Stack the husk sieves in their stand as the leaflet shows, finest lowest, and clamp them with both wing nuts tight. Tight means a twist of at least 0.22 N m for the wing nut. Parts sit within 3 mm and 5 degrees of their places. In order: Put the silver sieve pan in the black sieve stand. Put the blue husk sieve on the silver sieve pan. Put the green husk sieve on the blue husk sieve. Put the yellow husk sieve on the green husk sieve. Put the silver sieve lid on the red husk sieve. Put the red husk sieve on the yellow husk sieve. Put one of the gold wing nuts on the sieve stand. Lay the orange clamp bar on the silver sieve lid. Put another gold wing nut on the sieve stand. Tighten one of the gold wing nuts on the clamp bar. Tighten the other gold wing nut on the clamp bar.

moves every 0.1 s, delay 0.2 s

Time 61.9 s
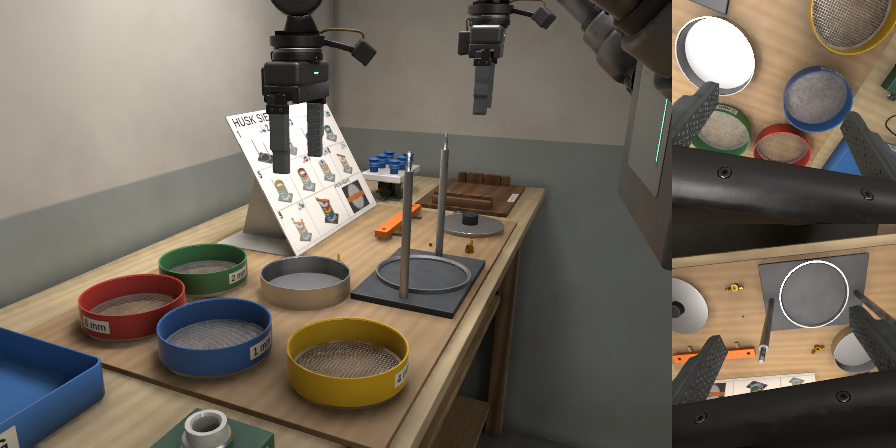C518 R562527487500600500469500405110e588454544 L489539436500600500469500405110e520461381

hold
R500497500 L500497500
R500490500e500491500 L500490500e500491500
R500482500e500482500 L500481500e500482500
R501475500e501476500 L501475500e501476500
R501474500e502476499 L501474499e501476500
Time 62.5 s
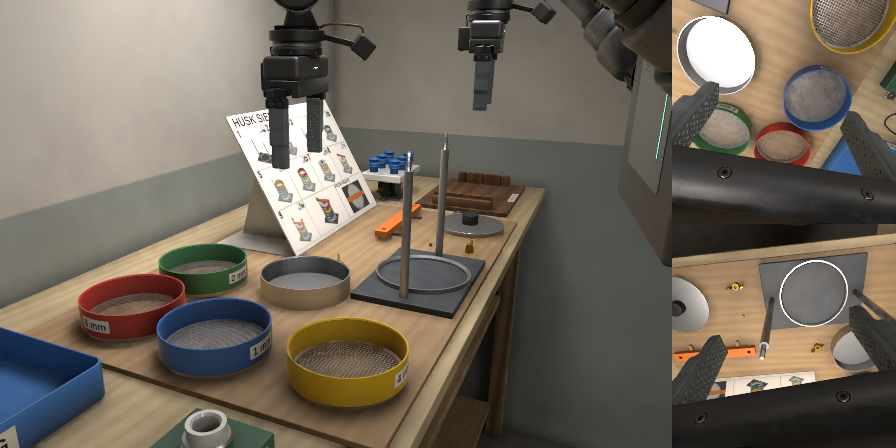C518 R562523487500600500469500405110e588450544 L489535436500600500469500405110e520457381

R500476499e501477499 L500476500e501477500
R500479500e499479500 L500479500e500479500
R500485500e497482501 L500485500e498482499
R500492500e497489501 Le497489499
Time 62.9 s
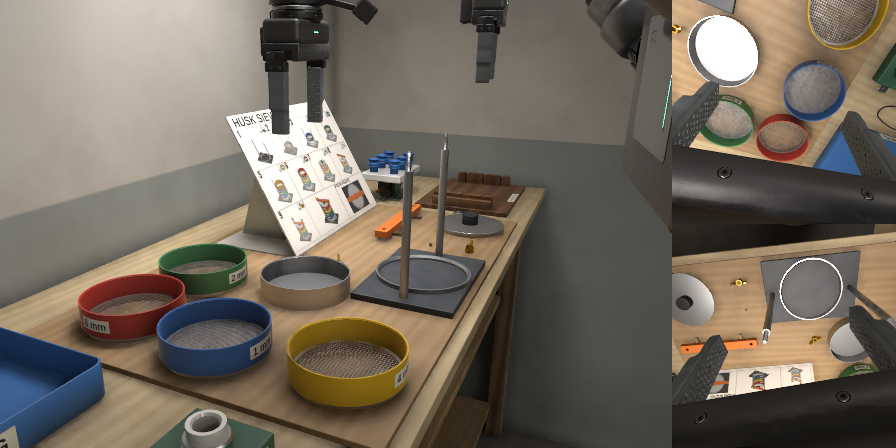C518 R562513487500600500469500405110e588441544 L489525436500600500469500405110e520448382

L500498500
hold
hold
hold
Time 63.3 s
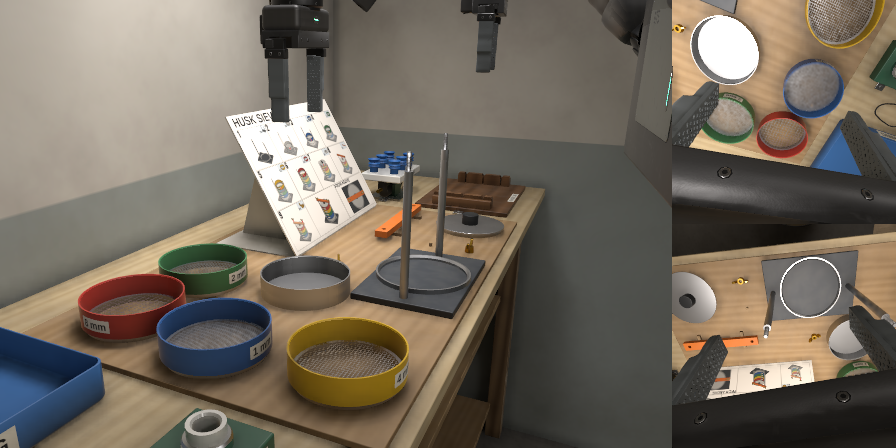C518 R562511487500600500469500405110e587438544 L489523436500600500469500405110e520445381

L502502502500505500495
L503507504500511500483
L505517507500519500500
L507526510500525500479
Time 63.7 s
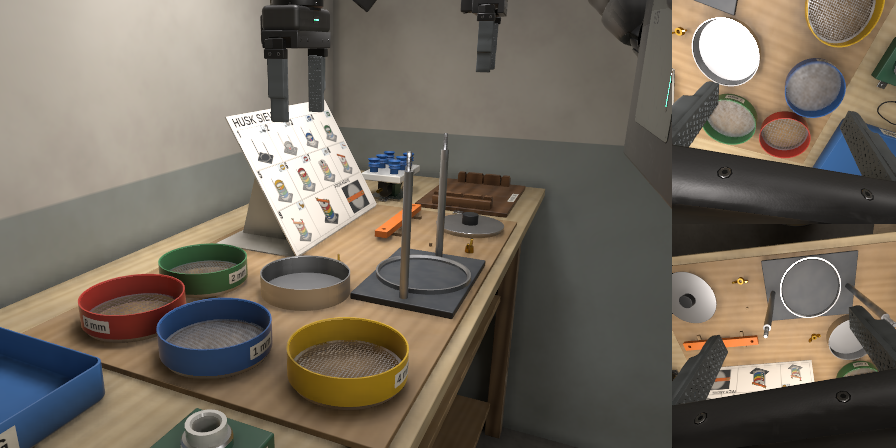C518 R562511487500600500469500405110e588438544 L490524436500600500462500407101e520445382

L508531512500529500500
L508533512500531500487
L508533512500531500500e496512512
L508534512500531500486e497512513
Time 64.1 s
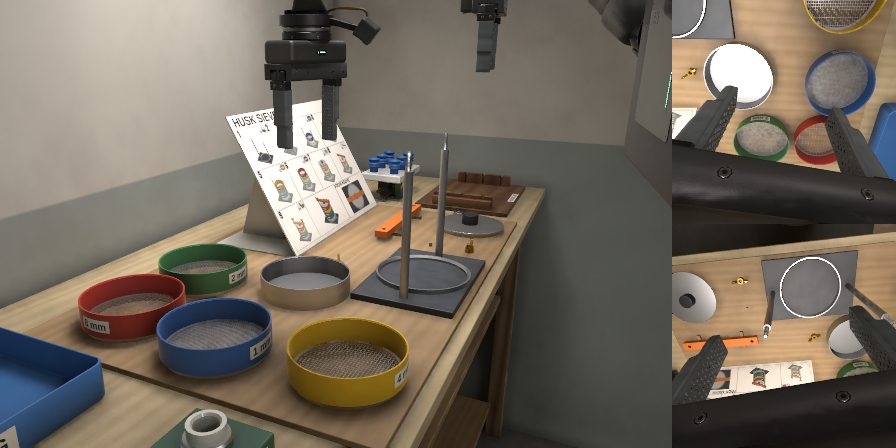C518 R562511487500600500469500405110e588438544 L493536441500600500430500429067e517451385

L509534513500531500500e497513514
L508533513501531500487e497514515
L508533512500532500500
L508533512500531500487
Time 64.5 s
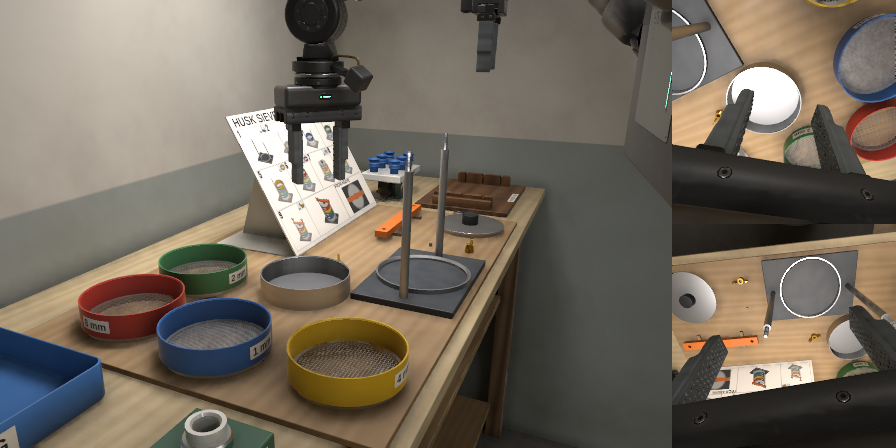C518 R562511487500600500469500405110e588438544 L496551446500600500406500467041e516456391

R500500500 L508534513501531500500
L508533512501531500497
L508533512500531501500e496525515
L508533512500531501500e496527514
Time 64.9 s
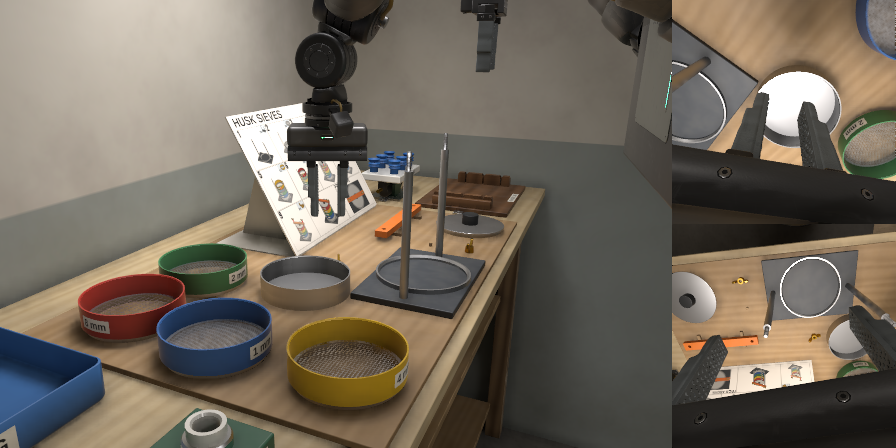C518 R562511487500600500469500405110e588438544 L499565451500600500401500511025e515463399

L508532512500530500500e497527514
L506529511500527500500e498525512
L505524508500521500500e498521508
L504518505500513500500e499514505
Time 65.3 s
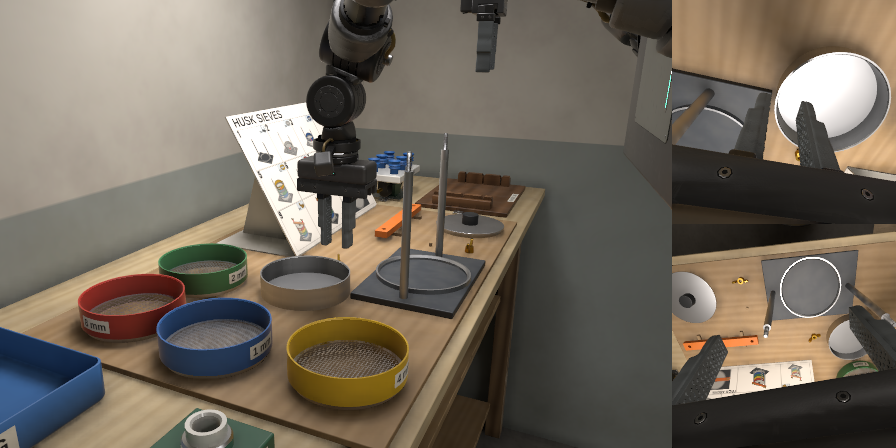C518 R562511487500600500469500405110e588438544 L502578456500600500414500551025e514475405

L502510502500507500500e501506505
hold
hold
hold
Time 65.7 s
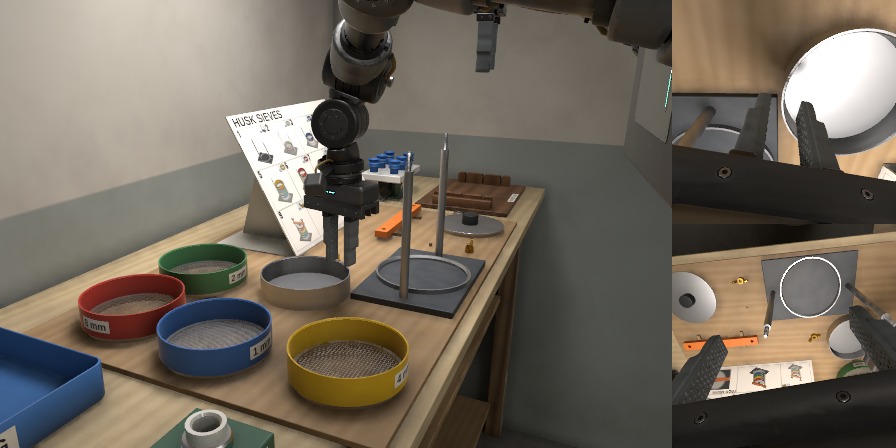C518 R562511487500600500469500405110e588438544 L503583458500600500422500562025e514478407

hold
L500512500501499501500
L499523500e496522501
L500528500e494529498
L499525500
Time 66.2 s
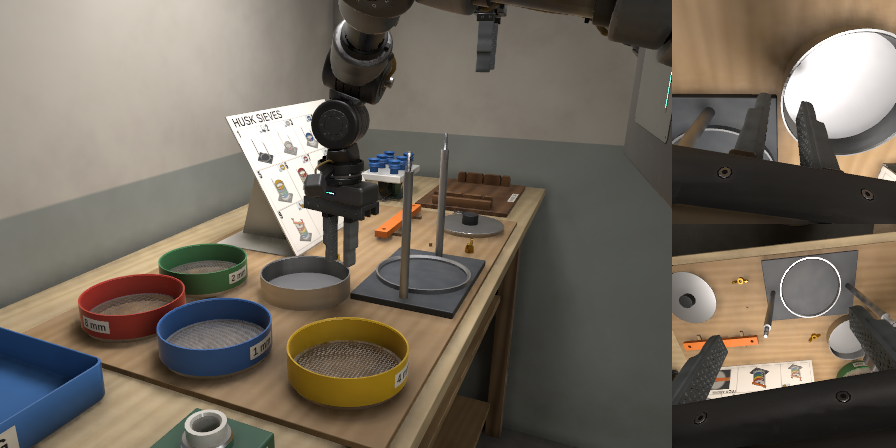C518 R562511487500600500469500405110e588438544 L503586458500600500421499561025e513482407

L500519499
L501512500500500500475
L501506500
L500503500
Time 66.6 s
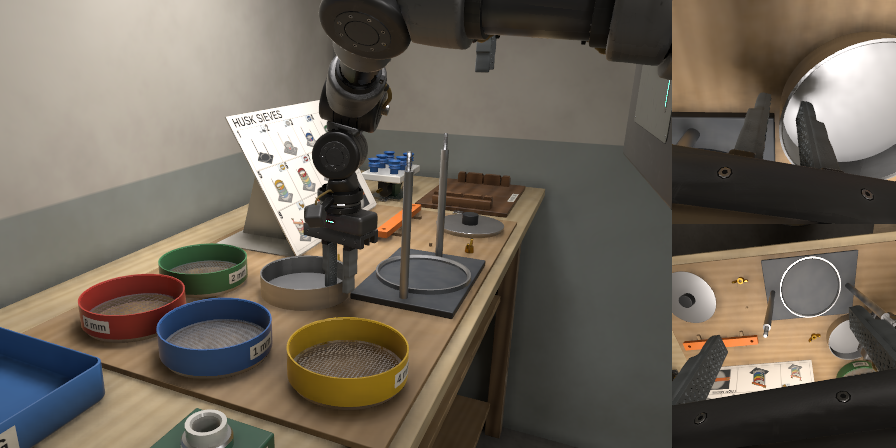C518 R561511487500600500469500405110e588438544 L503595458500600500421499561025e512490407

hold
hold
hold
hold
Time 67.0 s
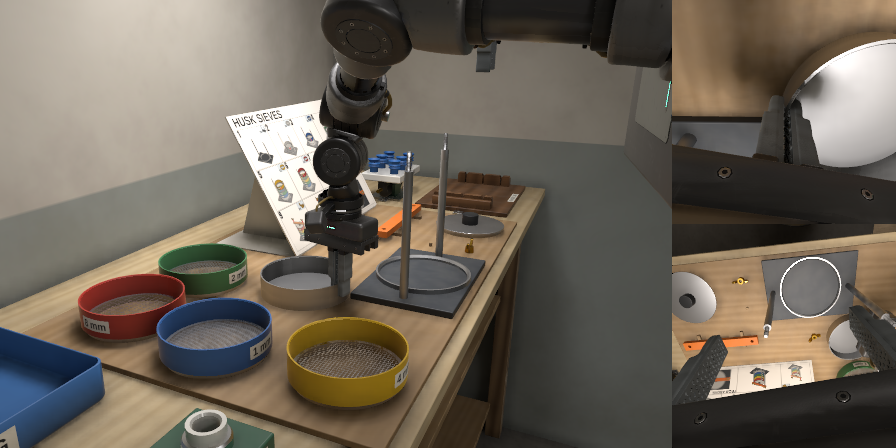C518 R562511487500600500469500405110e588438544 L503596458500600500421500561003e512491407

R500498504500505500500e507495501 L500489500
R499497509500512500492e515490502 L501477502
R498499514500521500500e522486503 L505466512
R498502519500527500486e524487503 L511460522
R498504522500530500500e519494507 L516458528
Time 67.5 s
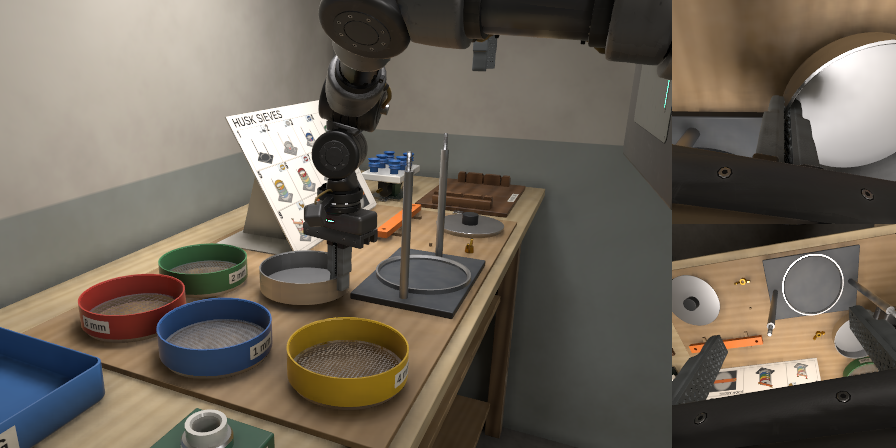C518 R561511489500600500458500409110e593434545 L503591458500600500421500561003e513485407

R497505524500532500494e515498509 L521459530
R496505524500533500500e511502511 L527462527
R496505523500532500494e511502510 L532464522
R497505522500532501500e511503509 L539467516
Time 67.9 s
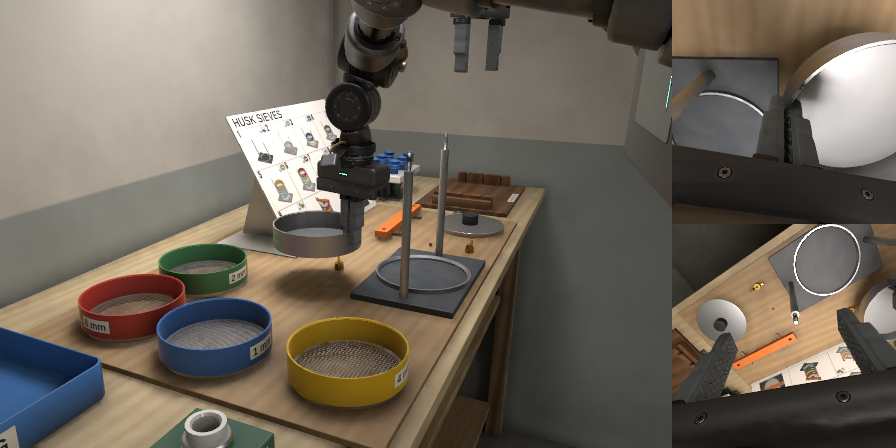C518 R560512499500600500423500436090e599433548 L510574470500600500421500561003e519475415

R497505522501532501494e509504509 L545473509
R497505522501533500500e510500506 L550484501
R496505523500533500494e510500505 L552496495
R496505523500533500500e508504508 L550509489
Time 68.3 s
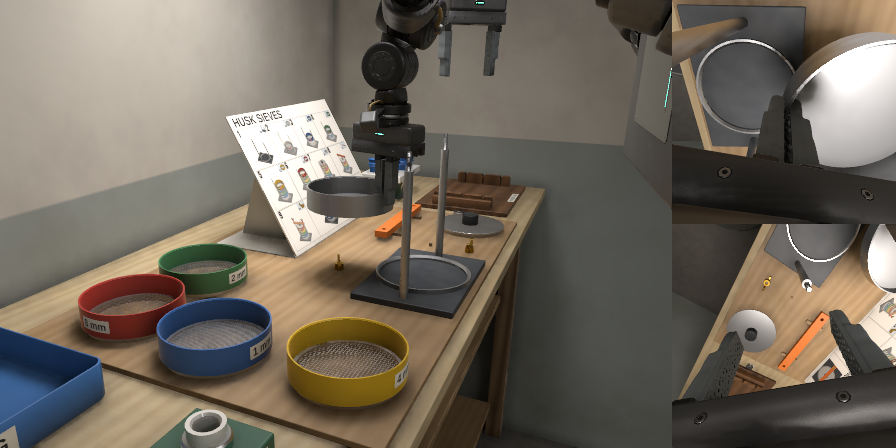C518 R558515508500600500403500477078e603434552 L527562476499600500421499561003e524467418

R496505523500532500494e505508510 L547519485
R496505523501532500500e504508509 L540530485
R496505523501532500494e504508509 L531538487
R496505522500532500500e504508509 L518543492
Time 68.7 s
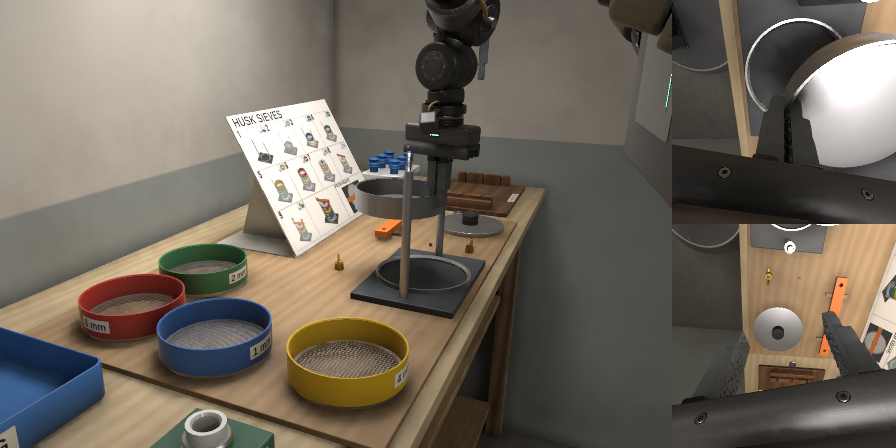C518 R556517518500600500403500524066e606437556 L547566471499600500421499561003e525471421

R496505522500533500495e504508509 L507543497
R496506523500533500500e504507508 L500536499
R496506523501532500496e506501504 L499525500
R497505523501532500500e506500502 L499512500
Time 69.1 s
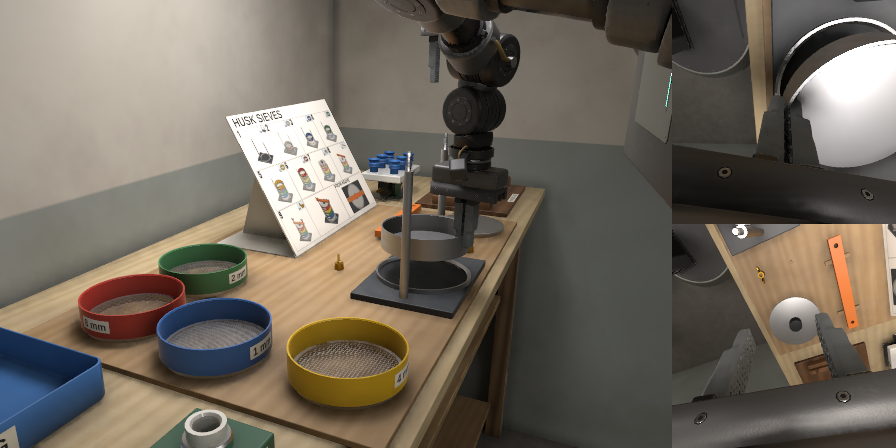C518 R555519527500600500424500566055e608440559 L554584468500600500421500561003e524484425

R497504522501532500500e504503504
R497504522500533500500e503507507
R497505523500533500500e502508508 L500499500
R496506523500532500500e502508507
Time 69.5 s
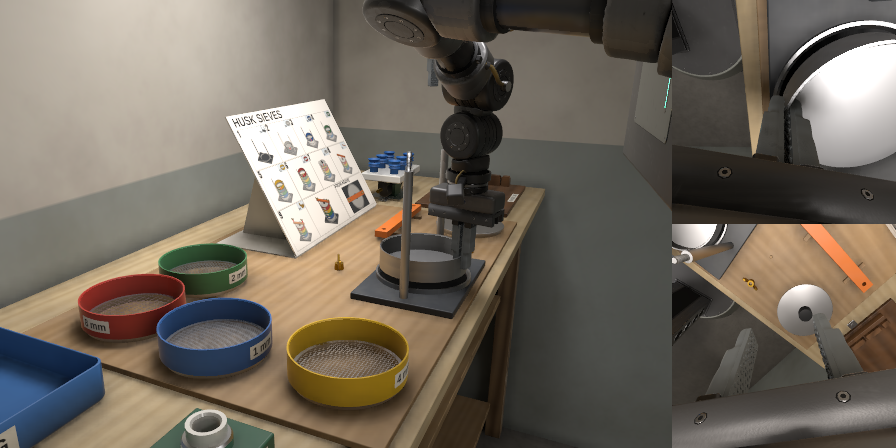C518 R553521537500600500462500593051e610441561 L554589468500600500421500561003e524486426

R496506523501532500500
R496506522501531500500
R497504520501529500500
R498504516500524500500
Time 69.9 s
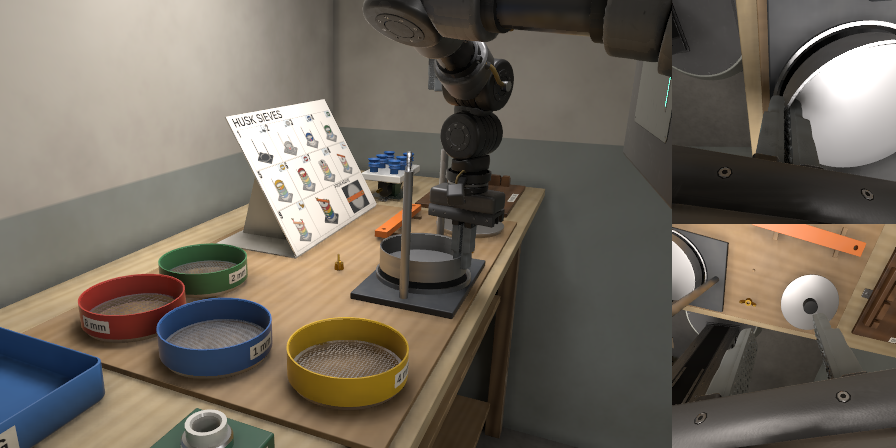C518 R551524546500600500508500600051e610445564 L553589468500600500421500561003e524486426

R498503512500518501500
R499501507501509501500
R500500502501503500500
hold
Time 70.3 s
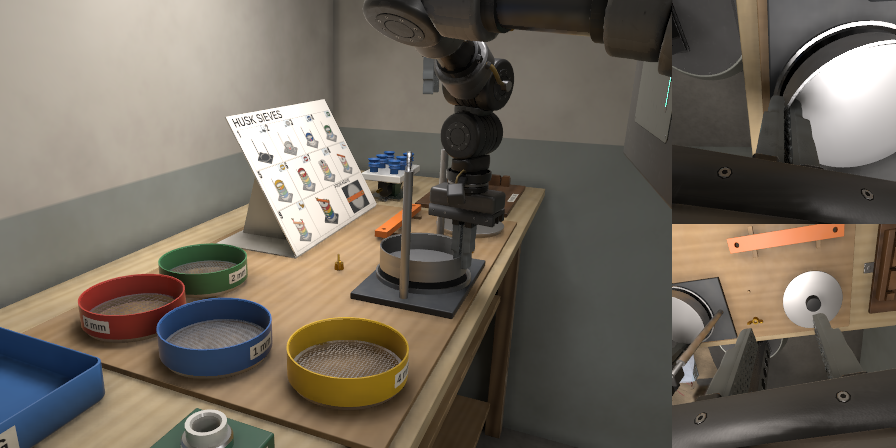C518 R550525553500600500539500592051e610447566 L553589468500600500421500561003e524486426

hold
hold
hold
L501502500
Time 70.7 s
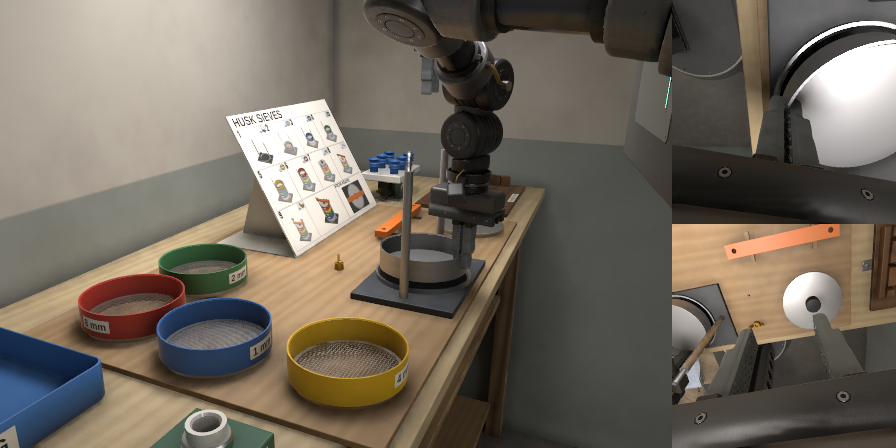C518 R550525553500600500539500592051e610447566 L553589468500600500421500561003e524486426

L501504499
L500505499
L500504500
L500504500
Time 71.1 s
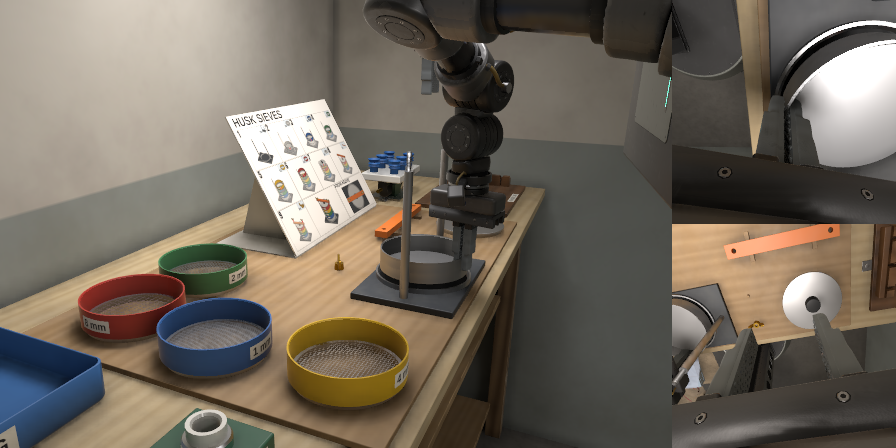C518 R550525553500600500539500592051e610447566 L554590468500600500421500561003e524488426

L500505500
L500505500
L500505500500500500521
hold
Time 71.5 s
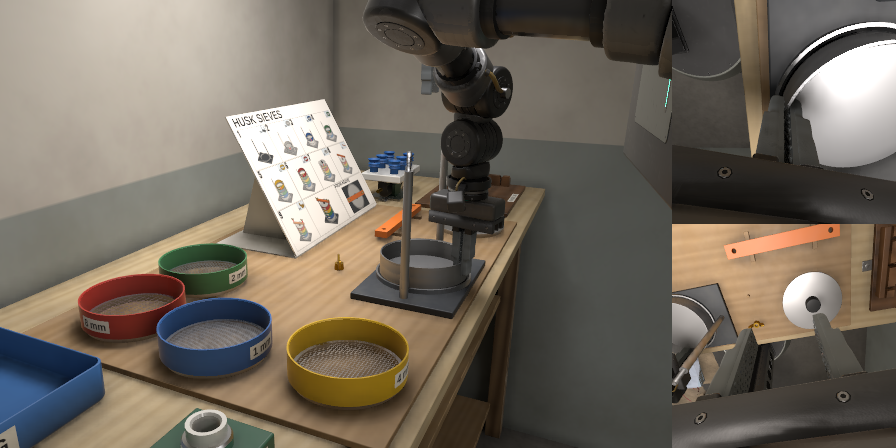C518 R550525553500600500539500592051e610447566 L554592468500600500421500561003e524489426

L500501499
hold
hold
L500500500
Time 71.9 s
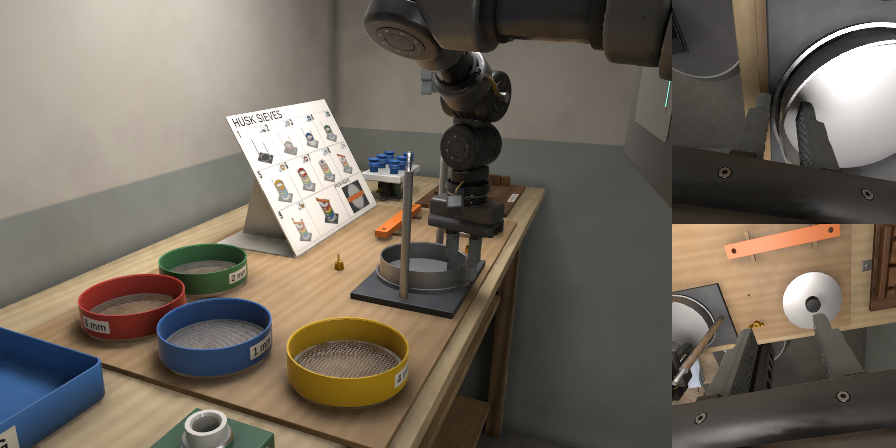C518 R550525553500600500539500592051e610447566 L554593468500600500421500561024e524490426

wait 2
L500488500
L500475497
L498466486e494470486
L495465472
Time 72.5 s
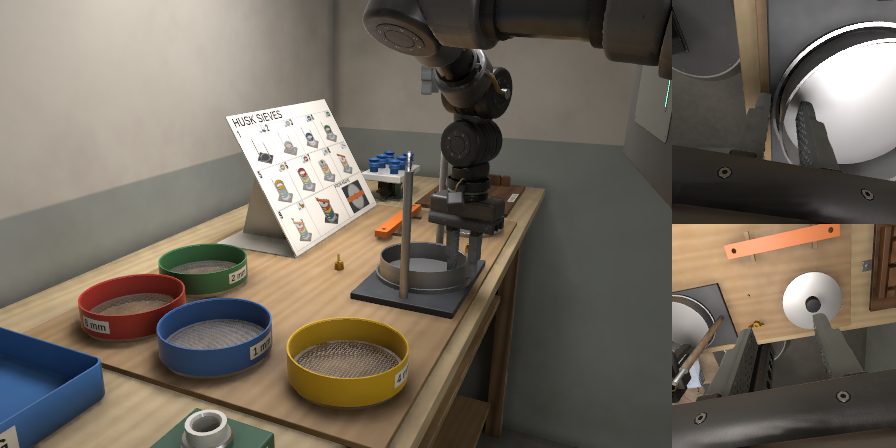C518 R550525553500600500539500592051e610447566 L554589468500600500421500561024e524487425

L491470459
L486477450
L478485449
L470491452e479489450
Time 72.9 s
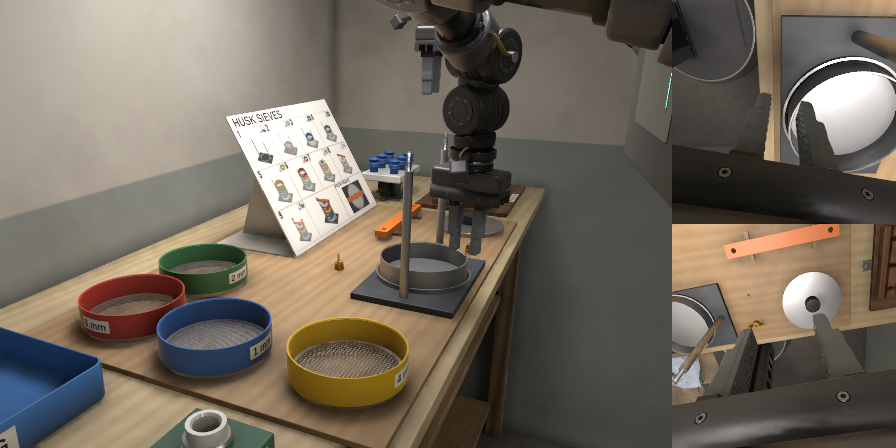C518 R550525553500600500539500592051e610447566 L550576453500600501421499561024e517475412

L462498459e481493449
L455502465
L450504471
L448504474
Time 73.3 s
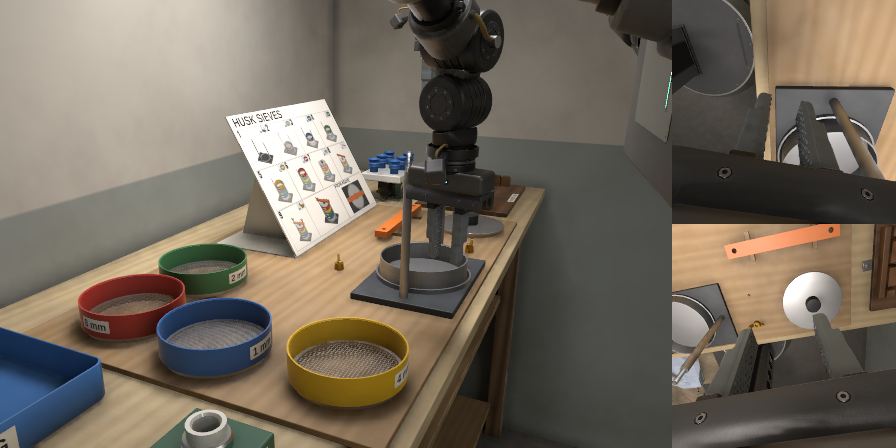C518 R550525553500600500539500592051e610447566 L536575436500600501421500561024e509473391

L447504476
L447503476
L448503477e497501470
L448503477500501501500e499500476
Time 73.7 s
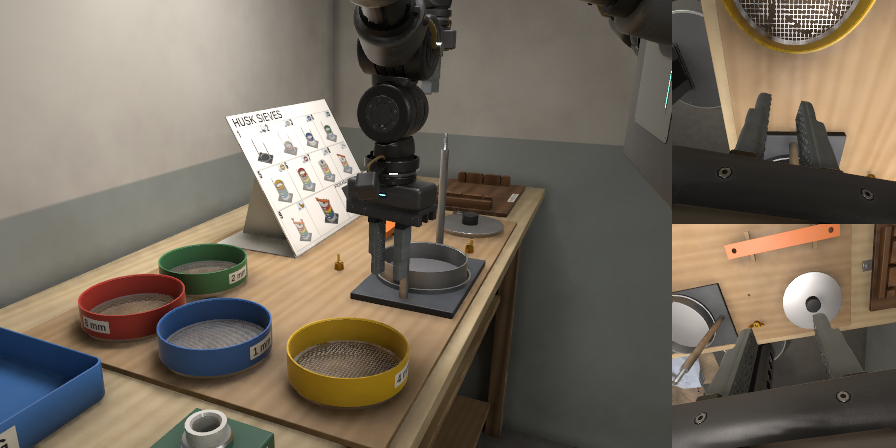C518 R550525553500600500539500592051e610447566 L514576425500600500421500561024e506474373

L448503477e499501480
L448503477
L448504479e498510487
L451505481e497516491
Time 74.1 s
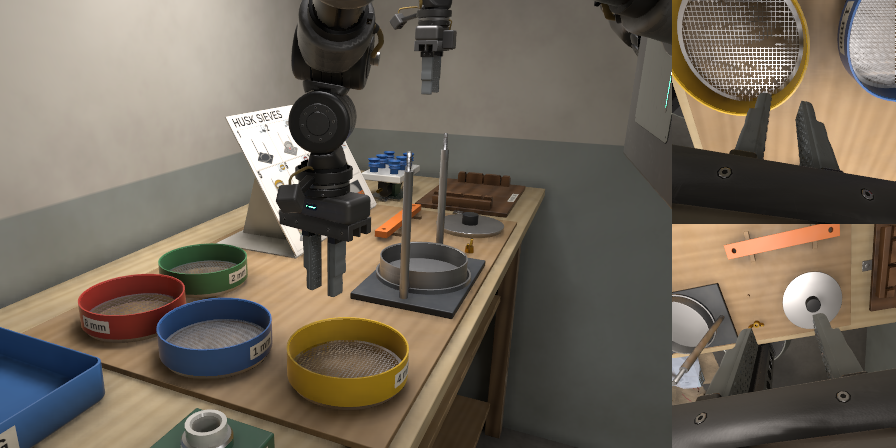C518 R550525553500600500539500592051e610447566 L492577415500600500422500562024e505475364

L463507486
L476507491
L489506496
hold
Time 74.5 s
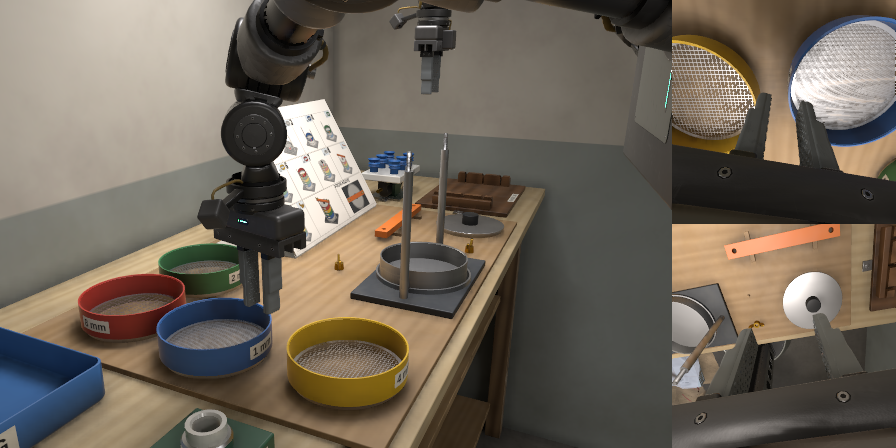C518 R550525553500600500539500592051e610447566 L477580409500600500422500562024e504480362

hold
hold
hold
L500512500
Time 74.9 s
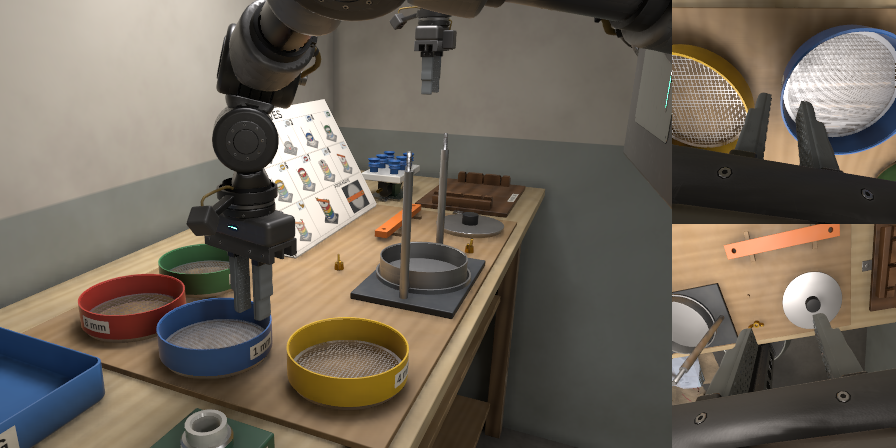C518 R550525553500600500539500592051e610447566 L476581409500600500422499562024e504481362

L500523500500499500500
L501528499
L500525500e497523500
L500520500e498521500
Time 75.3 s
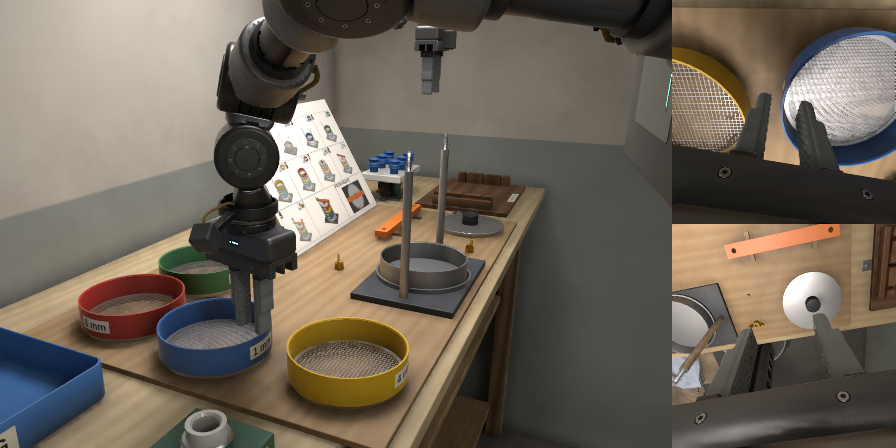C518 R550525553500600500539500592051e610447566 L476588409500600500421500561024e503486363

L500513500500500500476e499513500
L501507500
hold
hold
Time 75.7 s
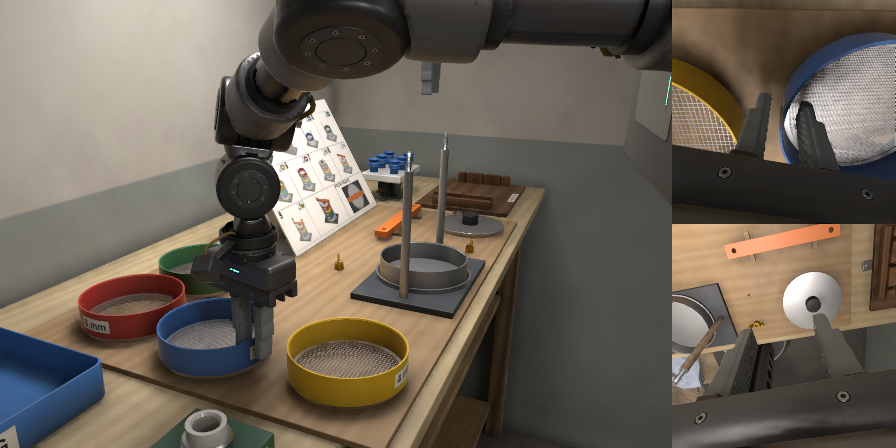C518 R550525553500600500539500592051e610447566 L476594409500600500421500561022e503493363

L500500500
hold
hold
hold
hold
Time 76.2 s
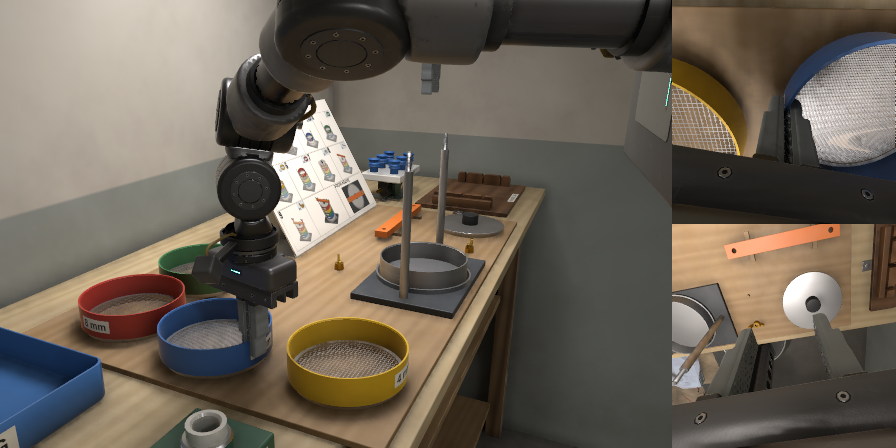C518 R550525553500600500539500592051e610447566 L476594409500600500421500561003e503493363

L500489500
L502476502
L507463511
L513457521500500500500
L519457530
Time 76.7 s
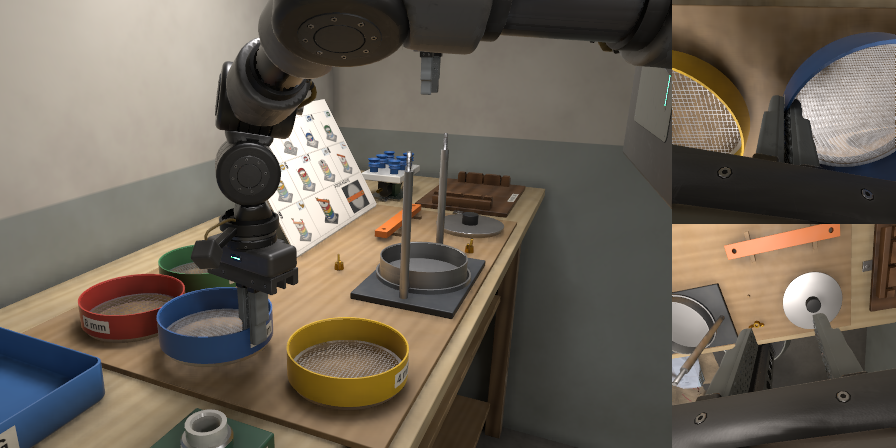C518 R550525553500600500539500592051e610447566 L477586410500600500421500561003e503487363

L522462535
L524467539e506477526
L525470541
L527473542
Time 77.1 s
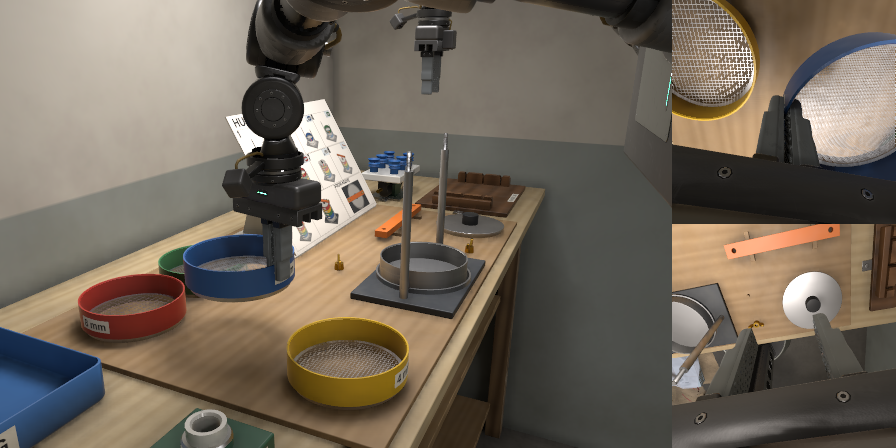C518 R550525553500600500539500592051e610447566 L485570424500600500421500561003e505477371

L528475543
L530478543e512482536
L532480543e515479537
L534483541e516482536
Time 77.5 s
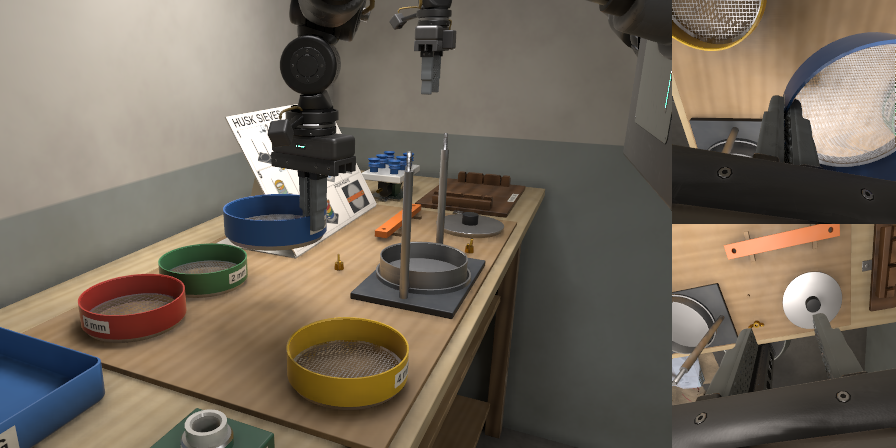C518 R550525553500600500539500592051e610447566 L497560442500600499421500561003e509470386

L537486540
L539490538
L542494535
L546500532
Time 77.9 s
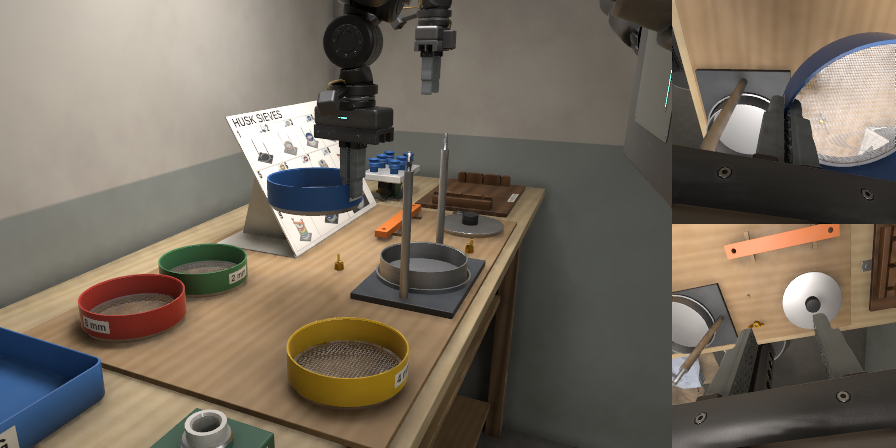C518 R550525553500600500539500592051e610447566 L512554459500600499421500561003e515465401

L549505527
L551512519
L550519512e510511523
L548526504e508516521
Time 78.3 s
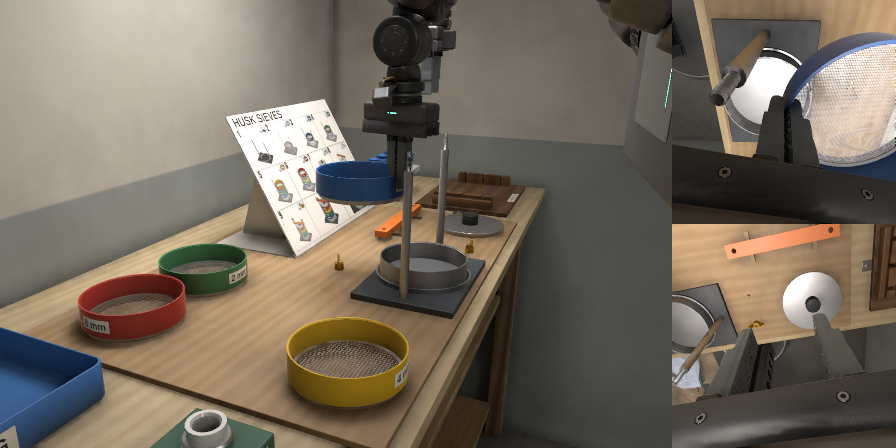C518 R550525553500600500539500592051e610447566 L531556470500600499421500561003e521468413

L544531497e505521518
L538536492e502526514
L529537490e501526511
L516532492
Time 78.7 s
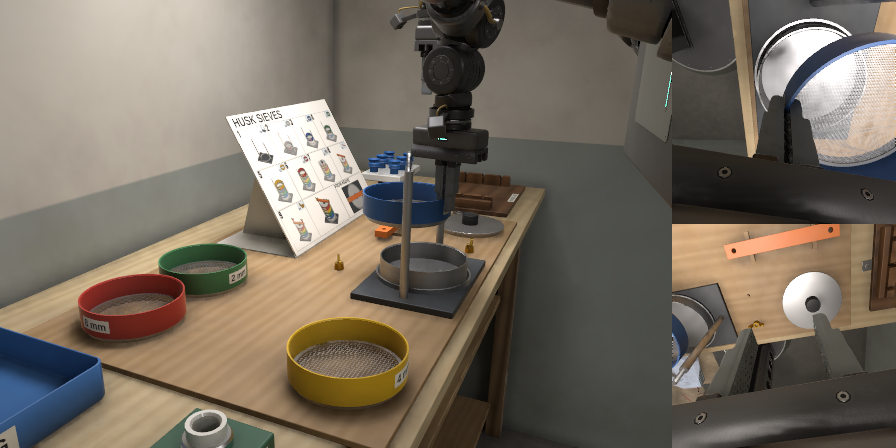C518 R550525553500600500539500592051e610447566 L550569470500600500421500561003e523476421

L506524497
L501513499
hold
hold
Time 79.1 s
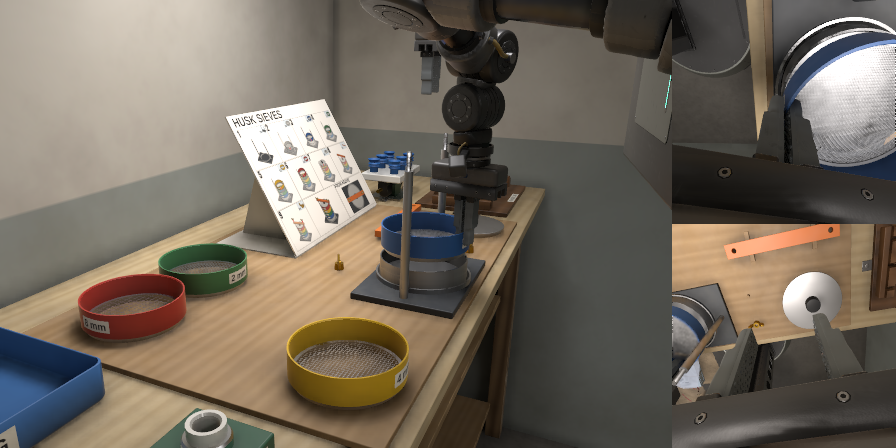C518 R550525553500600500539500592051e610447566 L554579469500600500421501561003e523483423

hold
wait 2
L499501499
L499503498
L499504498
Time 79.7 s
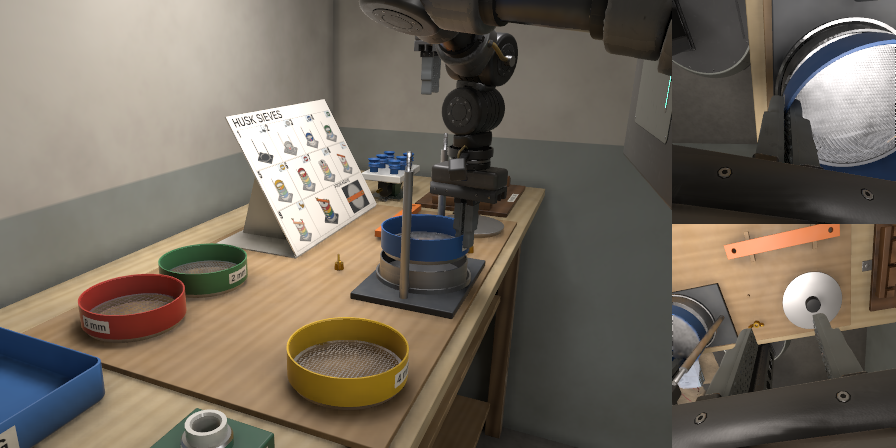C518 R550525553500600500539500592051e610447566 L554580468500600500421501561003e523484423

L500504499
L500505500
L500505500
L500505500
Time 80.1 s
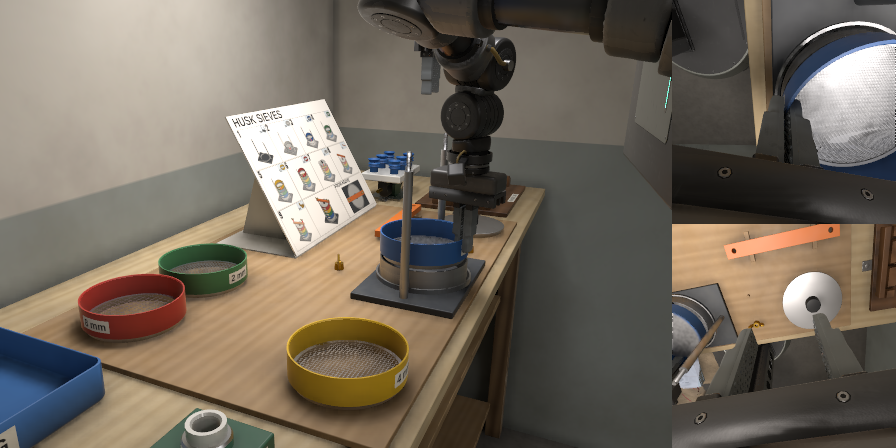C518 R550525553500600500539500592051e610447566 L553582468500600500421501561003e522486423

L500505500500500500521
hold
hold
hold
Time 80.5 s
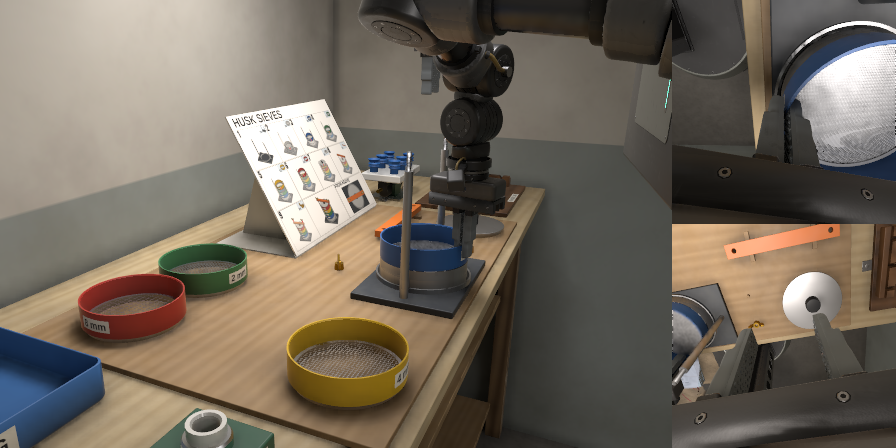C518 R550525553500600500539500592051e610447566 L553584468500600499421501561010e522487424

hold
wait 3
L500488500
L499475500500499500500
L490463501500498501500
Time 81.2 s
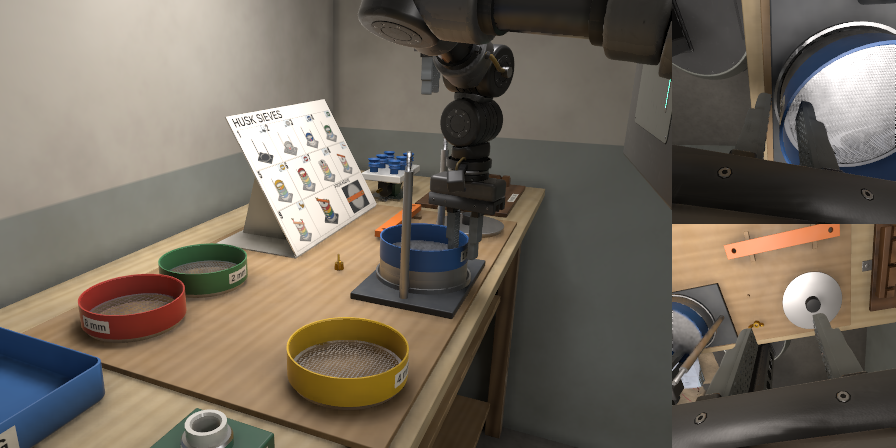C518 R550525553500600500539500592051e610447566 L553584468500600499421501561024e522486423

L479458502500496500500
L467459504500495500500
L458464504500495500500e496471481
L452470502500495500500
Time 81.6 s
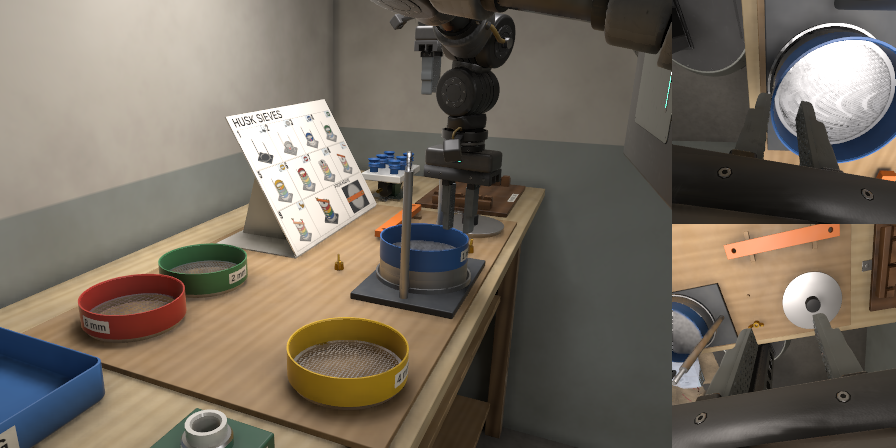C518 R551525553500600500539500592051e610447566 L548568469500600500419500558024e521475418

L448475500500494500500
L446483496500494500500
L445491491501494500500
L446501484500495501500
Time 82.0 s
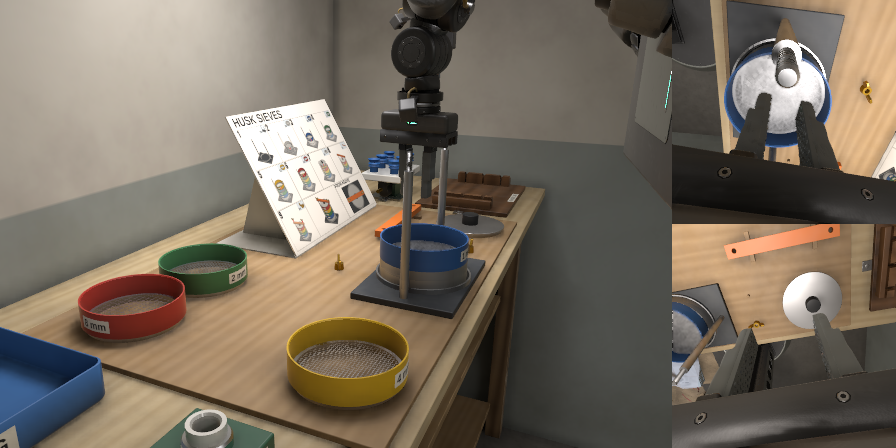C518 R550525553500600500539500592051e610447566 L528557469500600500414500552024e519467411

L448509478500495501500
L451515473500494501500
L455519471500494500500
L458522471500495500500
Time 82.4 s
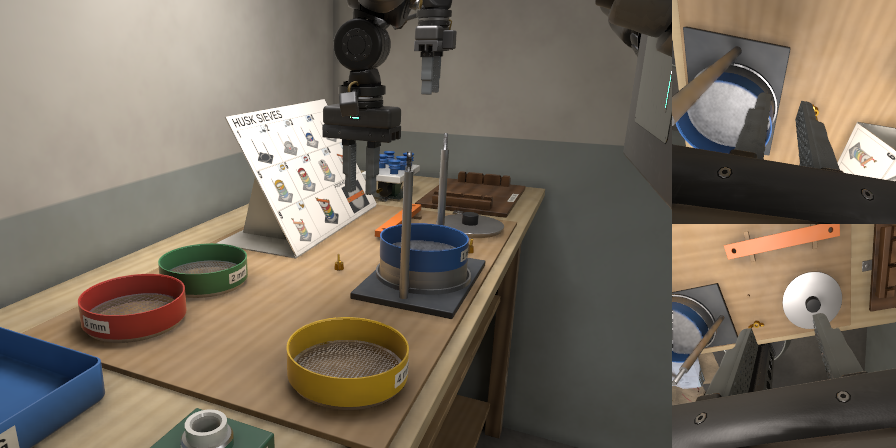C518 R550525553500600500539500592051e610447566 L506558462500600500411500545024e514470403

L461523474500495501500e490514484
L469521479500496501500e493511488
L478516486500497501500
L489509493
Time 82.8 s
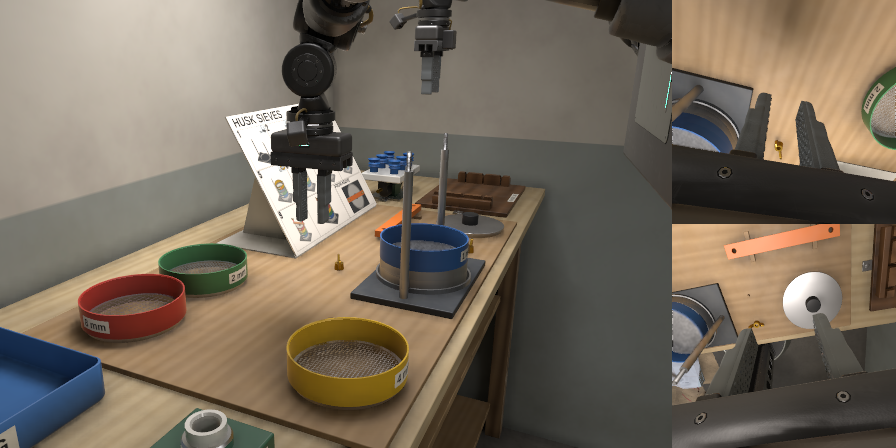C518 R550525553500600500539500592051e610447566 L489567450500600500407500538024e510476396

L497503498
hold
hold
hold
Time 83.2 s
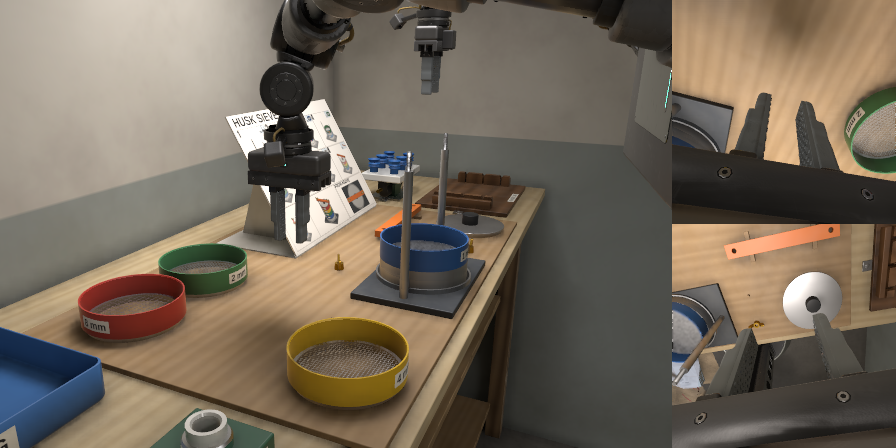C518 R550525553500600500539500592051e610447566 L485570448500600500407500536024e509478395

B502500495
B507500481
L500500501 B514500462
R500501503 B518499450
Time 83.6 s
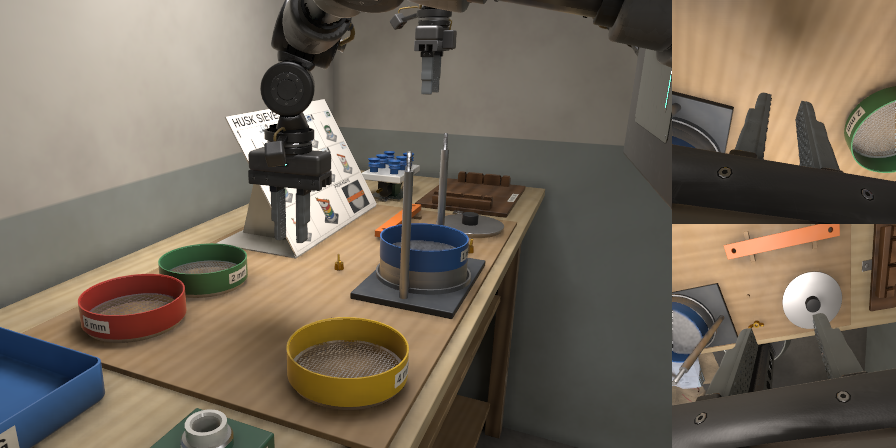C518 R551525554500600500540500592051e612447567 L485570449499600500407499537024e507478398

L500501504 B518499449
R501501503 B514499461
B508500479
R501497494
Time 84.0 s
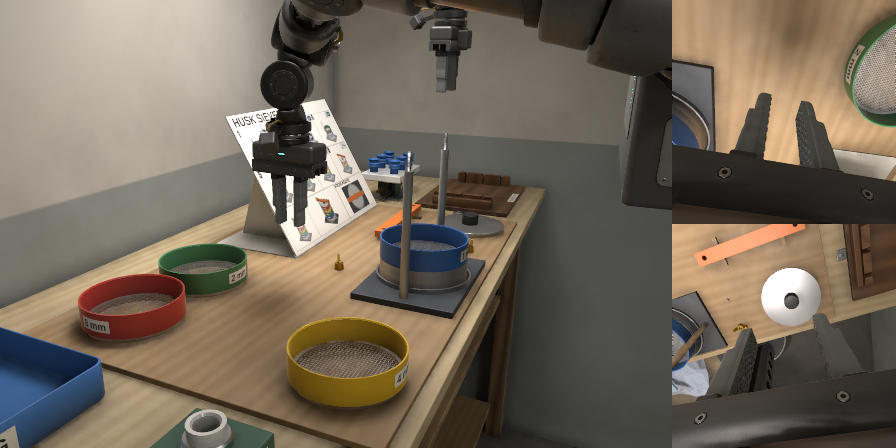C518 R564526568500600500553500585051e626447571 L483570474499600500414500550024e498478420

R499497493 L499498494
L499499496
hold
hold
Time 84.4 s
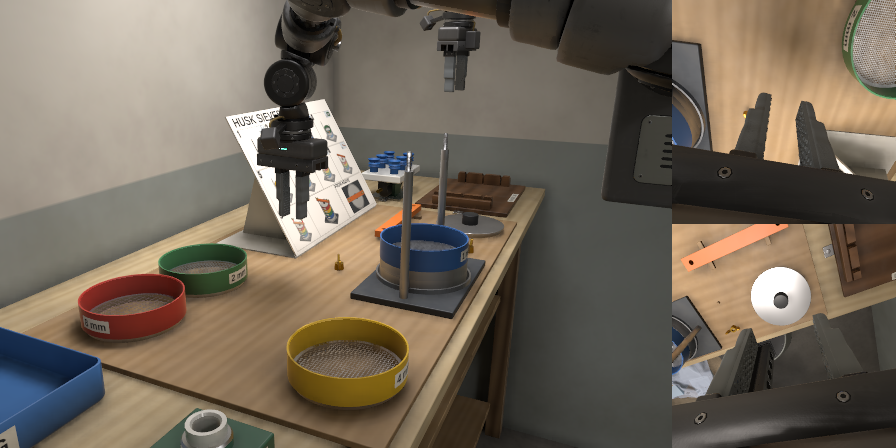C518 R566525568500600500555500584051e627447571 L483570477499600500415499552024e498478421

hold
hold
hold
hold
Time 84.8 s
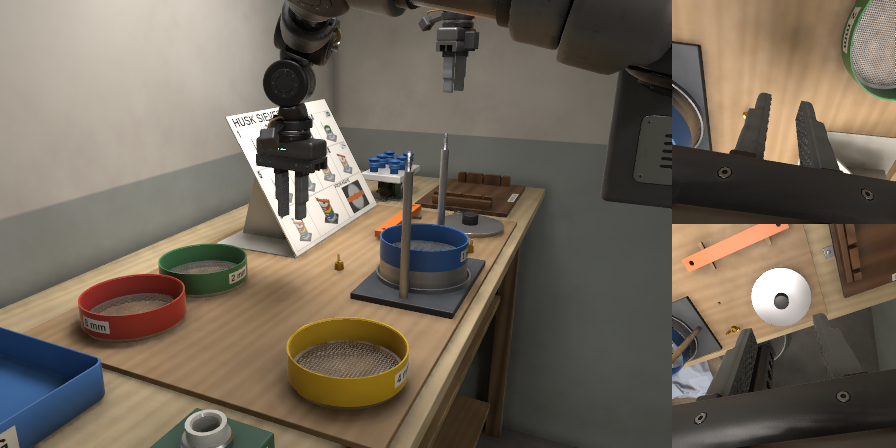C518 R566525570500600500555500584051e627447571 L483570477499600500415499552024e498478421

hold
L494501501500496500500
L487502500500492500500
L476509499500486500500
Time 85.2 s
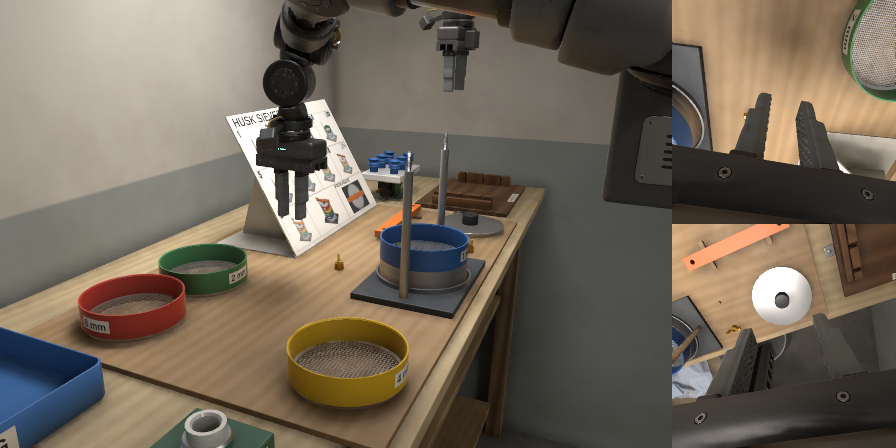C518 R566525569500600500555500584051e627447571 L483570477499600500415499552024e498478421

L468515499500481500500
L464520499500479500500
L465519499500480500500
L474516500500485500500
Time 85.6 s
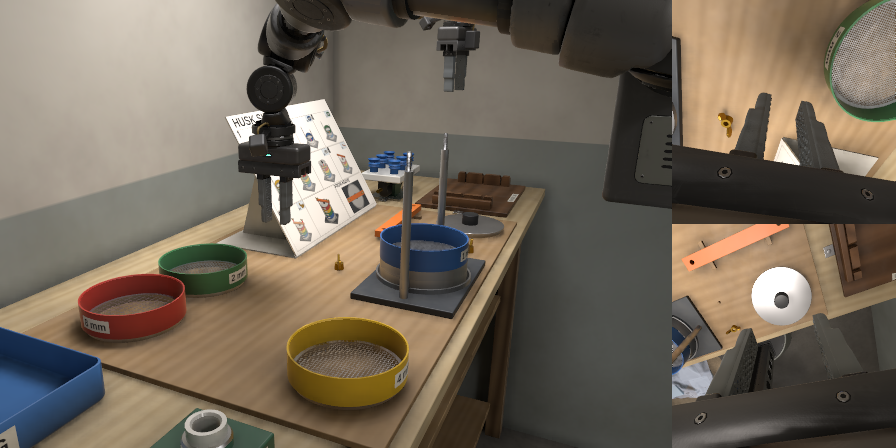C518 R566525569500600500555500584051e627447571 L472574477500600500405500532024e498486425

L484512499500491500500
L493507499
hold
hold
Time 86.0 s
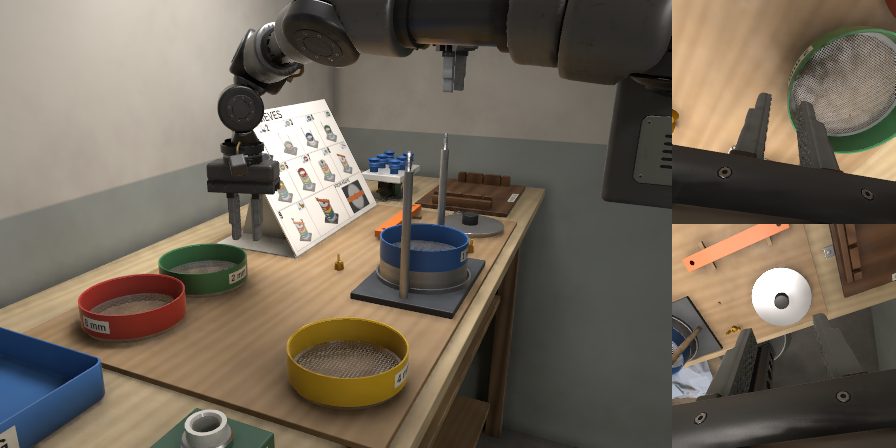C518 R566525569500600500555500584051e627447571 L463580476501600500401501514024e501493430

hold
hold
L499512501
L498524501
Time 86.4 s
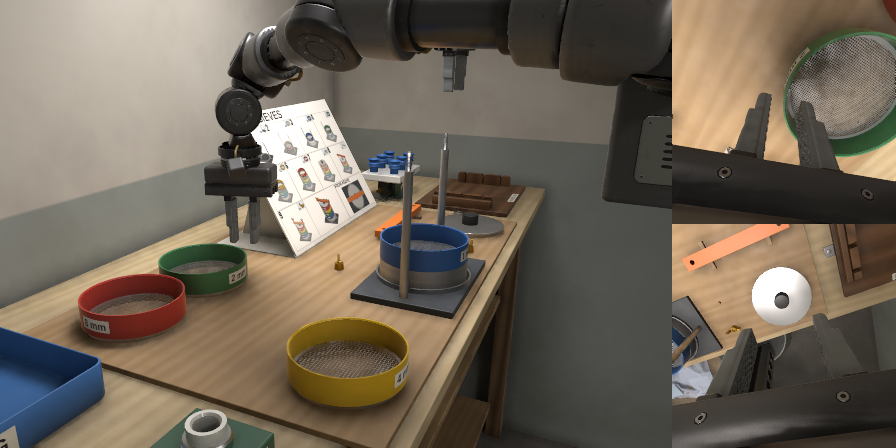C518 R566525569500600500555500584051e627447571 L463581476500600500401500514024e501493430

L498529501500500501500
L498525501
L500519500
L500513500
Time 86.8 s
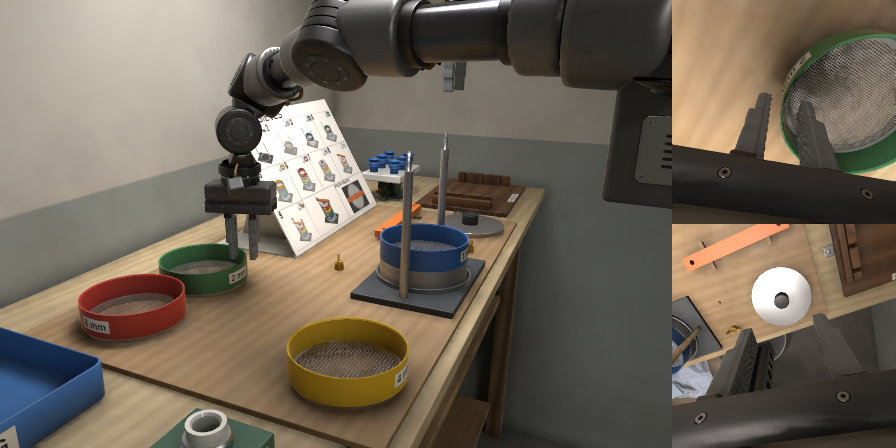C518 R566525569500600500555500584051e627447571 L462591477499600500401500514024e503501433

hold
hold
L500500500
L500500500500500500476
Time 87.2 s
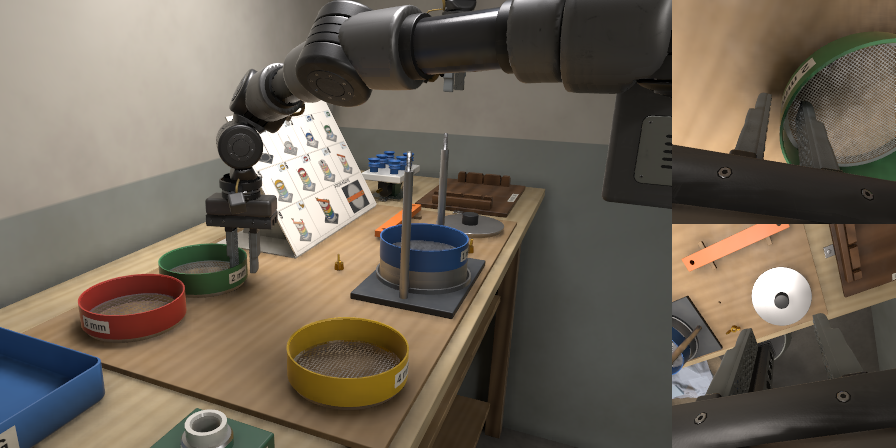C518 R566525569500600500555500584051e627447571 L462594477499600500401499514024e504504434

L500501500
hold
hold
hold
hold
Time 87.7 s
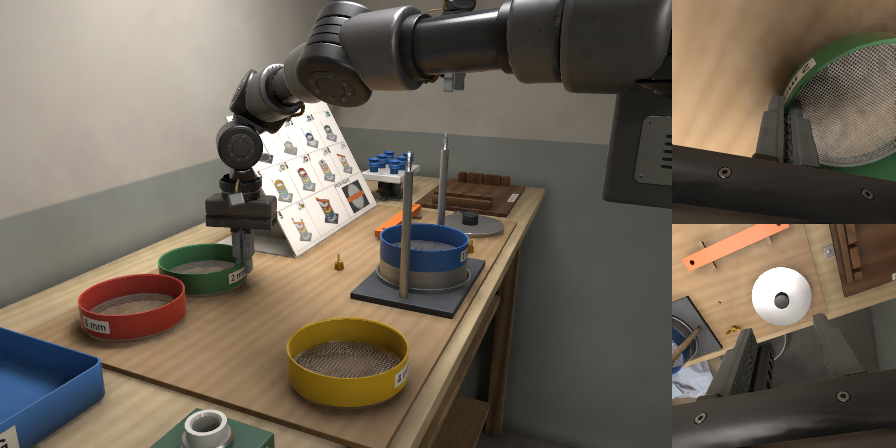C518 R566525569500600500555500584051e627447571 L462595477499600500401499514003e504505434

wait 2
L502489500
L505477501
L517468503501499500500
L532466506e487465480
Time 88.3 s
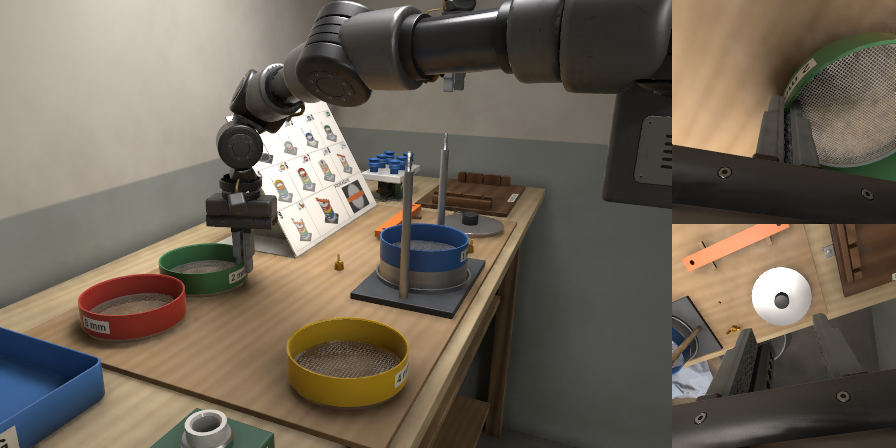C518 R566525569500600500555500584051e627447571 L462592477500600500401500514003e502501432

L543467507e489466480
L548471506e494471486
L552476504
L552478504e500477494
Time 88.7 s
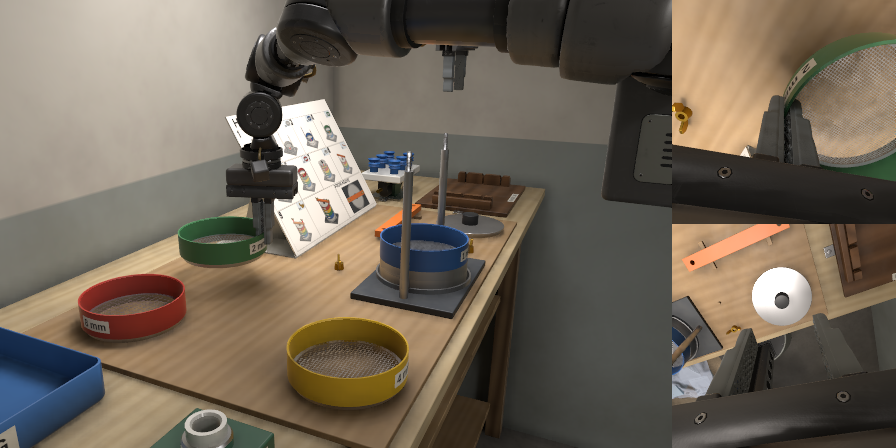C518 R566525569500600500555500584051e627447571 L476579479499600501401499513003e498488425

L554483503e504478500
L555484504
L555484506
L554483509e514481515
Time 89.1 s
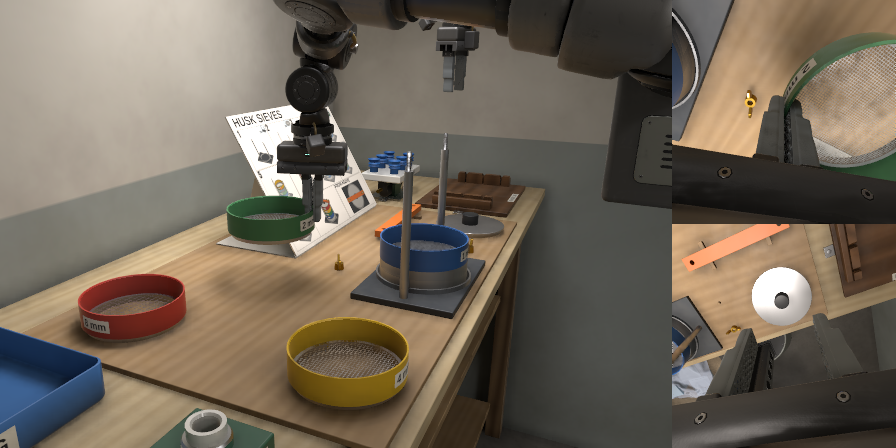C518 R566525569500600500555500584051e627447571 L497571481499600501401499513003e499480424

L554485507e516479516
L554487502e515484515
L555491496e512493513
L556494493e512496514
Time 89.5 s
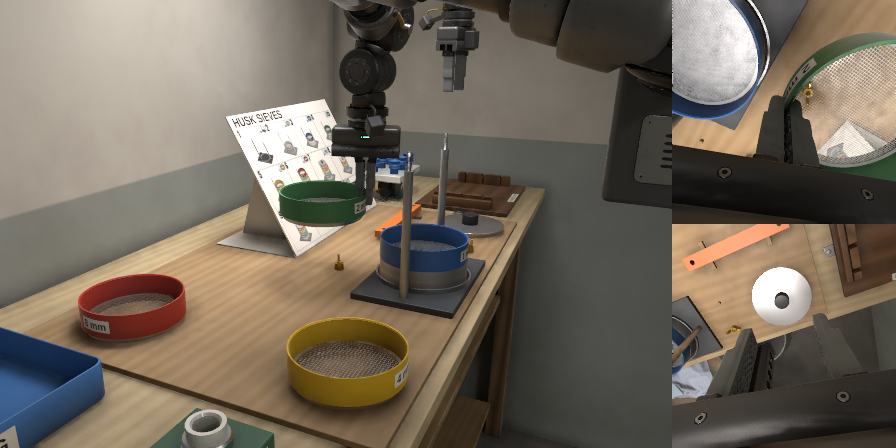C518 R566525569500600500555500584051e627447571 L519565484500600501401499513003e504473429

L555498490e512498515
L554502488e514501518
L551507487e514506519
L544512488e515510520
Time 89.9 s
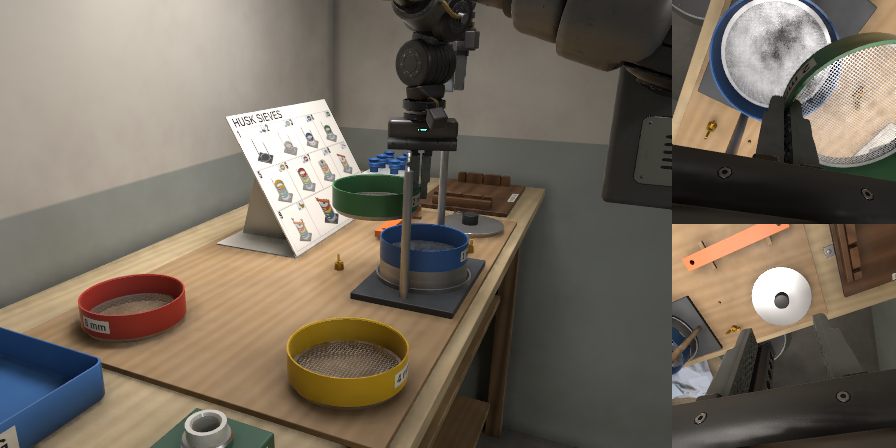C518 R566525569500600500555500584051e627447571 L542563481500600501401500513003e510472436

L527516493e510513515
L511518497e504514509
L502512499e499509503
Le501503502
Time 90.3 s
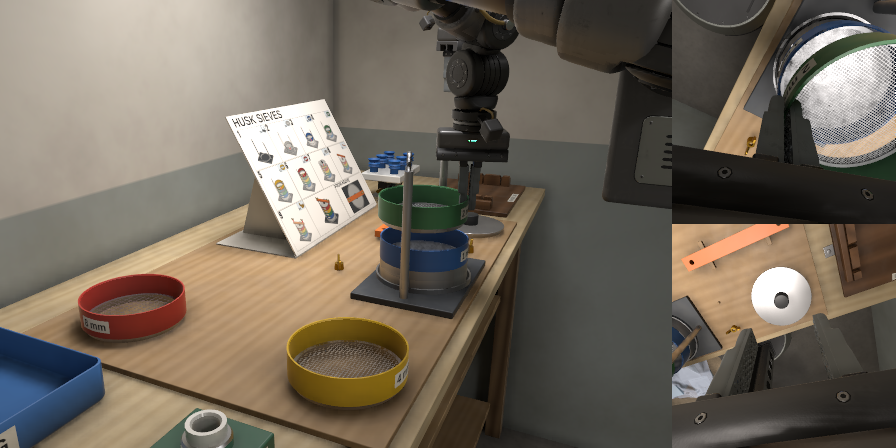C518 R566525569500600500555500584051e627447571 L557569478500600500401500513003e514477442

hold
hold
L500500499
L500502498
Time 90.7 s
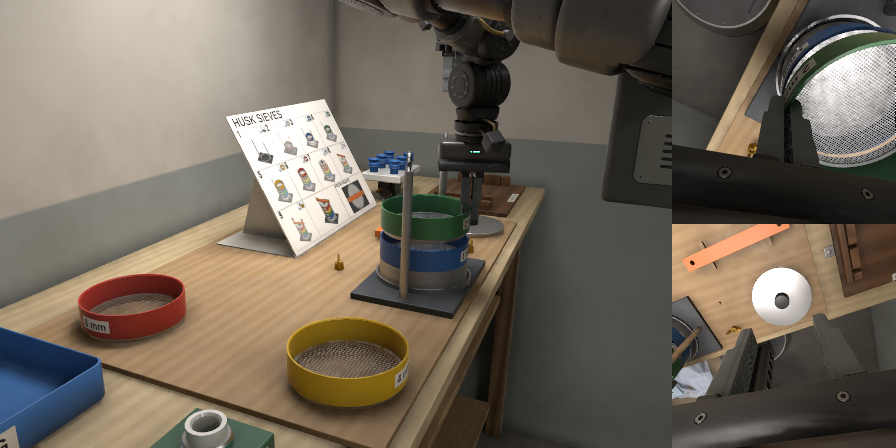C518 R566525569500600500555500584051e627447571 L557571477500600500401500513003e513478442

L500504497
L500504498
L500504499
L500505500
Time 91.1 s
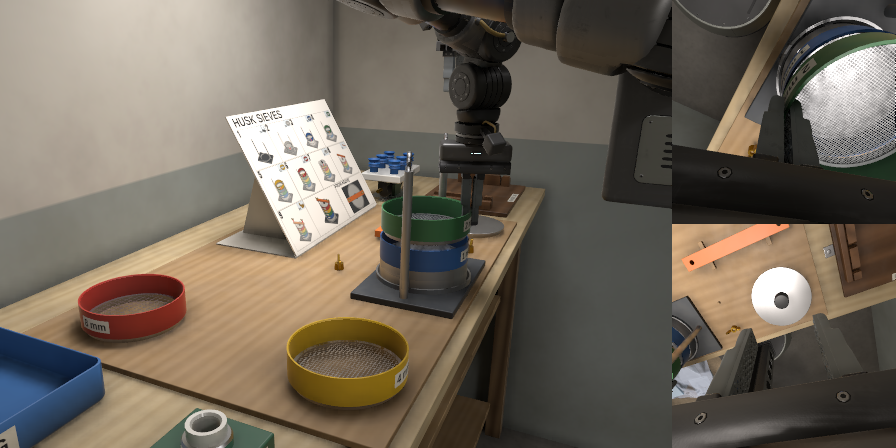C518 R566525569500600500555500584051e627447571 L557572477500600500401500513003e513479442

L500505500
L500505500
L500505500500500500521
hold
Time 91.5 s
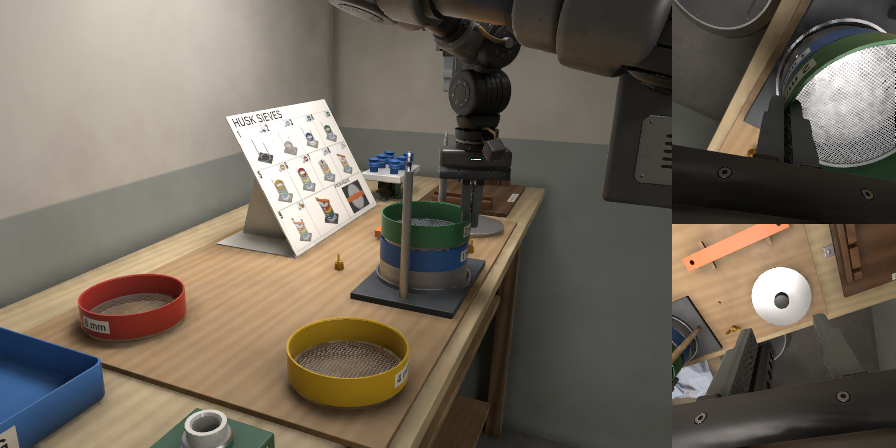C518 R566525569500600500555500584051e627447571 L557574477500600500401500513003e513481443

hold
hold
hold
hold
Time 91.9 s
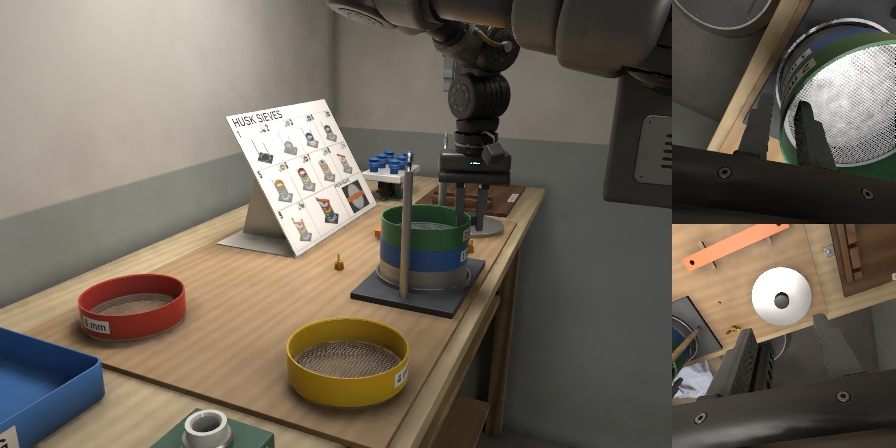C518 R566525569500600500555500584051e627447571 L557575477500600500401500513024e513482443

L500488500
L499475498500501500500
L496464487500505500500e495467484
L491462474500510500500e494454474
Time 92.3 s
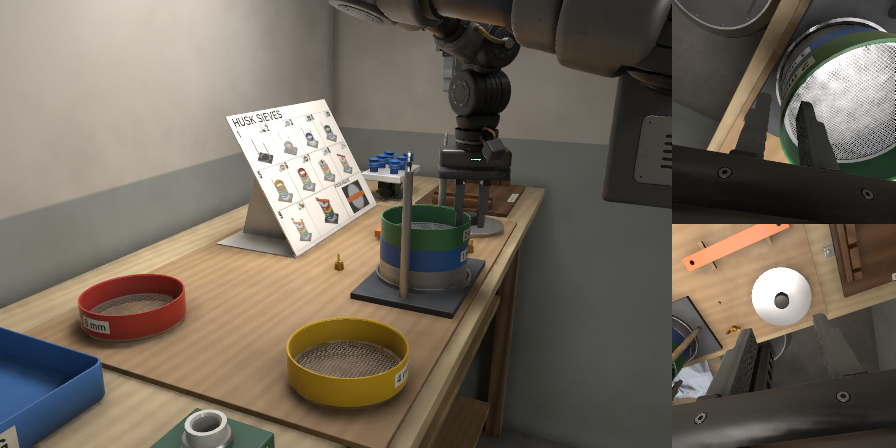C518 R566525569500600500555500584051e627447571 L557570477500600500401500514024e513478442

L484466462500513500500e488456464
L478474455500514500500e480469456
L471482452500515500500
L466489453499516500500
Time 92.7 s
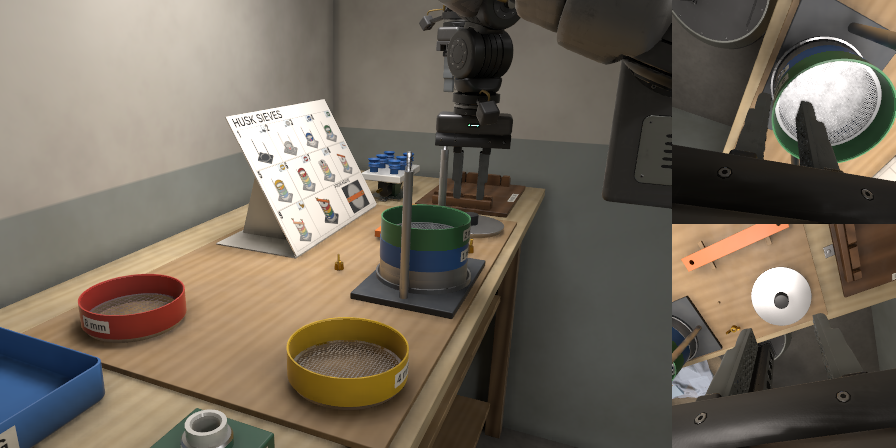C518 R566525569500600500555500584051e627447571 L552557463500600501405499530024e508462428

L462496455499515500500
L459503458499515500500
L457511463499515500500
L456517468499515500500e480518449
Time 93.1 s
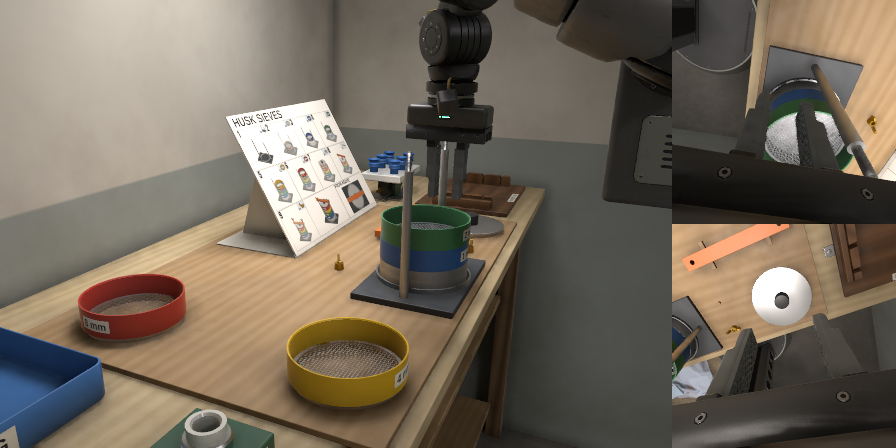C518 R566525569500600500555500584051e627447571 L536554444500600501413499550024e496461404

L454523472500515500500e483522451
L454526474500515501500
L455529475500515501500
L456530477500515501500
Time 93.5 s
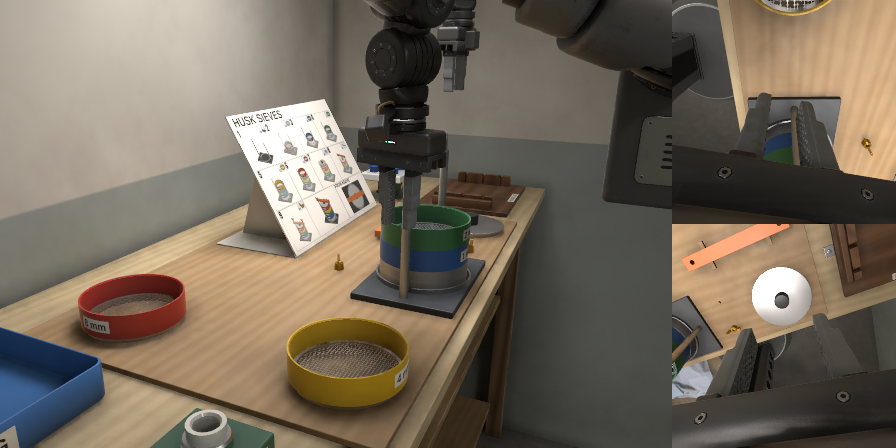C518 R566525569500600500555500584051e627447571 L518563432500600500426500567024e489470384

L457531479500515501500
L461529481500514501500
L470525485500511501500
L481518491500507501500
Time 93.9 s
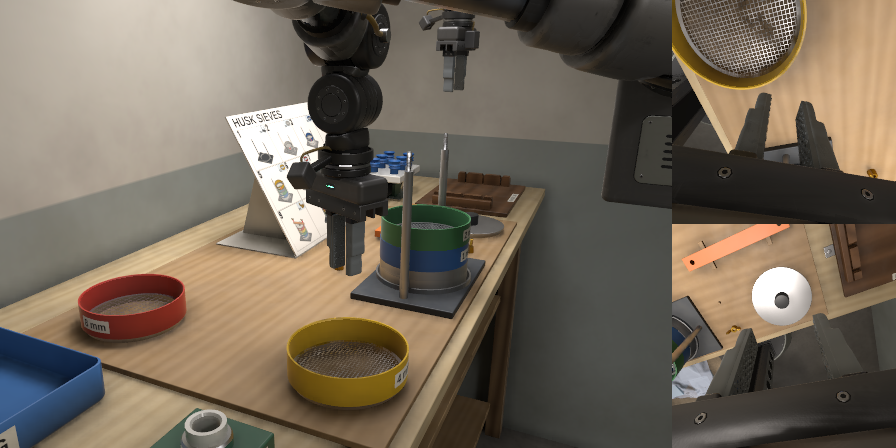C518 R566525569500600500555500584051e627447571 L501576423500600500442500581024e486482369

L491510496
L497503499
hold
hold
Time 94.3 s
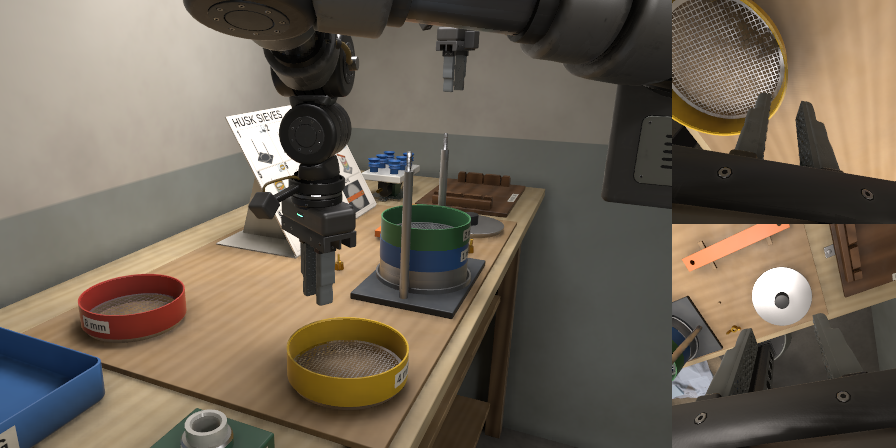C518 R566525569500600500555500584051e627447571 L495581420500600500447500585024e486486366

hold
L500512500
L500523500e498513505
L500528500
L500525500
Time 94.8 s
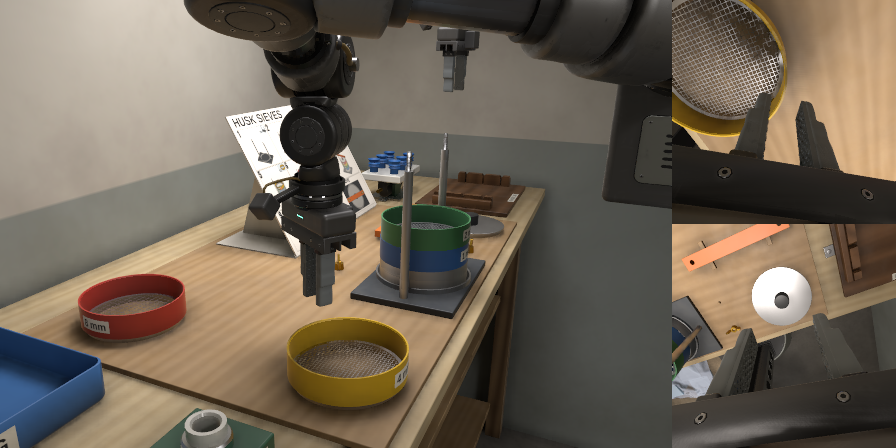C518 R566525569500600500555500584051e627447571 L495584420500600500447500585024e486489367

L500518501
L500512500
L500506500
hold
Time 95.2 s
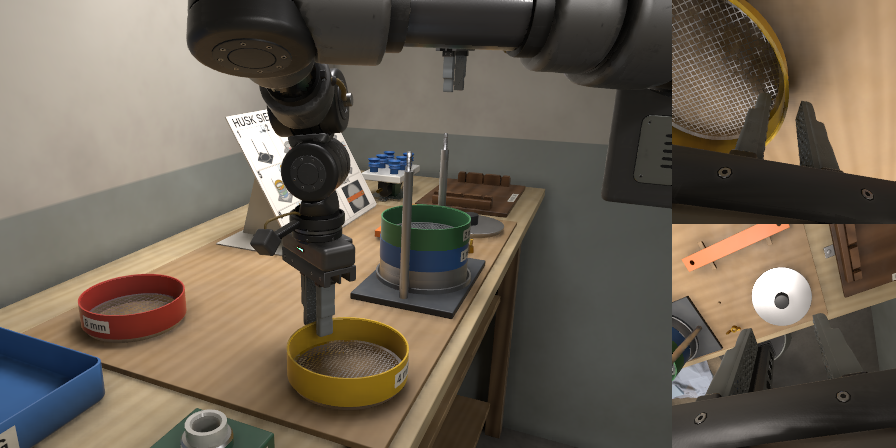C518 R566525569500600500555500584051e627447571 L495593420500600500447500585024e485494368

hold
L500500500500501500476
hold
hold
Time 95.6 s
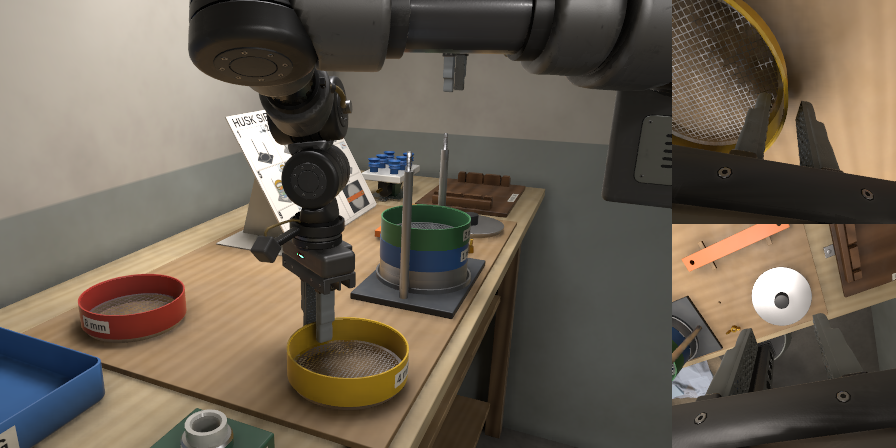C518 R566525569500600500555500584051e627447571 L495594420500600500447500585021e485495368

hold
hold
hold
L501489500
L502476501
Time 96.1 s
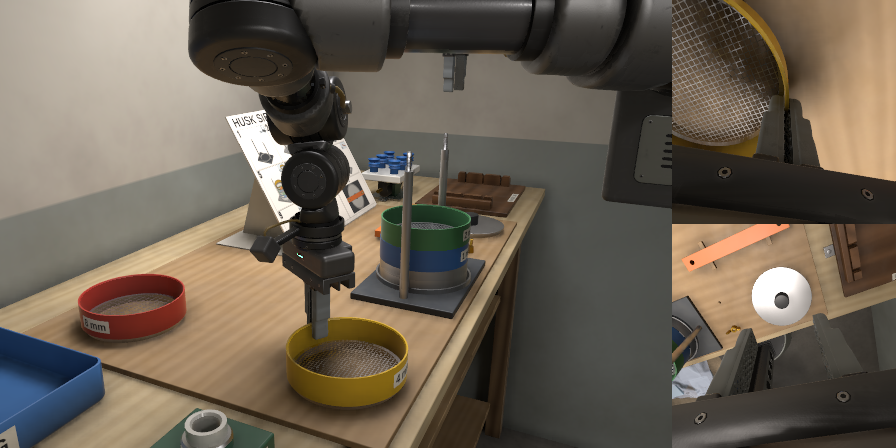C518 R566525569500600500555500584051e627447571 L495594420500600500448500585003e485495369

L504461505
L507453510e503466505
L509448515e505460511
L511448518e506460512
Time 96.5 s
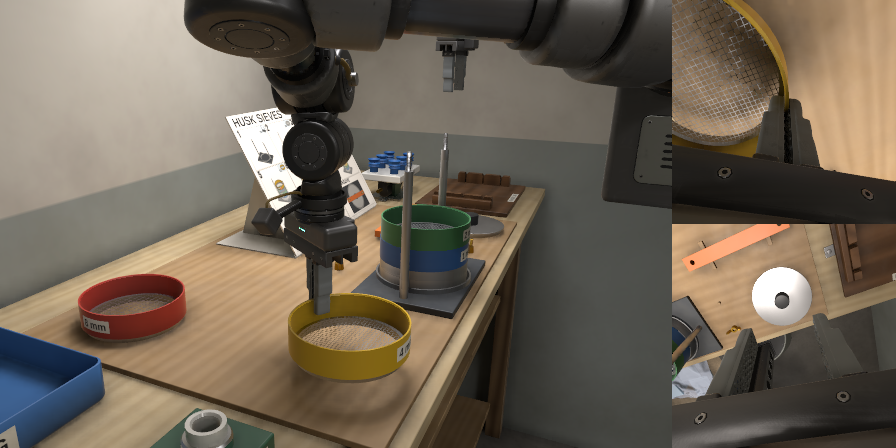C518 R566525569500600500555500584051e627447571 L497580422499600501447499585003e486485368

L512448519e511453517
L513449521e513452518
L514450523e514459518
L515450525500500499500e515463518
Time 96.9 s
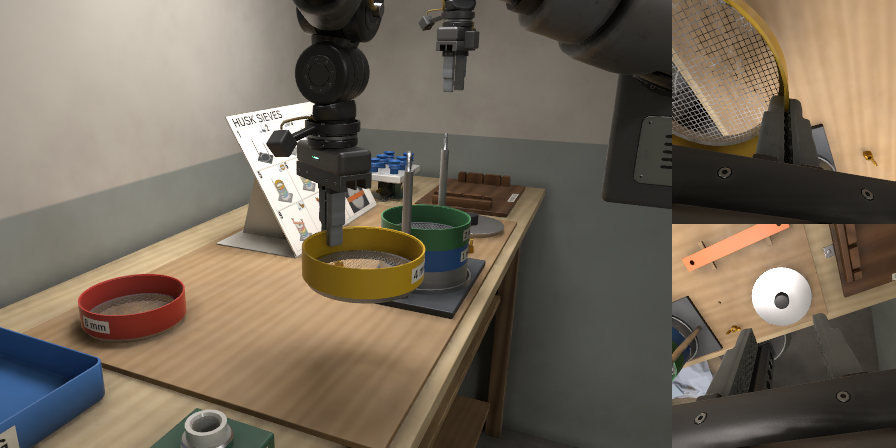C518 R566525569500600500555500584051e627447571 L501559430499600500447499585003e490467374

L515453526e517465521
L516455529e522460523
L517457532e524462526
L518459535e523469528
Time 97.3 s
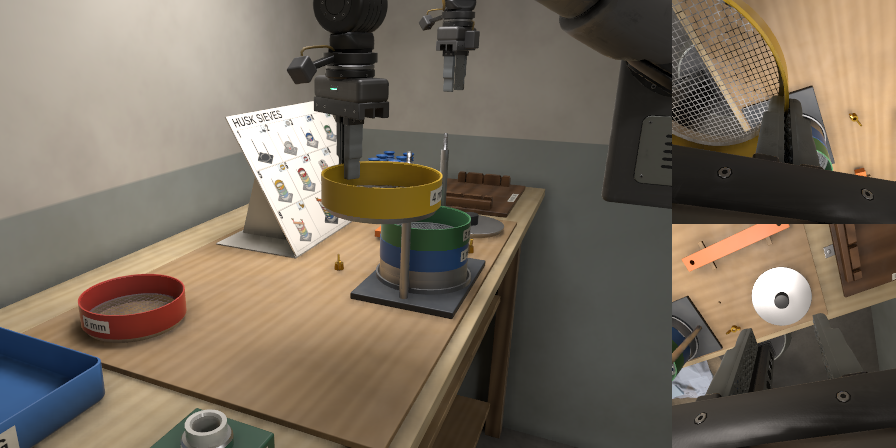C518 R566525569500600500555500584051e627447571 L507540441500600500447500585003e497451383

L519464538e522477532
L520470541e522481536
L521477546e522486542
L521484549e522492545
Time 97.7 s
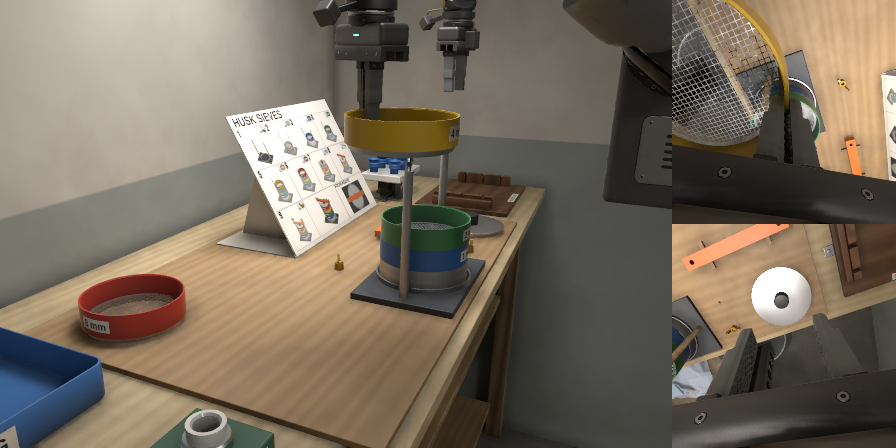C518 R566525569500600500555500584051e627447571 L515525456500600500447500585003e507440396

L521493550e522499548
L520500552e523504549
L519509551e522510549
L516518548e520515547
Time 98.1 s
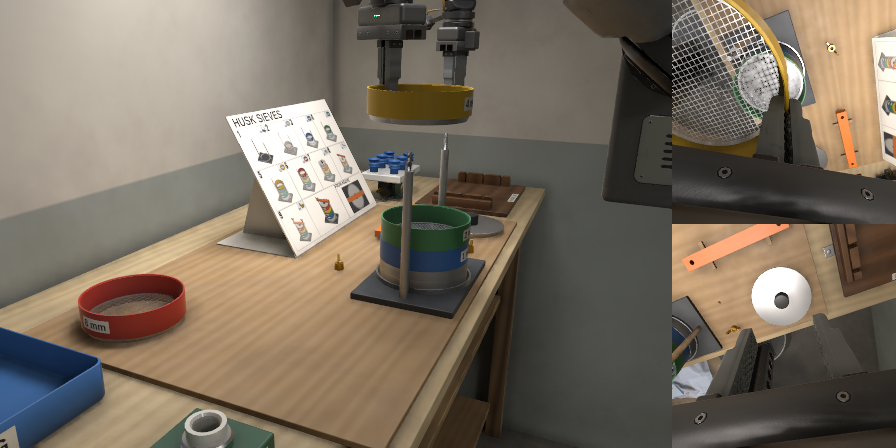C518 R566525569500600500555500584051e627447571 L524521477500600500447500585003e516439416

L512531538e512522540
L508543527e503529532
L503551514
L500554504
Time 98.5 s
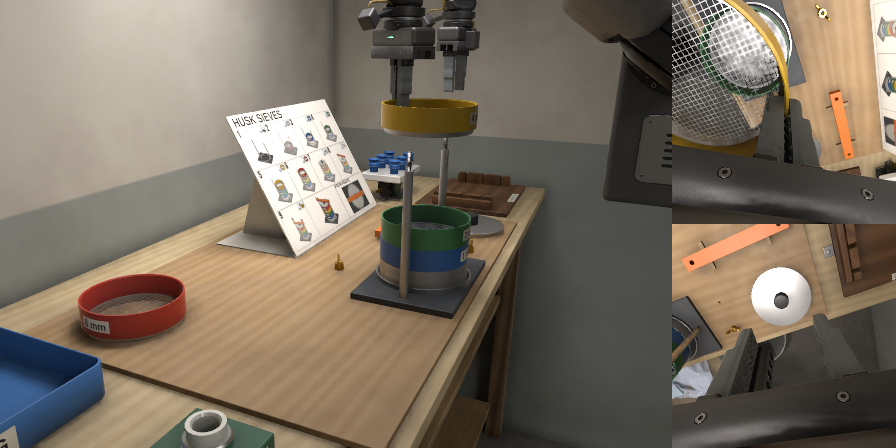C518 R566525569500600500555500584051e627447571 L529533494500600500447500585003e521447433

L499553499
L499548498500499500500
L500538499
L501526499
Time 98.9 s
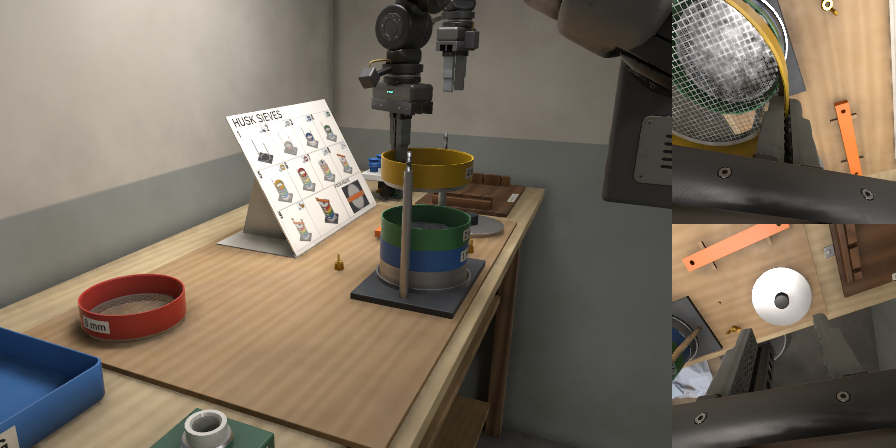C518 R566525569500600500555500584051e627447571 L529554495500600501447499585003e516462438

L501513499
L501504499
hold
hold
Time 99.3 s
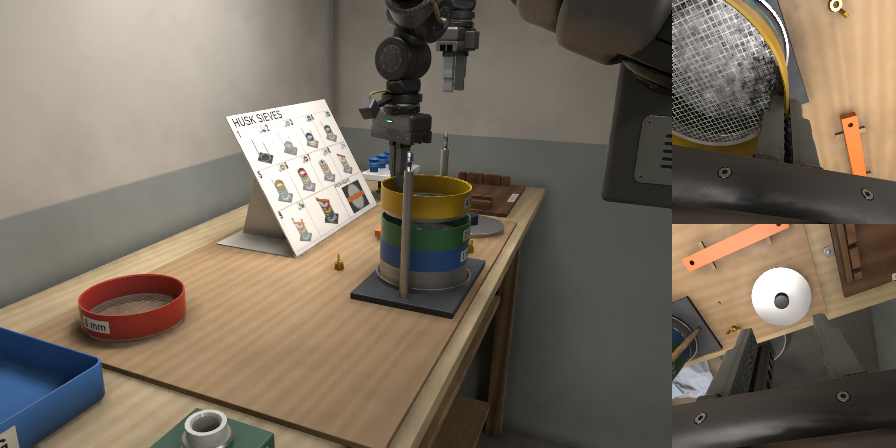C518 R566525569500600500555500584051e627447571 L529562495500600501447499585003e515467440

hold
L500500500
L501502499
L501504498
L501504498
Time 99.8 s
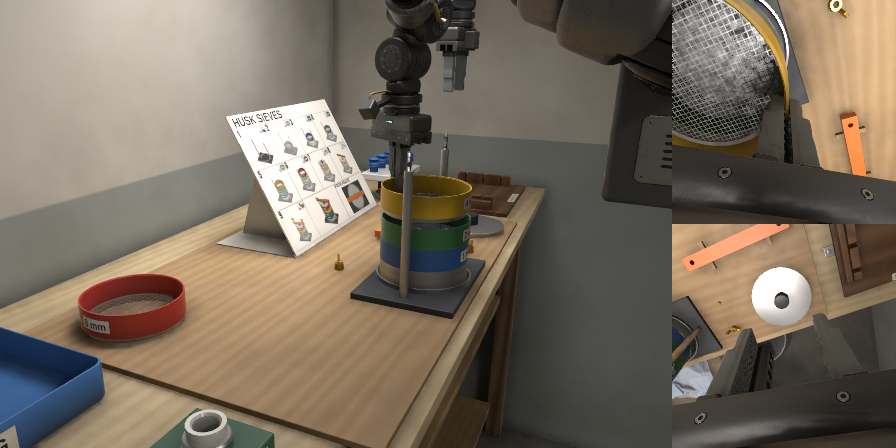C518 R566525569500600500555500584051e627447571 L529562495500600501447499585003e515467440

L500504499499500499500
L501504499
L501505500
L500505500
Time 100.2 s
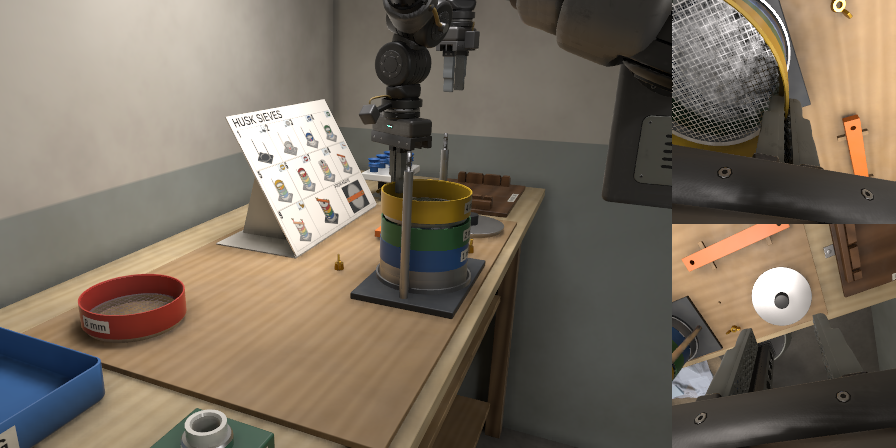C518 R566525569500600500555500584051e627447571 L529564495500600500447500585003e515468440

L500504499500500500521
L500502499
hold
hold
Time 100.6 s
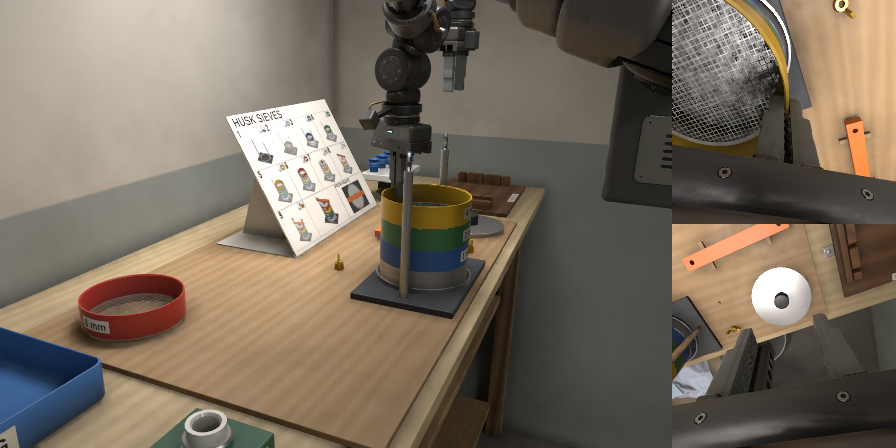C518 R566525569500600500555500584051e627447571 L529566495500600500447500585010e514470440

hold
hold
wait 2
R502505498 L500488500
R503513495 L498477498
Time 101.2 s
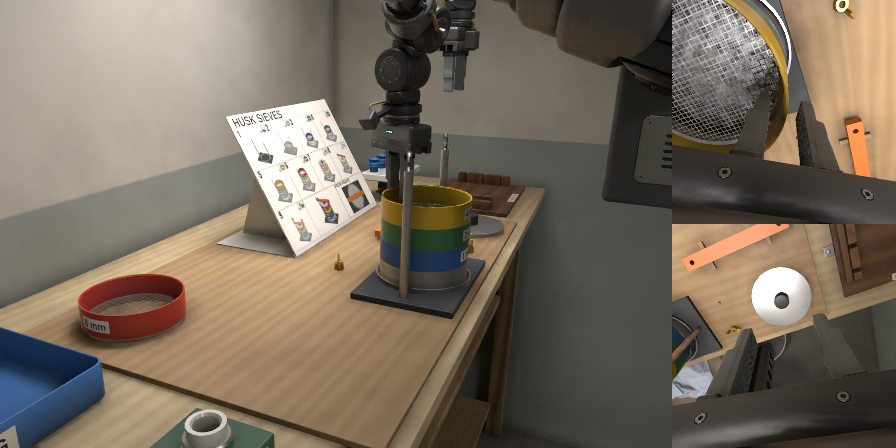C518 R566525569500600500555500584051e627447571 L529566495500600500447500585024e514470440

R506528493500499500500 L486474492500496500500
R508541490500498500500 L473478485500490500500
R508548489500498500500 L460486480500484500500
R507550488500498500500e498524512 L452494477500479500500
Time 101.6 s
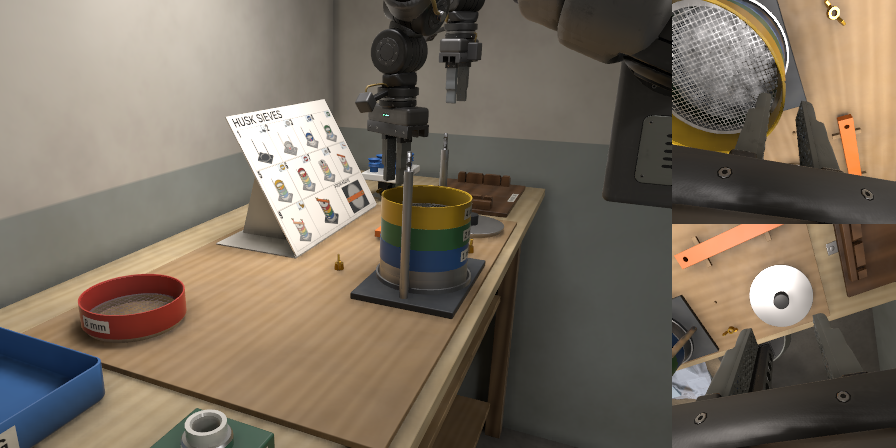C518 R568536566500600500554499584051e627453575 L524557492500600500441500581024e512464435

R508551488500497500500 L450500474500477500500
R510552487e496535514 L450502474500476500500
R510551488500498501500 L451505474500476500500
R510551489500498501500e495538511 L451507475500476500500
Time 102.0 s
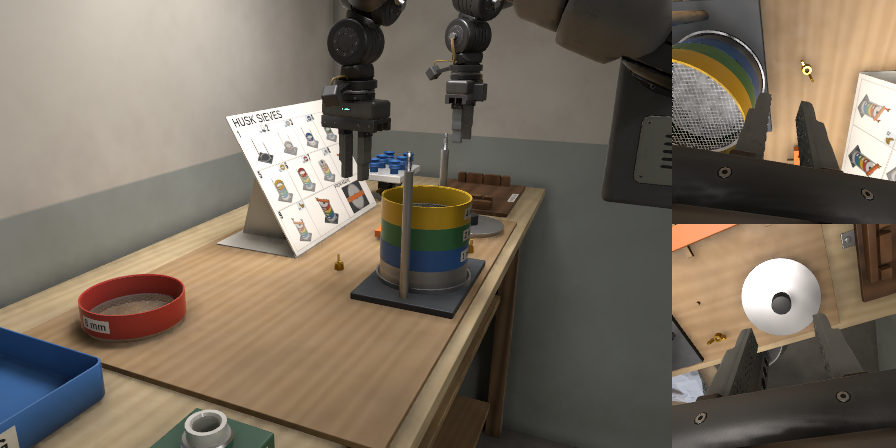C518 R572557561501600500551499586051e625465580 L504555482500600501419500559024e503465423

R510549489499497500500e496538510 L451509475500477501500
R508545489499497500500e494538507 L451511475500477501500
R506535492e498532506 L453515475500477500500
R505526495 L454518476500476500500
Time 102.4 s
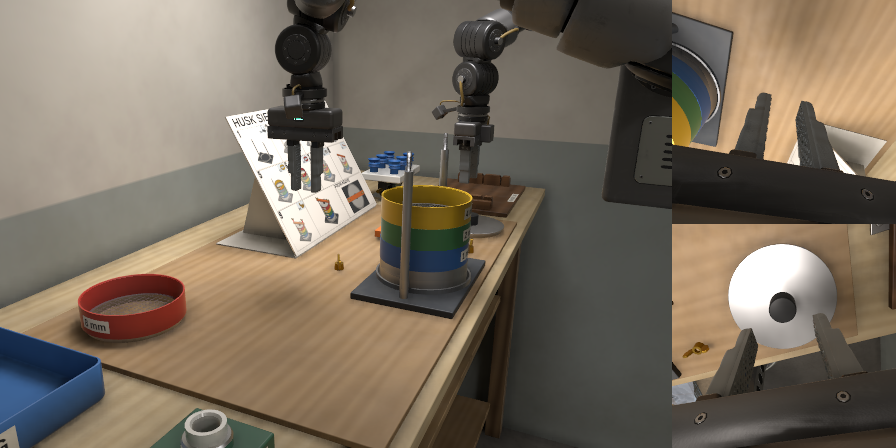C518 R576577557501600500548500588051e622480584 L484559471500600501404500529024e496470413

R503514497 L455521477499476500500
L455522478500476501500
L454522479500477501500
L454522479500477501500
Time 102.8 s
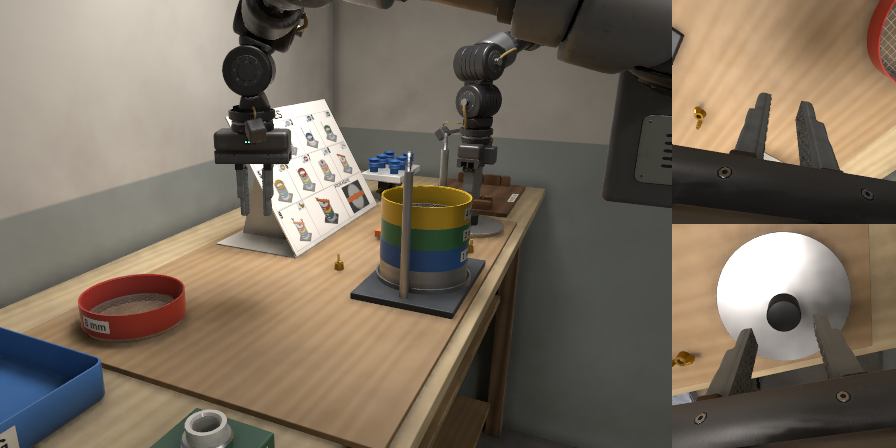C518 R577584556500600500547500588051e622486584 L465567462500600500400500495024e492479409

L456522480500477500500
L460521482500479500500
L470518487500485501500e505523515
L481515492500490501500e505518512
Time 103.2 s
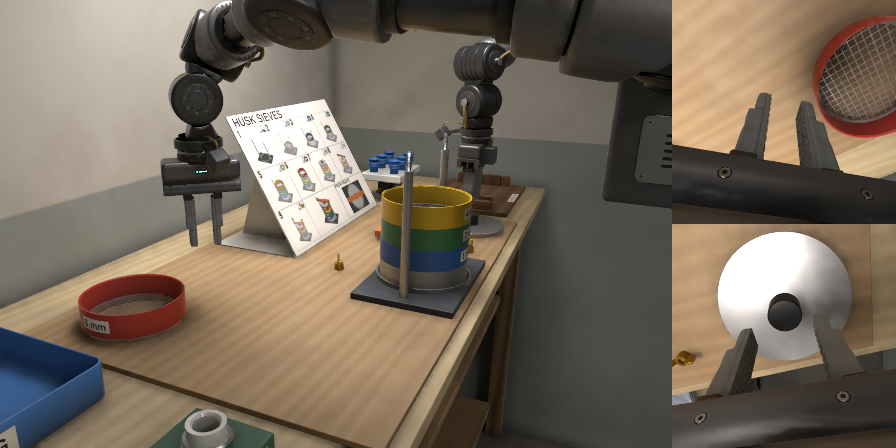C518 R577584556500600500547500588051e622486584 L447576453501600500407501463024e492490413

L491508497e503510508
L497503499
hold
hold
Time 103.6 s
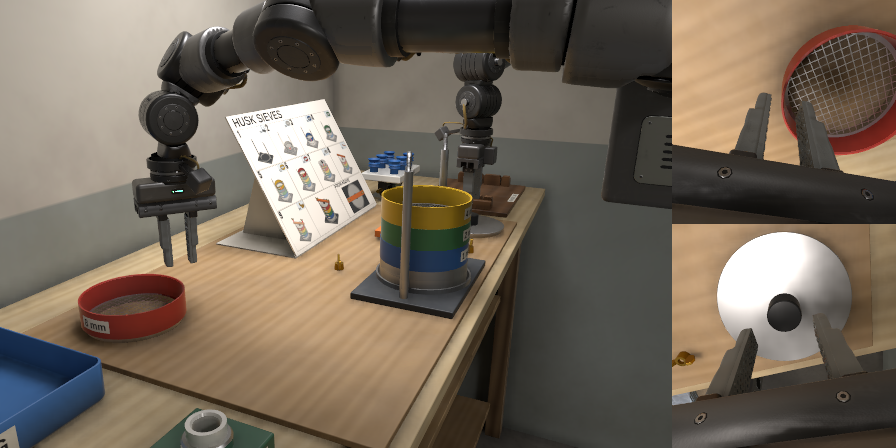C518 R577584556500600500547500588051e622486584 L442580451500600500411500455024e493495417

R500510500 L500512500
R501521500501499500500 L500524499500499500500
R501525500 L501530500
R500522501 L499526500
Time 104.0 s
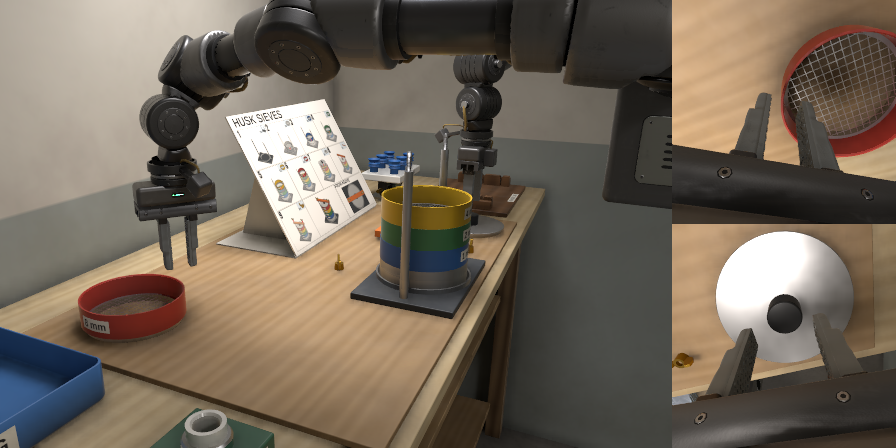C518 R577588555500600500547500588051e621489584 L442585451500600500411500455024e494499417

R500517500 L500520500
R501511500500500501460 L501513500500500500476
R500505499500500501460 L500506500
R500502500500500500460 L500503499
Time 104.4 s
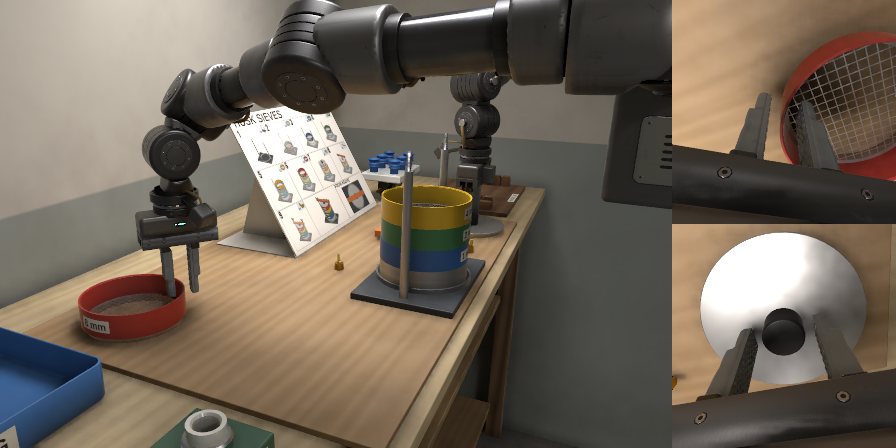C518 R577596556500600500546500589049e619494584 L442594451500600500411500454024e495506420

R500501500500500500465
hold
hold
hold
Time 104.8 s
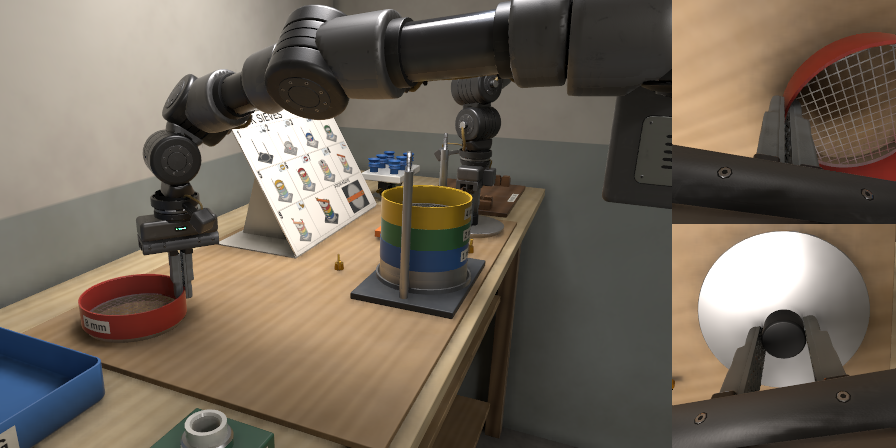C518 R577596556500600500546500589035e620494584 L442595451500600500411500454002e495506420

hold
L500490500500503500500
L500479501500508500500
L501470502500518501500
L504467503499527501500
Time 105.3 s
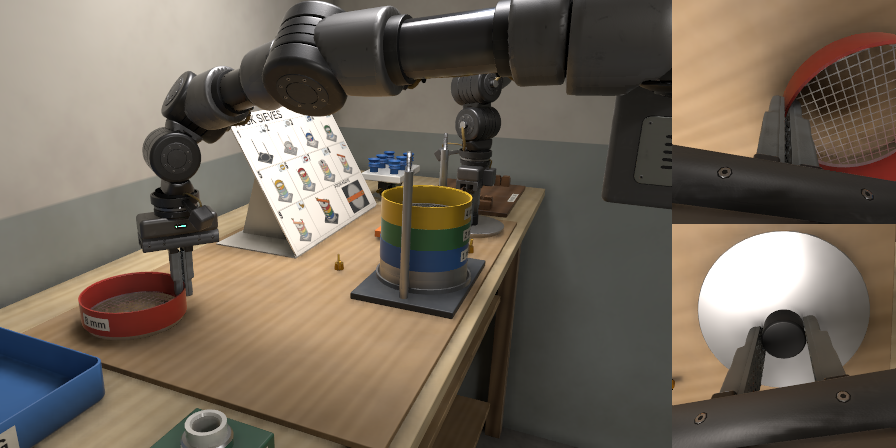C518 R577596556500600500546500589035e620494585 L442591451500600500409500459002e494503418

L507465504499532500500e497470493
L510466507499534500500e498474495
L512468508500535500500e500472494
L512468509500534500500e502468496
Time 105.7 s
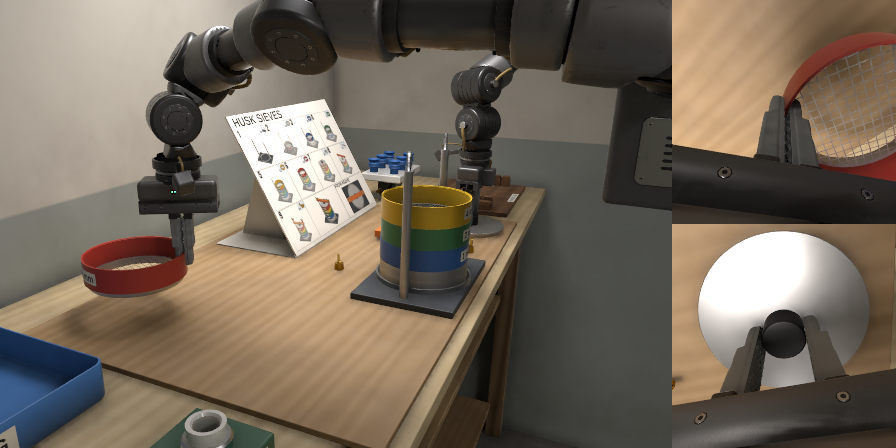C518 R577596556500600500546500589035e620494585 L445578452500600500400500500002e493491415

L515471509500534500500e503471497
L516470511500534501500e503475497
L517471511500534501500e504475497
L518472511500534500500e507472501
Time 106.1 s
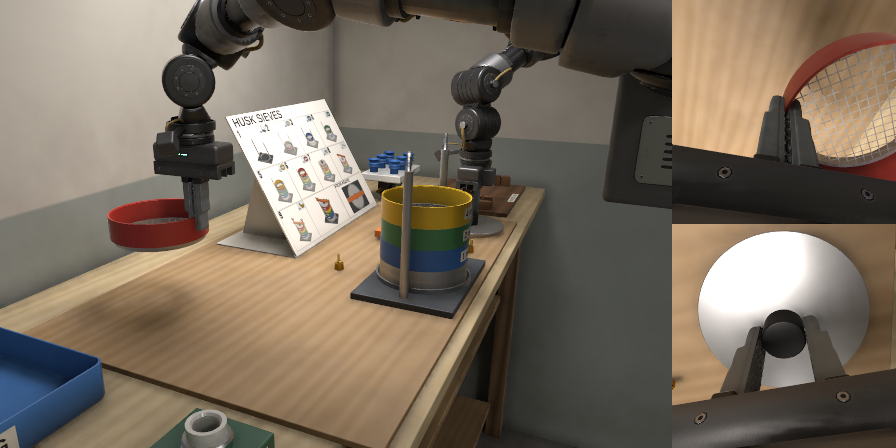C518 R577596556500600500546500589035e620494584 L451565456500600500412500548002e494479413

L520474512500534500500
L521475512500534500500
L522476513500534500500e507481501
L522477513500534500500
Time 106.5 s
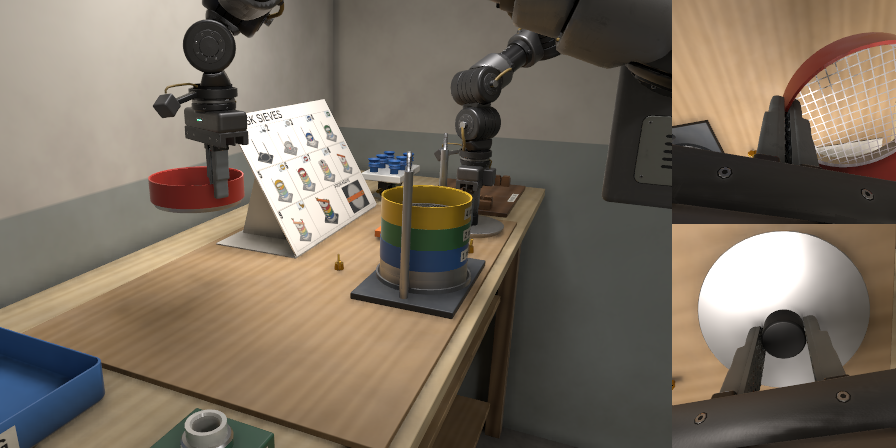C518 R577596556500600500546500589035e619494584 L459554461500600500446500584002e497468413

L523478513500534500500
L524478513500534500500
L525480513500534500500
L525481513500533500500
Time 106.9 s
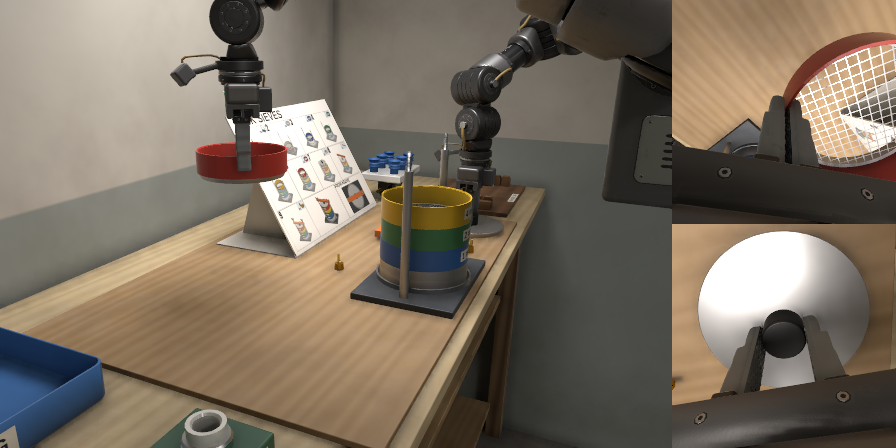C518 R577596556500600500547500589035e620494584 L468545467500600499493501600002e501460414

L527482513500534500500
L528483513500534499500
L528484513501534499500
L528485513501534499500
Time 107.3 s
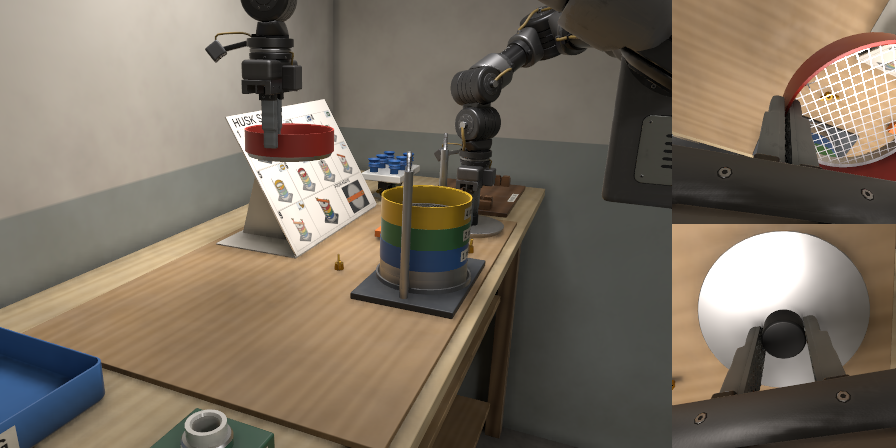C518 R577596556500600500547500589035e619494584 L479538472499600499540501591002e507451417

L529487513500534500500
L530488513500533500500e518482506
L531490513500533499500e518483506
L532492512500534499500e517485505
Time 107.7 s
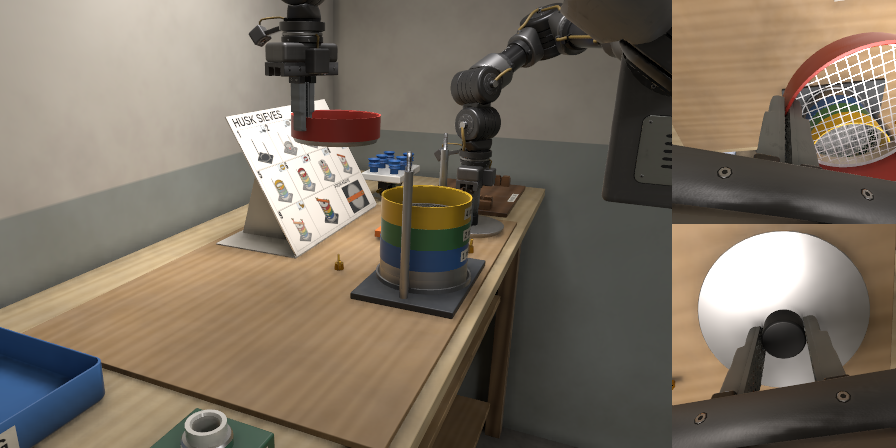C518 R577596556500600500547500589035e620494584 L491533477499600499579502561002e513444419

L532495512500534499500e515488506
Re502504500 L532497512500534499500e515490507
L531501512500534499500e515492508
L532504513500534499500
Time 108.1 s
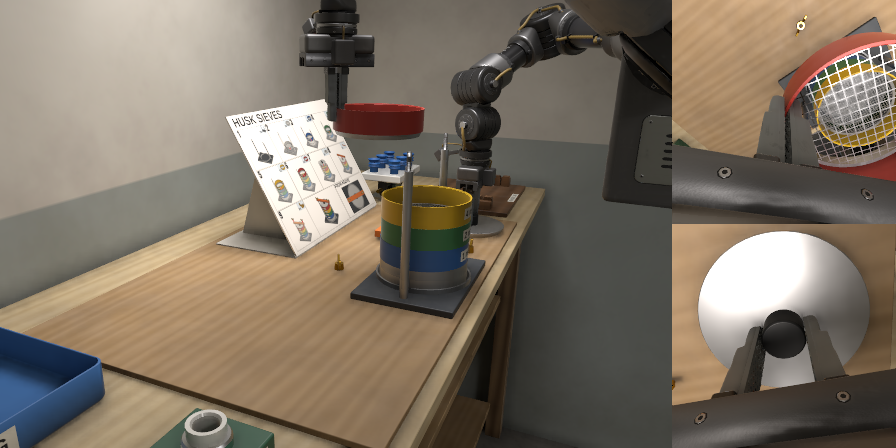C518 R577596556500600500547500589035e620494585 L504530482499600499599501517002e520439422

L531507512500533499500
L530510512500534499500
L528514513500534499500e506506513
L526517513500534499500e504510515
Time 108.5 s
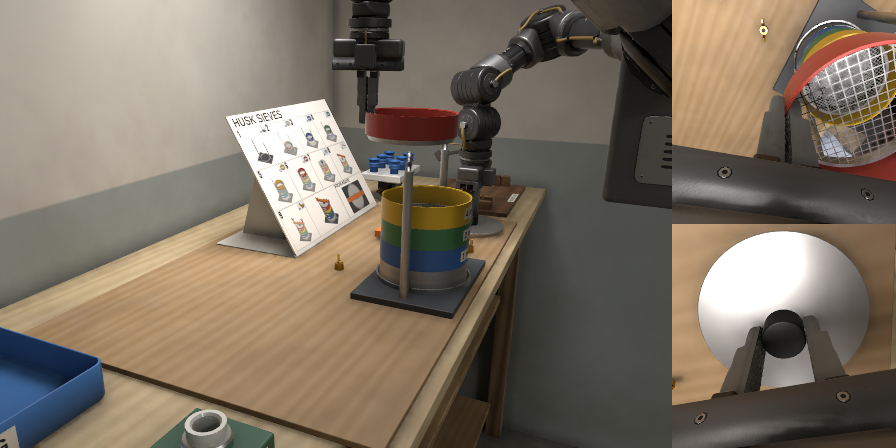C518 R577596556500600500547500589035e620495585 L517533487499600499595501468002e527437428

L524520513500533499500e501514516
L522522513500533499500e502515517
L519524512500532499500e499519517
L514526510500528499500e495523516
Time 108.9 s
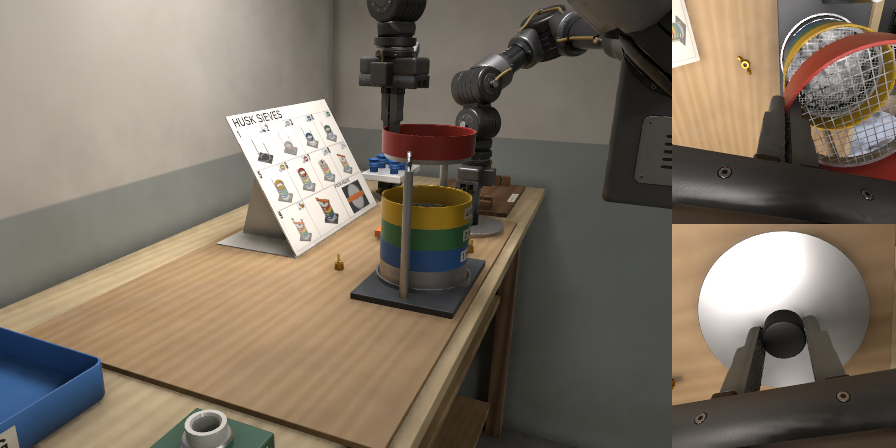C518 R577596556500600500547500589035e620495585 L526540492499600500573500432002e528441432

L508526506500517499500e490524512
L502523502e491520508
L500513499e495511504
L500504499e499504502
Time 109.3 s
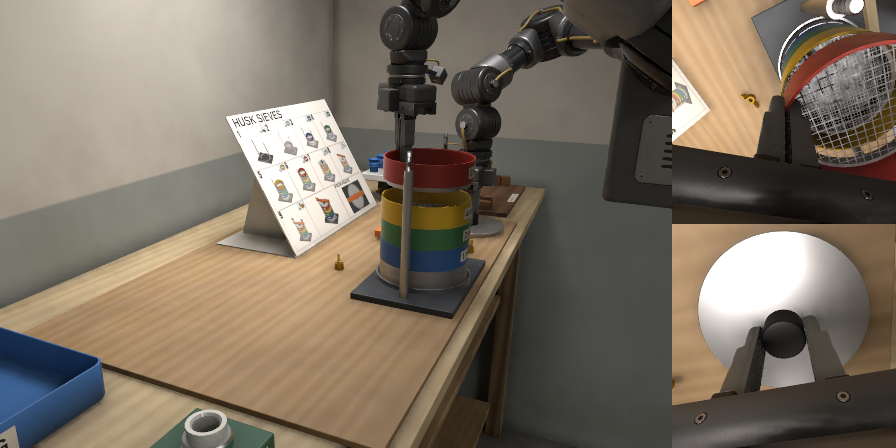C518 R577596556500600500547500589035e620495585 L531552496500600500547500412002e525451440

hold
hold
hold
L500501500499500500500
L500503499
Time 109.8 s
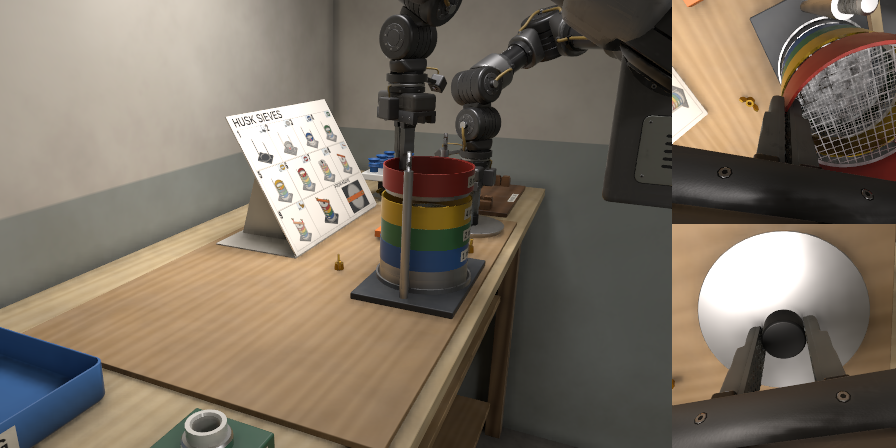C518 R577596556500600500547500589035e620495585 L531553496500600500547500412002e524452440

L500504499
L499504500
L499504500
L500505500
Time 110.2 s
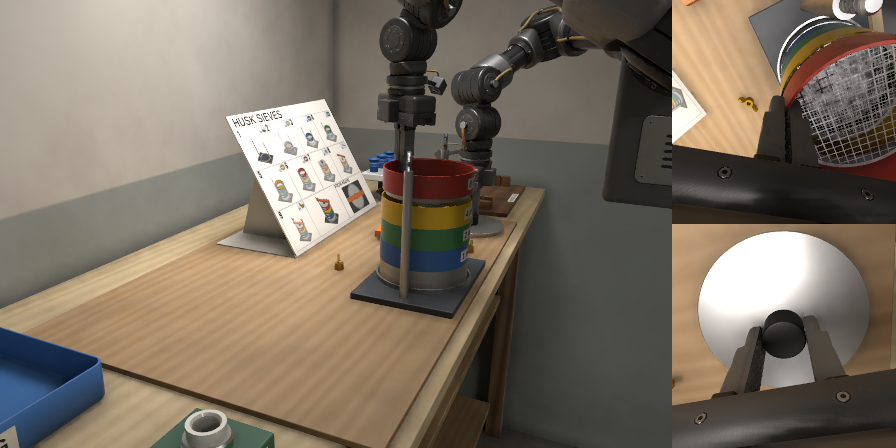C518 R577596556500600500547500589035e620495585 L531555496500600500547500412002e524453440

L500505500
L500505500500500500522e495508501
hold
L500501499
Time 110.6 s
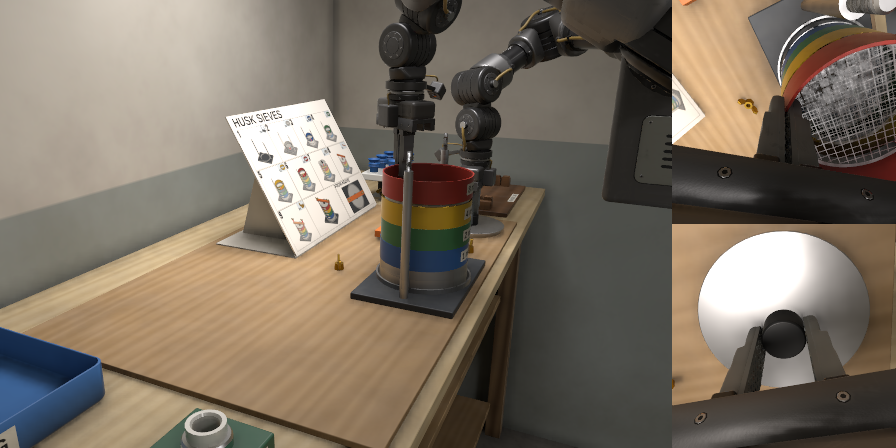C518 R577596556500600500547500589035e620495585 L531557496500600500547500412002e523455441

hold
hold
hold
L500488500
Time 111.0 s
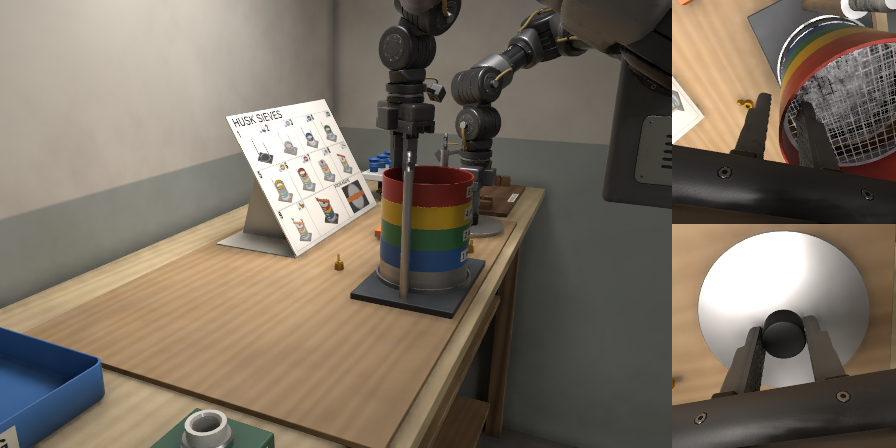C518 R577596556500600500547500589035e620495585 L531557495500600500547500412024e523456441

L499476500500499500504
L494471501500489500500
L488473501500478500508
L481479501500470500500
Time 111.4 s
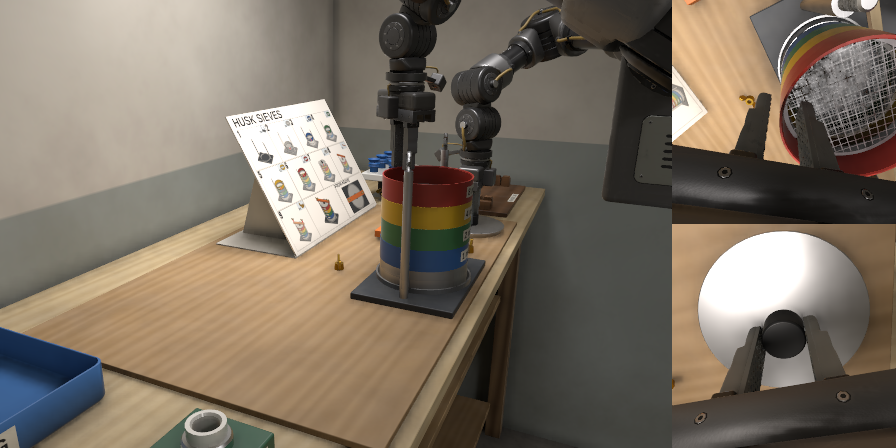C518 R577596556500600500547500589035e620495585 L530550496500600500552500415026e524452439

L475485501500467500504
L472490501500466500500
L471494501500466500504
L471501501500467500500
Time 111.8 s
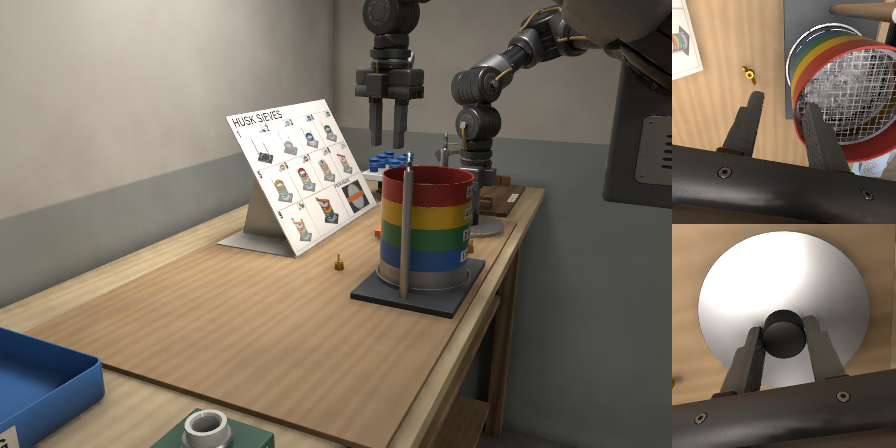C518 R577596556500600500547500589035e620495585 L521543496500600500584500446036e521451436

L471506500500466500504
L474513500500466500500
L476518500500466501504
L481523500500467501500
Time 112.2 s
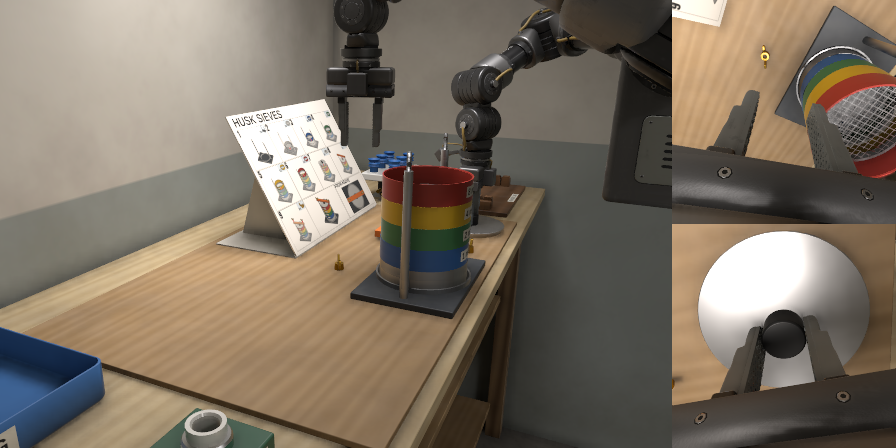C518 R577596556500600500547500589035e620495585 L509545496501600500600499492044e516457435

L485525499500467500504
L488527499500467500500
L491529499500466501505
L494530499500466501500
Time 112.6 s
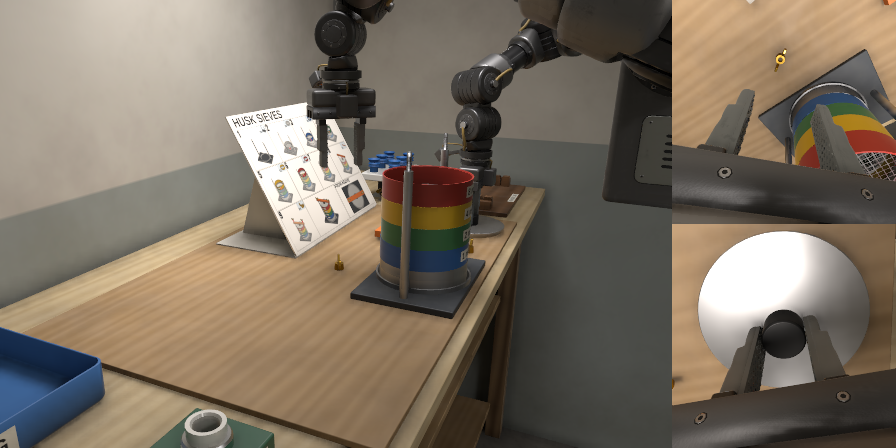C518 R577596556500600500547500589035e620495585 L502555496500600500592500539052e512468437

L496530499500466500500
L498530499501466500500
L500530499501466500500
L502530498500467500500
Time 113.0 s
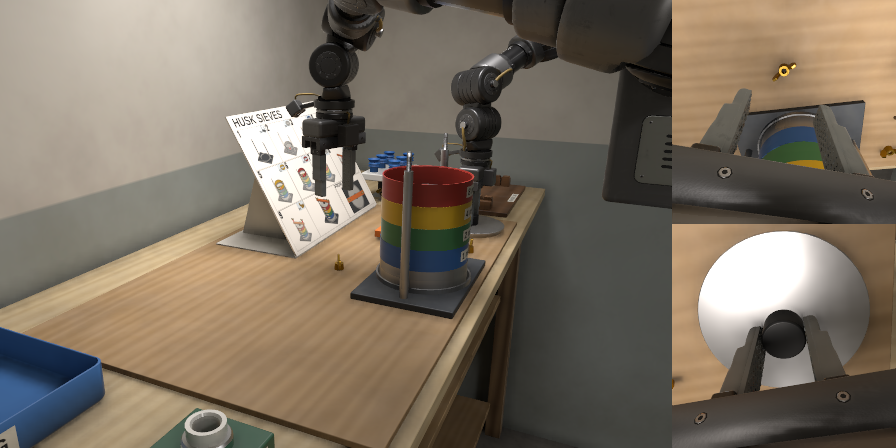C518 R577596556500600500547500589035e620495585 L500567495500600500563500578057e508479437

L503529498500467500500
L504528499500468501500
L504527498500470500500e498521500
L504523499500476500500e501514502
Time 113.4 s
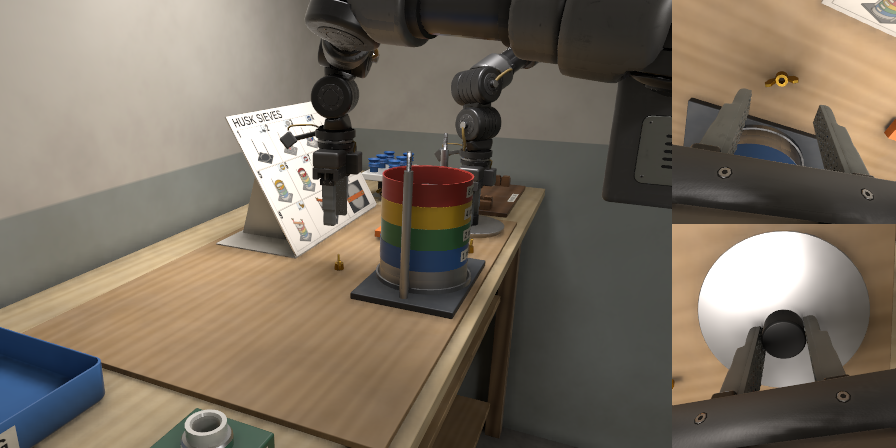C518 R577596556500600500546500589035e620495585 L501579495500600500520500598057e506491437

L503517499500484500500e501506502
L502510500500492500500
hold
hold
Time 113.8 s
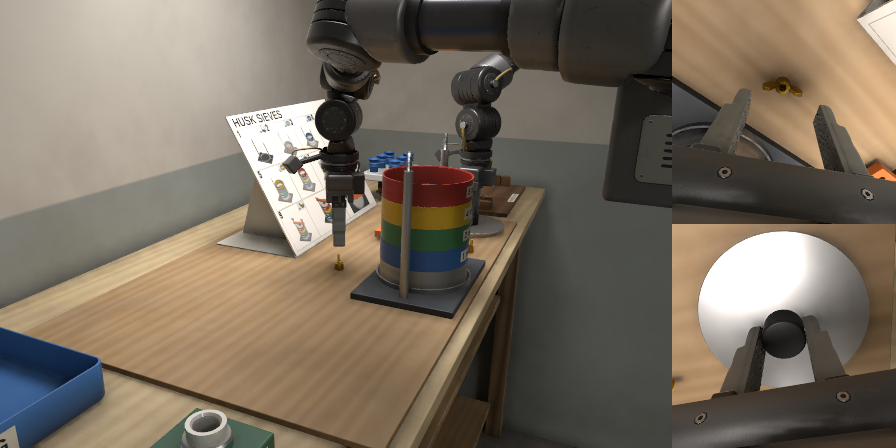C518 R577596556500600500546500589035e620495585 L503587494500600500495500600057e506495438

hold
L499510499
L499520499
L500524499
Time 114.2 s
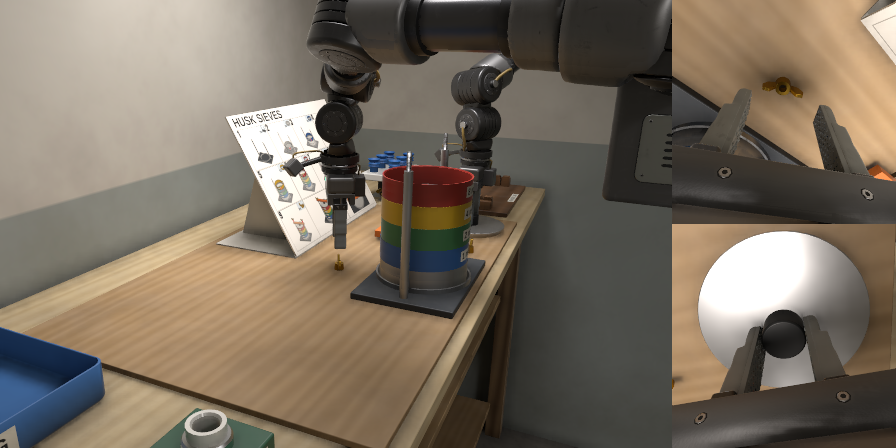C518 R577596556500600500546500589035e620495585 L503588494500600500494500600057e506496438

L500522500
L500516500
L500511500
L499505500
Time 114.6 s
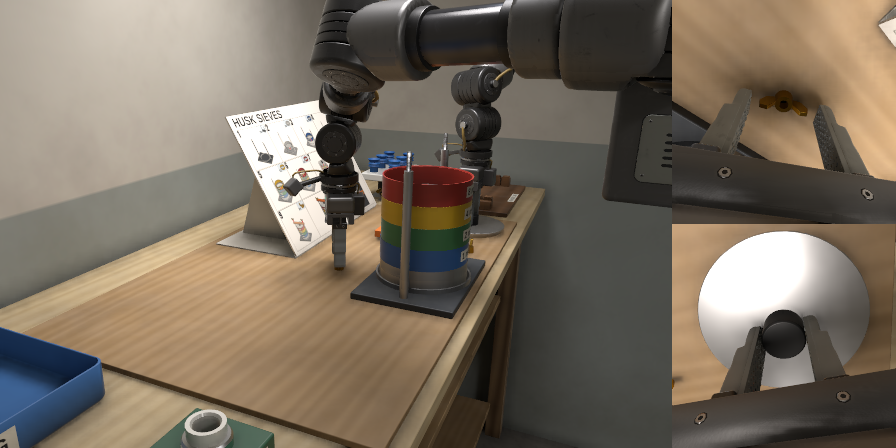C518 R577596556500600500546500589035e620495585 L503597494500600500495500600057e507502439

hold
hold
L500500500500500500474
hold
L500501500
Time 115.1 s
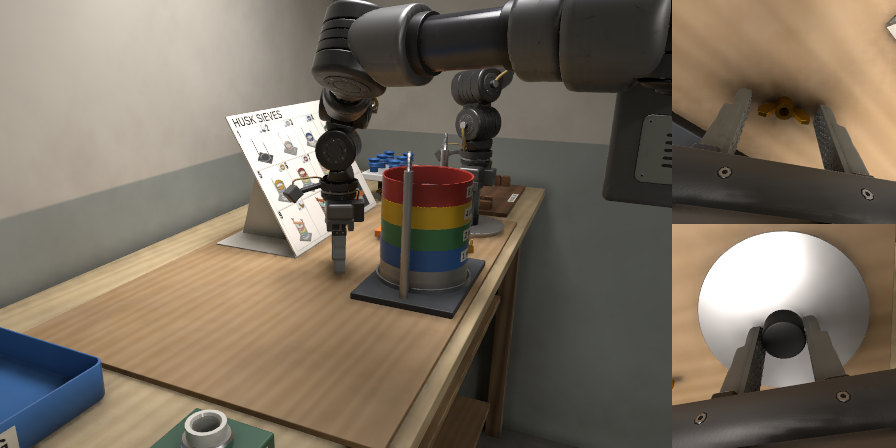C518 R577596556500600500546500589035e620495585 L502599494500600500495500600057e508503439

hold
hold
hold
R498489500 L500490499500498500500
R495477499 L499479497500495500500
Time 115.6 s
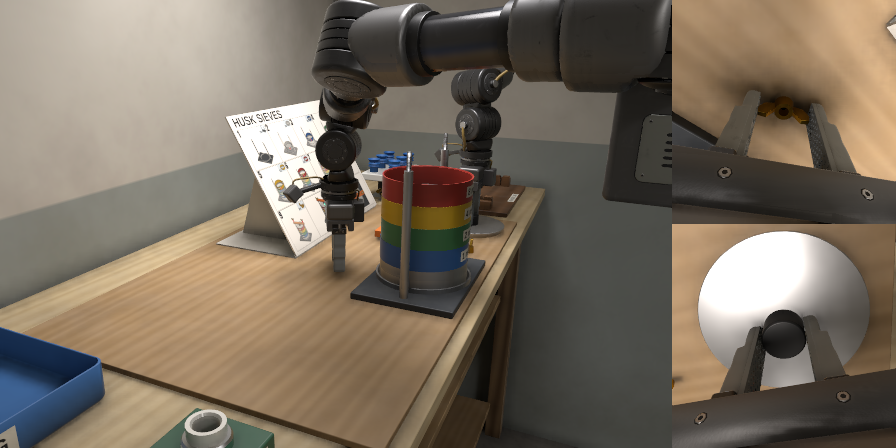C518 R577596556500600500546500589035e620495585 L502599494500600500495500600043e508503439

R485464496 L493467489500488500500
R475458492 L489461480500480500500e483470478
R467456488 L484458473500475500500e482465473
R464458484500499499500 L482458470500473500500e483465470
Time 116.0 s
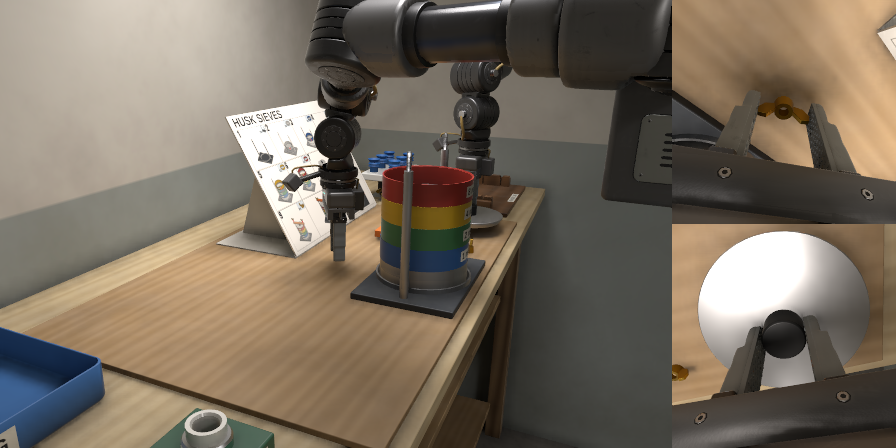C518 R573586555499600500547500588035e617487583 L501589491499600500482500598043e503495433

R463461481 L482459470500473499500e486463469
R463463478e466472480 L482460469500472499500e489461469
R464466474e465466475 L482461469499472500500e491465468
R463467470500499501500e465467472 L482460468500472500500e494465468
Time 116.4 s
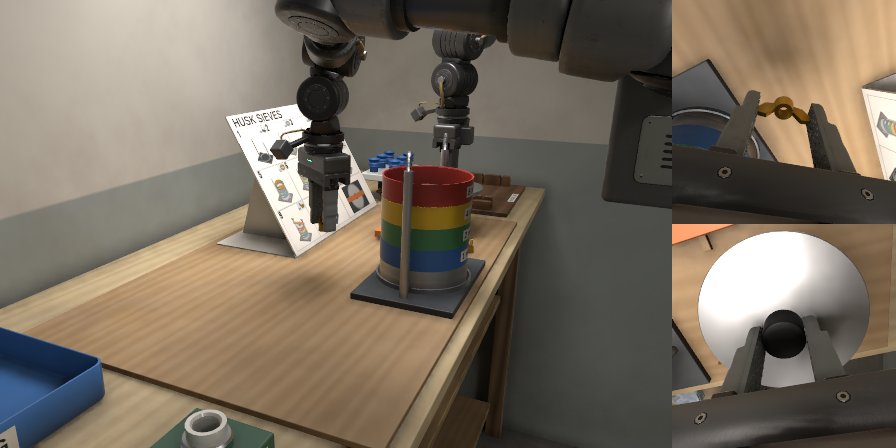C518 R558569548500600500546500589035e604476577 L494572479500600501447499585043e497479420

R464469467e466474471 L482461467500473500500e496467467
R464471465e467480471 L481461466500473499500e499466468
R465473463e467482469 L481460468500473499500e502468469
R467474463500499500500e469478464 L482461469500473500500e505468471
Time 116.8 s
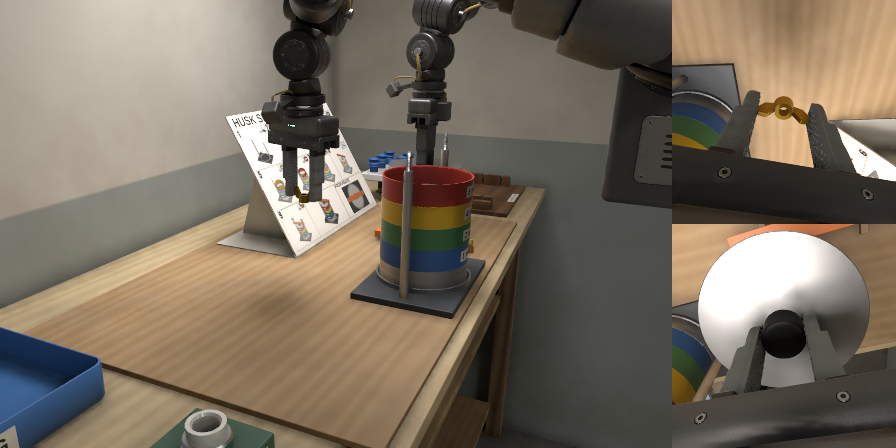C518 R544556535500600500545500589035e590465565 L486556466499600500418499557043e495465406

R469475460e471475460 L483462470499474500500e506472473
R471475458e474477459 L484464472499475500500e505478476
R475476455 L487471477500480500500e506482482
R479477453500499500500 L491479484500486500500e507483487
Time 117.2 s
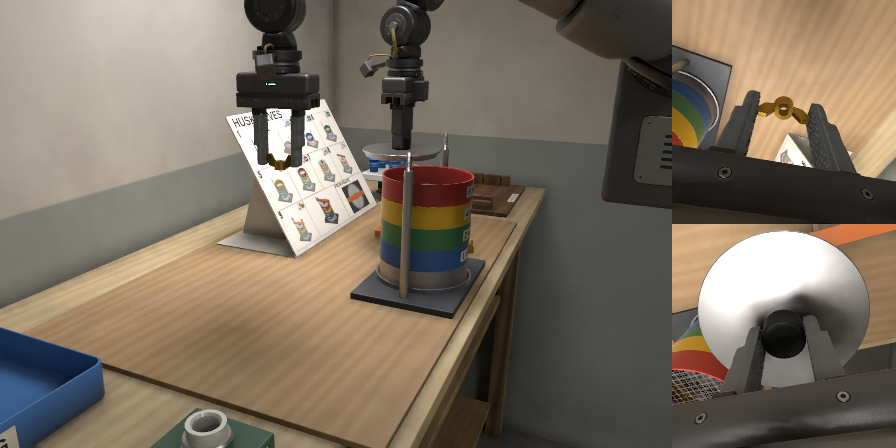C518 R530546519500600500544500590035e578455549 L479540453500600500403500523043e497454394

R489481451 L495489491500493500500e505489494
R501485449
R516492451
R528500454499499500500
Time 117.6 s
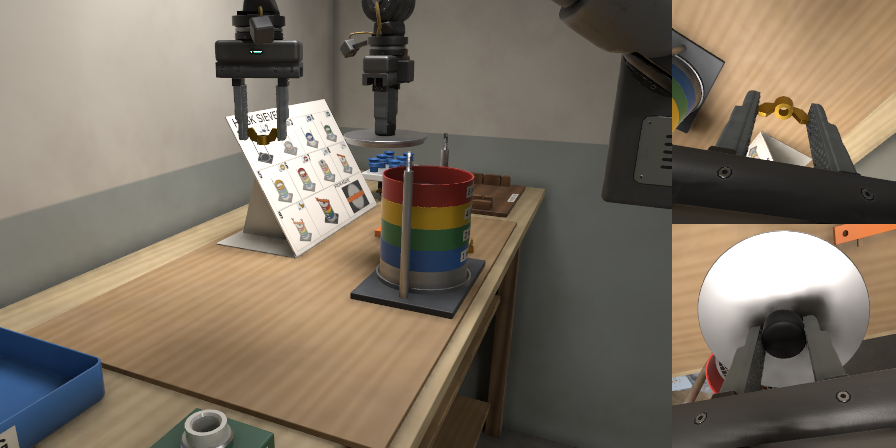C518 R523537499500600501544499590035e570450534 L475533447500600500400500505043e499449390

R534510463
R534518473
R522521486
R509520495
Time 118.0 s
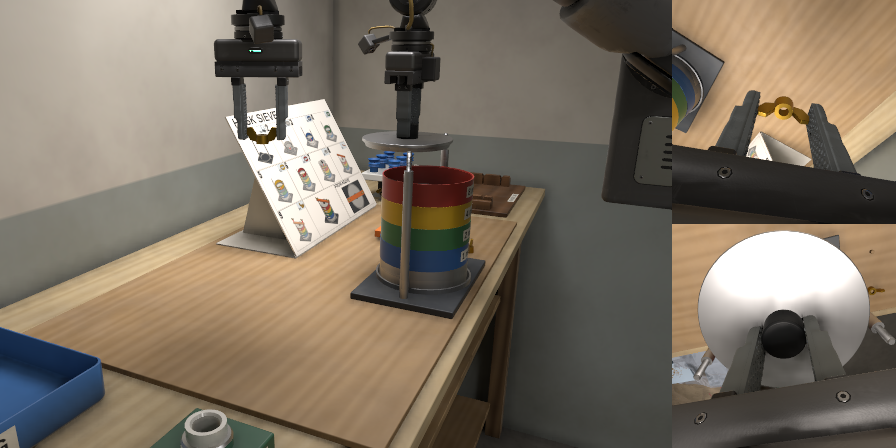C518 R535539482500600500543500590035e568452531 L476533447500600500400500505043e499449391

R502513500
hold
R500500500
L501499500
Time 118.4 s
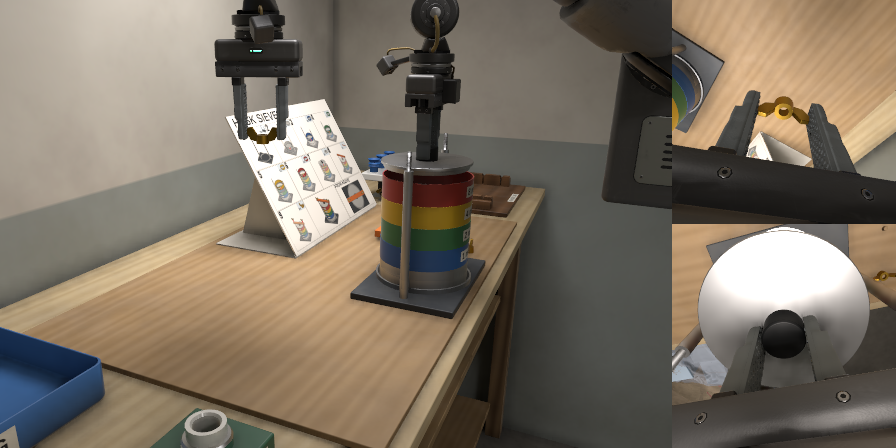C518 R539545480500600500543500590035e566455531 L475533447500600500400500506043e499449391

hold
R501501500
R502503499e500498498
R502504499
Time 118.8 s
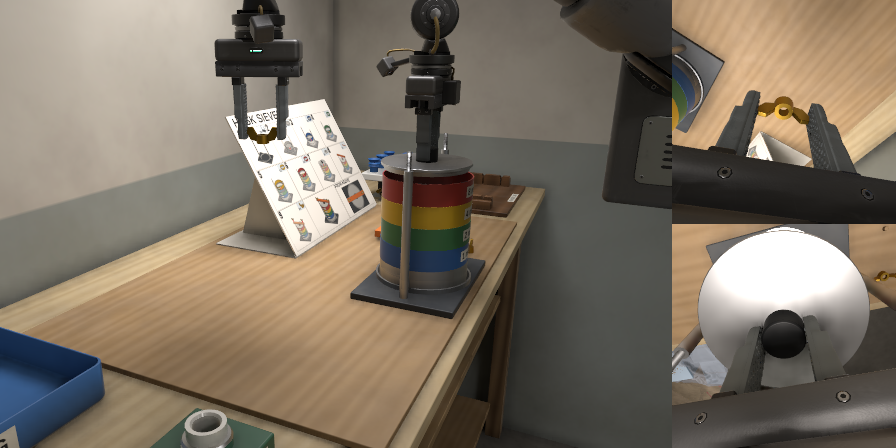C518 R539545480500600500543500590035e565455531 L476533447500600500400500506043e499449391

R502504499
R501505500
R500505500
R500505500
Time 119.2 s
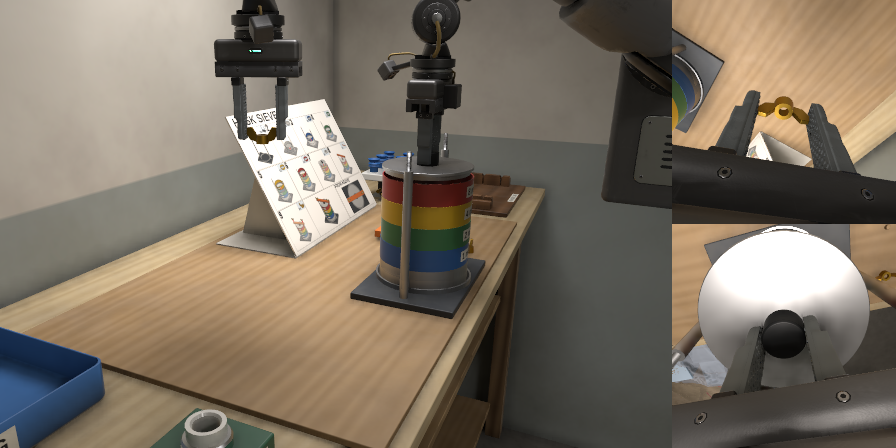C518 R539547479500600500543500590035e565456531 L476533447500600500400500506043e499449391

R500505500
R501505500500500500516 L500500500500499500500
hold
L501499500
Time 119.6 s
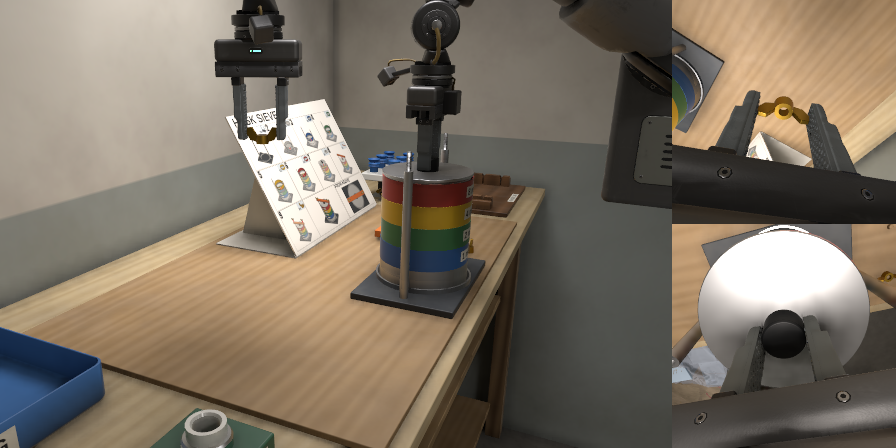C518 R539550479500600500543500590035e564458531 L475533447500600500400500505043e499450391

hold
hold
hold
R500488500
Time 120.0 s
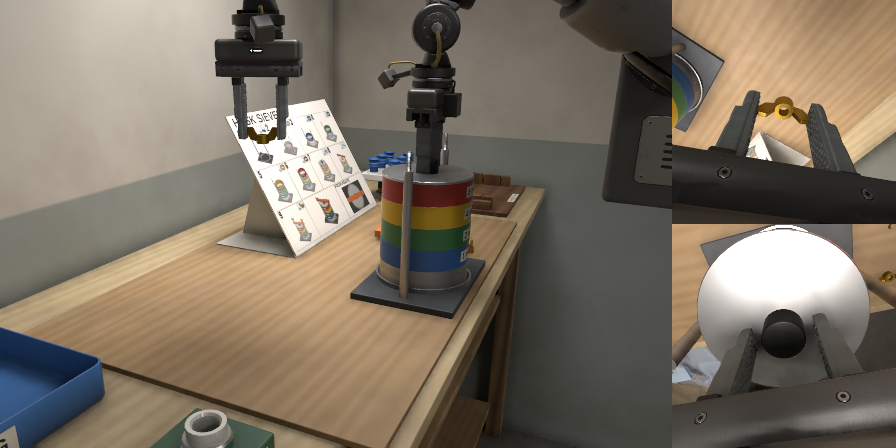C518 R539550479500600500543500590051e564458531 L476532447500600500400500505043e499449391

R500477503 L500500500
R498472517
R496475533500501500497
R495483547500507500500
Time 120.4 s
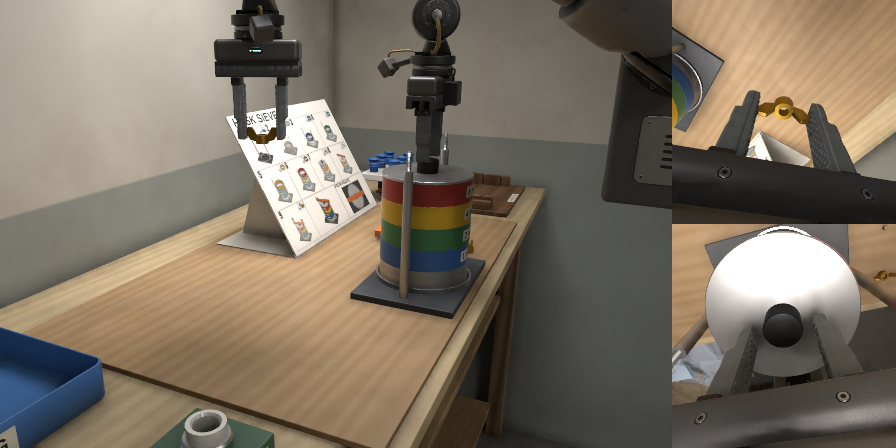C518 R539543482500600500543500590051e568453533 L475533447500600500400500505043e499450391

R496493554500514500500
R497504556500522500500e524500530
R499511554501529500500e522500526
R500519551501532500500e518509526
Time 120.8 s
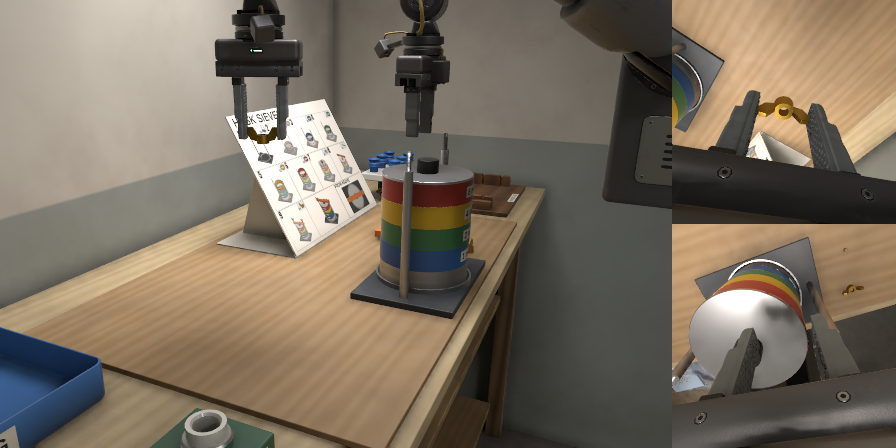C518 R537539503500600499559500581048e578452546 L476533448500600500400500505043e499450391

R501525548500532501500e515519528
R503532545500532500500
R503535545501533500500
R503536544501533500500
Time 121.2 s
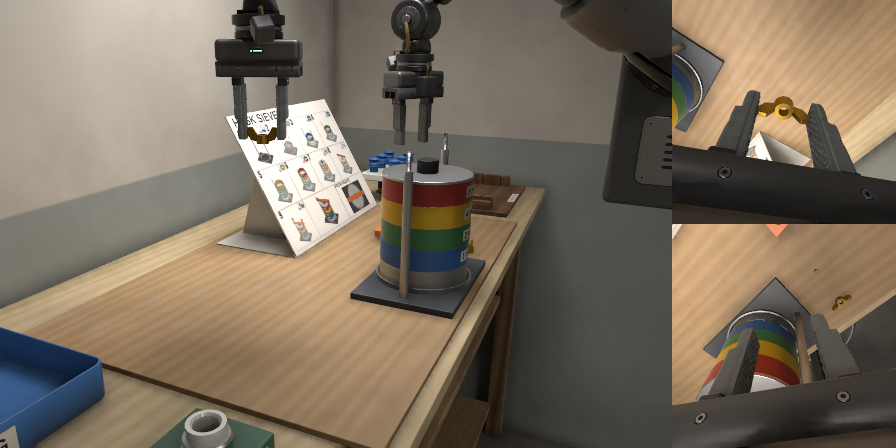C518 R537549523500600499588500547048e584458557 L476532447500600500400500505043e499450391

R501535544500532501500
R501533545500532500500
R500531546501532500500
R500529545501531500500
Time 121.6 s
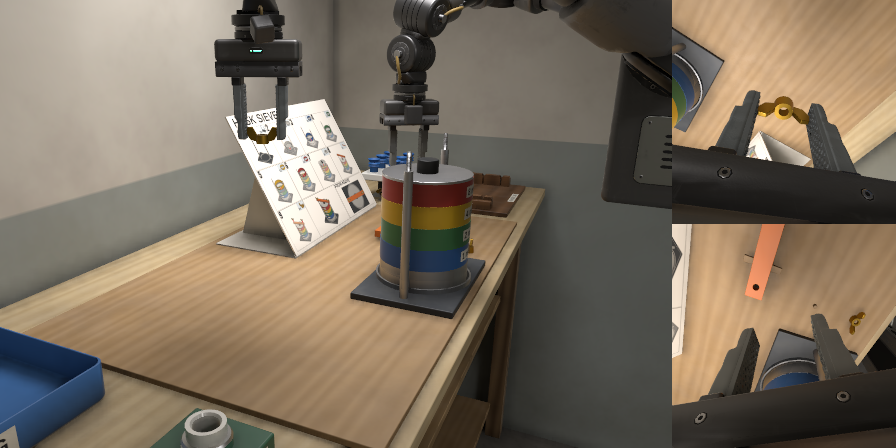C518 R538564541500600499600500501048e589471566 L476533447500600500400500505043e499450391

R500527542501528501500e509518511
R500522532500522501500e505515507
R500516521500514500500
R501509509500507500500
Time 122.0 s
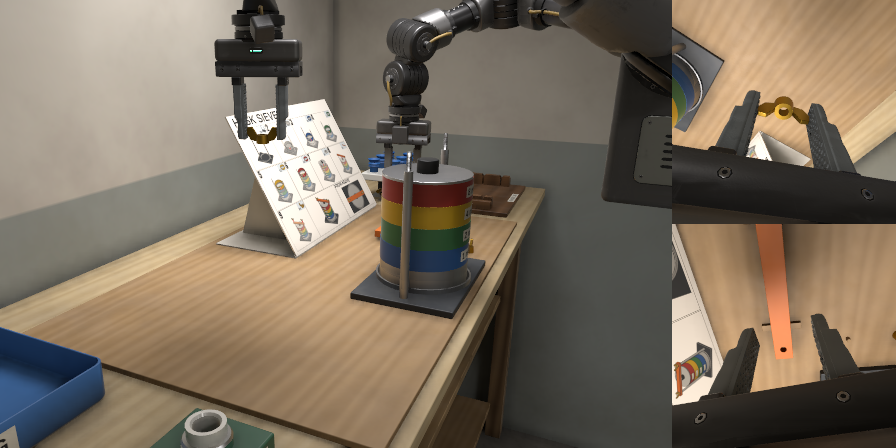C518 R537575558500600500593500462048e592479571 L476533448500600500400500505043e499449391

hold
hold
R500499500
hold
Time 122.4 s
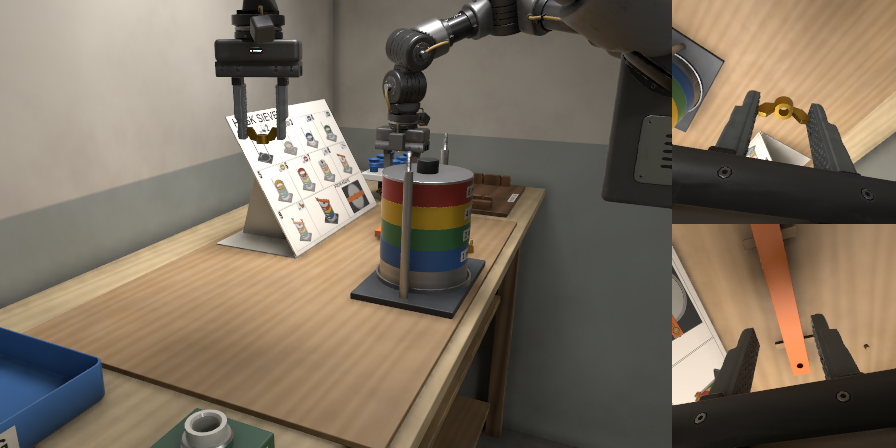C518 R538577560500600500590500457048e592481572 L476533447500600500400500505043e499449391

R500509500
R500526500501499500500
R500539500
R500542500
R500534500
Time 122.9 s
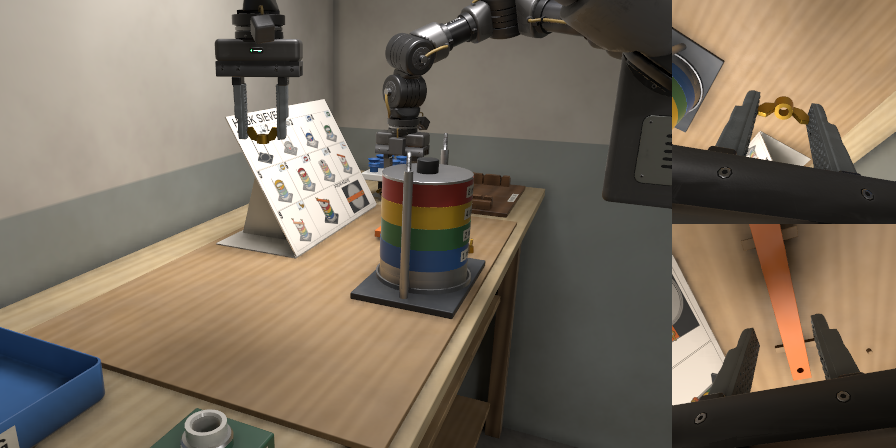C518 R538584561500600501591500458048e590487571 L476532447500600500400500505043e499449391

R501522500
R501511499500500500460
R501505499500500500460
R500502500500500500460
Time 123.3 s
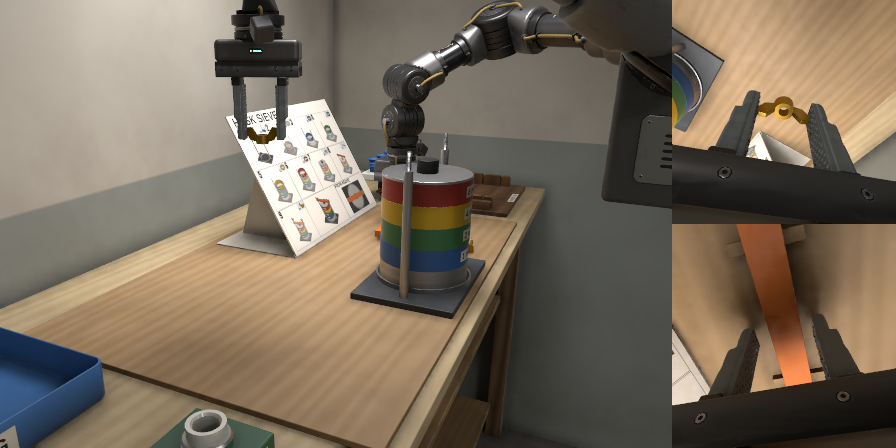C518 R538596561500600501591500458048e588494571 L475533448500600500400500505043e499449391

R499500500500500500460
R500500500500500500471
hold
hold
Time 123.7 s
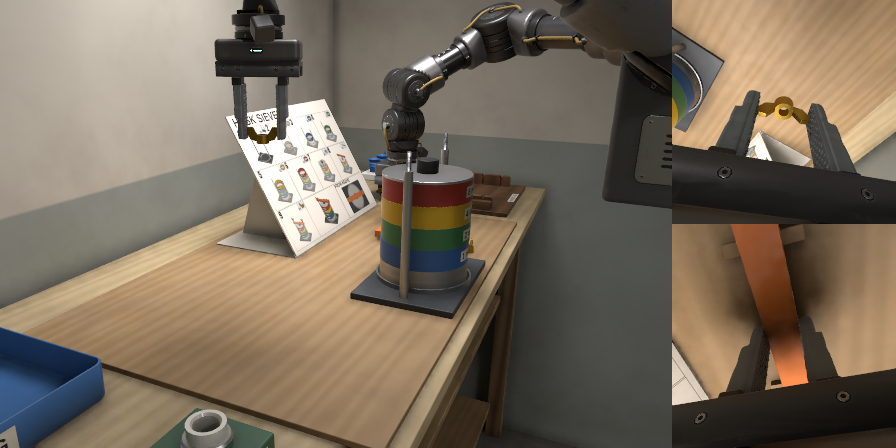C518 R538597561500600500591500458028e588495571 L476533448500600500400500505043e499449391

hold
hold
R500487499
R500474497e502480500
R499460489
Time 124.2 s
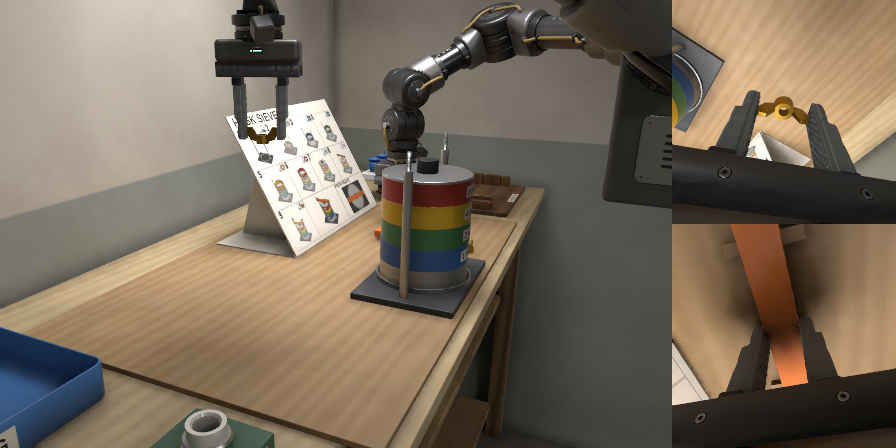C518 R538596561500600500591500458028e588494571 L476533448500600500400500505043e499450391

R499453479
R498449471
R499450467
R500453464
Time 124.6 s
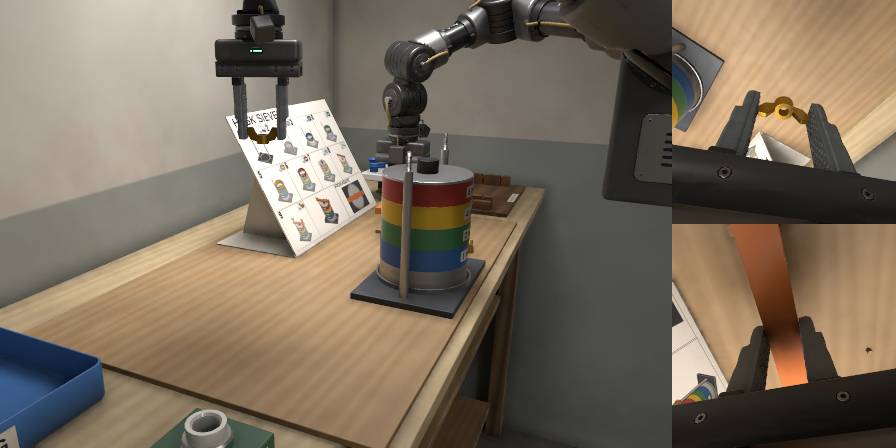C518 R537578553500600501591501458028e590482570 L476533448500600500400500505043e499449391

R501455462e495469487
R501455462e495465484
R501453462e496459480
R501455460e495461478
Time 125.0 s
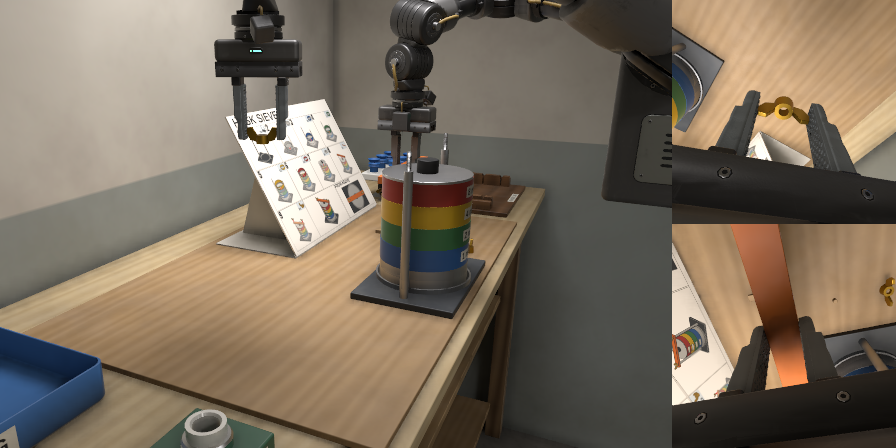C518 R537562540500600501591500458028e588473567 L476533448500600500400500505043e499449391

R501459457e494467478
R501464453e492467473
R500468451e491466469
R500472448e489472468
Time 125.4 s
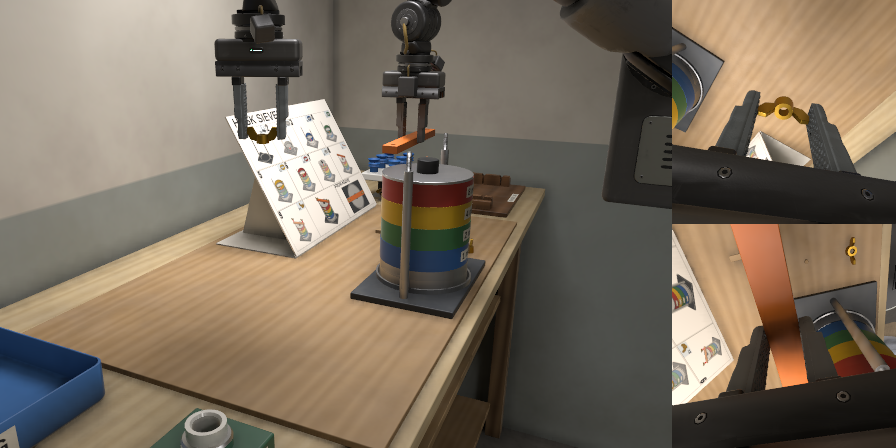C518 R538543521500600501590500457028e585454556 L476533448500600500400500505043e499450391

R501476445e487479468
R502481444e485484468
R502485444499500500500e483488467
R501492445e481493466
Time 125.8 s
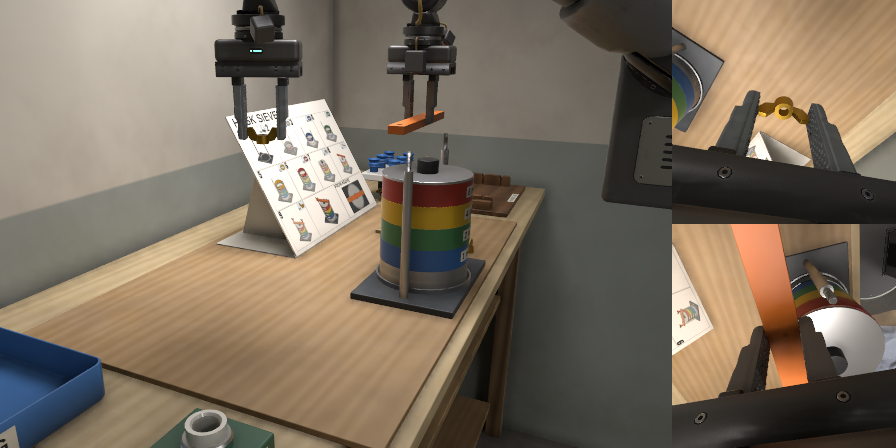C518 R538534502500600501590500457028e582446545 L476533447500600500400500505043e499450391

R501500451e481498468
R501510468
R501516486
R501513498
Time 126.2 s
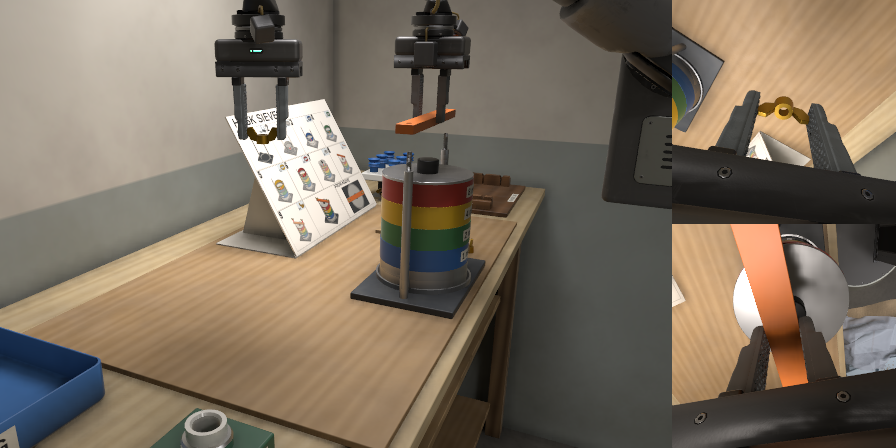C518 R539532480500600501590500457028e573443529 L476533447500600500400500505043e499450391

hold
hold
hold
hold
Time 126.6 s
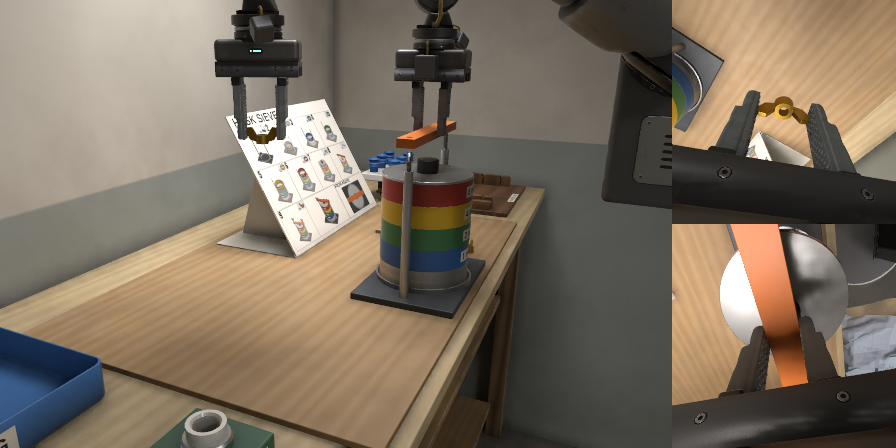C518 R539536480500600500590500457028e571446529 L476533448500600500400500505043e499450391

hold
L500500500
R500500501
R500501501
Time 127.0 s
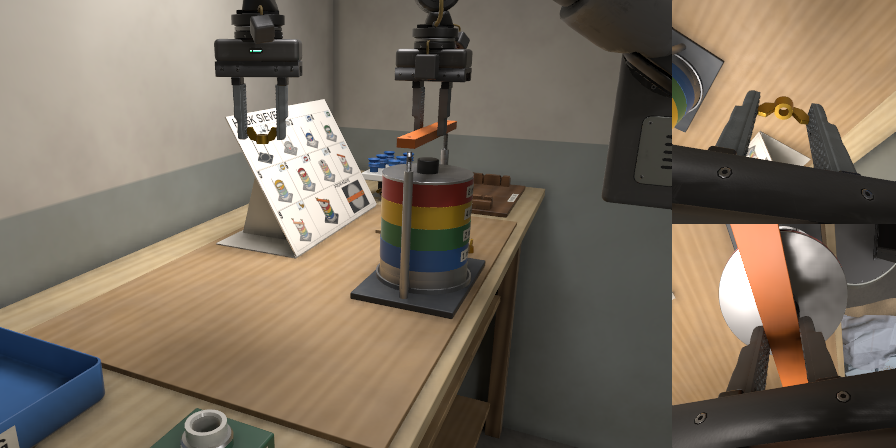C518 R539536479500600500591500457028e571446529 L475533447500600500400500505043e499450391

R500502500
R500502500
R500503500
R500504500
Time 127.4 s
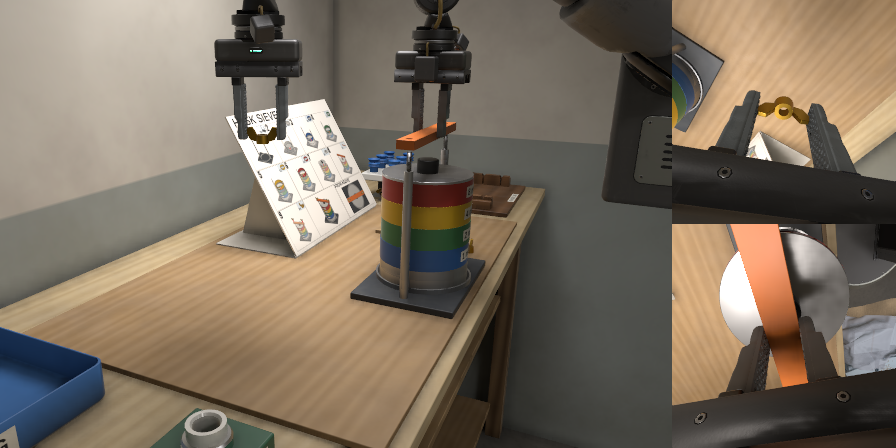C518 R539537480500600500590500457028e570446530 L476533447500600500400500505043e499450391

R501504500
R501504500
R500505500
R500505500
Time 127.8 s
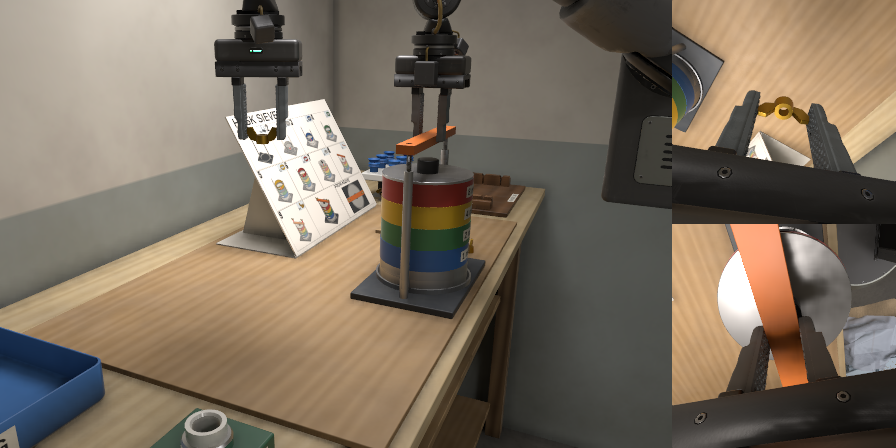C518 R539539480500600500590500457028e570448530 L476533447500600500400500505043e499450391

R500504500
R500504500
R500505500
R500505500
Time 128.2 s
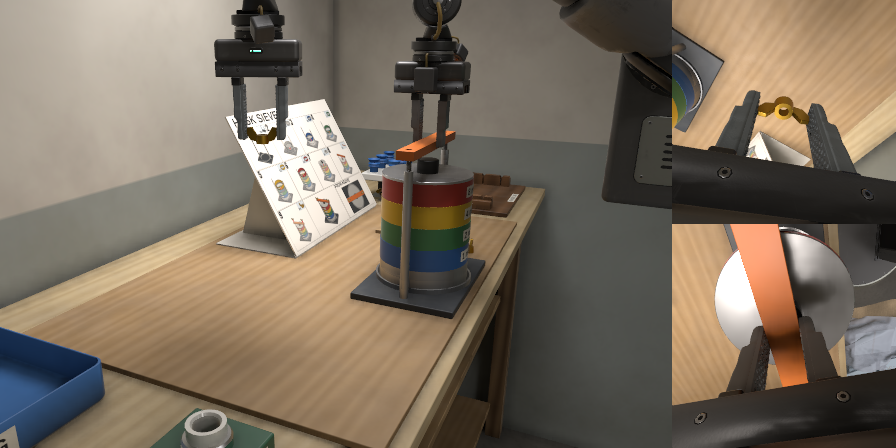C518 R539541480500600500590500457028e569449530 L476533447500600500400500505043e499450391

R500504500
R500504500
R500505500
R500505500500500500519
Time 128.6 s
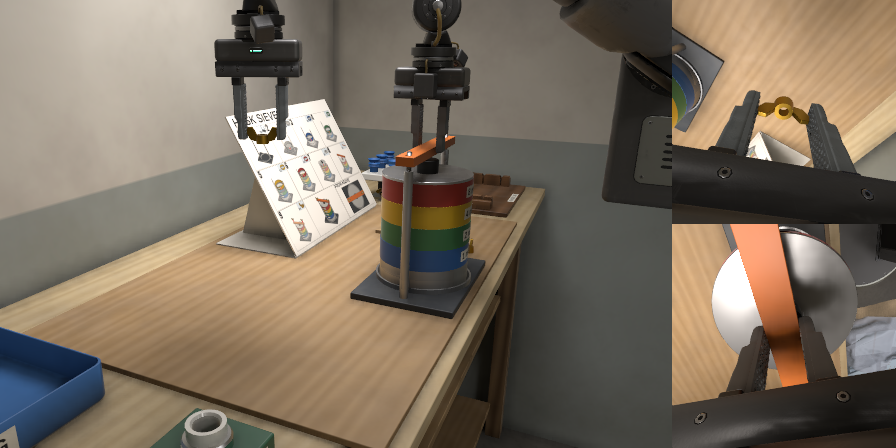C518 R539543480500600500590500457028e568451530 L476533447500600500400500505043e499450391

R500503500
hold
hold
hold
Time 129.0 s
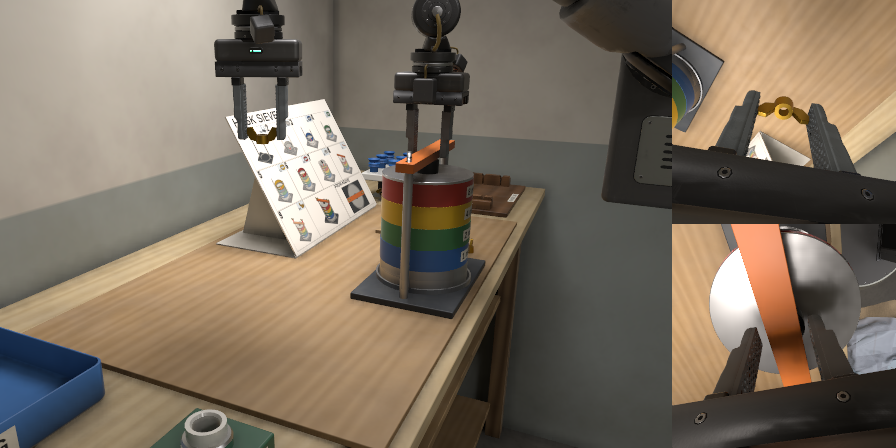C518 R539545480500600500590500457047e567452530 L475533447500600500400500505043e499450391

hold
R501488500
R501476504500498500500
R501468517500490500503
R503469532500481500505e529477519
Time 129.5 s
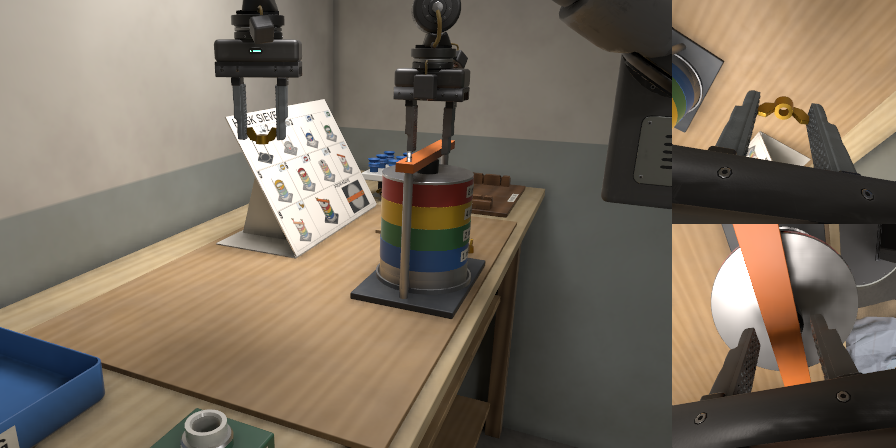C518 R539540480500600500591500458047e569449530 L475533447500600500400500505043e499450391

R505479545500474500500
R508491553500470500500
R512507553500468500500
R515519551501467500505
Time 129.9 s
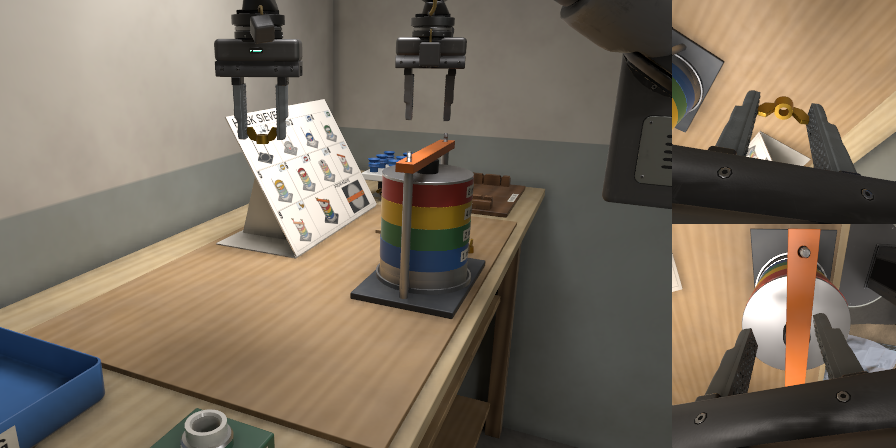C518 R540531494500600500599500485052e578443537 L476532447500600500400500505043e499450391

R519529544501467500500e519515532
R521534538500467500500e517518529
R524540532500467500500
R526543526500467500500
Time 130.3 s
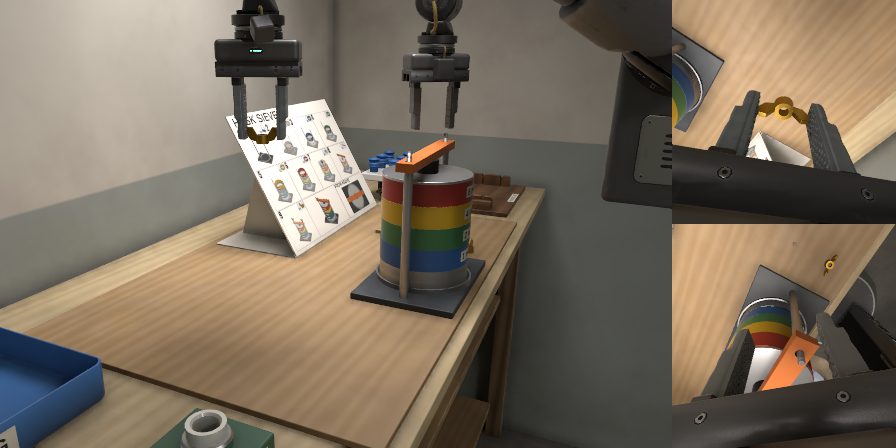C518 R548542516500600500593500537057e590448555 L476533447500600500400500505043e499449391

R527545519501467500500
R527547513501467500500
R526549504500468500500
R524550496500470500500e490536509
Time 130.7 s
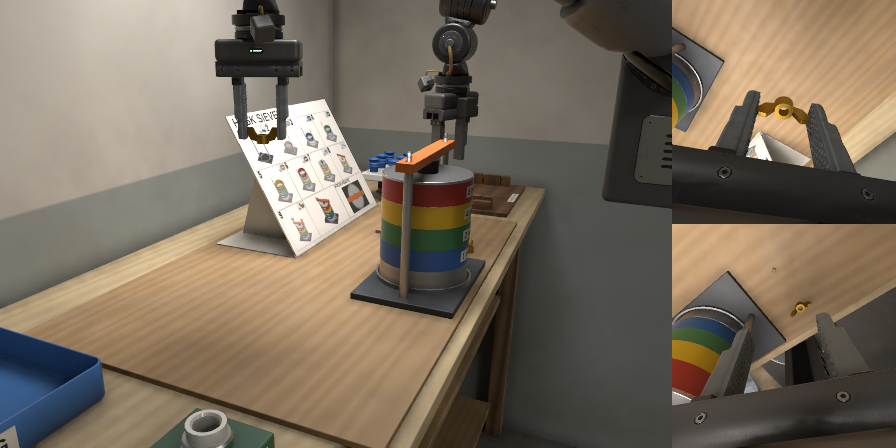C518 R559560524500600500566500575057e593461565 L476533448500600500400500505043e499449391

R520548488500481500500e482535501
R515544482500492500500e476535495
R508535483e478530493
R504525486
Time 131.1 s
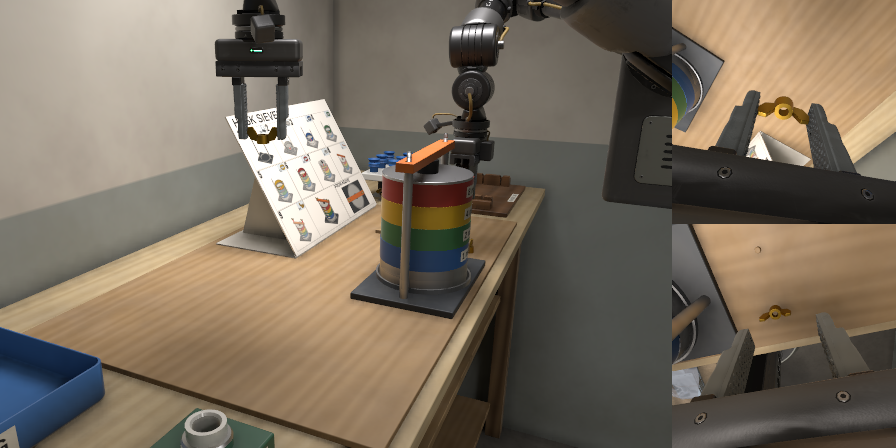C518 R567580521500600500542500591057e586476567 L476533447500600500400500505043e499449391

R501513493
hold
R500500500
hold
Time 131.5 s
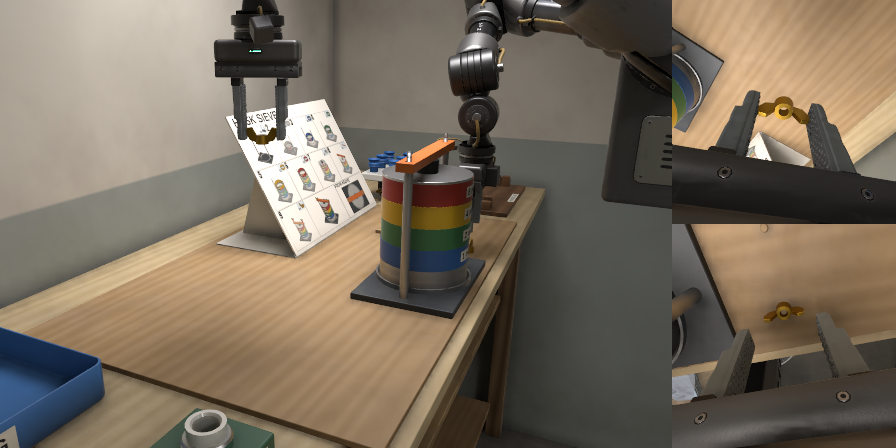C518 R568587517500600500542500591057e582482565 L475533447500600500400500505043e499449391

hold
R500510500500501500500e501514504
R501520500e501530505
R501524500
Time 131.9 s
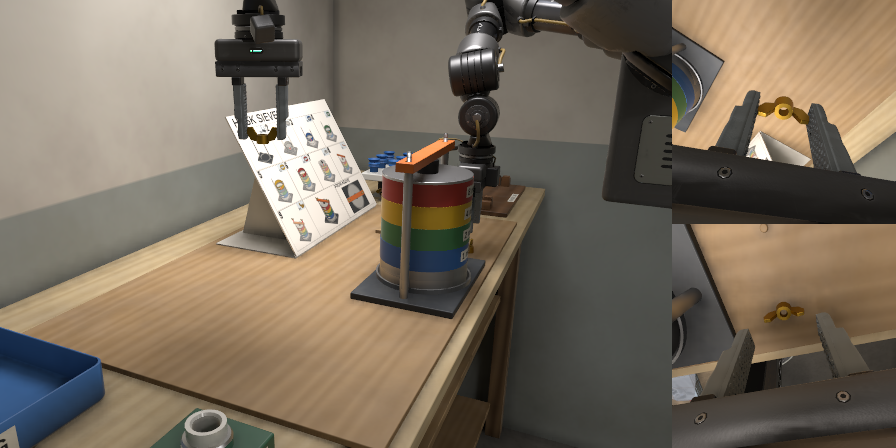C518 R568588517500600500542500591057e582484565 L476533447500600500400500505043e499449391

R500522500
R500516500
R500511499500500501474
R500505499
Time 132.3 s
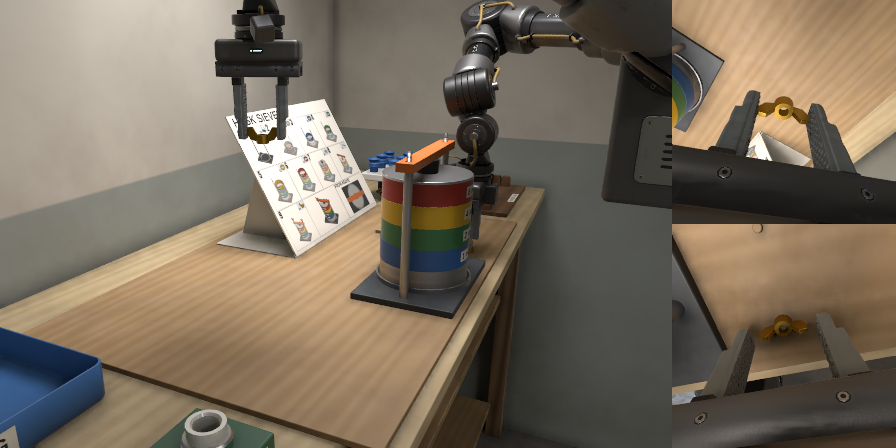C518 R568597517500600500543500590057e582494566 L476533448500600500400500505043e499450391

R500502500
hold
hold
hold
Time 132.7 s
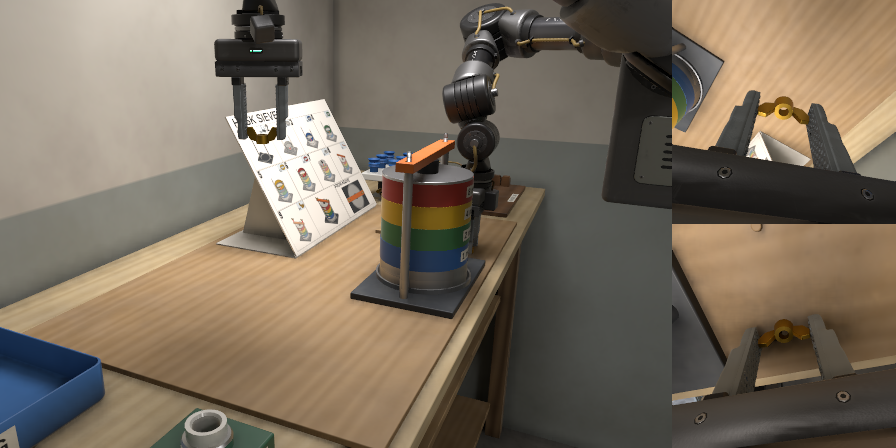C518 R568599517499600500543500590043e582496566 L476533447500600500400500505043e499450391

hold
R500489500500498500500 L507493501500504500500
R500476500500494500500 L516486503500508500500
R501462501500485500500 L530482504500513500500
R502453502500475499500 L541481505500517500500
R501448504500470499500e515452502 L547481506500519500500
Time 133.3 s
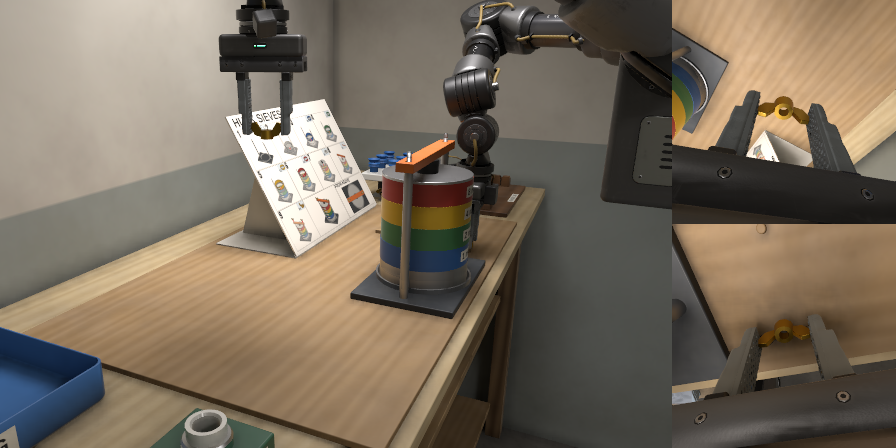C518 R568592517499600500537500593043e583488567 L480529448500600500401500512043e501446390

R499446506500468500500e520450501 L550482507500521500500
R498446507500467500500 L551486508499521499500
R497445507500467499500 L552490509499521499500e514485508
R495446506500468499500 L552497509500521499500e512488510
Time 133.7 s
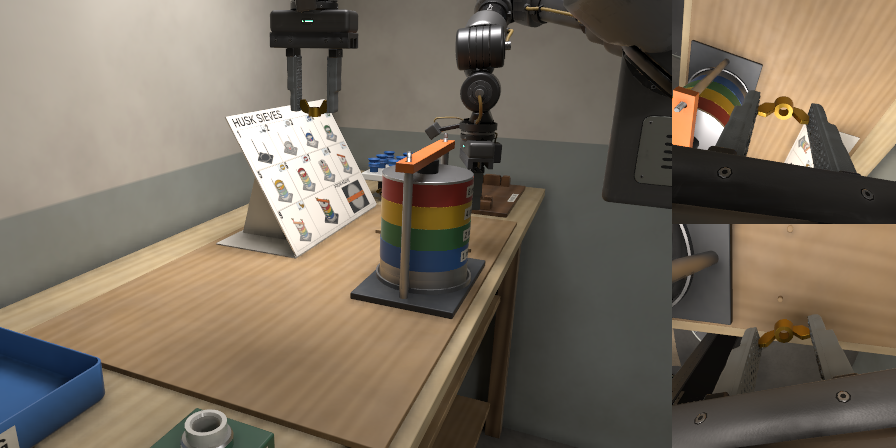C518 R568571519499600500495500600043e591469567 L499522451499600500408499539043e506439390

R493446504500468500500 L552504508500521499500
R492446501500468500500 L547512507500520499500
R491446499500468499500 L538519505500517499500
R487448494500467499500e512466483 L522521504500511499500
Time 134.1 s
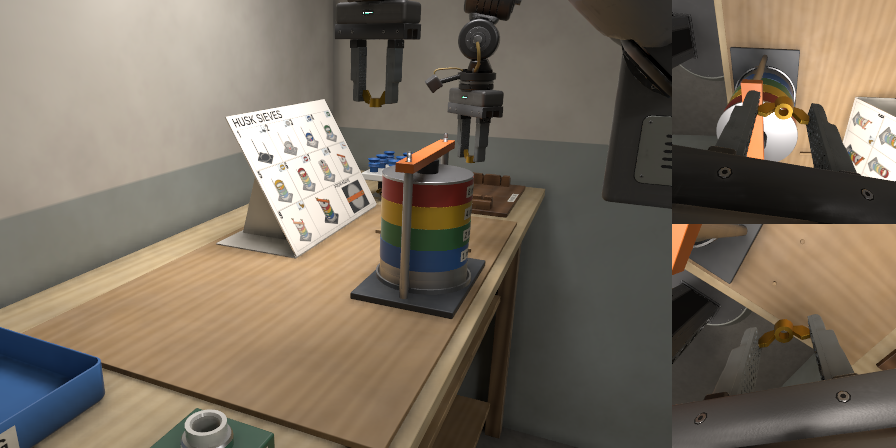C518 R566548521500600500451500587043e601453566 L520521455499600500424500565043e510436396

R483451487500467500500 L508520502
R477461475500467500500 L500512500
R473474465500468500500 L499505498
R474494461501470500500
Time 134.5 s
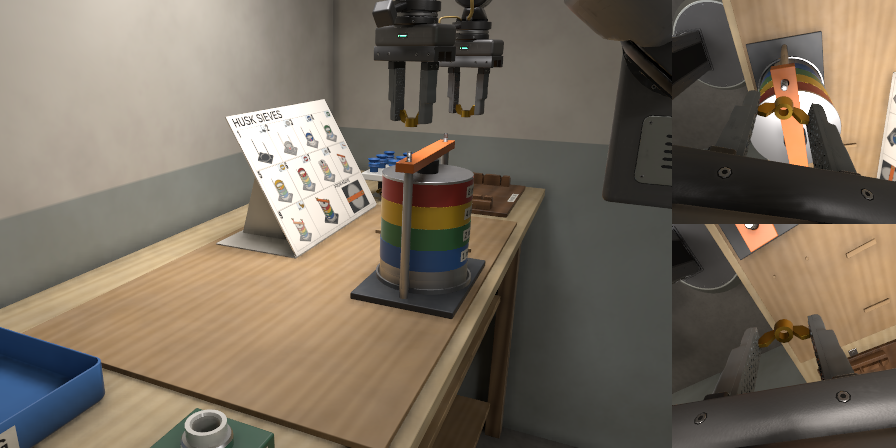C518 R560527518500600500417500556043e603440558 L528530456500600499433501574043e508439400

R478510465500473500500 L500500499500501500500
R486519479500482500500e475505486 L500499501
R495519494499492501500
R500513501
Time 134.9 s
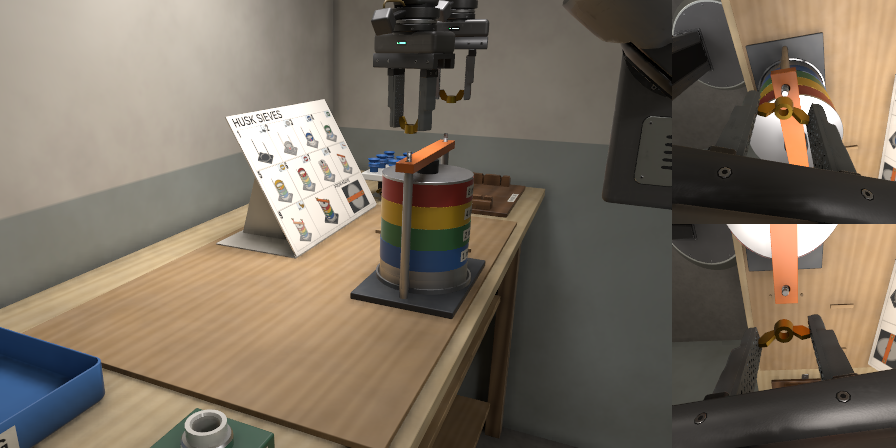C518 R550526503501600501402501517043e590439547 L528530455500600500433500575043e508439400

hold
R501500500
hold
hold
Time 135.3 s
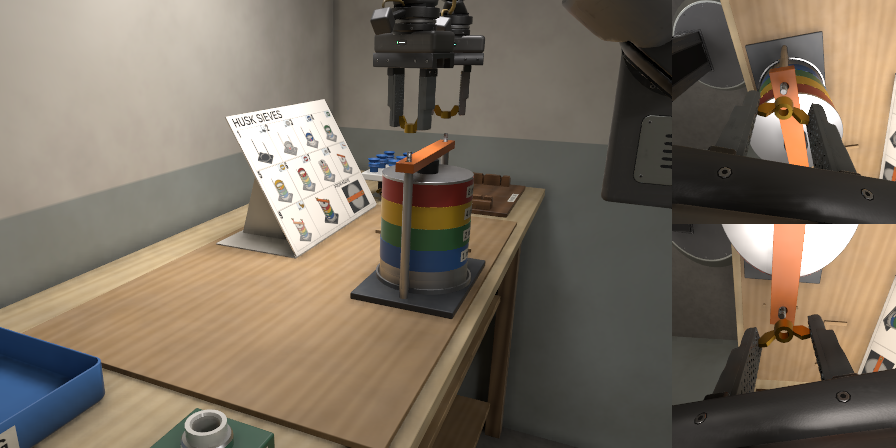C518 R550530503500600500401500514043e589441548 L528530456500600499434501575043e508439400

hold
hold
R501502501 L501502501
R502504500 L500505500
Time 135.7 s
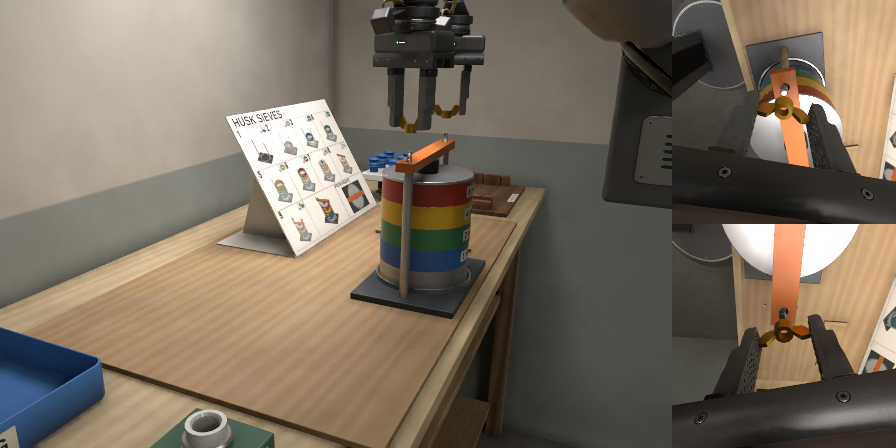C518 R550530502500600500401500514043e589441548 L528530456500600500434501575043e508439400

R501506500 L500506500
R500506500 L499506500
R500506500 L500506500
R501506500 L500506500
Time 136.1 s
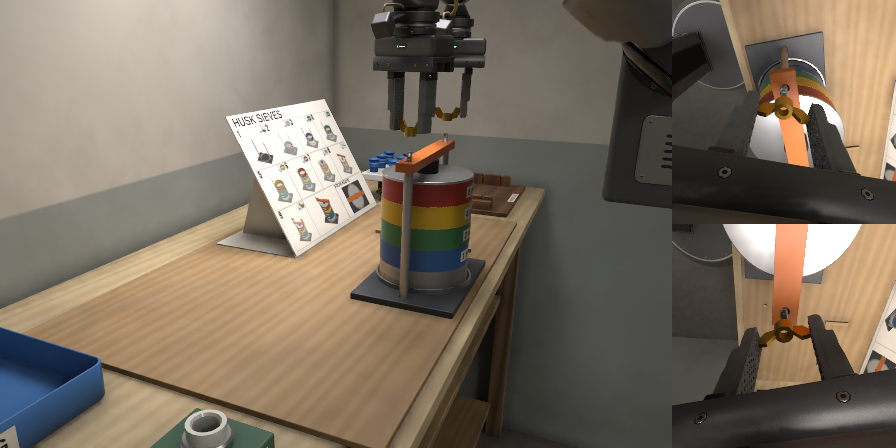C518 R550532502500600500401500514043e588442548 L528532456500600500434500575043e508441401

R501506500 L501506500
R500506500 L500506499
R500505500 L500505499
R500505499 L500505500
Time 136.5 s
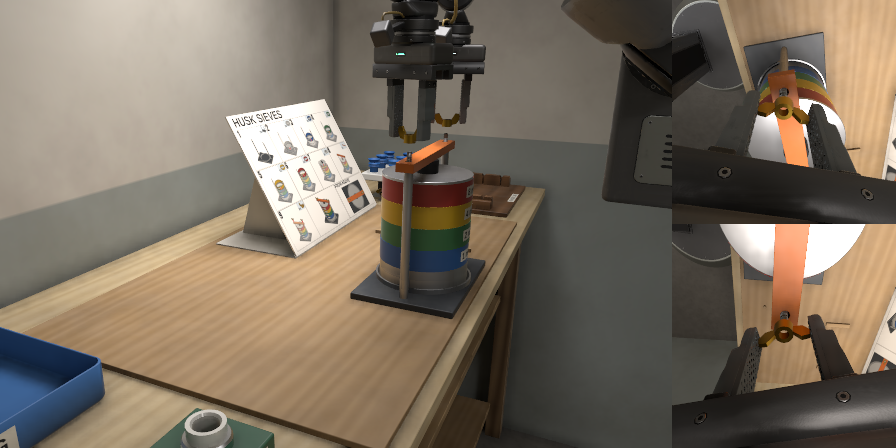C518 R550535503500600500401500514043e587444549 L528534456500600499434501575043e507442402

R500505499 L500506500
R500506500 L500506500
R500506500 L500506500
R500506500 L501506500
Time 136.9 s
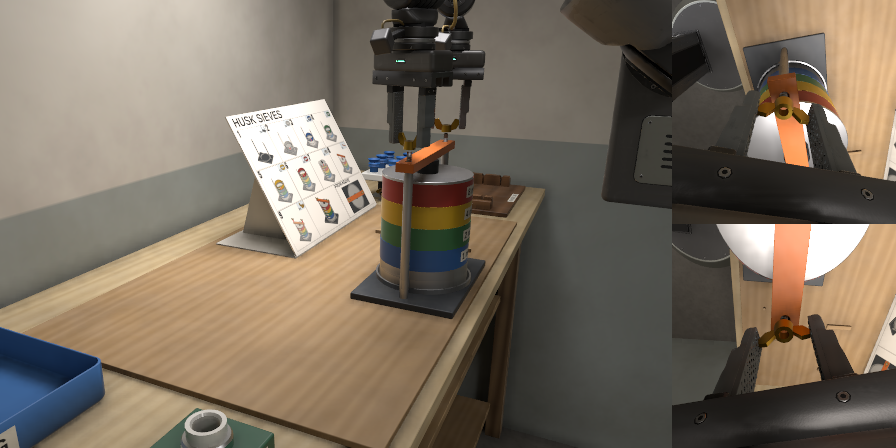C518 R550537502500600500401500514043e586445549 L528537456500600499434501575043e506444403

R500506500 L501506500
R500505500500502500500 L500505500500502500500
R500503500500520500500 L500503500500519500500e502498501
R500502500500540500500 L500502500500540500500
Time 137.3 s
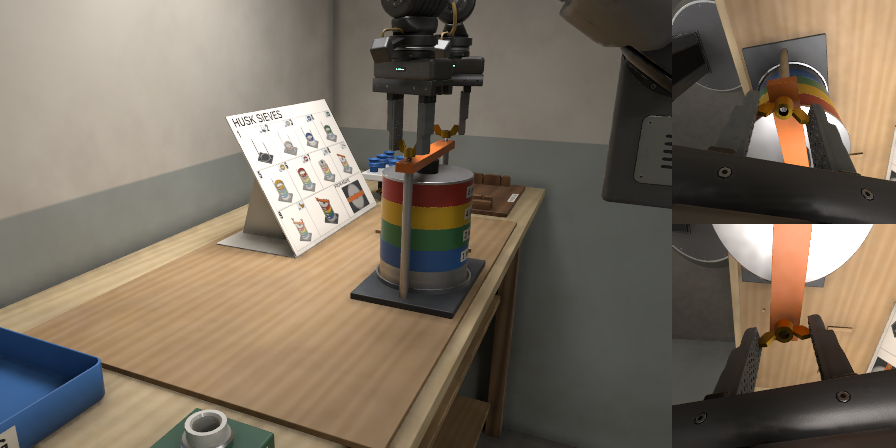C518 R550540502500600500401500514043e584447549 L528539456500600499434501575043e505446404

R500502500500552500500e498502499 L500502501500553500500
R500502500500553500510 L500502501500553500510
R500502500500536500507 L500502500500536500507
R500502500500516500500 L500502500500516500500
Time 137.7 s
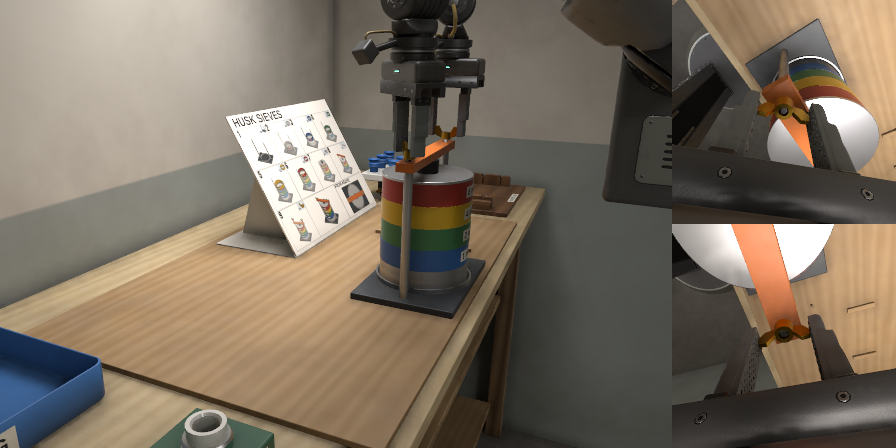C518 R550540502500600500423500564043e584447549 L528539456500600499483501599043e506444404

hold
hold
hold
hold
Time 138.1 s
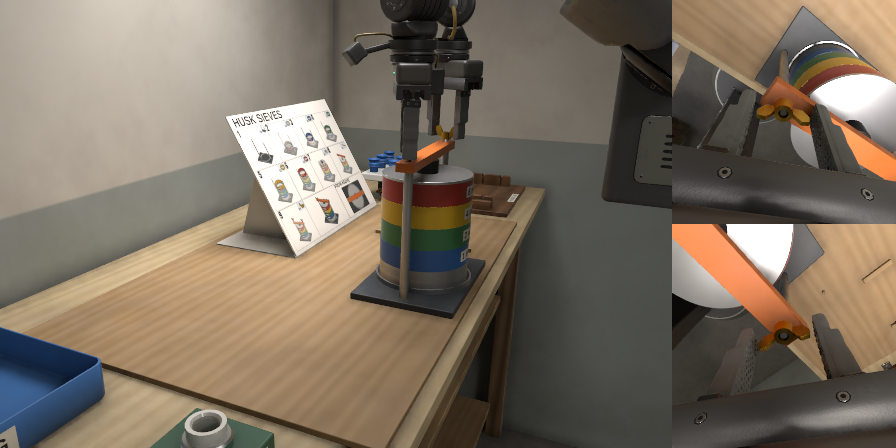C518 R550540503500600500440500580050e584448550 L528540456500600499506501600050e506444404

hold
R495499496 L507499500
R489498494 L514499498
R484499496 L517499492
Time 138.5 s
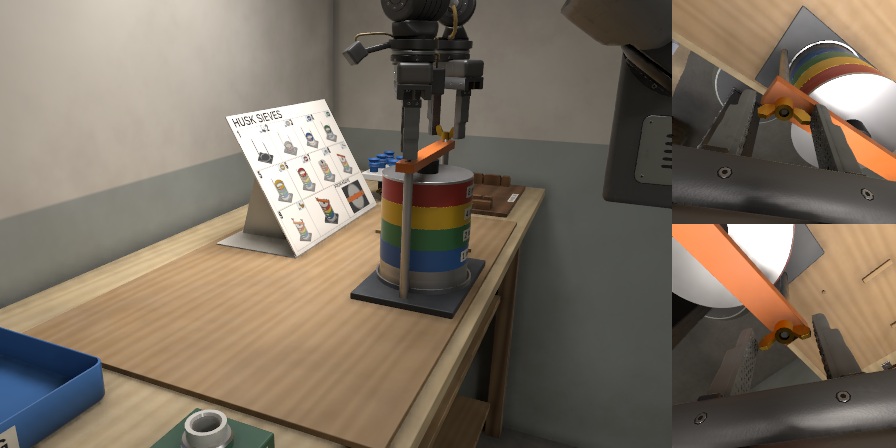C518 R550540502500600500440500580050e583448549 L528540456500600500506501600050e506444405

R481499500 L515499486e503494495
R481500507 L510499482e501494490
R484500512 L503500480e498496486
R491500520 L494500479
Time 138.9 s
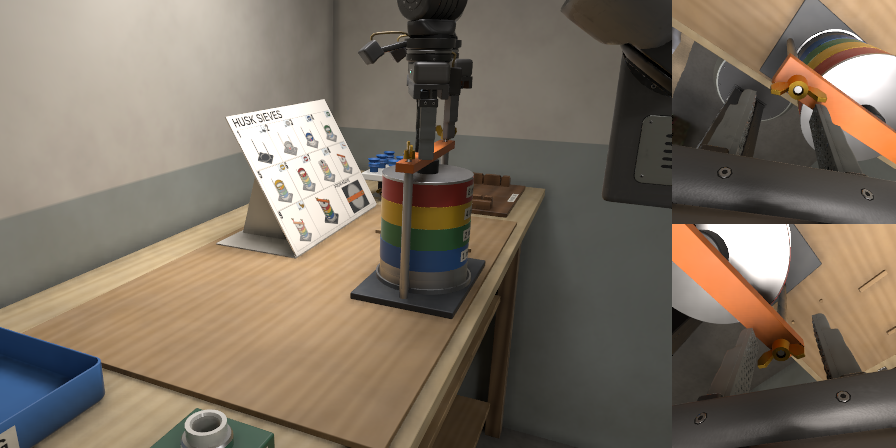C518 R543540501500600500440500580050e580449546 L535540453499600500506500600050e507442403

R498500526 L485500480
R510500526 L476500487
R521500521e522497517 L470500497
R529500511 L472500509
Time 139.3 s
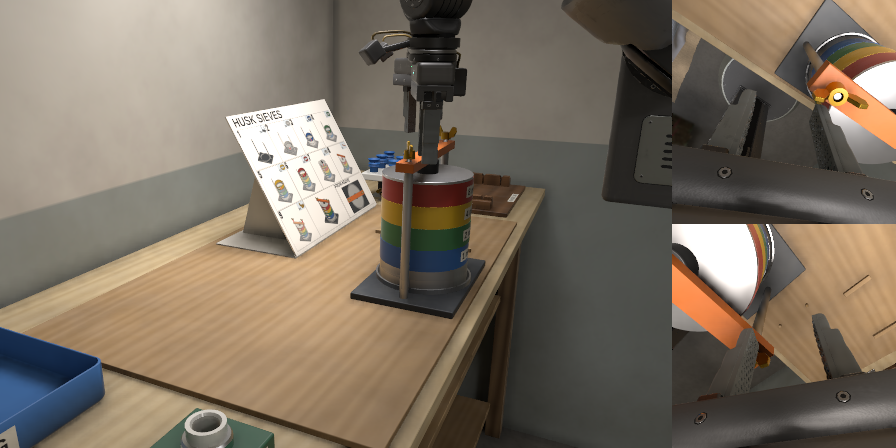C518 R540540510500600500440500580050e584450551 L531540444500600500506500600050e504443394

R529500500 L480500519
R520500486 L496500524
R508500477 L510500524
R492500473 L523500516
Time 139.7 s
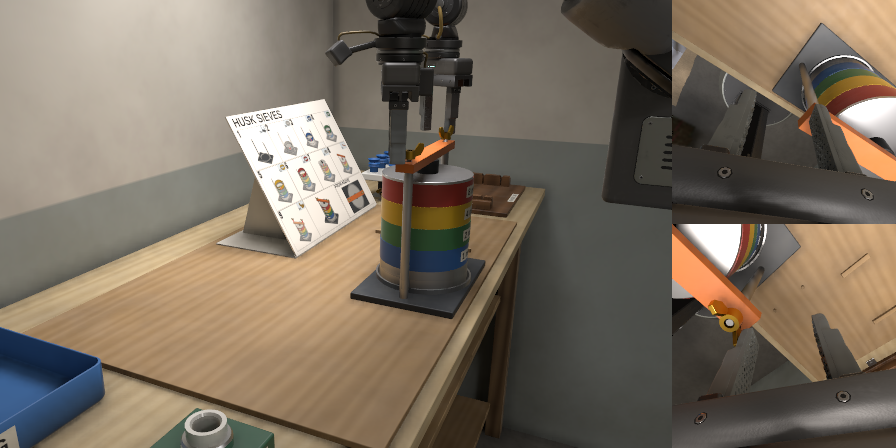C518 R551540513500600500440500580049e590448555 L522540449500600499506501600049e503445396

R480500475 L530500505e510494517
R473500486 L529500491
R472500498500500500500 L523500481
R480500513 L507501476
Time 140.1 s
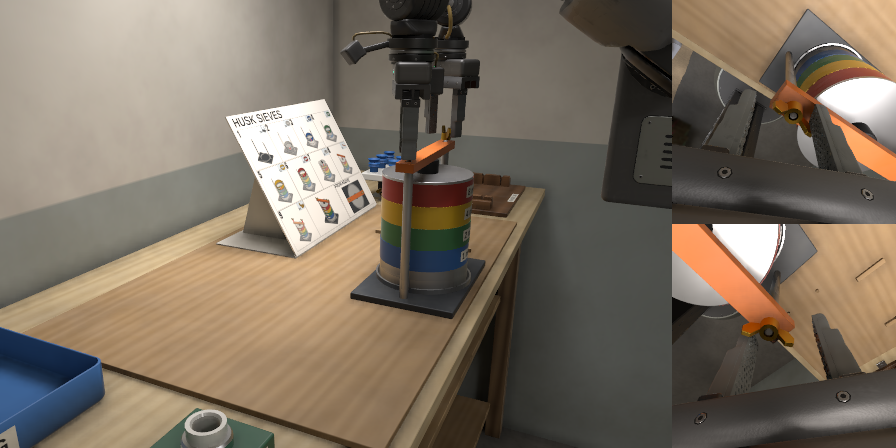C518 R548540504500600500440500580050e584448549 L529540454499600499506501600050e506444403

R490500523 L492500477
R505500527 L478500483
R518500525e522497519 L470500493
R527501515 L471500507
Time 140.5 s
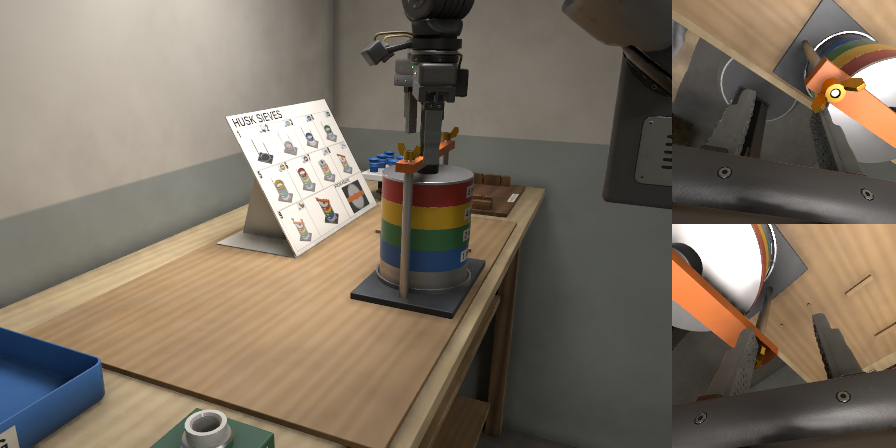C518 R540540509500600500440500580050e584450550 L532540445500600500506500600050e504443395

R529501503 L477500517
R522500488 L492501524
R512500479 L506501524e508498524
R497500474 L520500517
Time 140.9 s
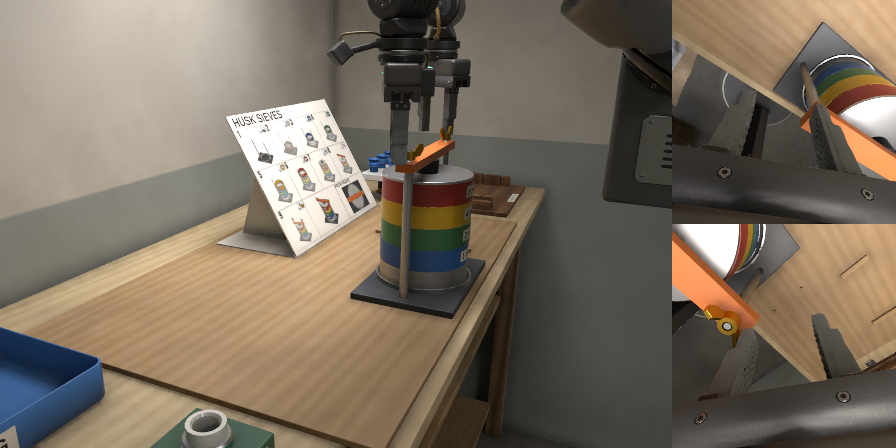C518 R550540513500600500440500580049e590448555 L522540448500600499506501600049e502446396

R484500474 L529500508
R474500483 L530500495
R471500494 L525500484
R477500509 L511500477
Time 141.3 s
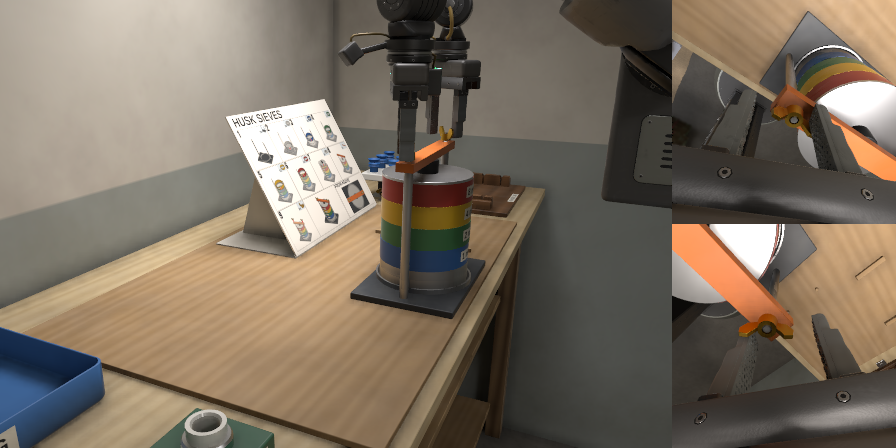C518 R548540504500600500440500580050e582448548 L530540454499600499506501600050e506444403

R487500520 L496500476
R501500526e514499514 L482500481
R515500526e521497518 L472500490
R526500518 L470500503
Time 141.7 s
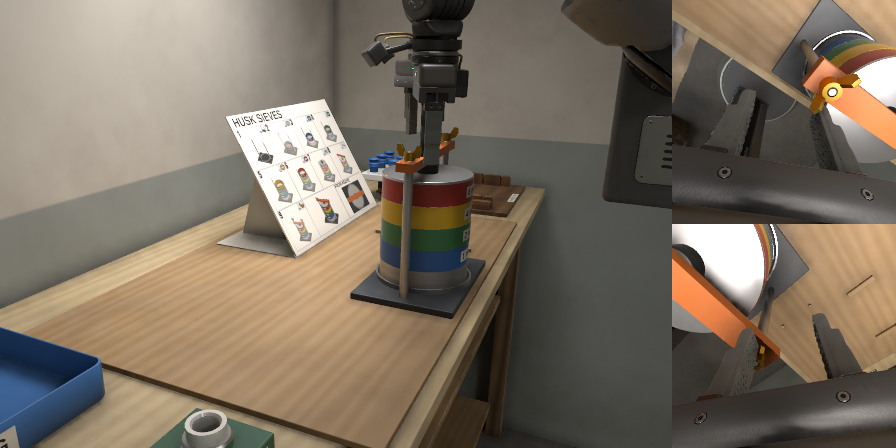C518 R540540508500600500440500580050e583449550 L533540445500600500506500600050e504444396

R530500508 L474500514
R525500493 L488500523e503501515
R515500481 L502500525e507498523
R500500474 L516500519e509497524
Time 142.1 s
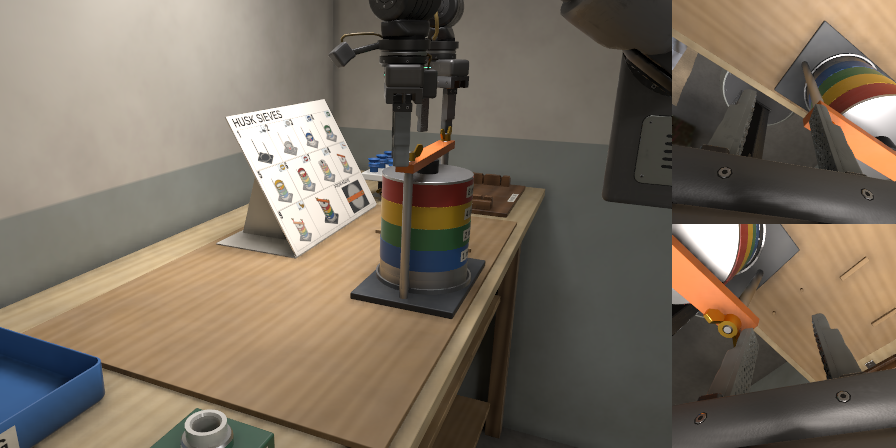C518 R550540514500600500440500580049e590448555 L522540447500600499506501600049e502446395

R487500473 L527500511
R476500480 L530500498
R471500491 L528500487
R475501506 L515500478
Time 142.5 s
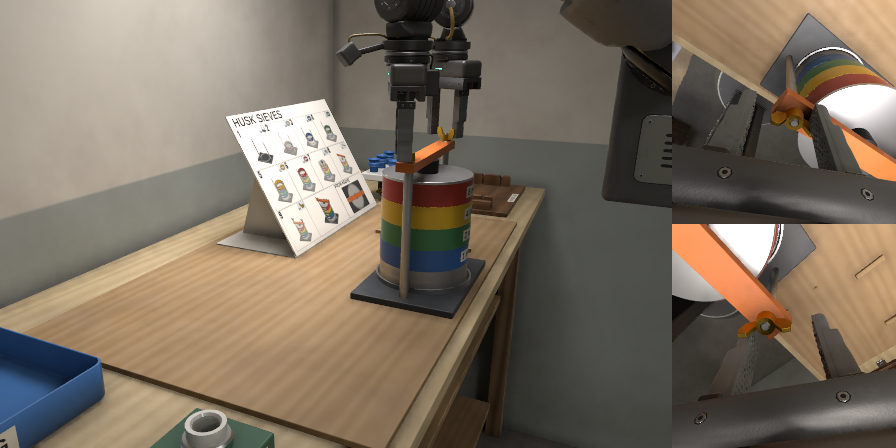C518 R548540504500600500440500580050e583448548 L529540454500600499506501600050e505445403

R484501518 L501500475
R498500526 L485500480
R511500527 L474501488
R523500520e523497518 L469501500e494504485
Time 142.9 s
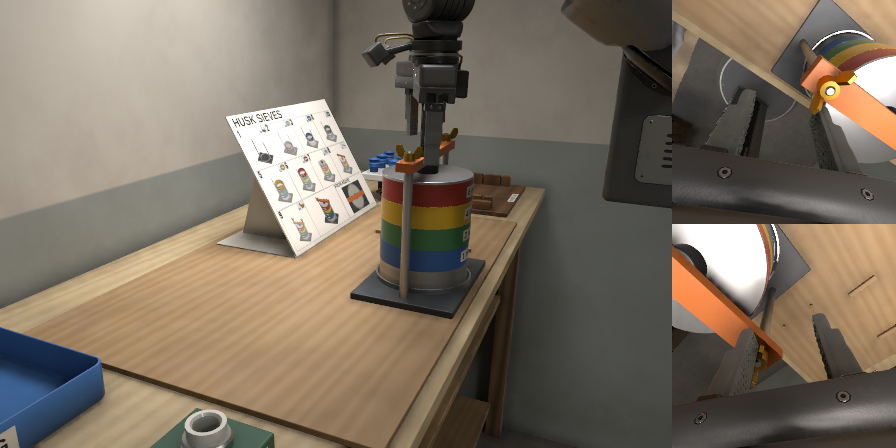C518 R540541507500600500440500580050e582450549 L533540446499600500506500600050e503444397

R529500511e521495514 L471500511
R527500496 L483499521
R519500484 L498500525
R502500476 L515500519
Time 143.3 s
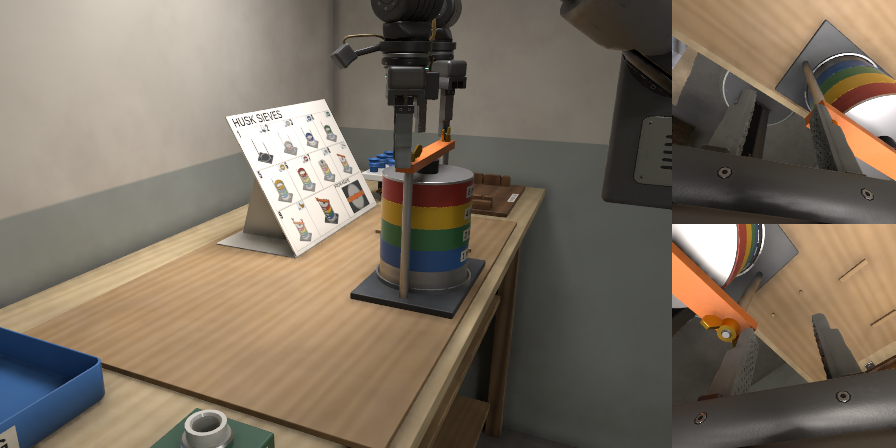C518 R549541514500600500440500580049e590448555 L522541446500600499506501600050e502446395

R489500475 L525500511
R488500483 L519500504
L509500501
R499500498
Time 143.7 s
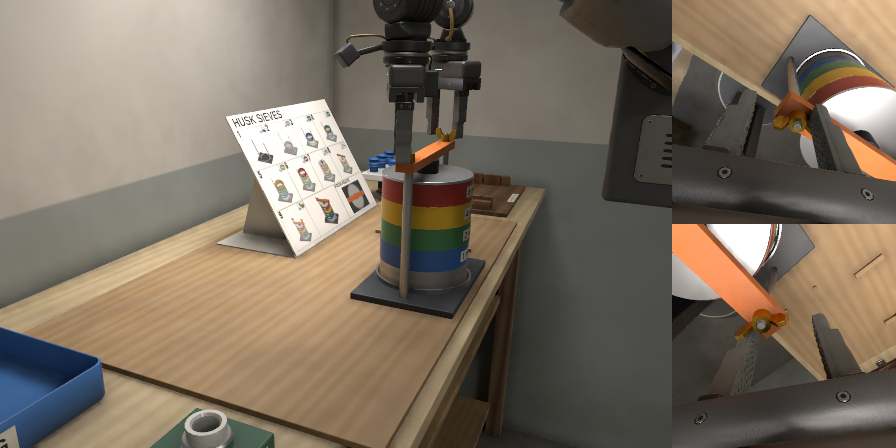C518 R549541506500600500440500580049e584448550 L528541453499600499506501600050e504446402

R500500500
hold
hold
R502500498500500500489 L500500502500500500489
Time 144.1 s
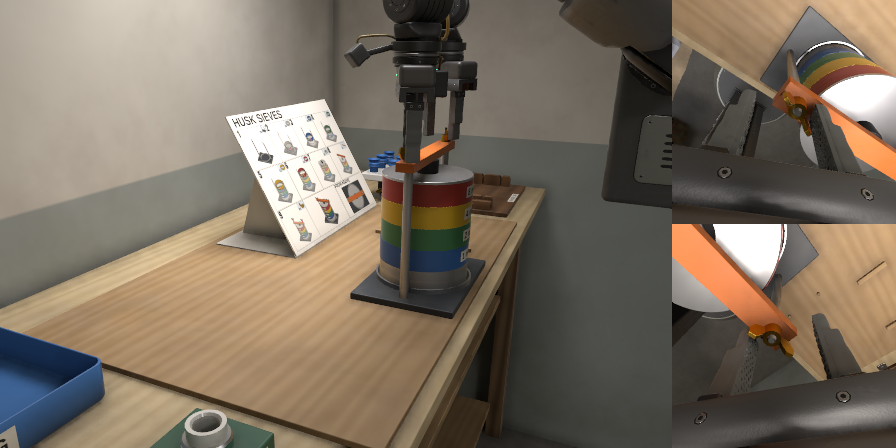C518 R548541505500600500440500580050e584448549 L529541454500600499506501600050e504446403

R504500496500500500477 L500501505500500500477
R505500495 L500501507
R504500496500503500500 L500501506500503500500
R502500498500516500500 L499500504500516500500
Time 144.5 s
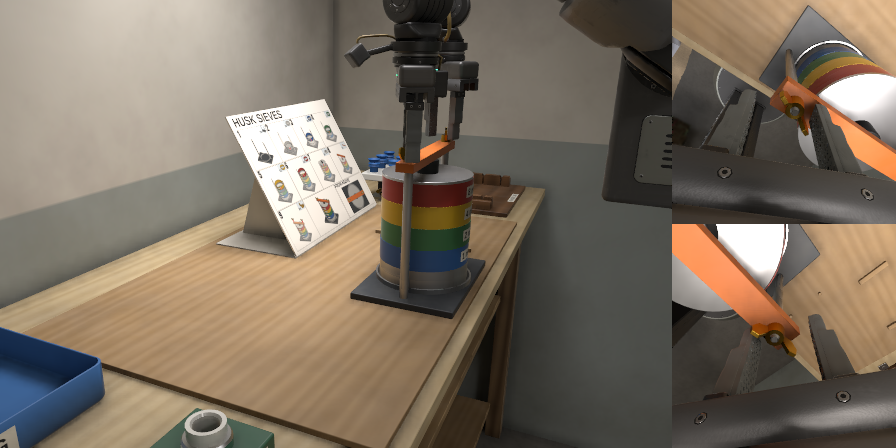C518 R549541503500600500440500580029e584448549 L529541455500600500506500600041e505446404

R501500499500531500500e500500499 L499500501500531500500
R501500499500540500500 L500500500500539500500
R500500499500542500500 L501500499500541500500e503495500
R499500500500542500500 L500500500500542500500
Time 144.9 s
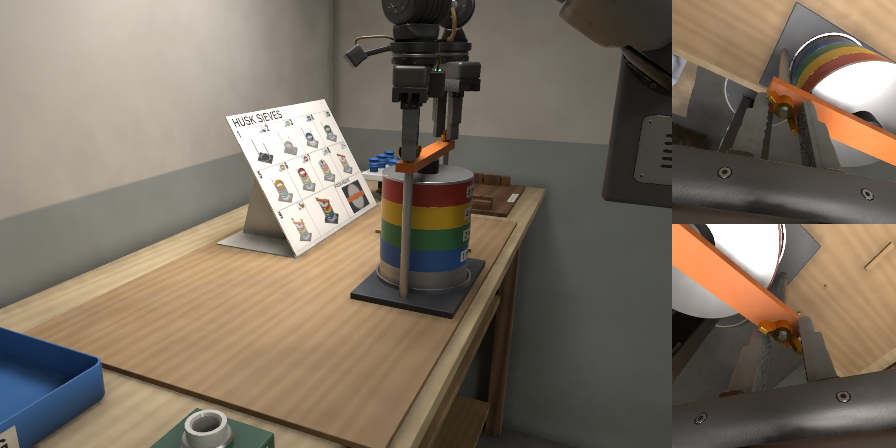C518 R550541503500600500465500594027e584448549 L528541456500600500534500594027e505446405

R500500500500541500500 L500500500500541500500
R500500500500541500500e500501500 L500500500500542500500
R499500500500541500500 L500500500500542500500
R499500500500542500500 L500500500500541500500
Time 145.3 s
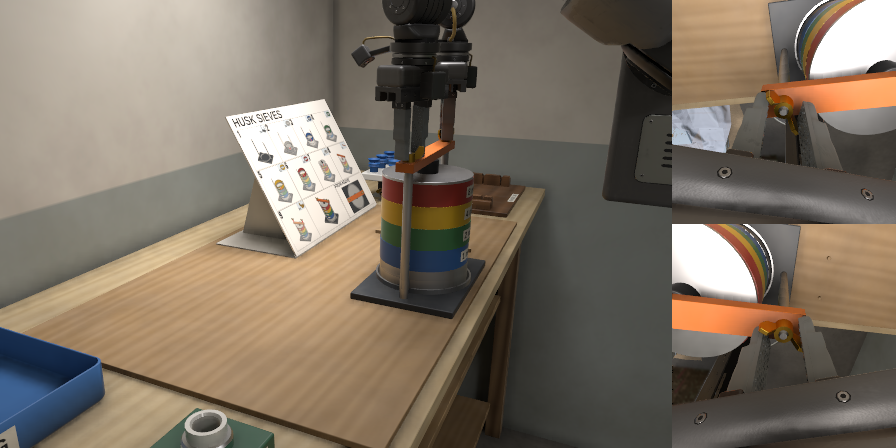C518 R550541503500600500524500597027e583449550 L529541456499600500580501560027e506445405

R500500500500542500500 L500500500500540500500e503496498
R500500500500541500500 L500499500500541500500
R500500500500541500500e500500500 L500499500500541500500
R500500500500541500500 L500499500500541500500
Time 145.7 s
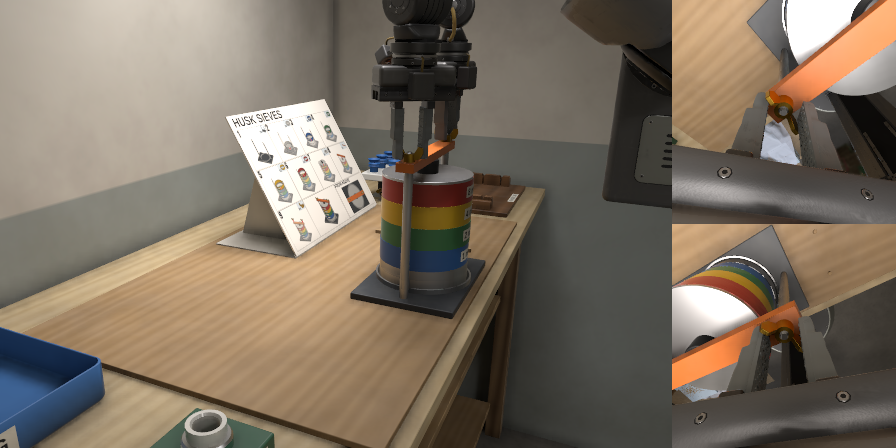C518 R550541502500600500574500567027e583450550 L529541456499600500600501505028e507443405

R500500500500541500500 L500499500501541500500
R500500500500541500500 L500500500500541500500
R500500500500542500500 L500500500500542500500e503496500
R500500500500542500500 L501500500500542500500
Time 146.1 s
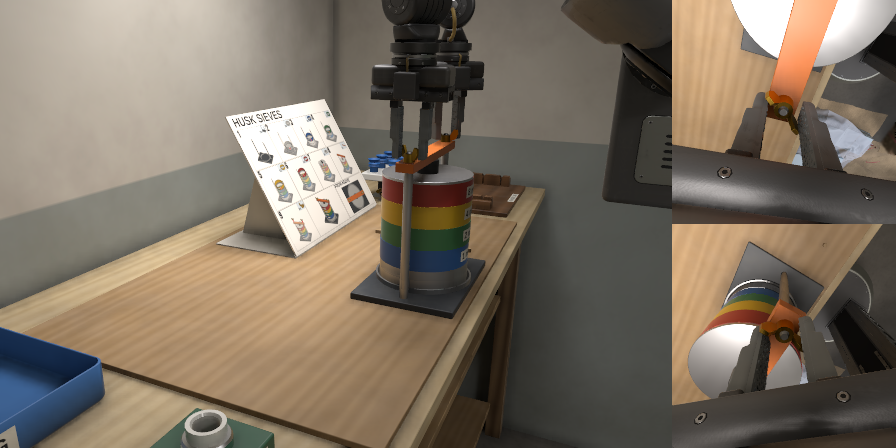C518 R550541502500600499599500515028e583451551 L528541456500600501586501449028e507443404

R500500500500542500500e500499499 L501500500500542500500
R500500500500541500500 L501499500500541500500
R500500500500540500500 L501499500500540500500
R500499500500531500500 L501499500500531500500
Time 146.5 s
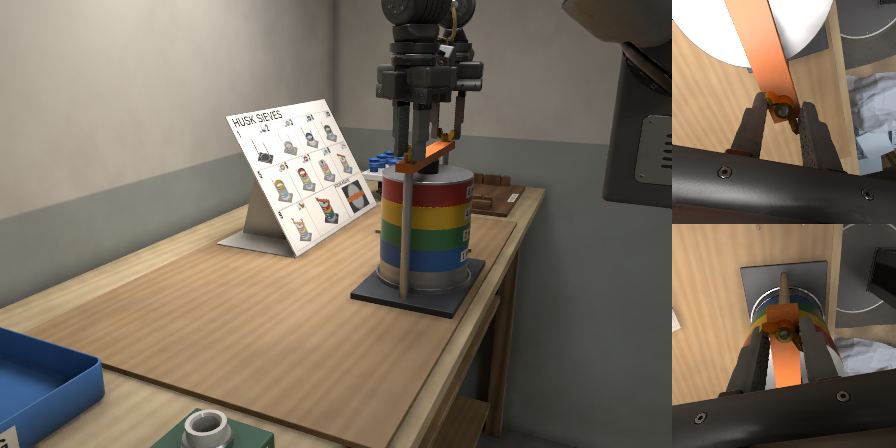C518 R550541503500600500594500465028e583451551 L528541456500600501550501413028e508442404

R500499500500522500500 L501499500500522500500
R500499500500516500500 L501499500500516500500
R500499500500515500500 L501499500500515500500
R500499500500515500500 L501499500500515500500e504496501
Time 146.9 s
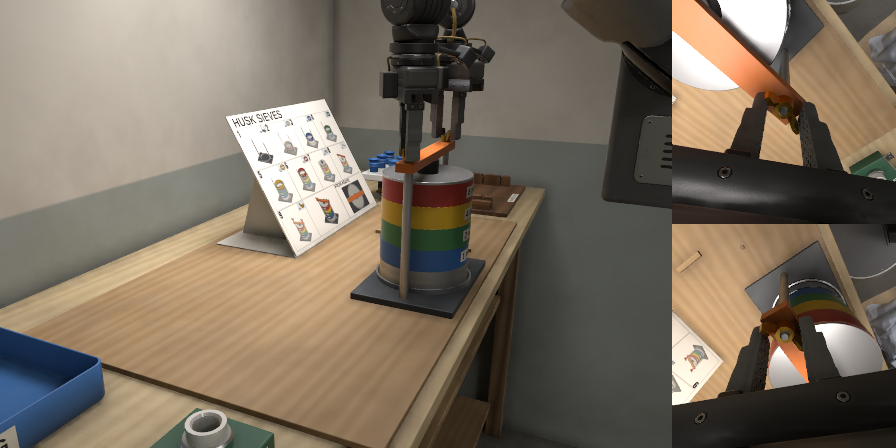C518 R550541503500600500568500427028e583452551 L528541456500600501506501400029e508442404

R500499500500514500500 L501499500500514500500
R500499500500510500500 L501499500500510500500
hold
hold
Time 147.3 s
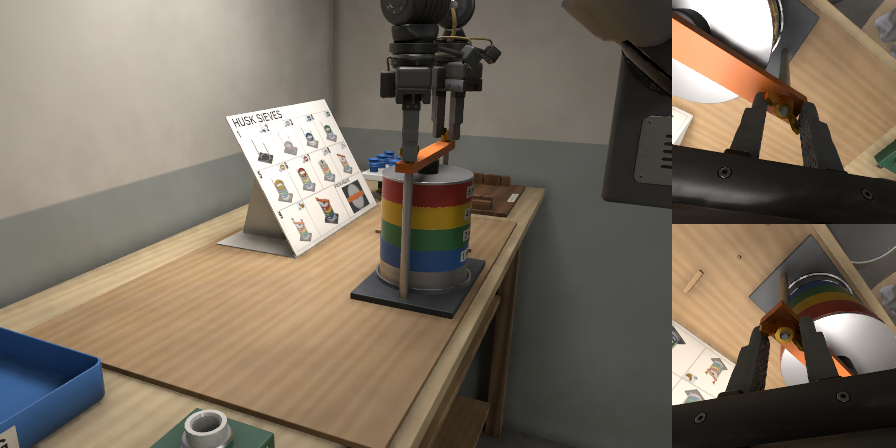C518 R550541503500600500554500416029e583452551 L528541456500600501488501401029e509441404

R500499499500493501521 L501499500500493500521
R500498499500485501500e502496498 L501498500500485500500
R500492500500485500500 L501492500500485500500
R501484501500489500500 L500483499500489500500
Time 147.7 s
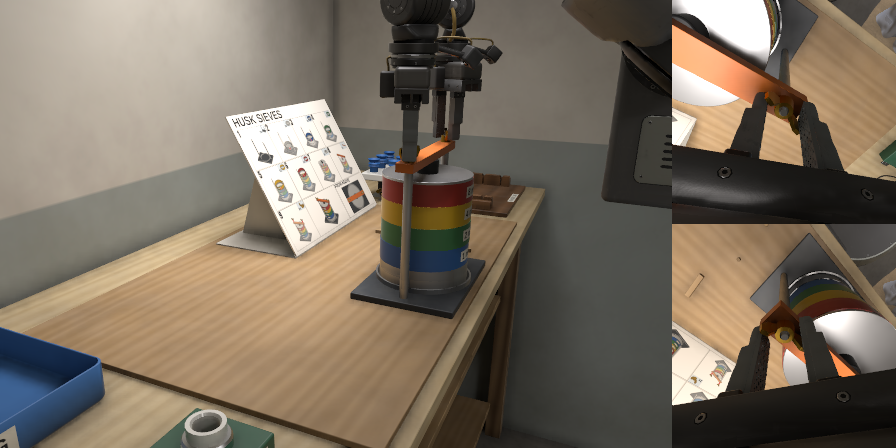C518 R550541502500600500558500419040e583451551 L529541456500600501493501400038e509441404

R502471504500493500500 L498471495500493500500
R505462509500495500500 L496463489500495500500
R510460520e535472505 L491461479
R515465528e543472507 L487465470
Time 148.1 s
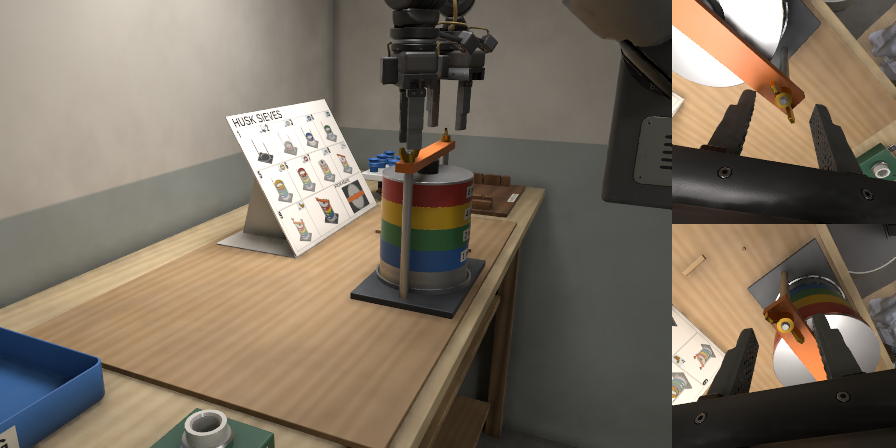C518 R550532504500600500569500428050e589445552 L528532455500600501508501400050e511435398

R516475529e538482509 L486475470
R513484526e529493510 L487484474
R507493516 L492493485
hold
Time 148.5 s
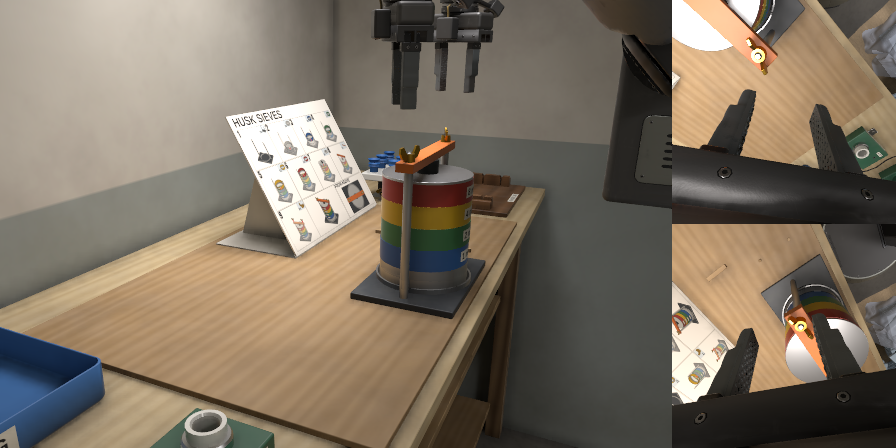C518 R556519514499600500570500429050e604437556 L523520444500600501510501400050e513430382

hold
L500500500
hold
hold
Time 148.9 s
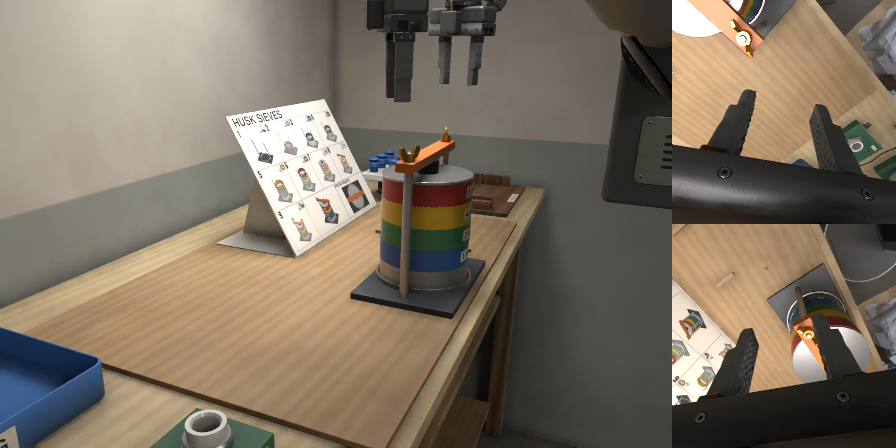C518 R557518517500600499570500429050e606437556 L522519442500600501509501400050e513430380

hold
hold
hold
hold
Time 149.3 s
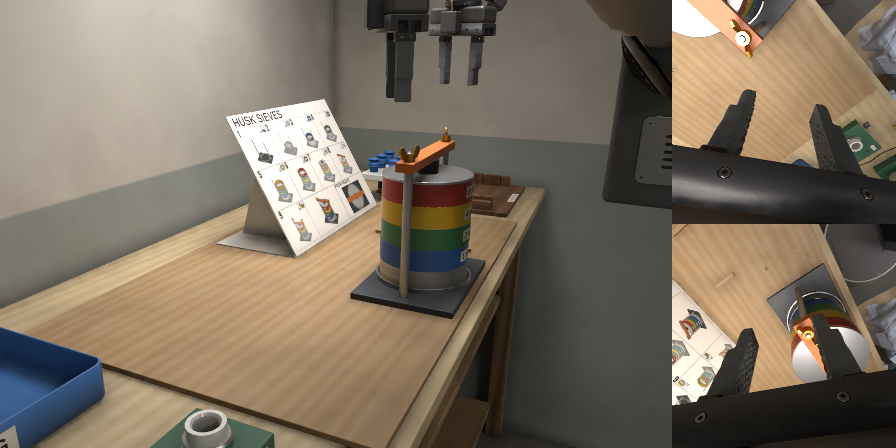C518 R557518517500600500570500429050e606437556 L522519441500600501510501400050e513430380

hold
hold
hold
hold
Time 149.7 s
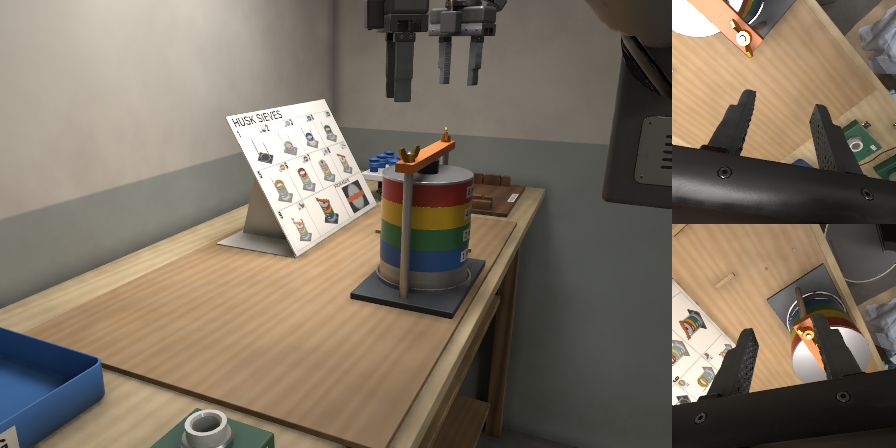C518 R557518517500600500570500429050e606437556 L522519441500600501510501400050e513430380

hold
hold
hold
hold
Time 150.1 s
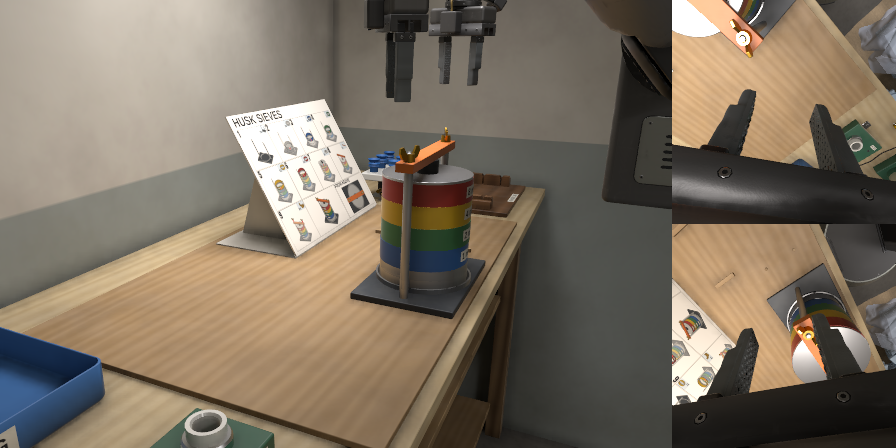C518 R557518517500600500570500429050e606437556 L522519442500600501509501400050e513430380

done
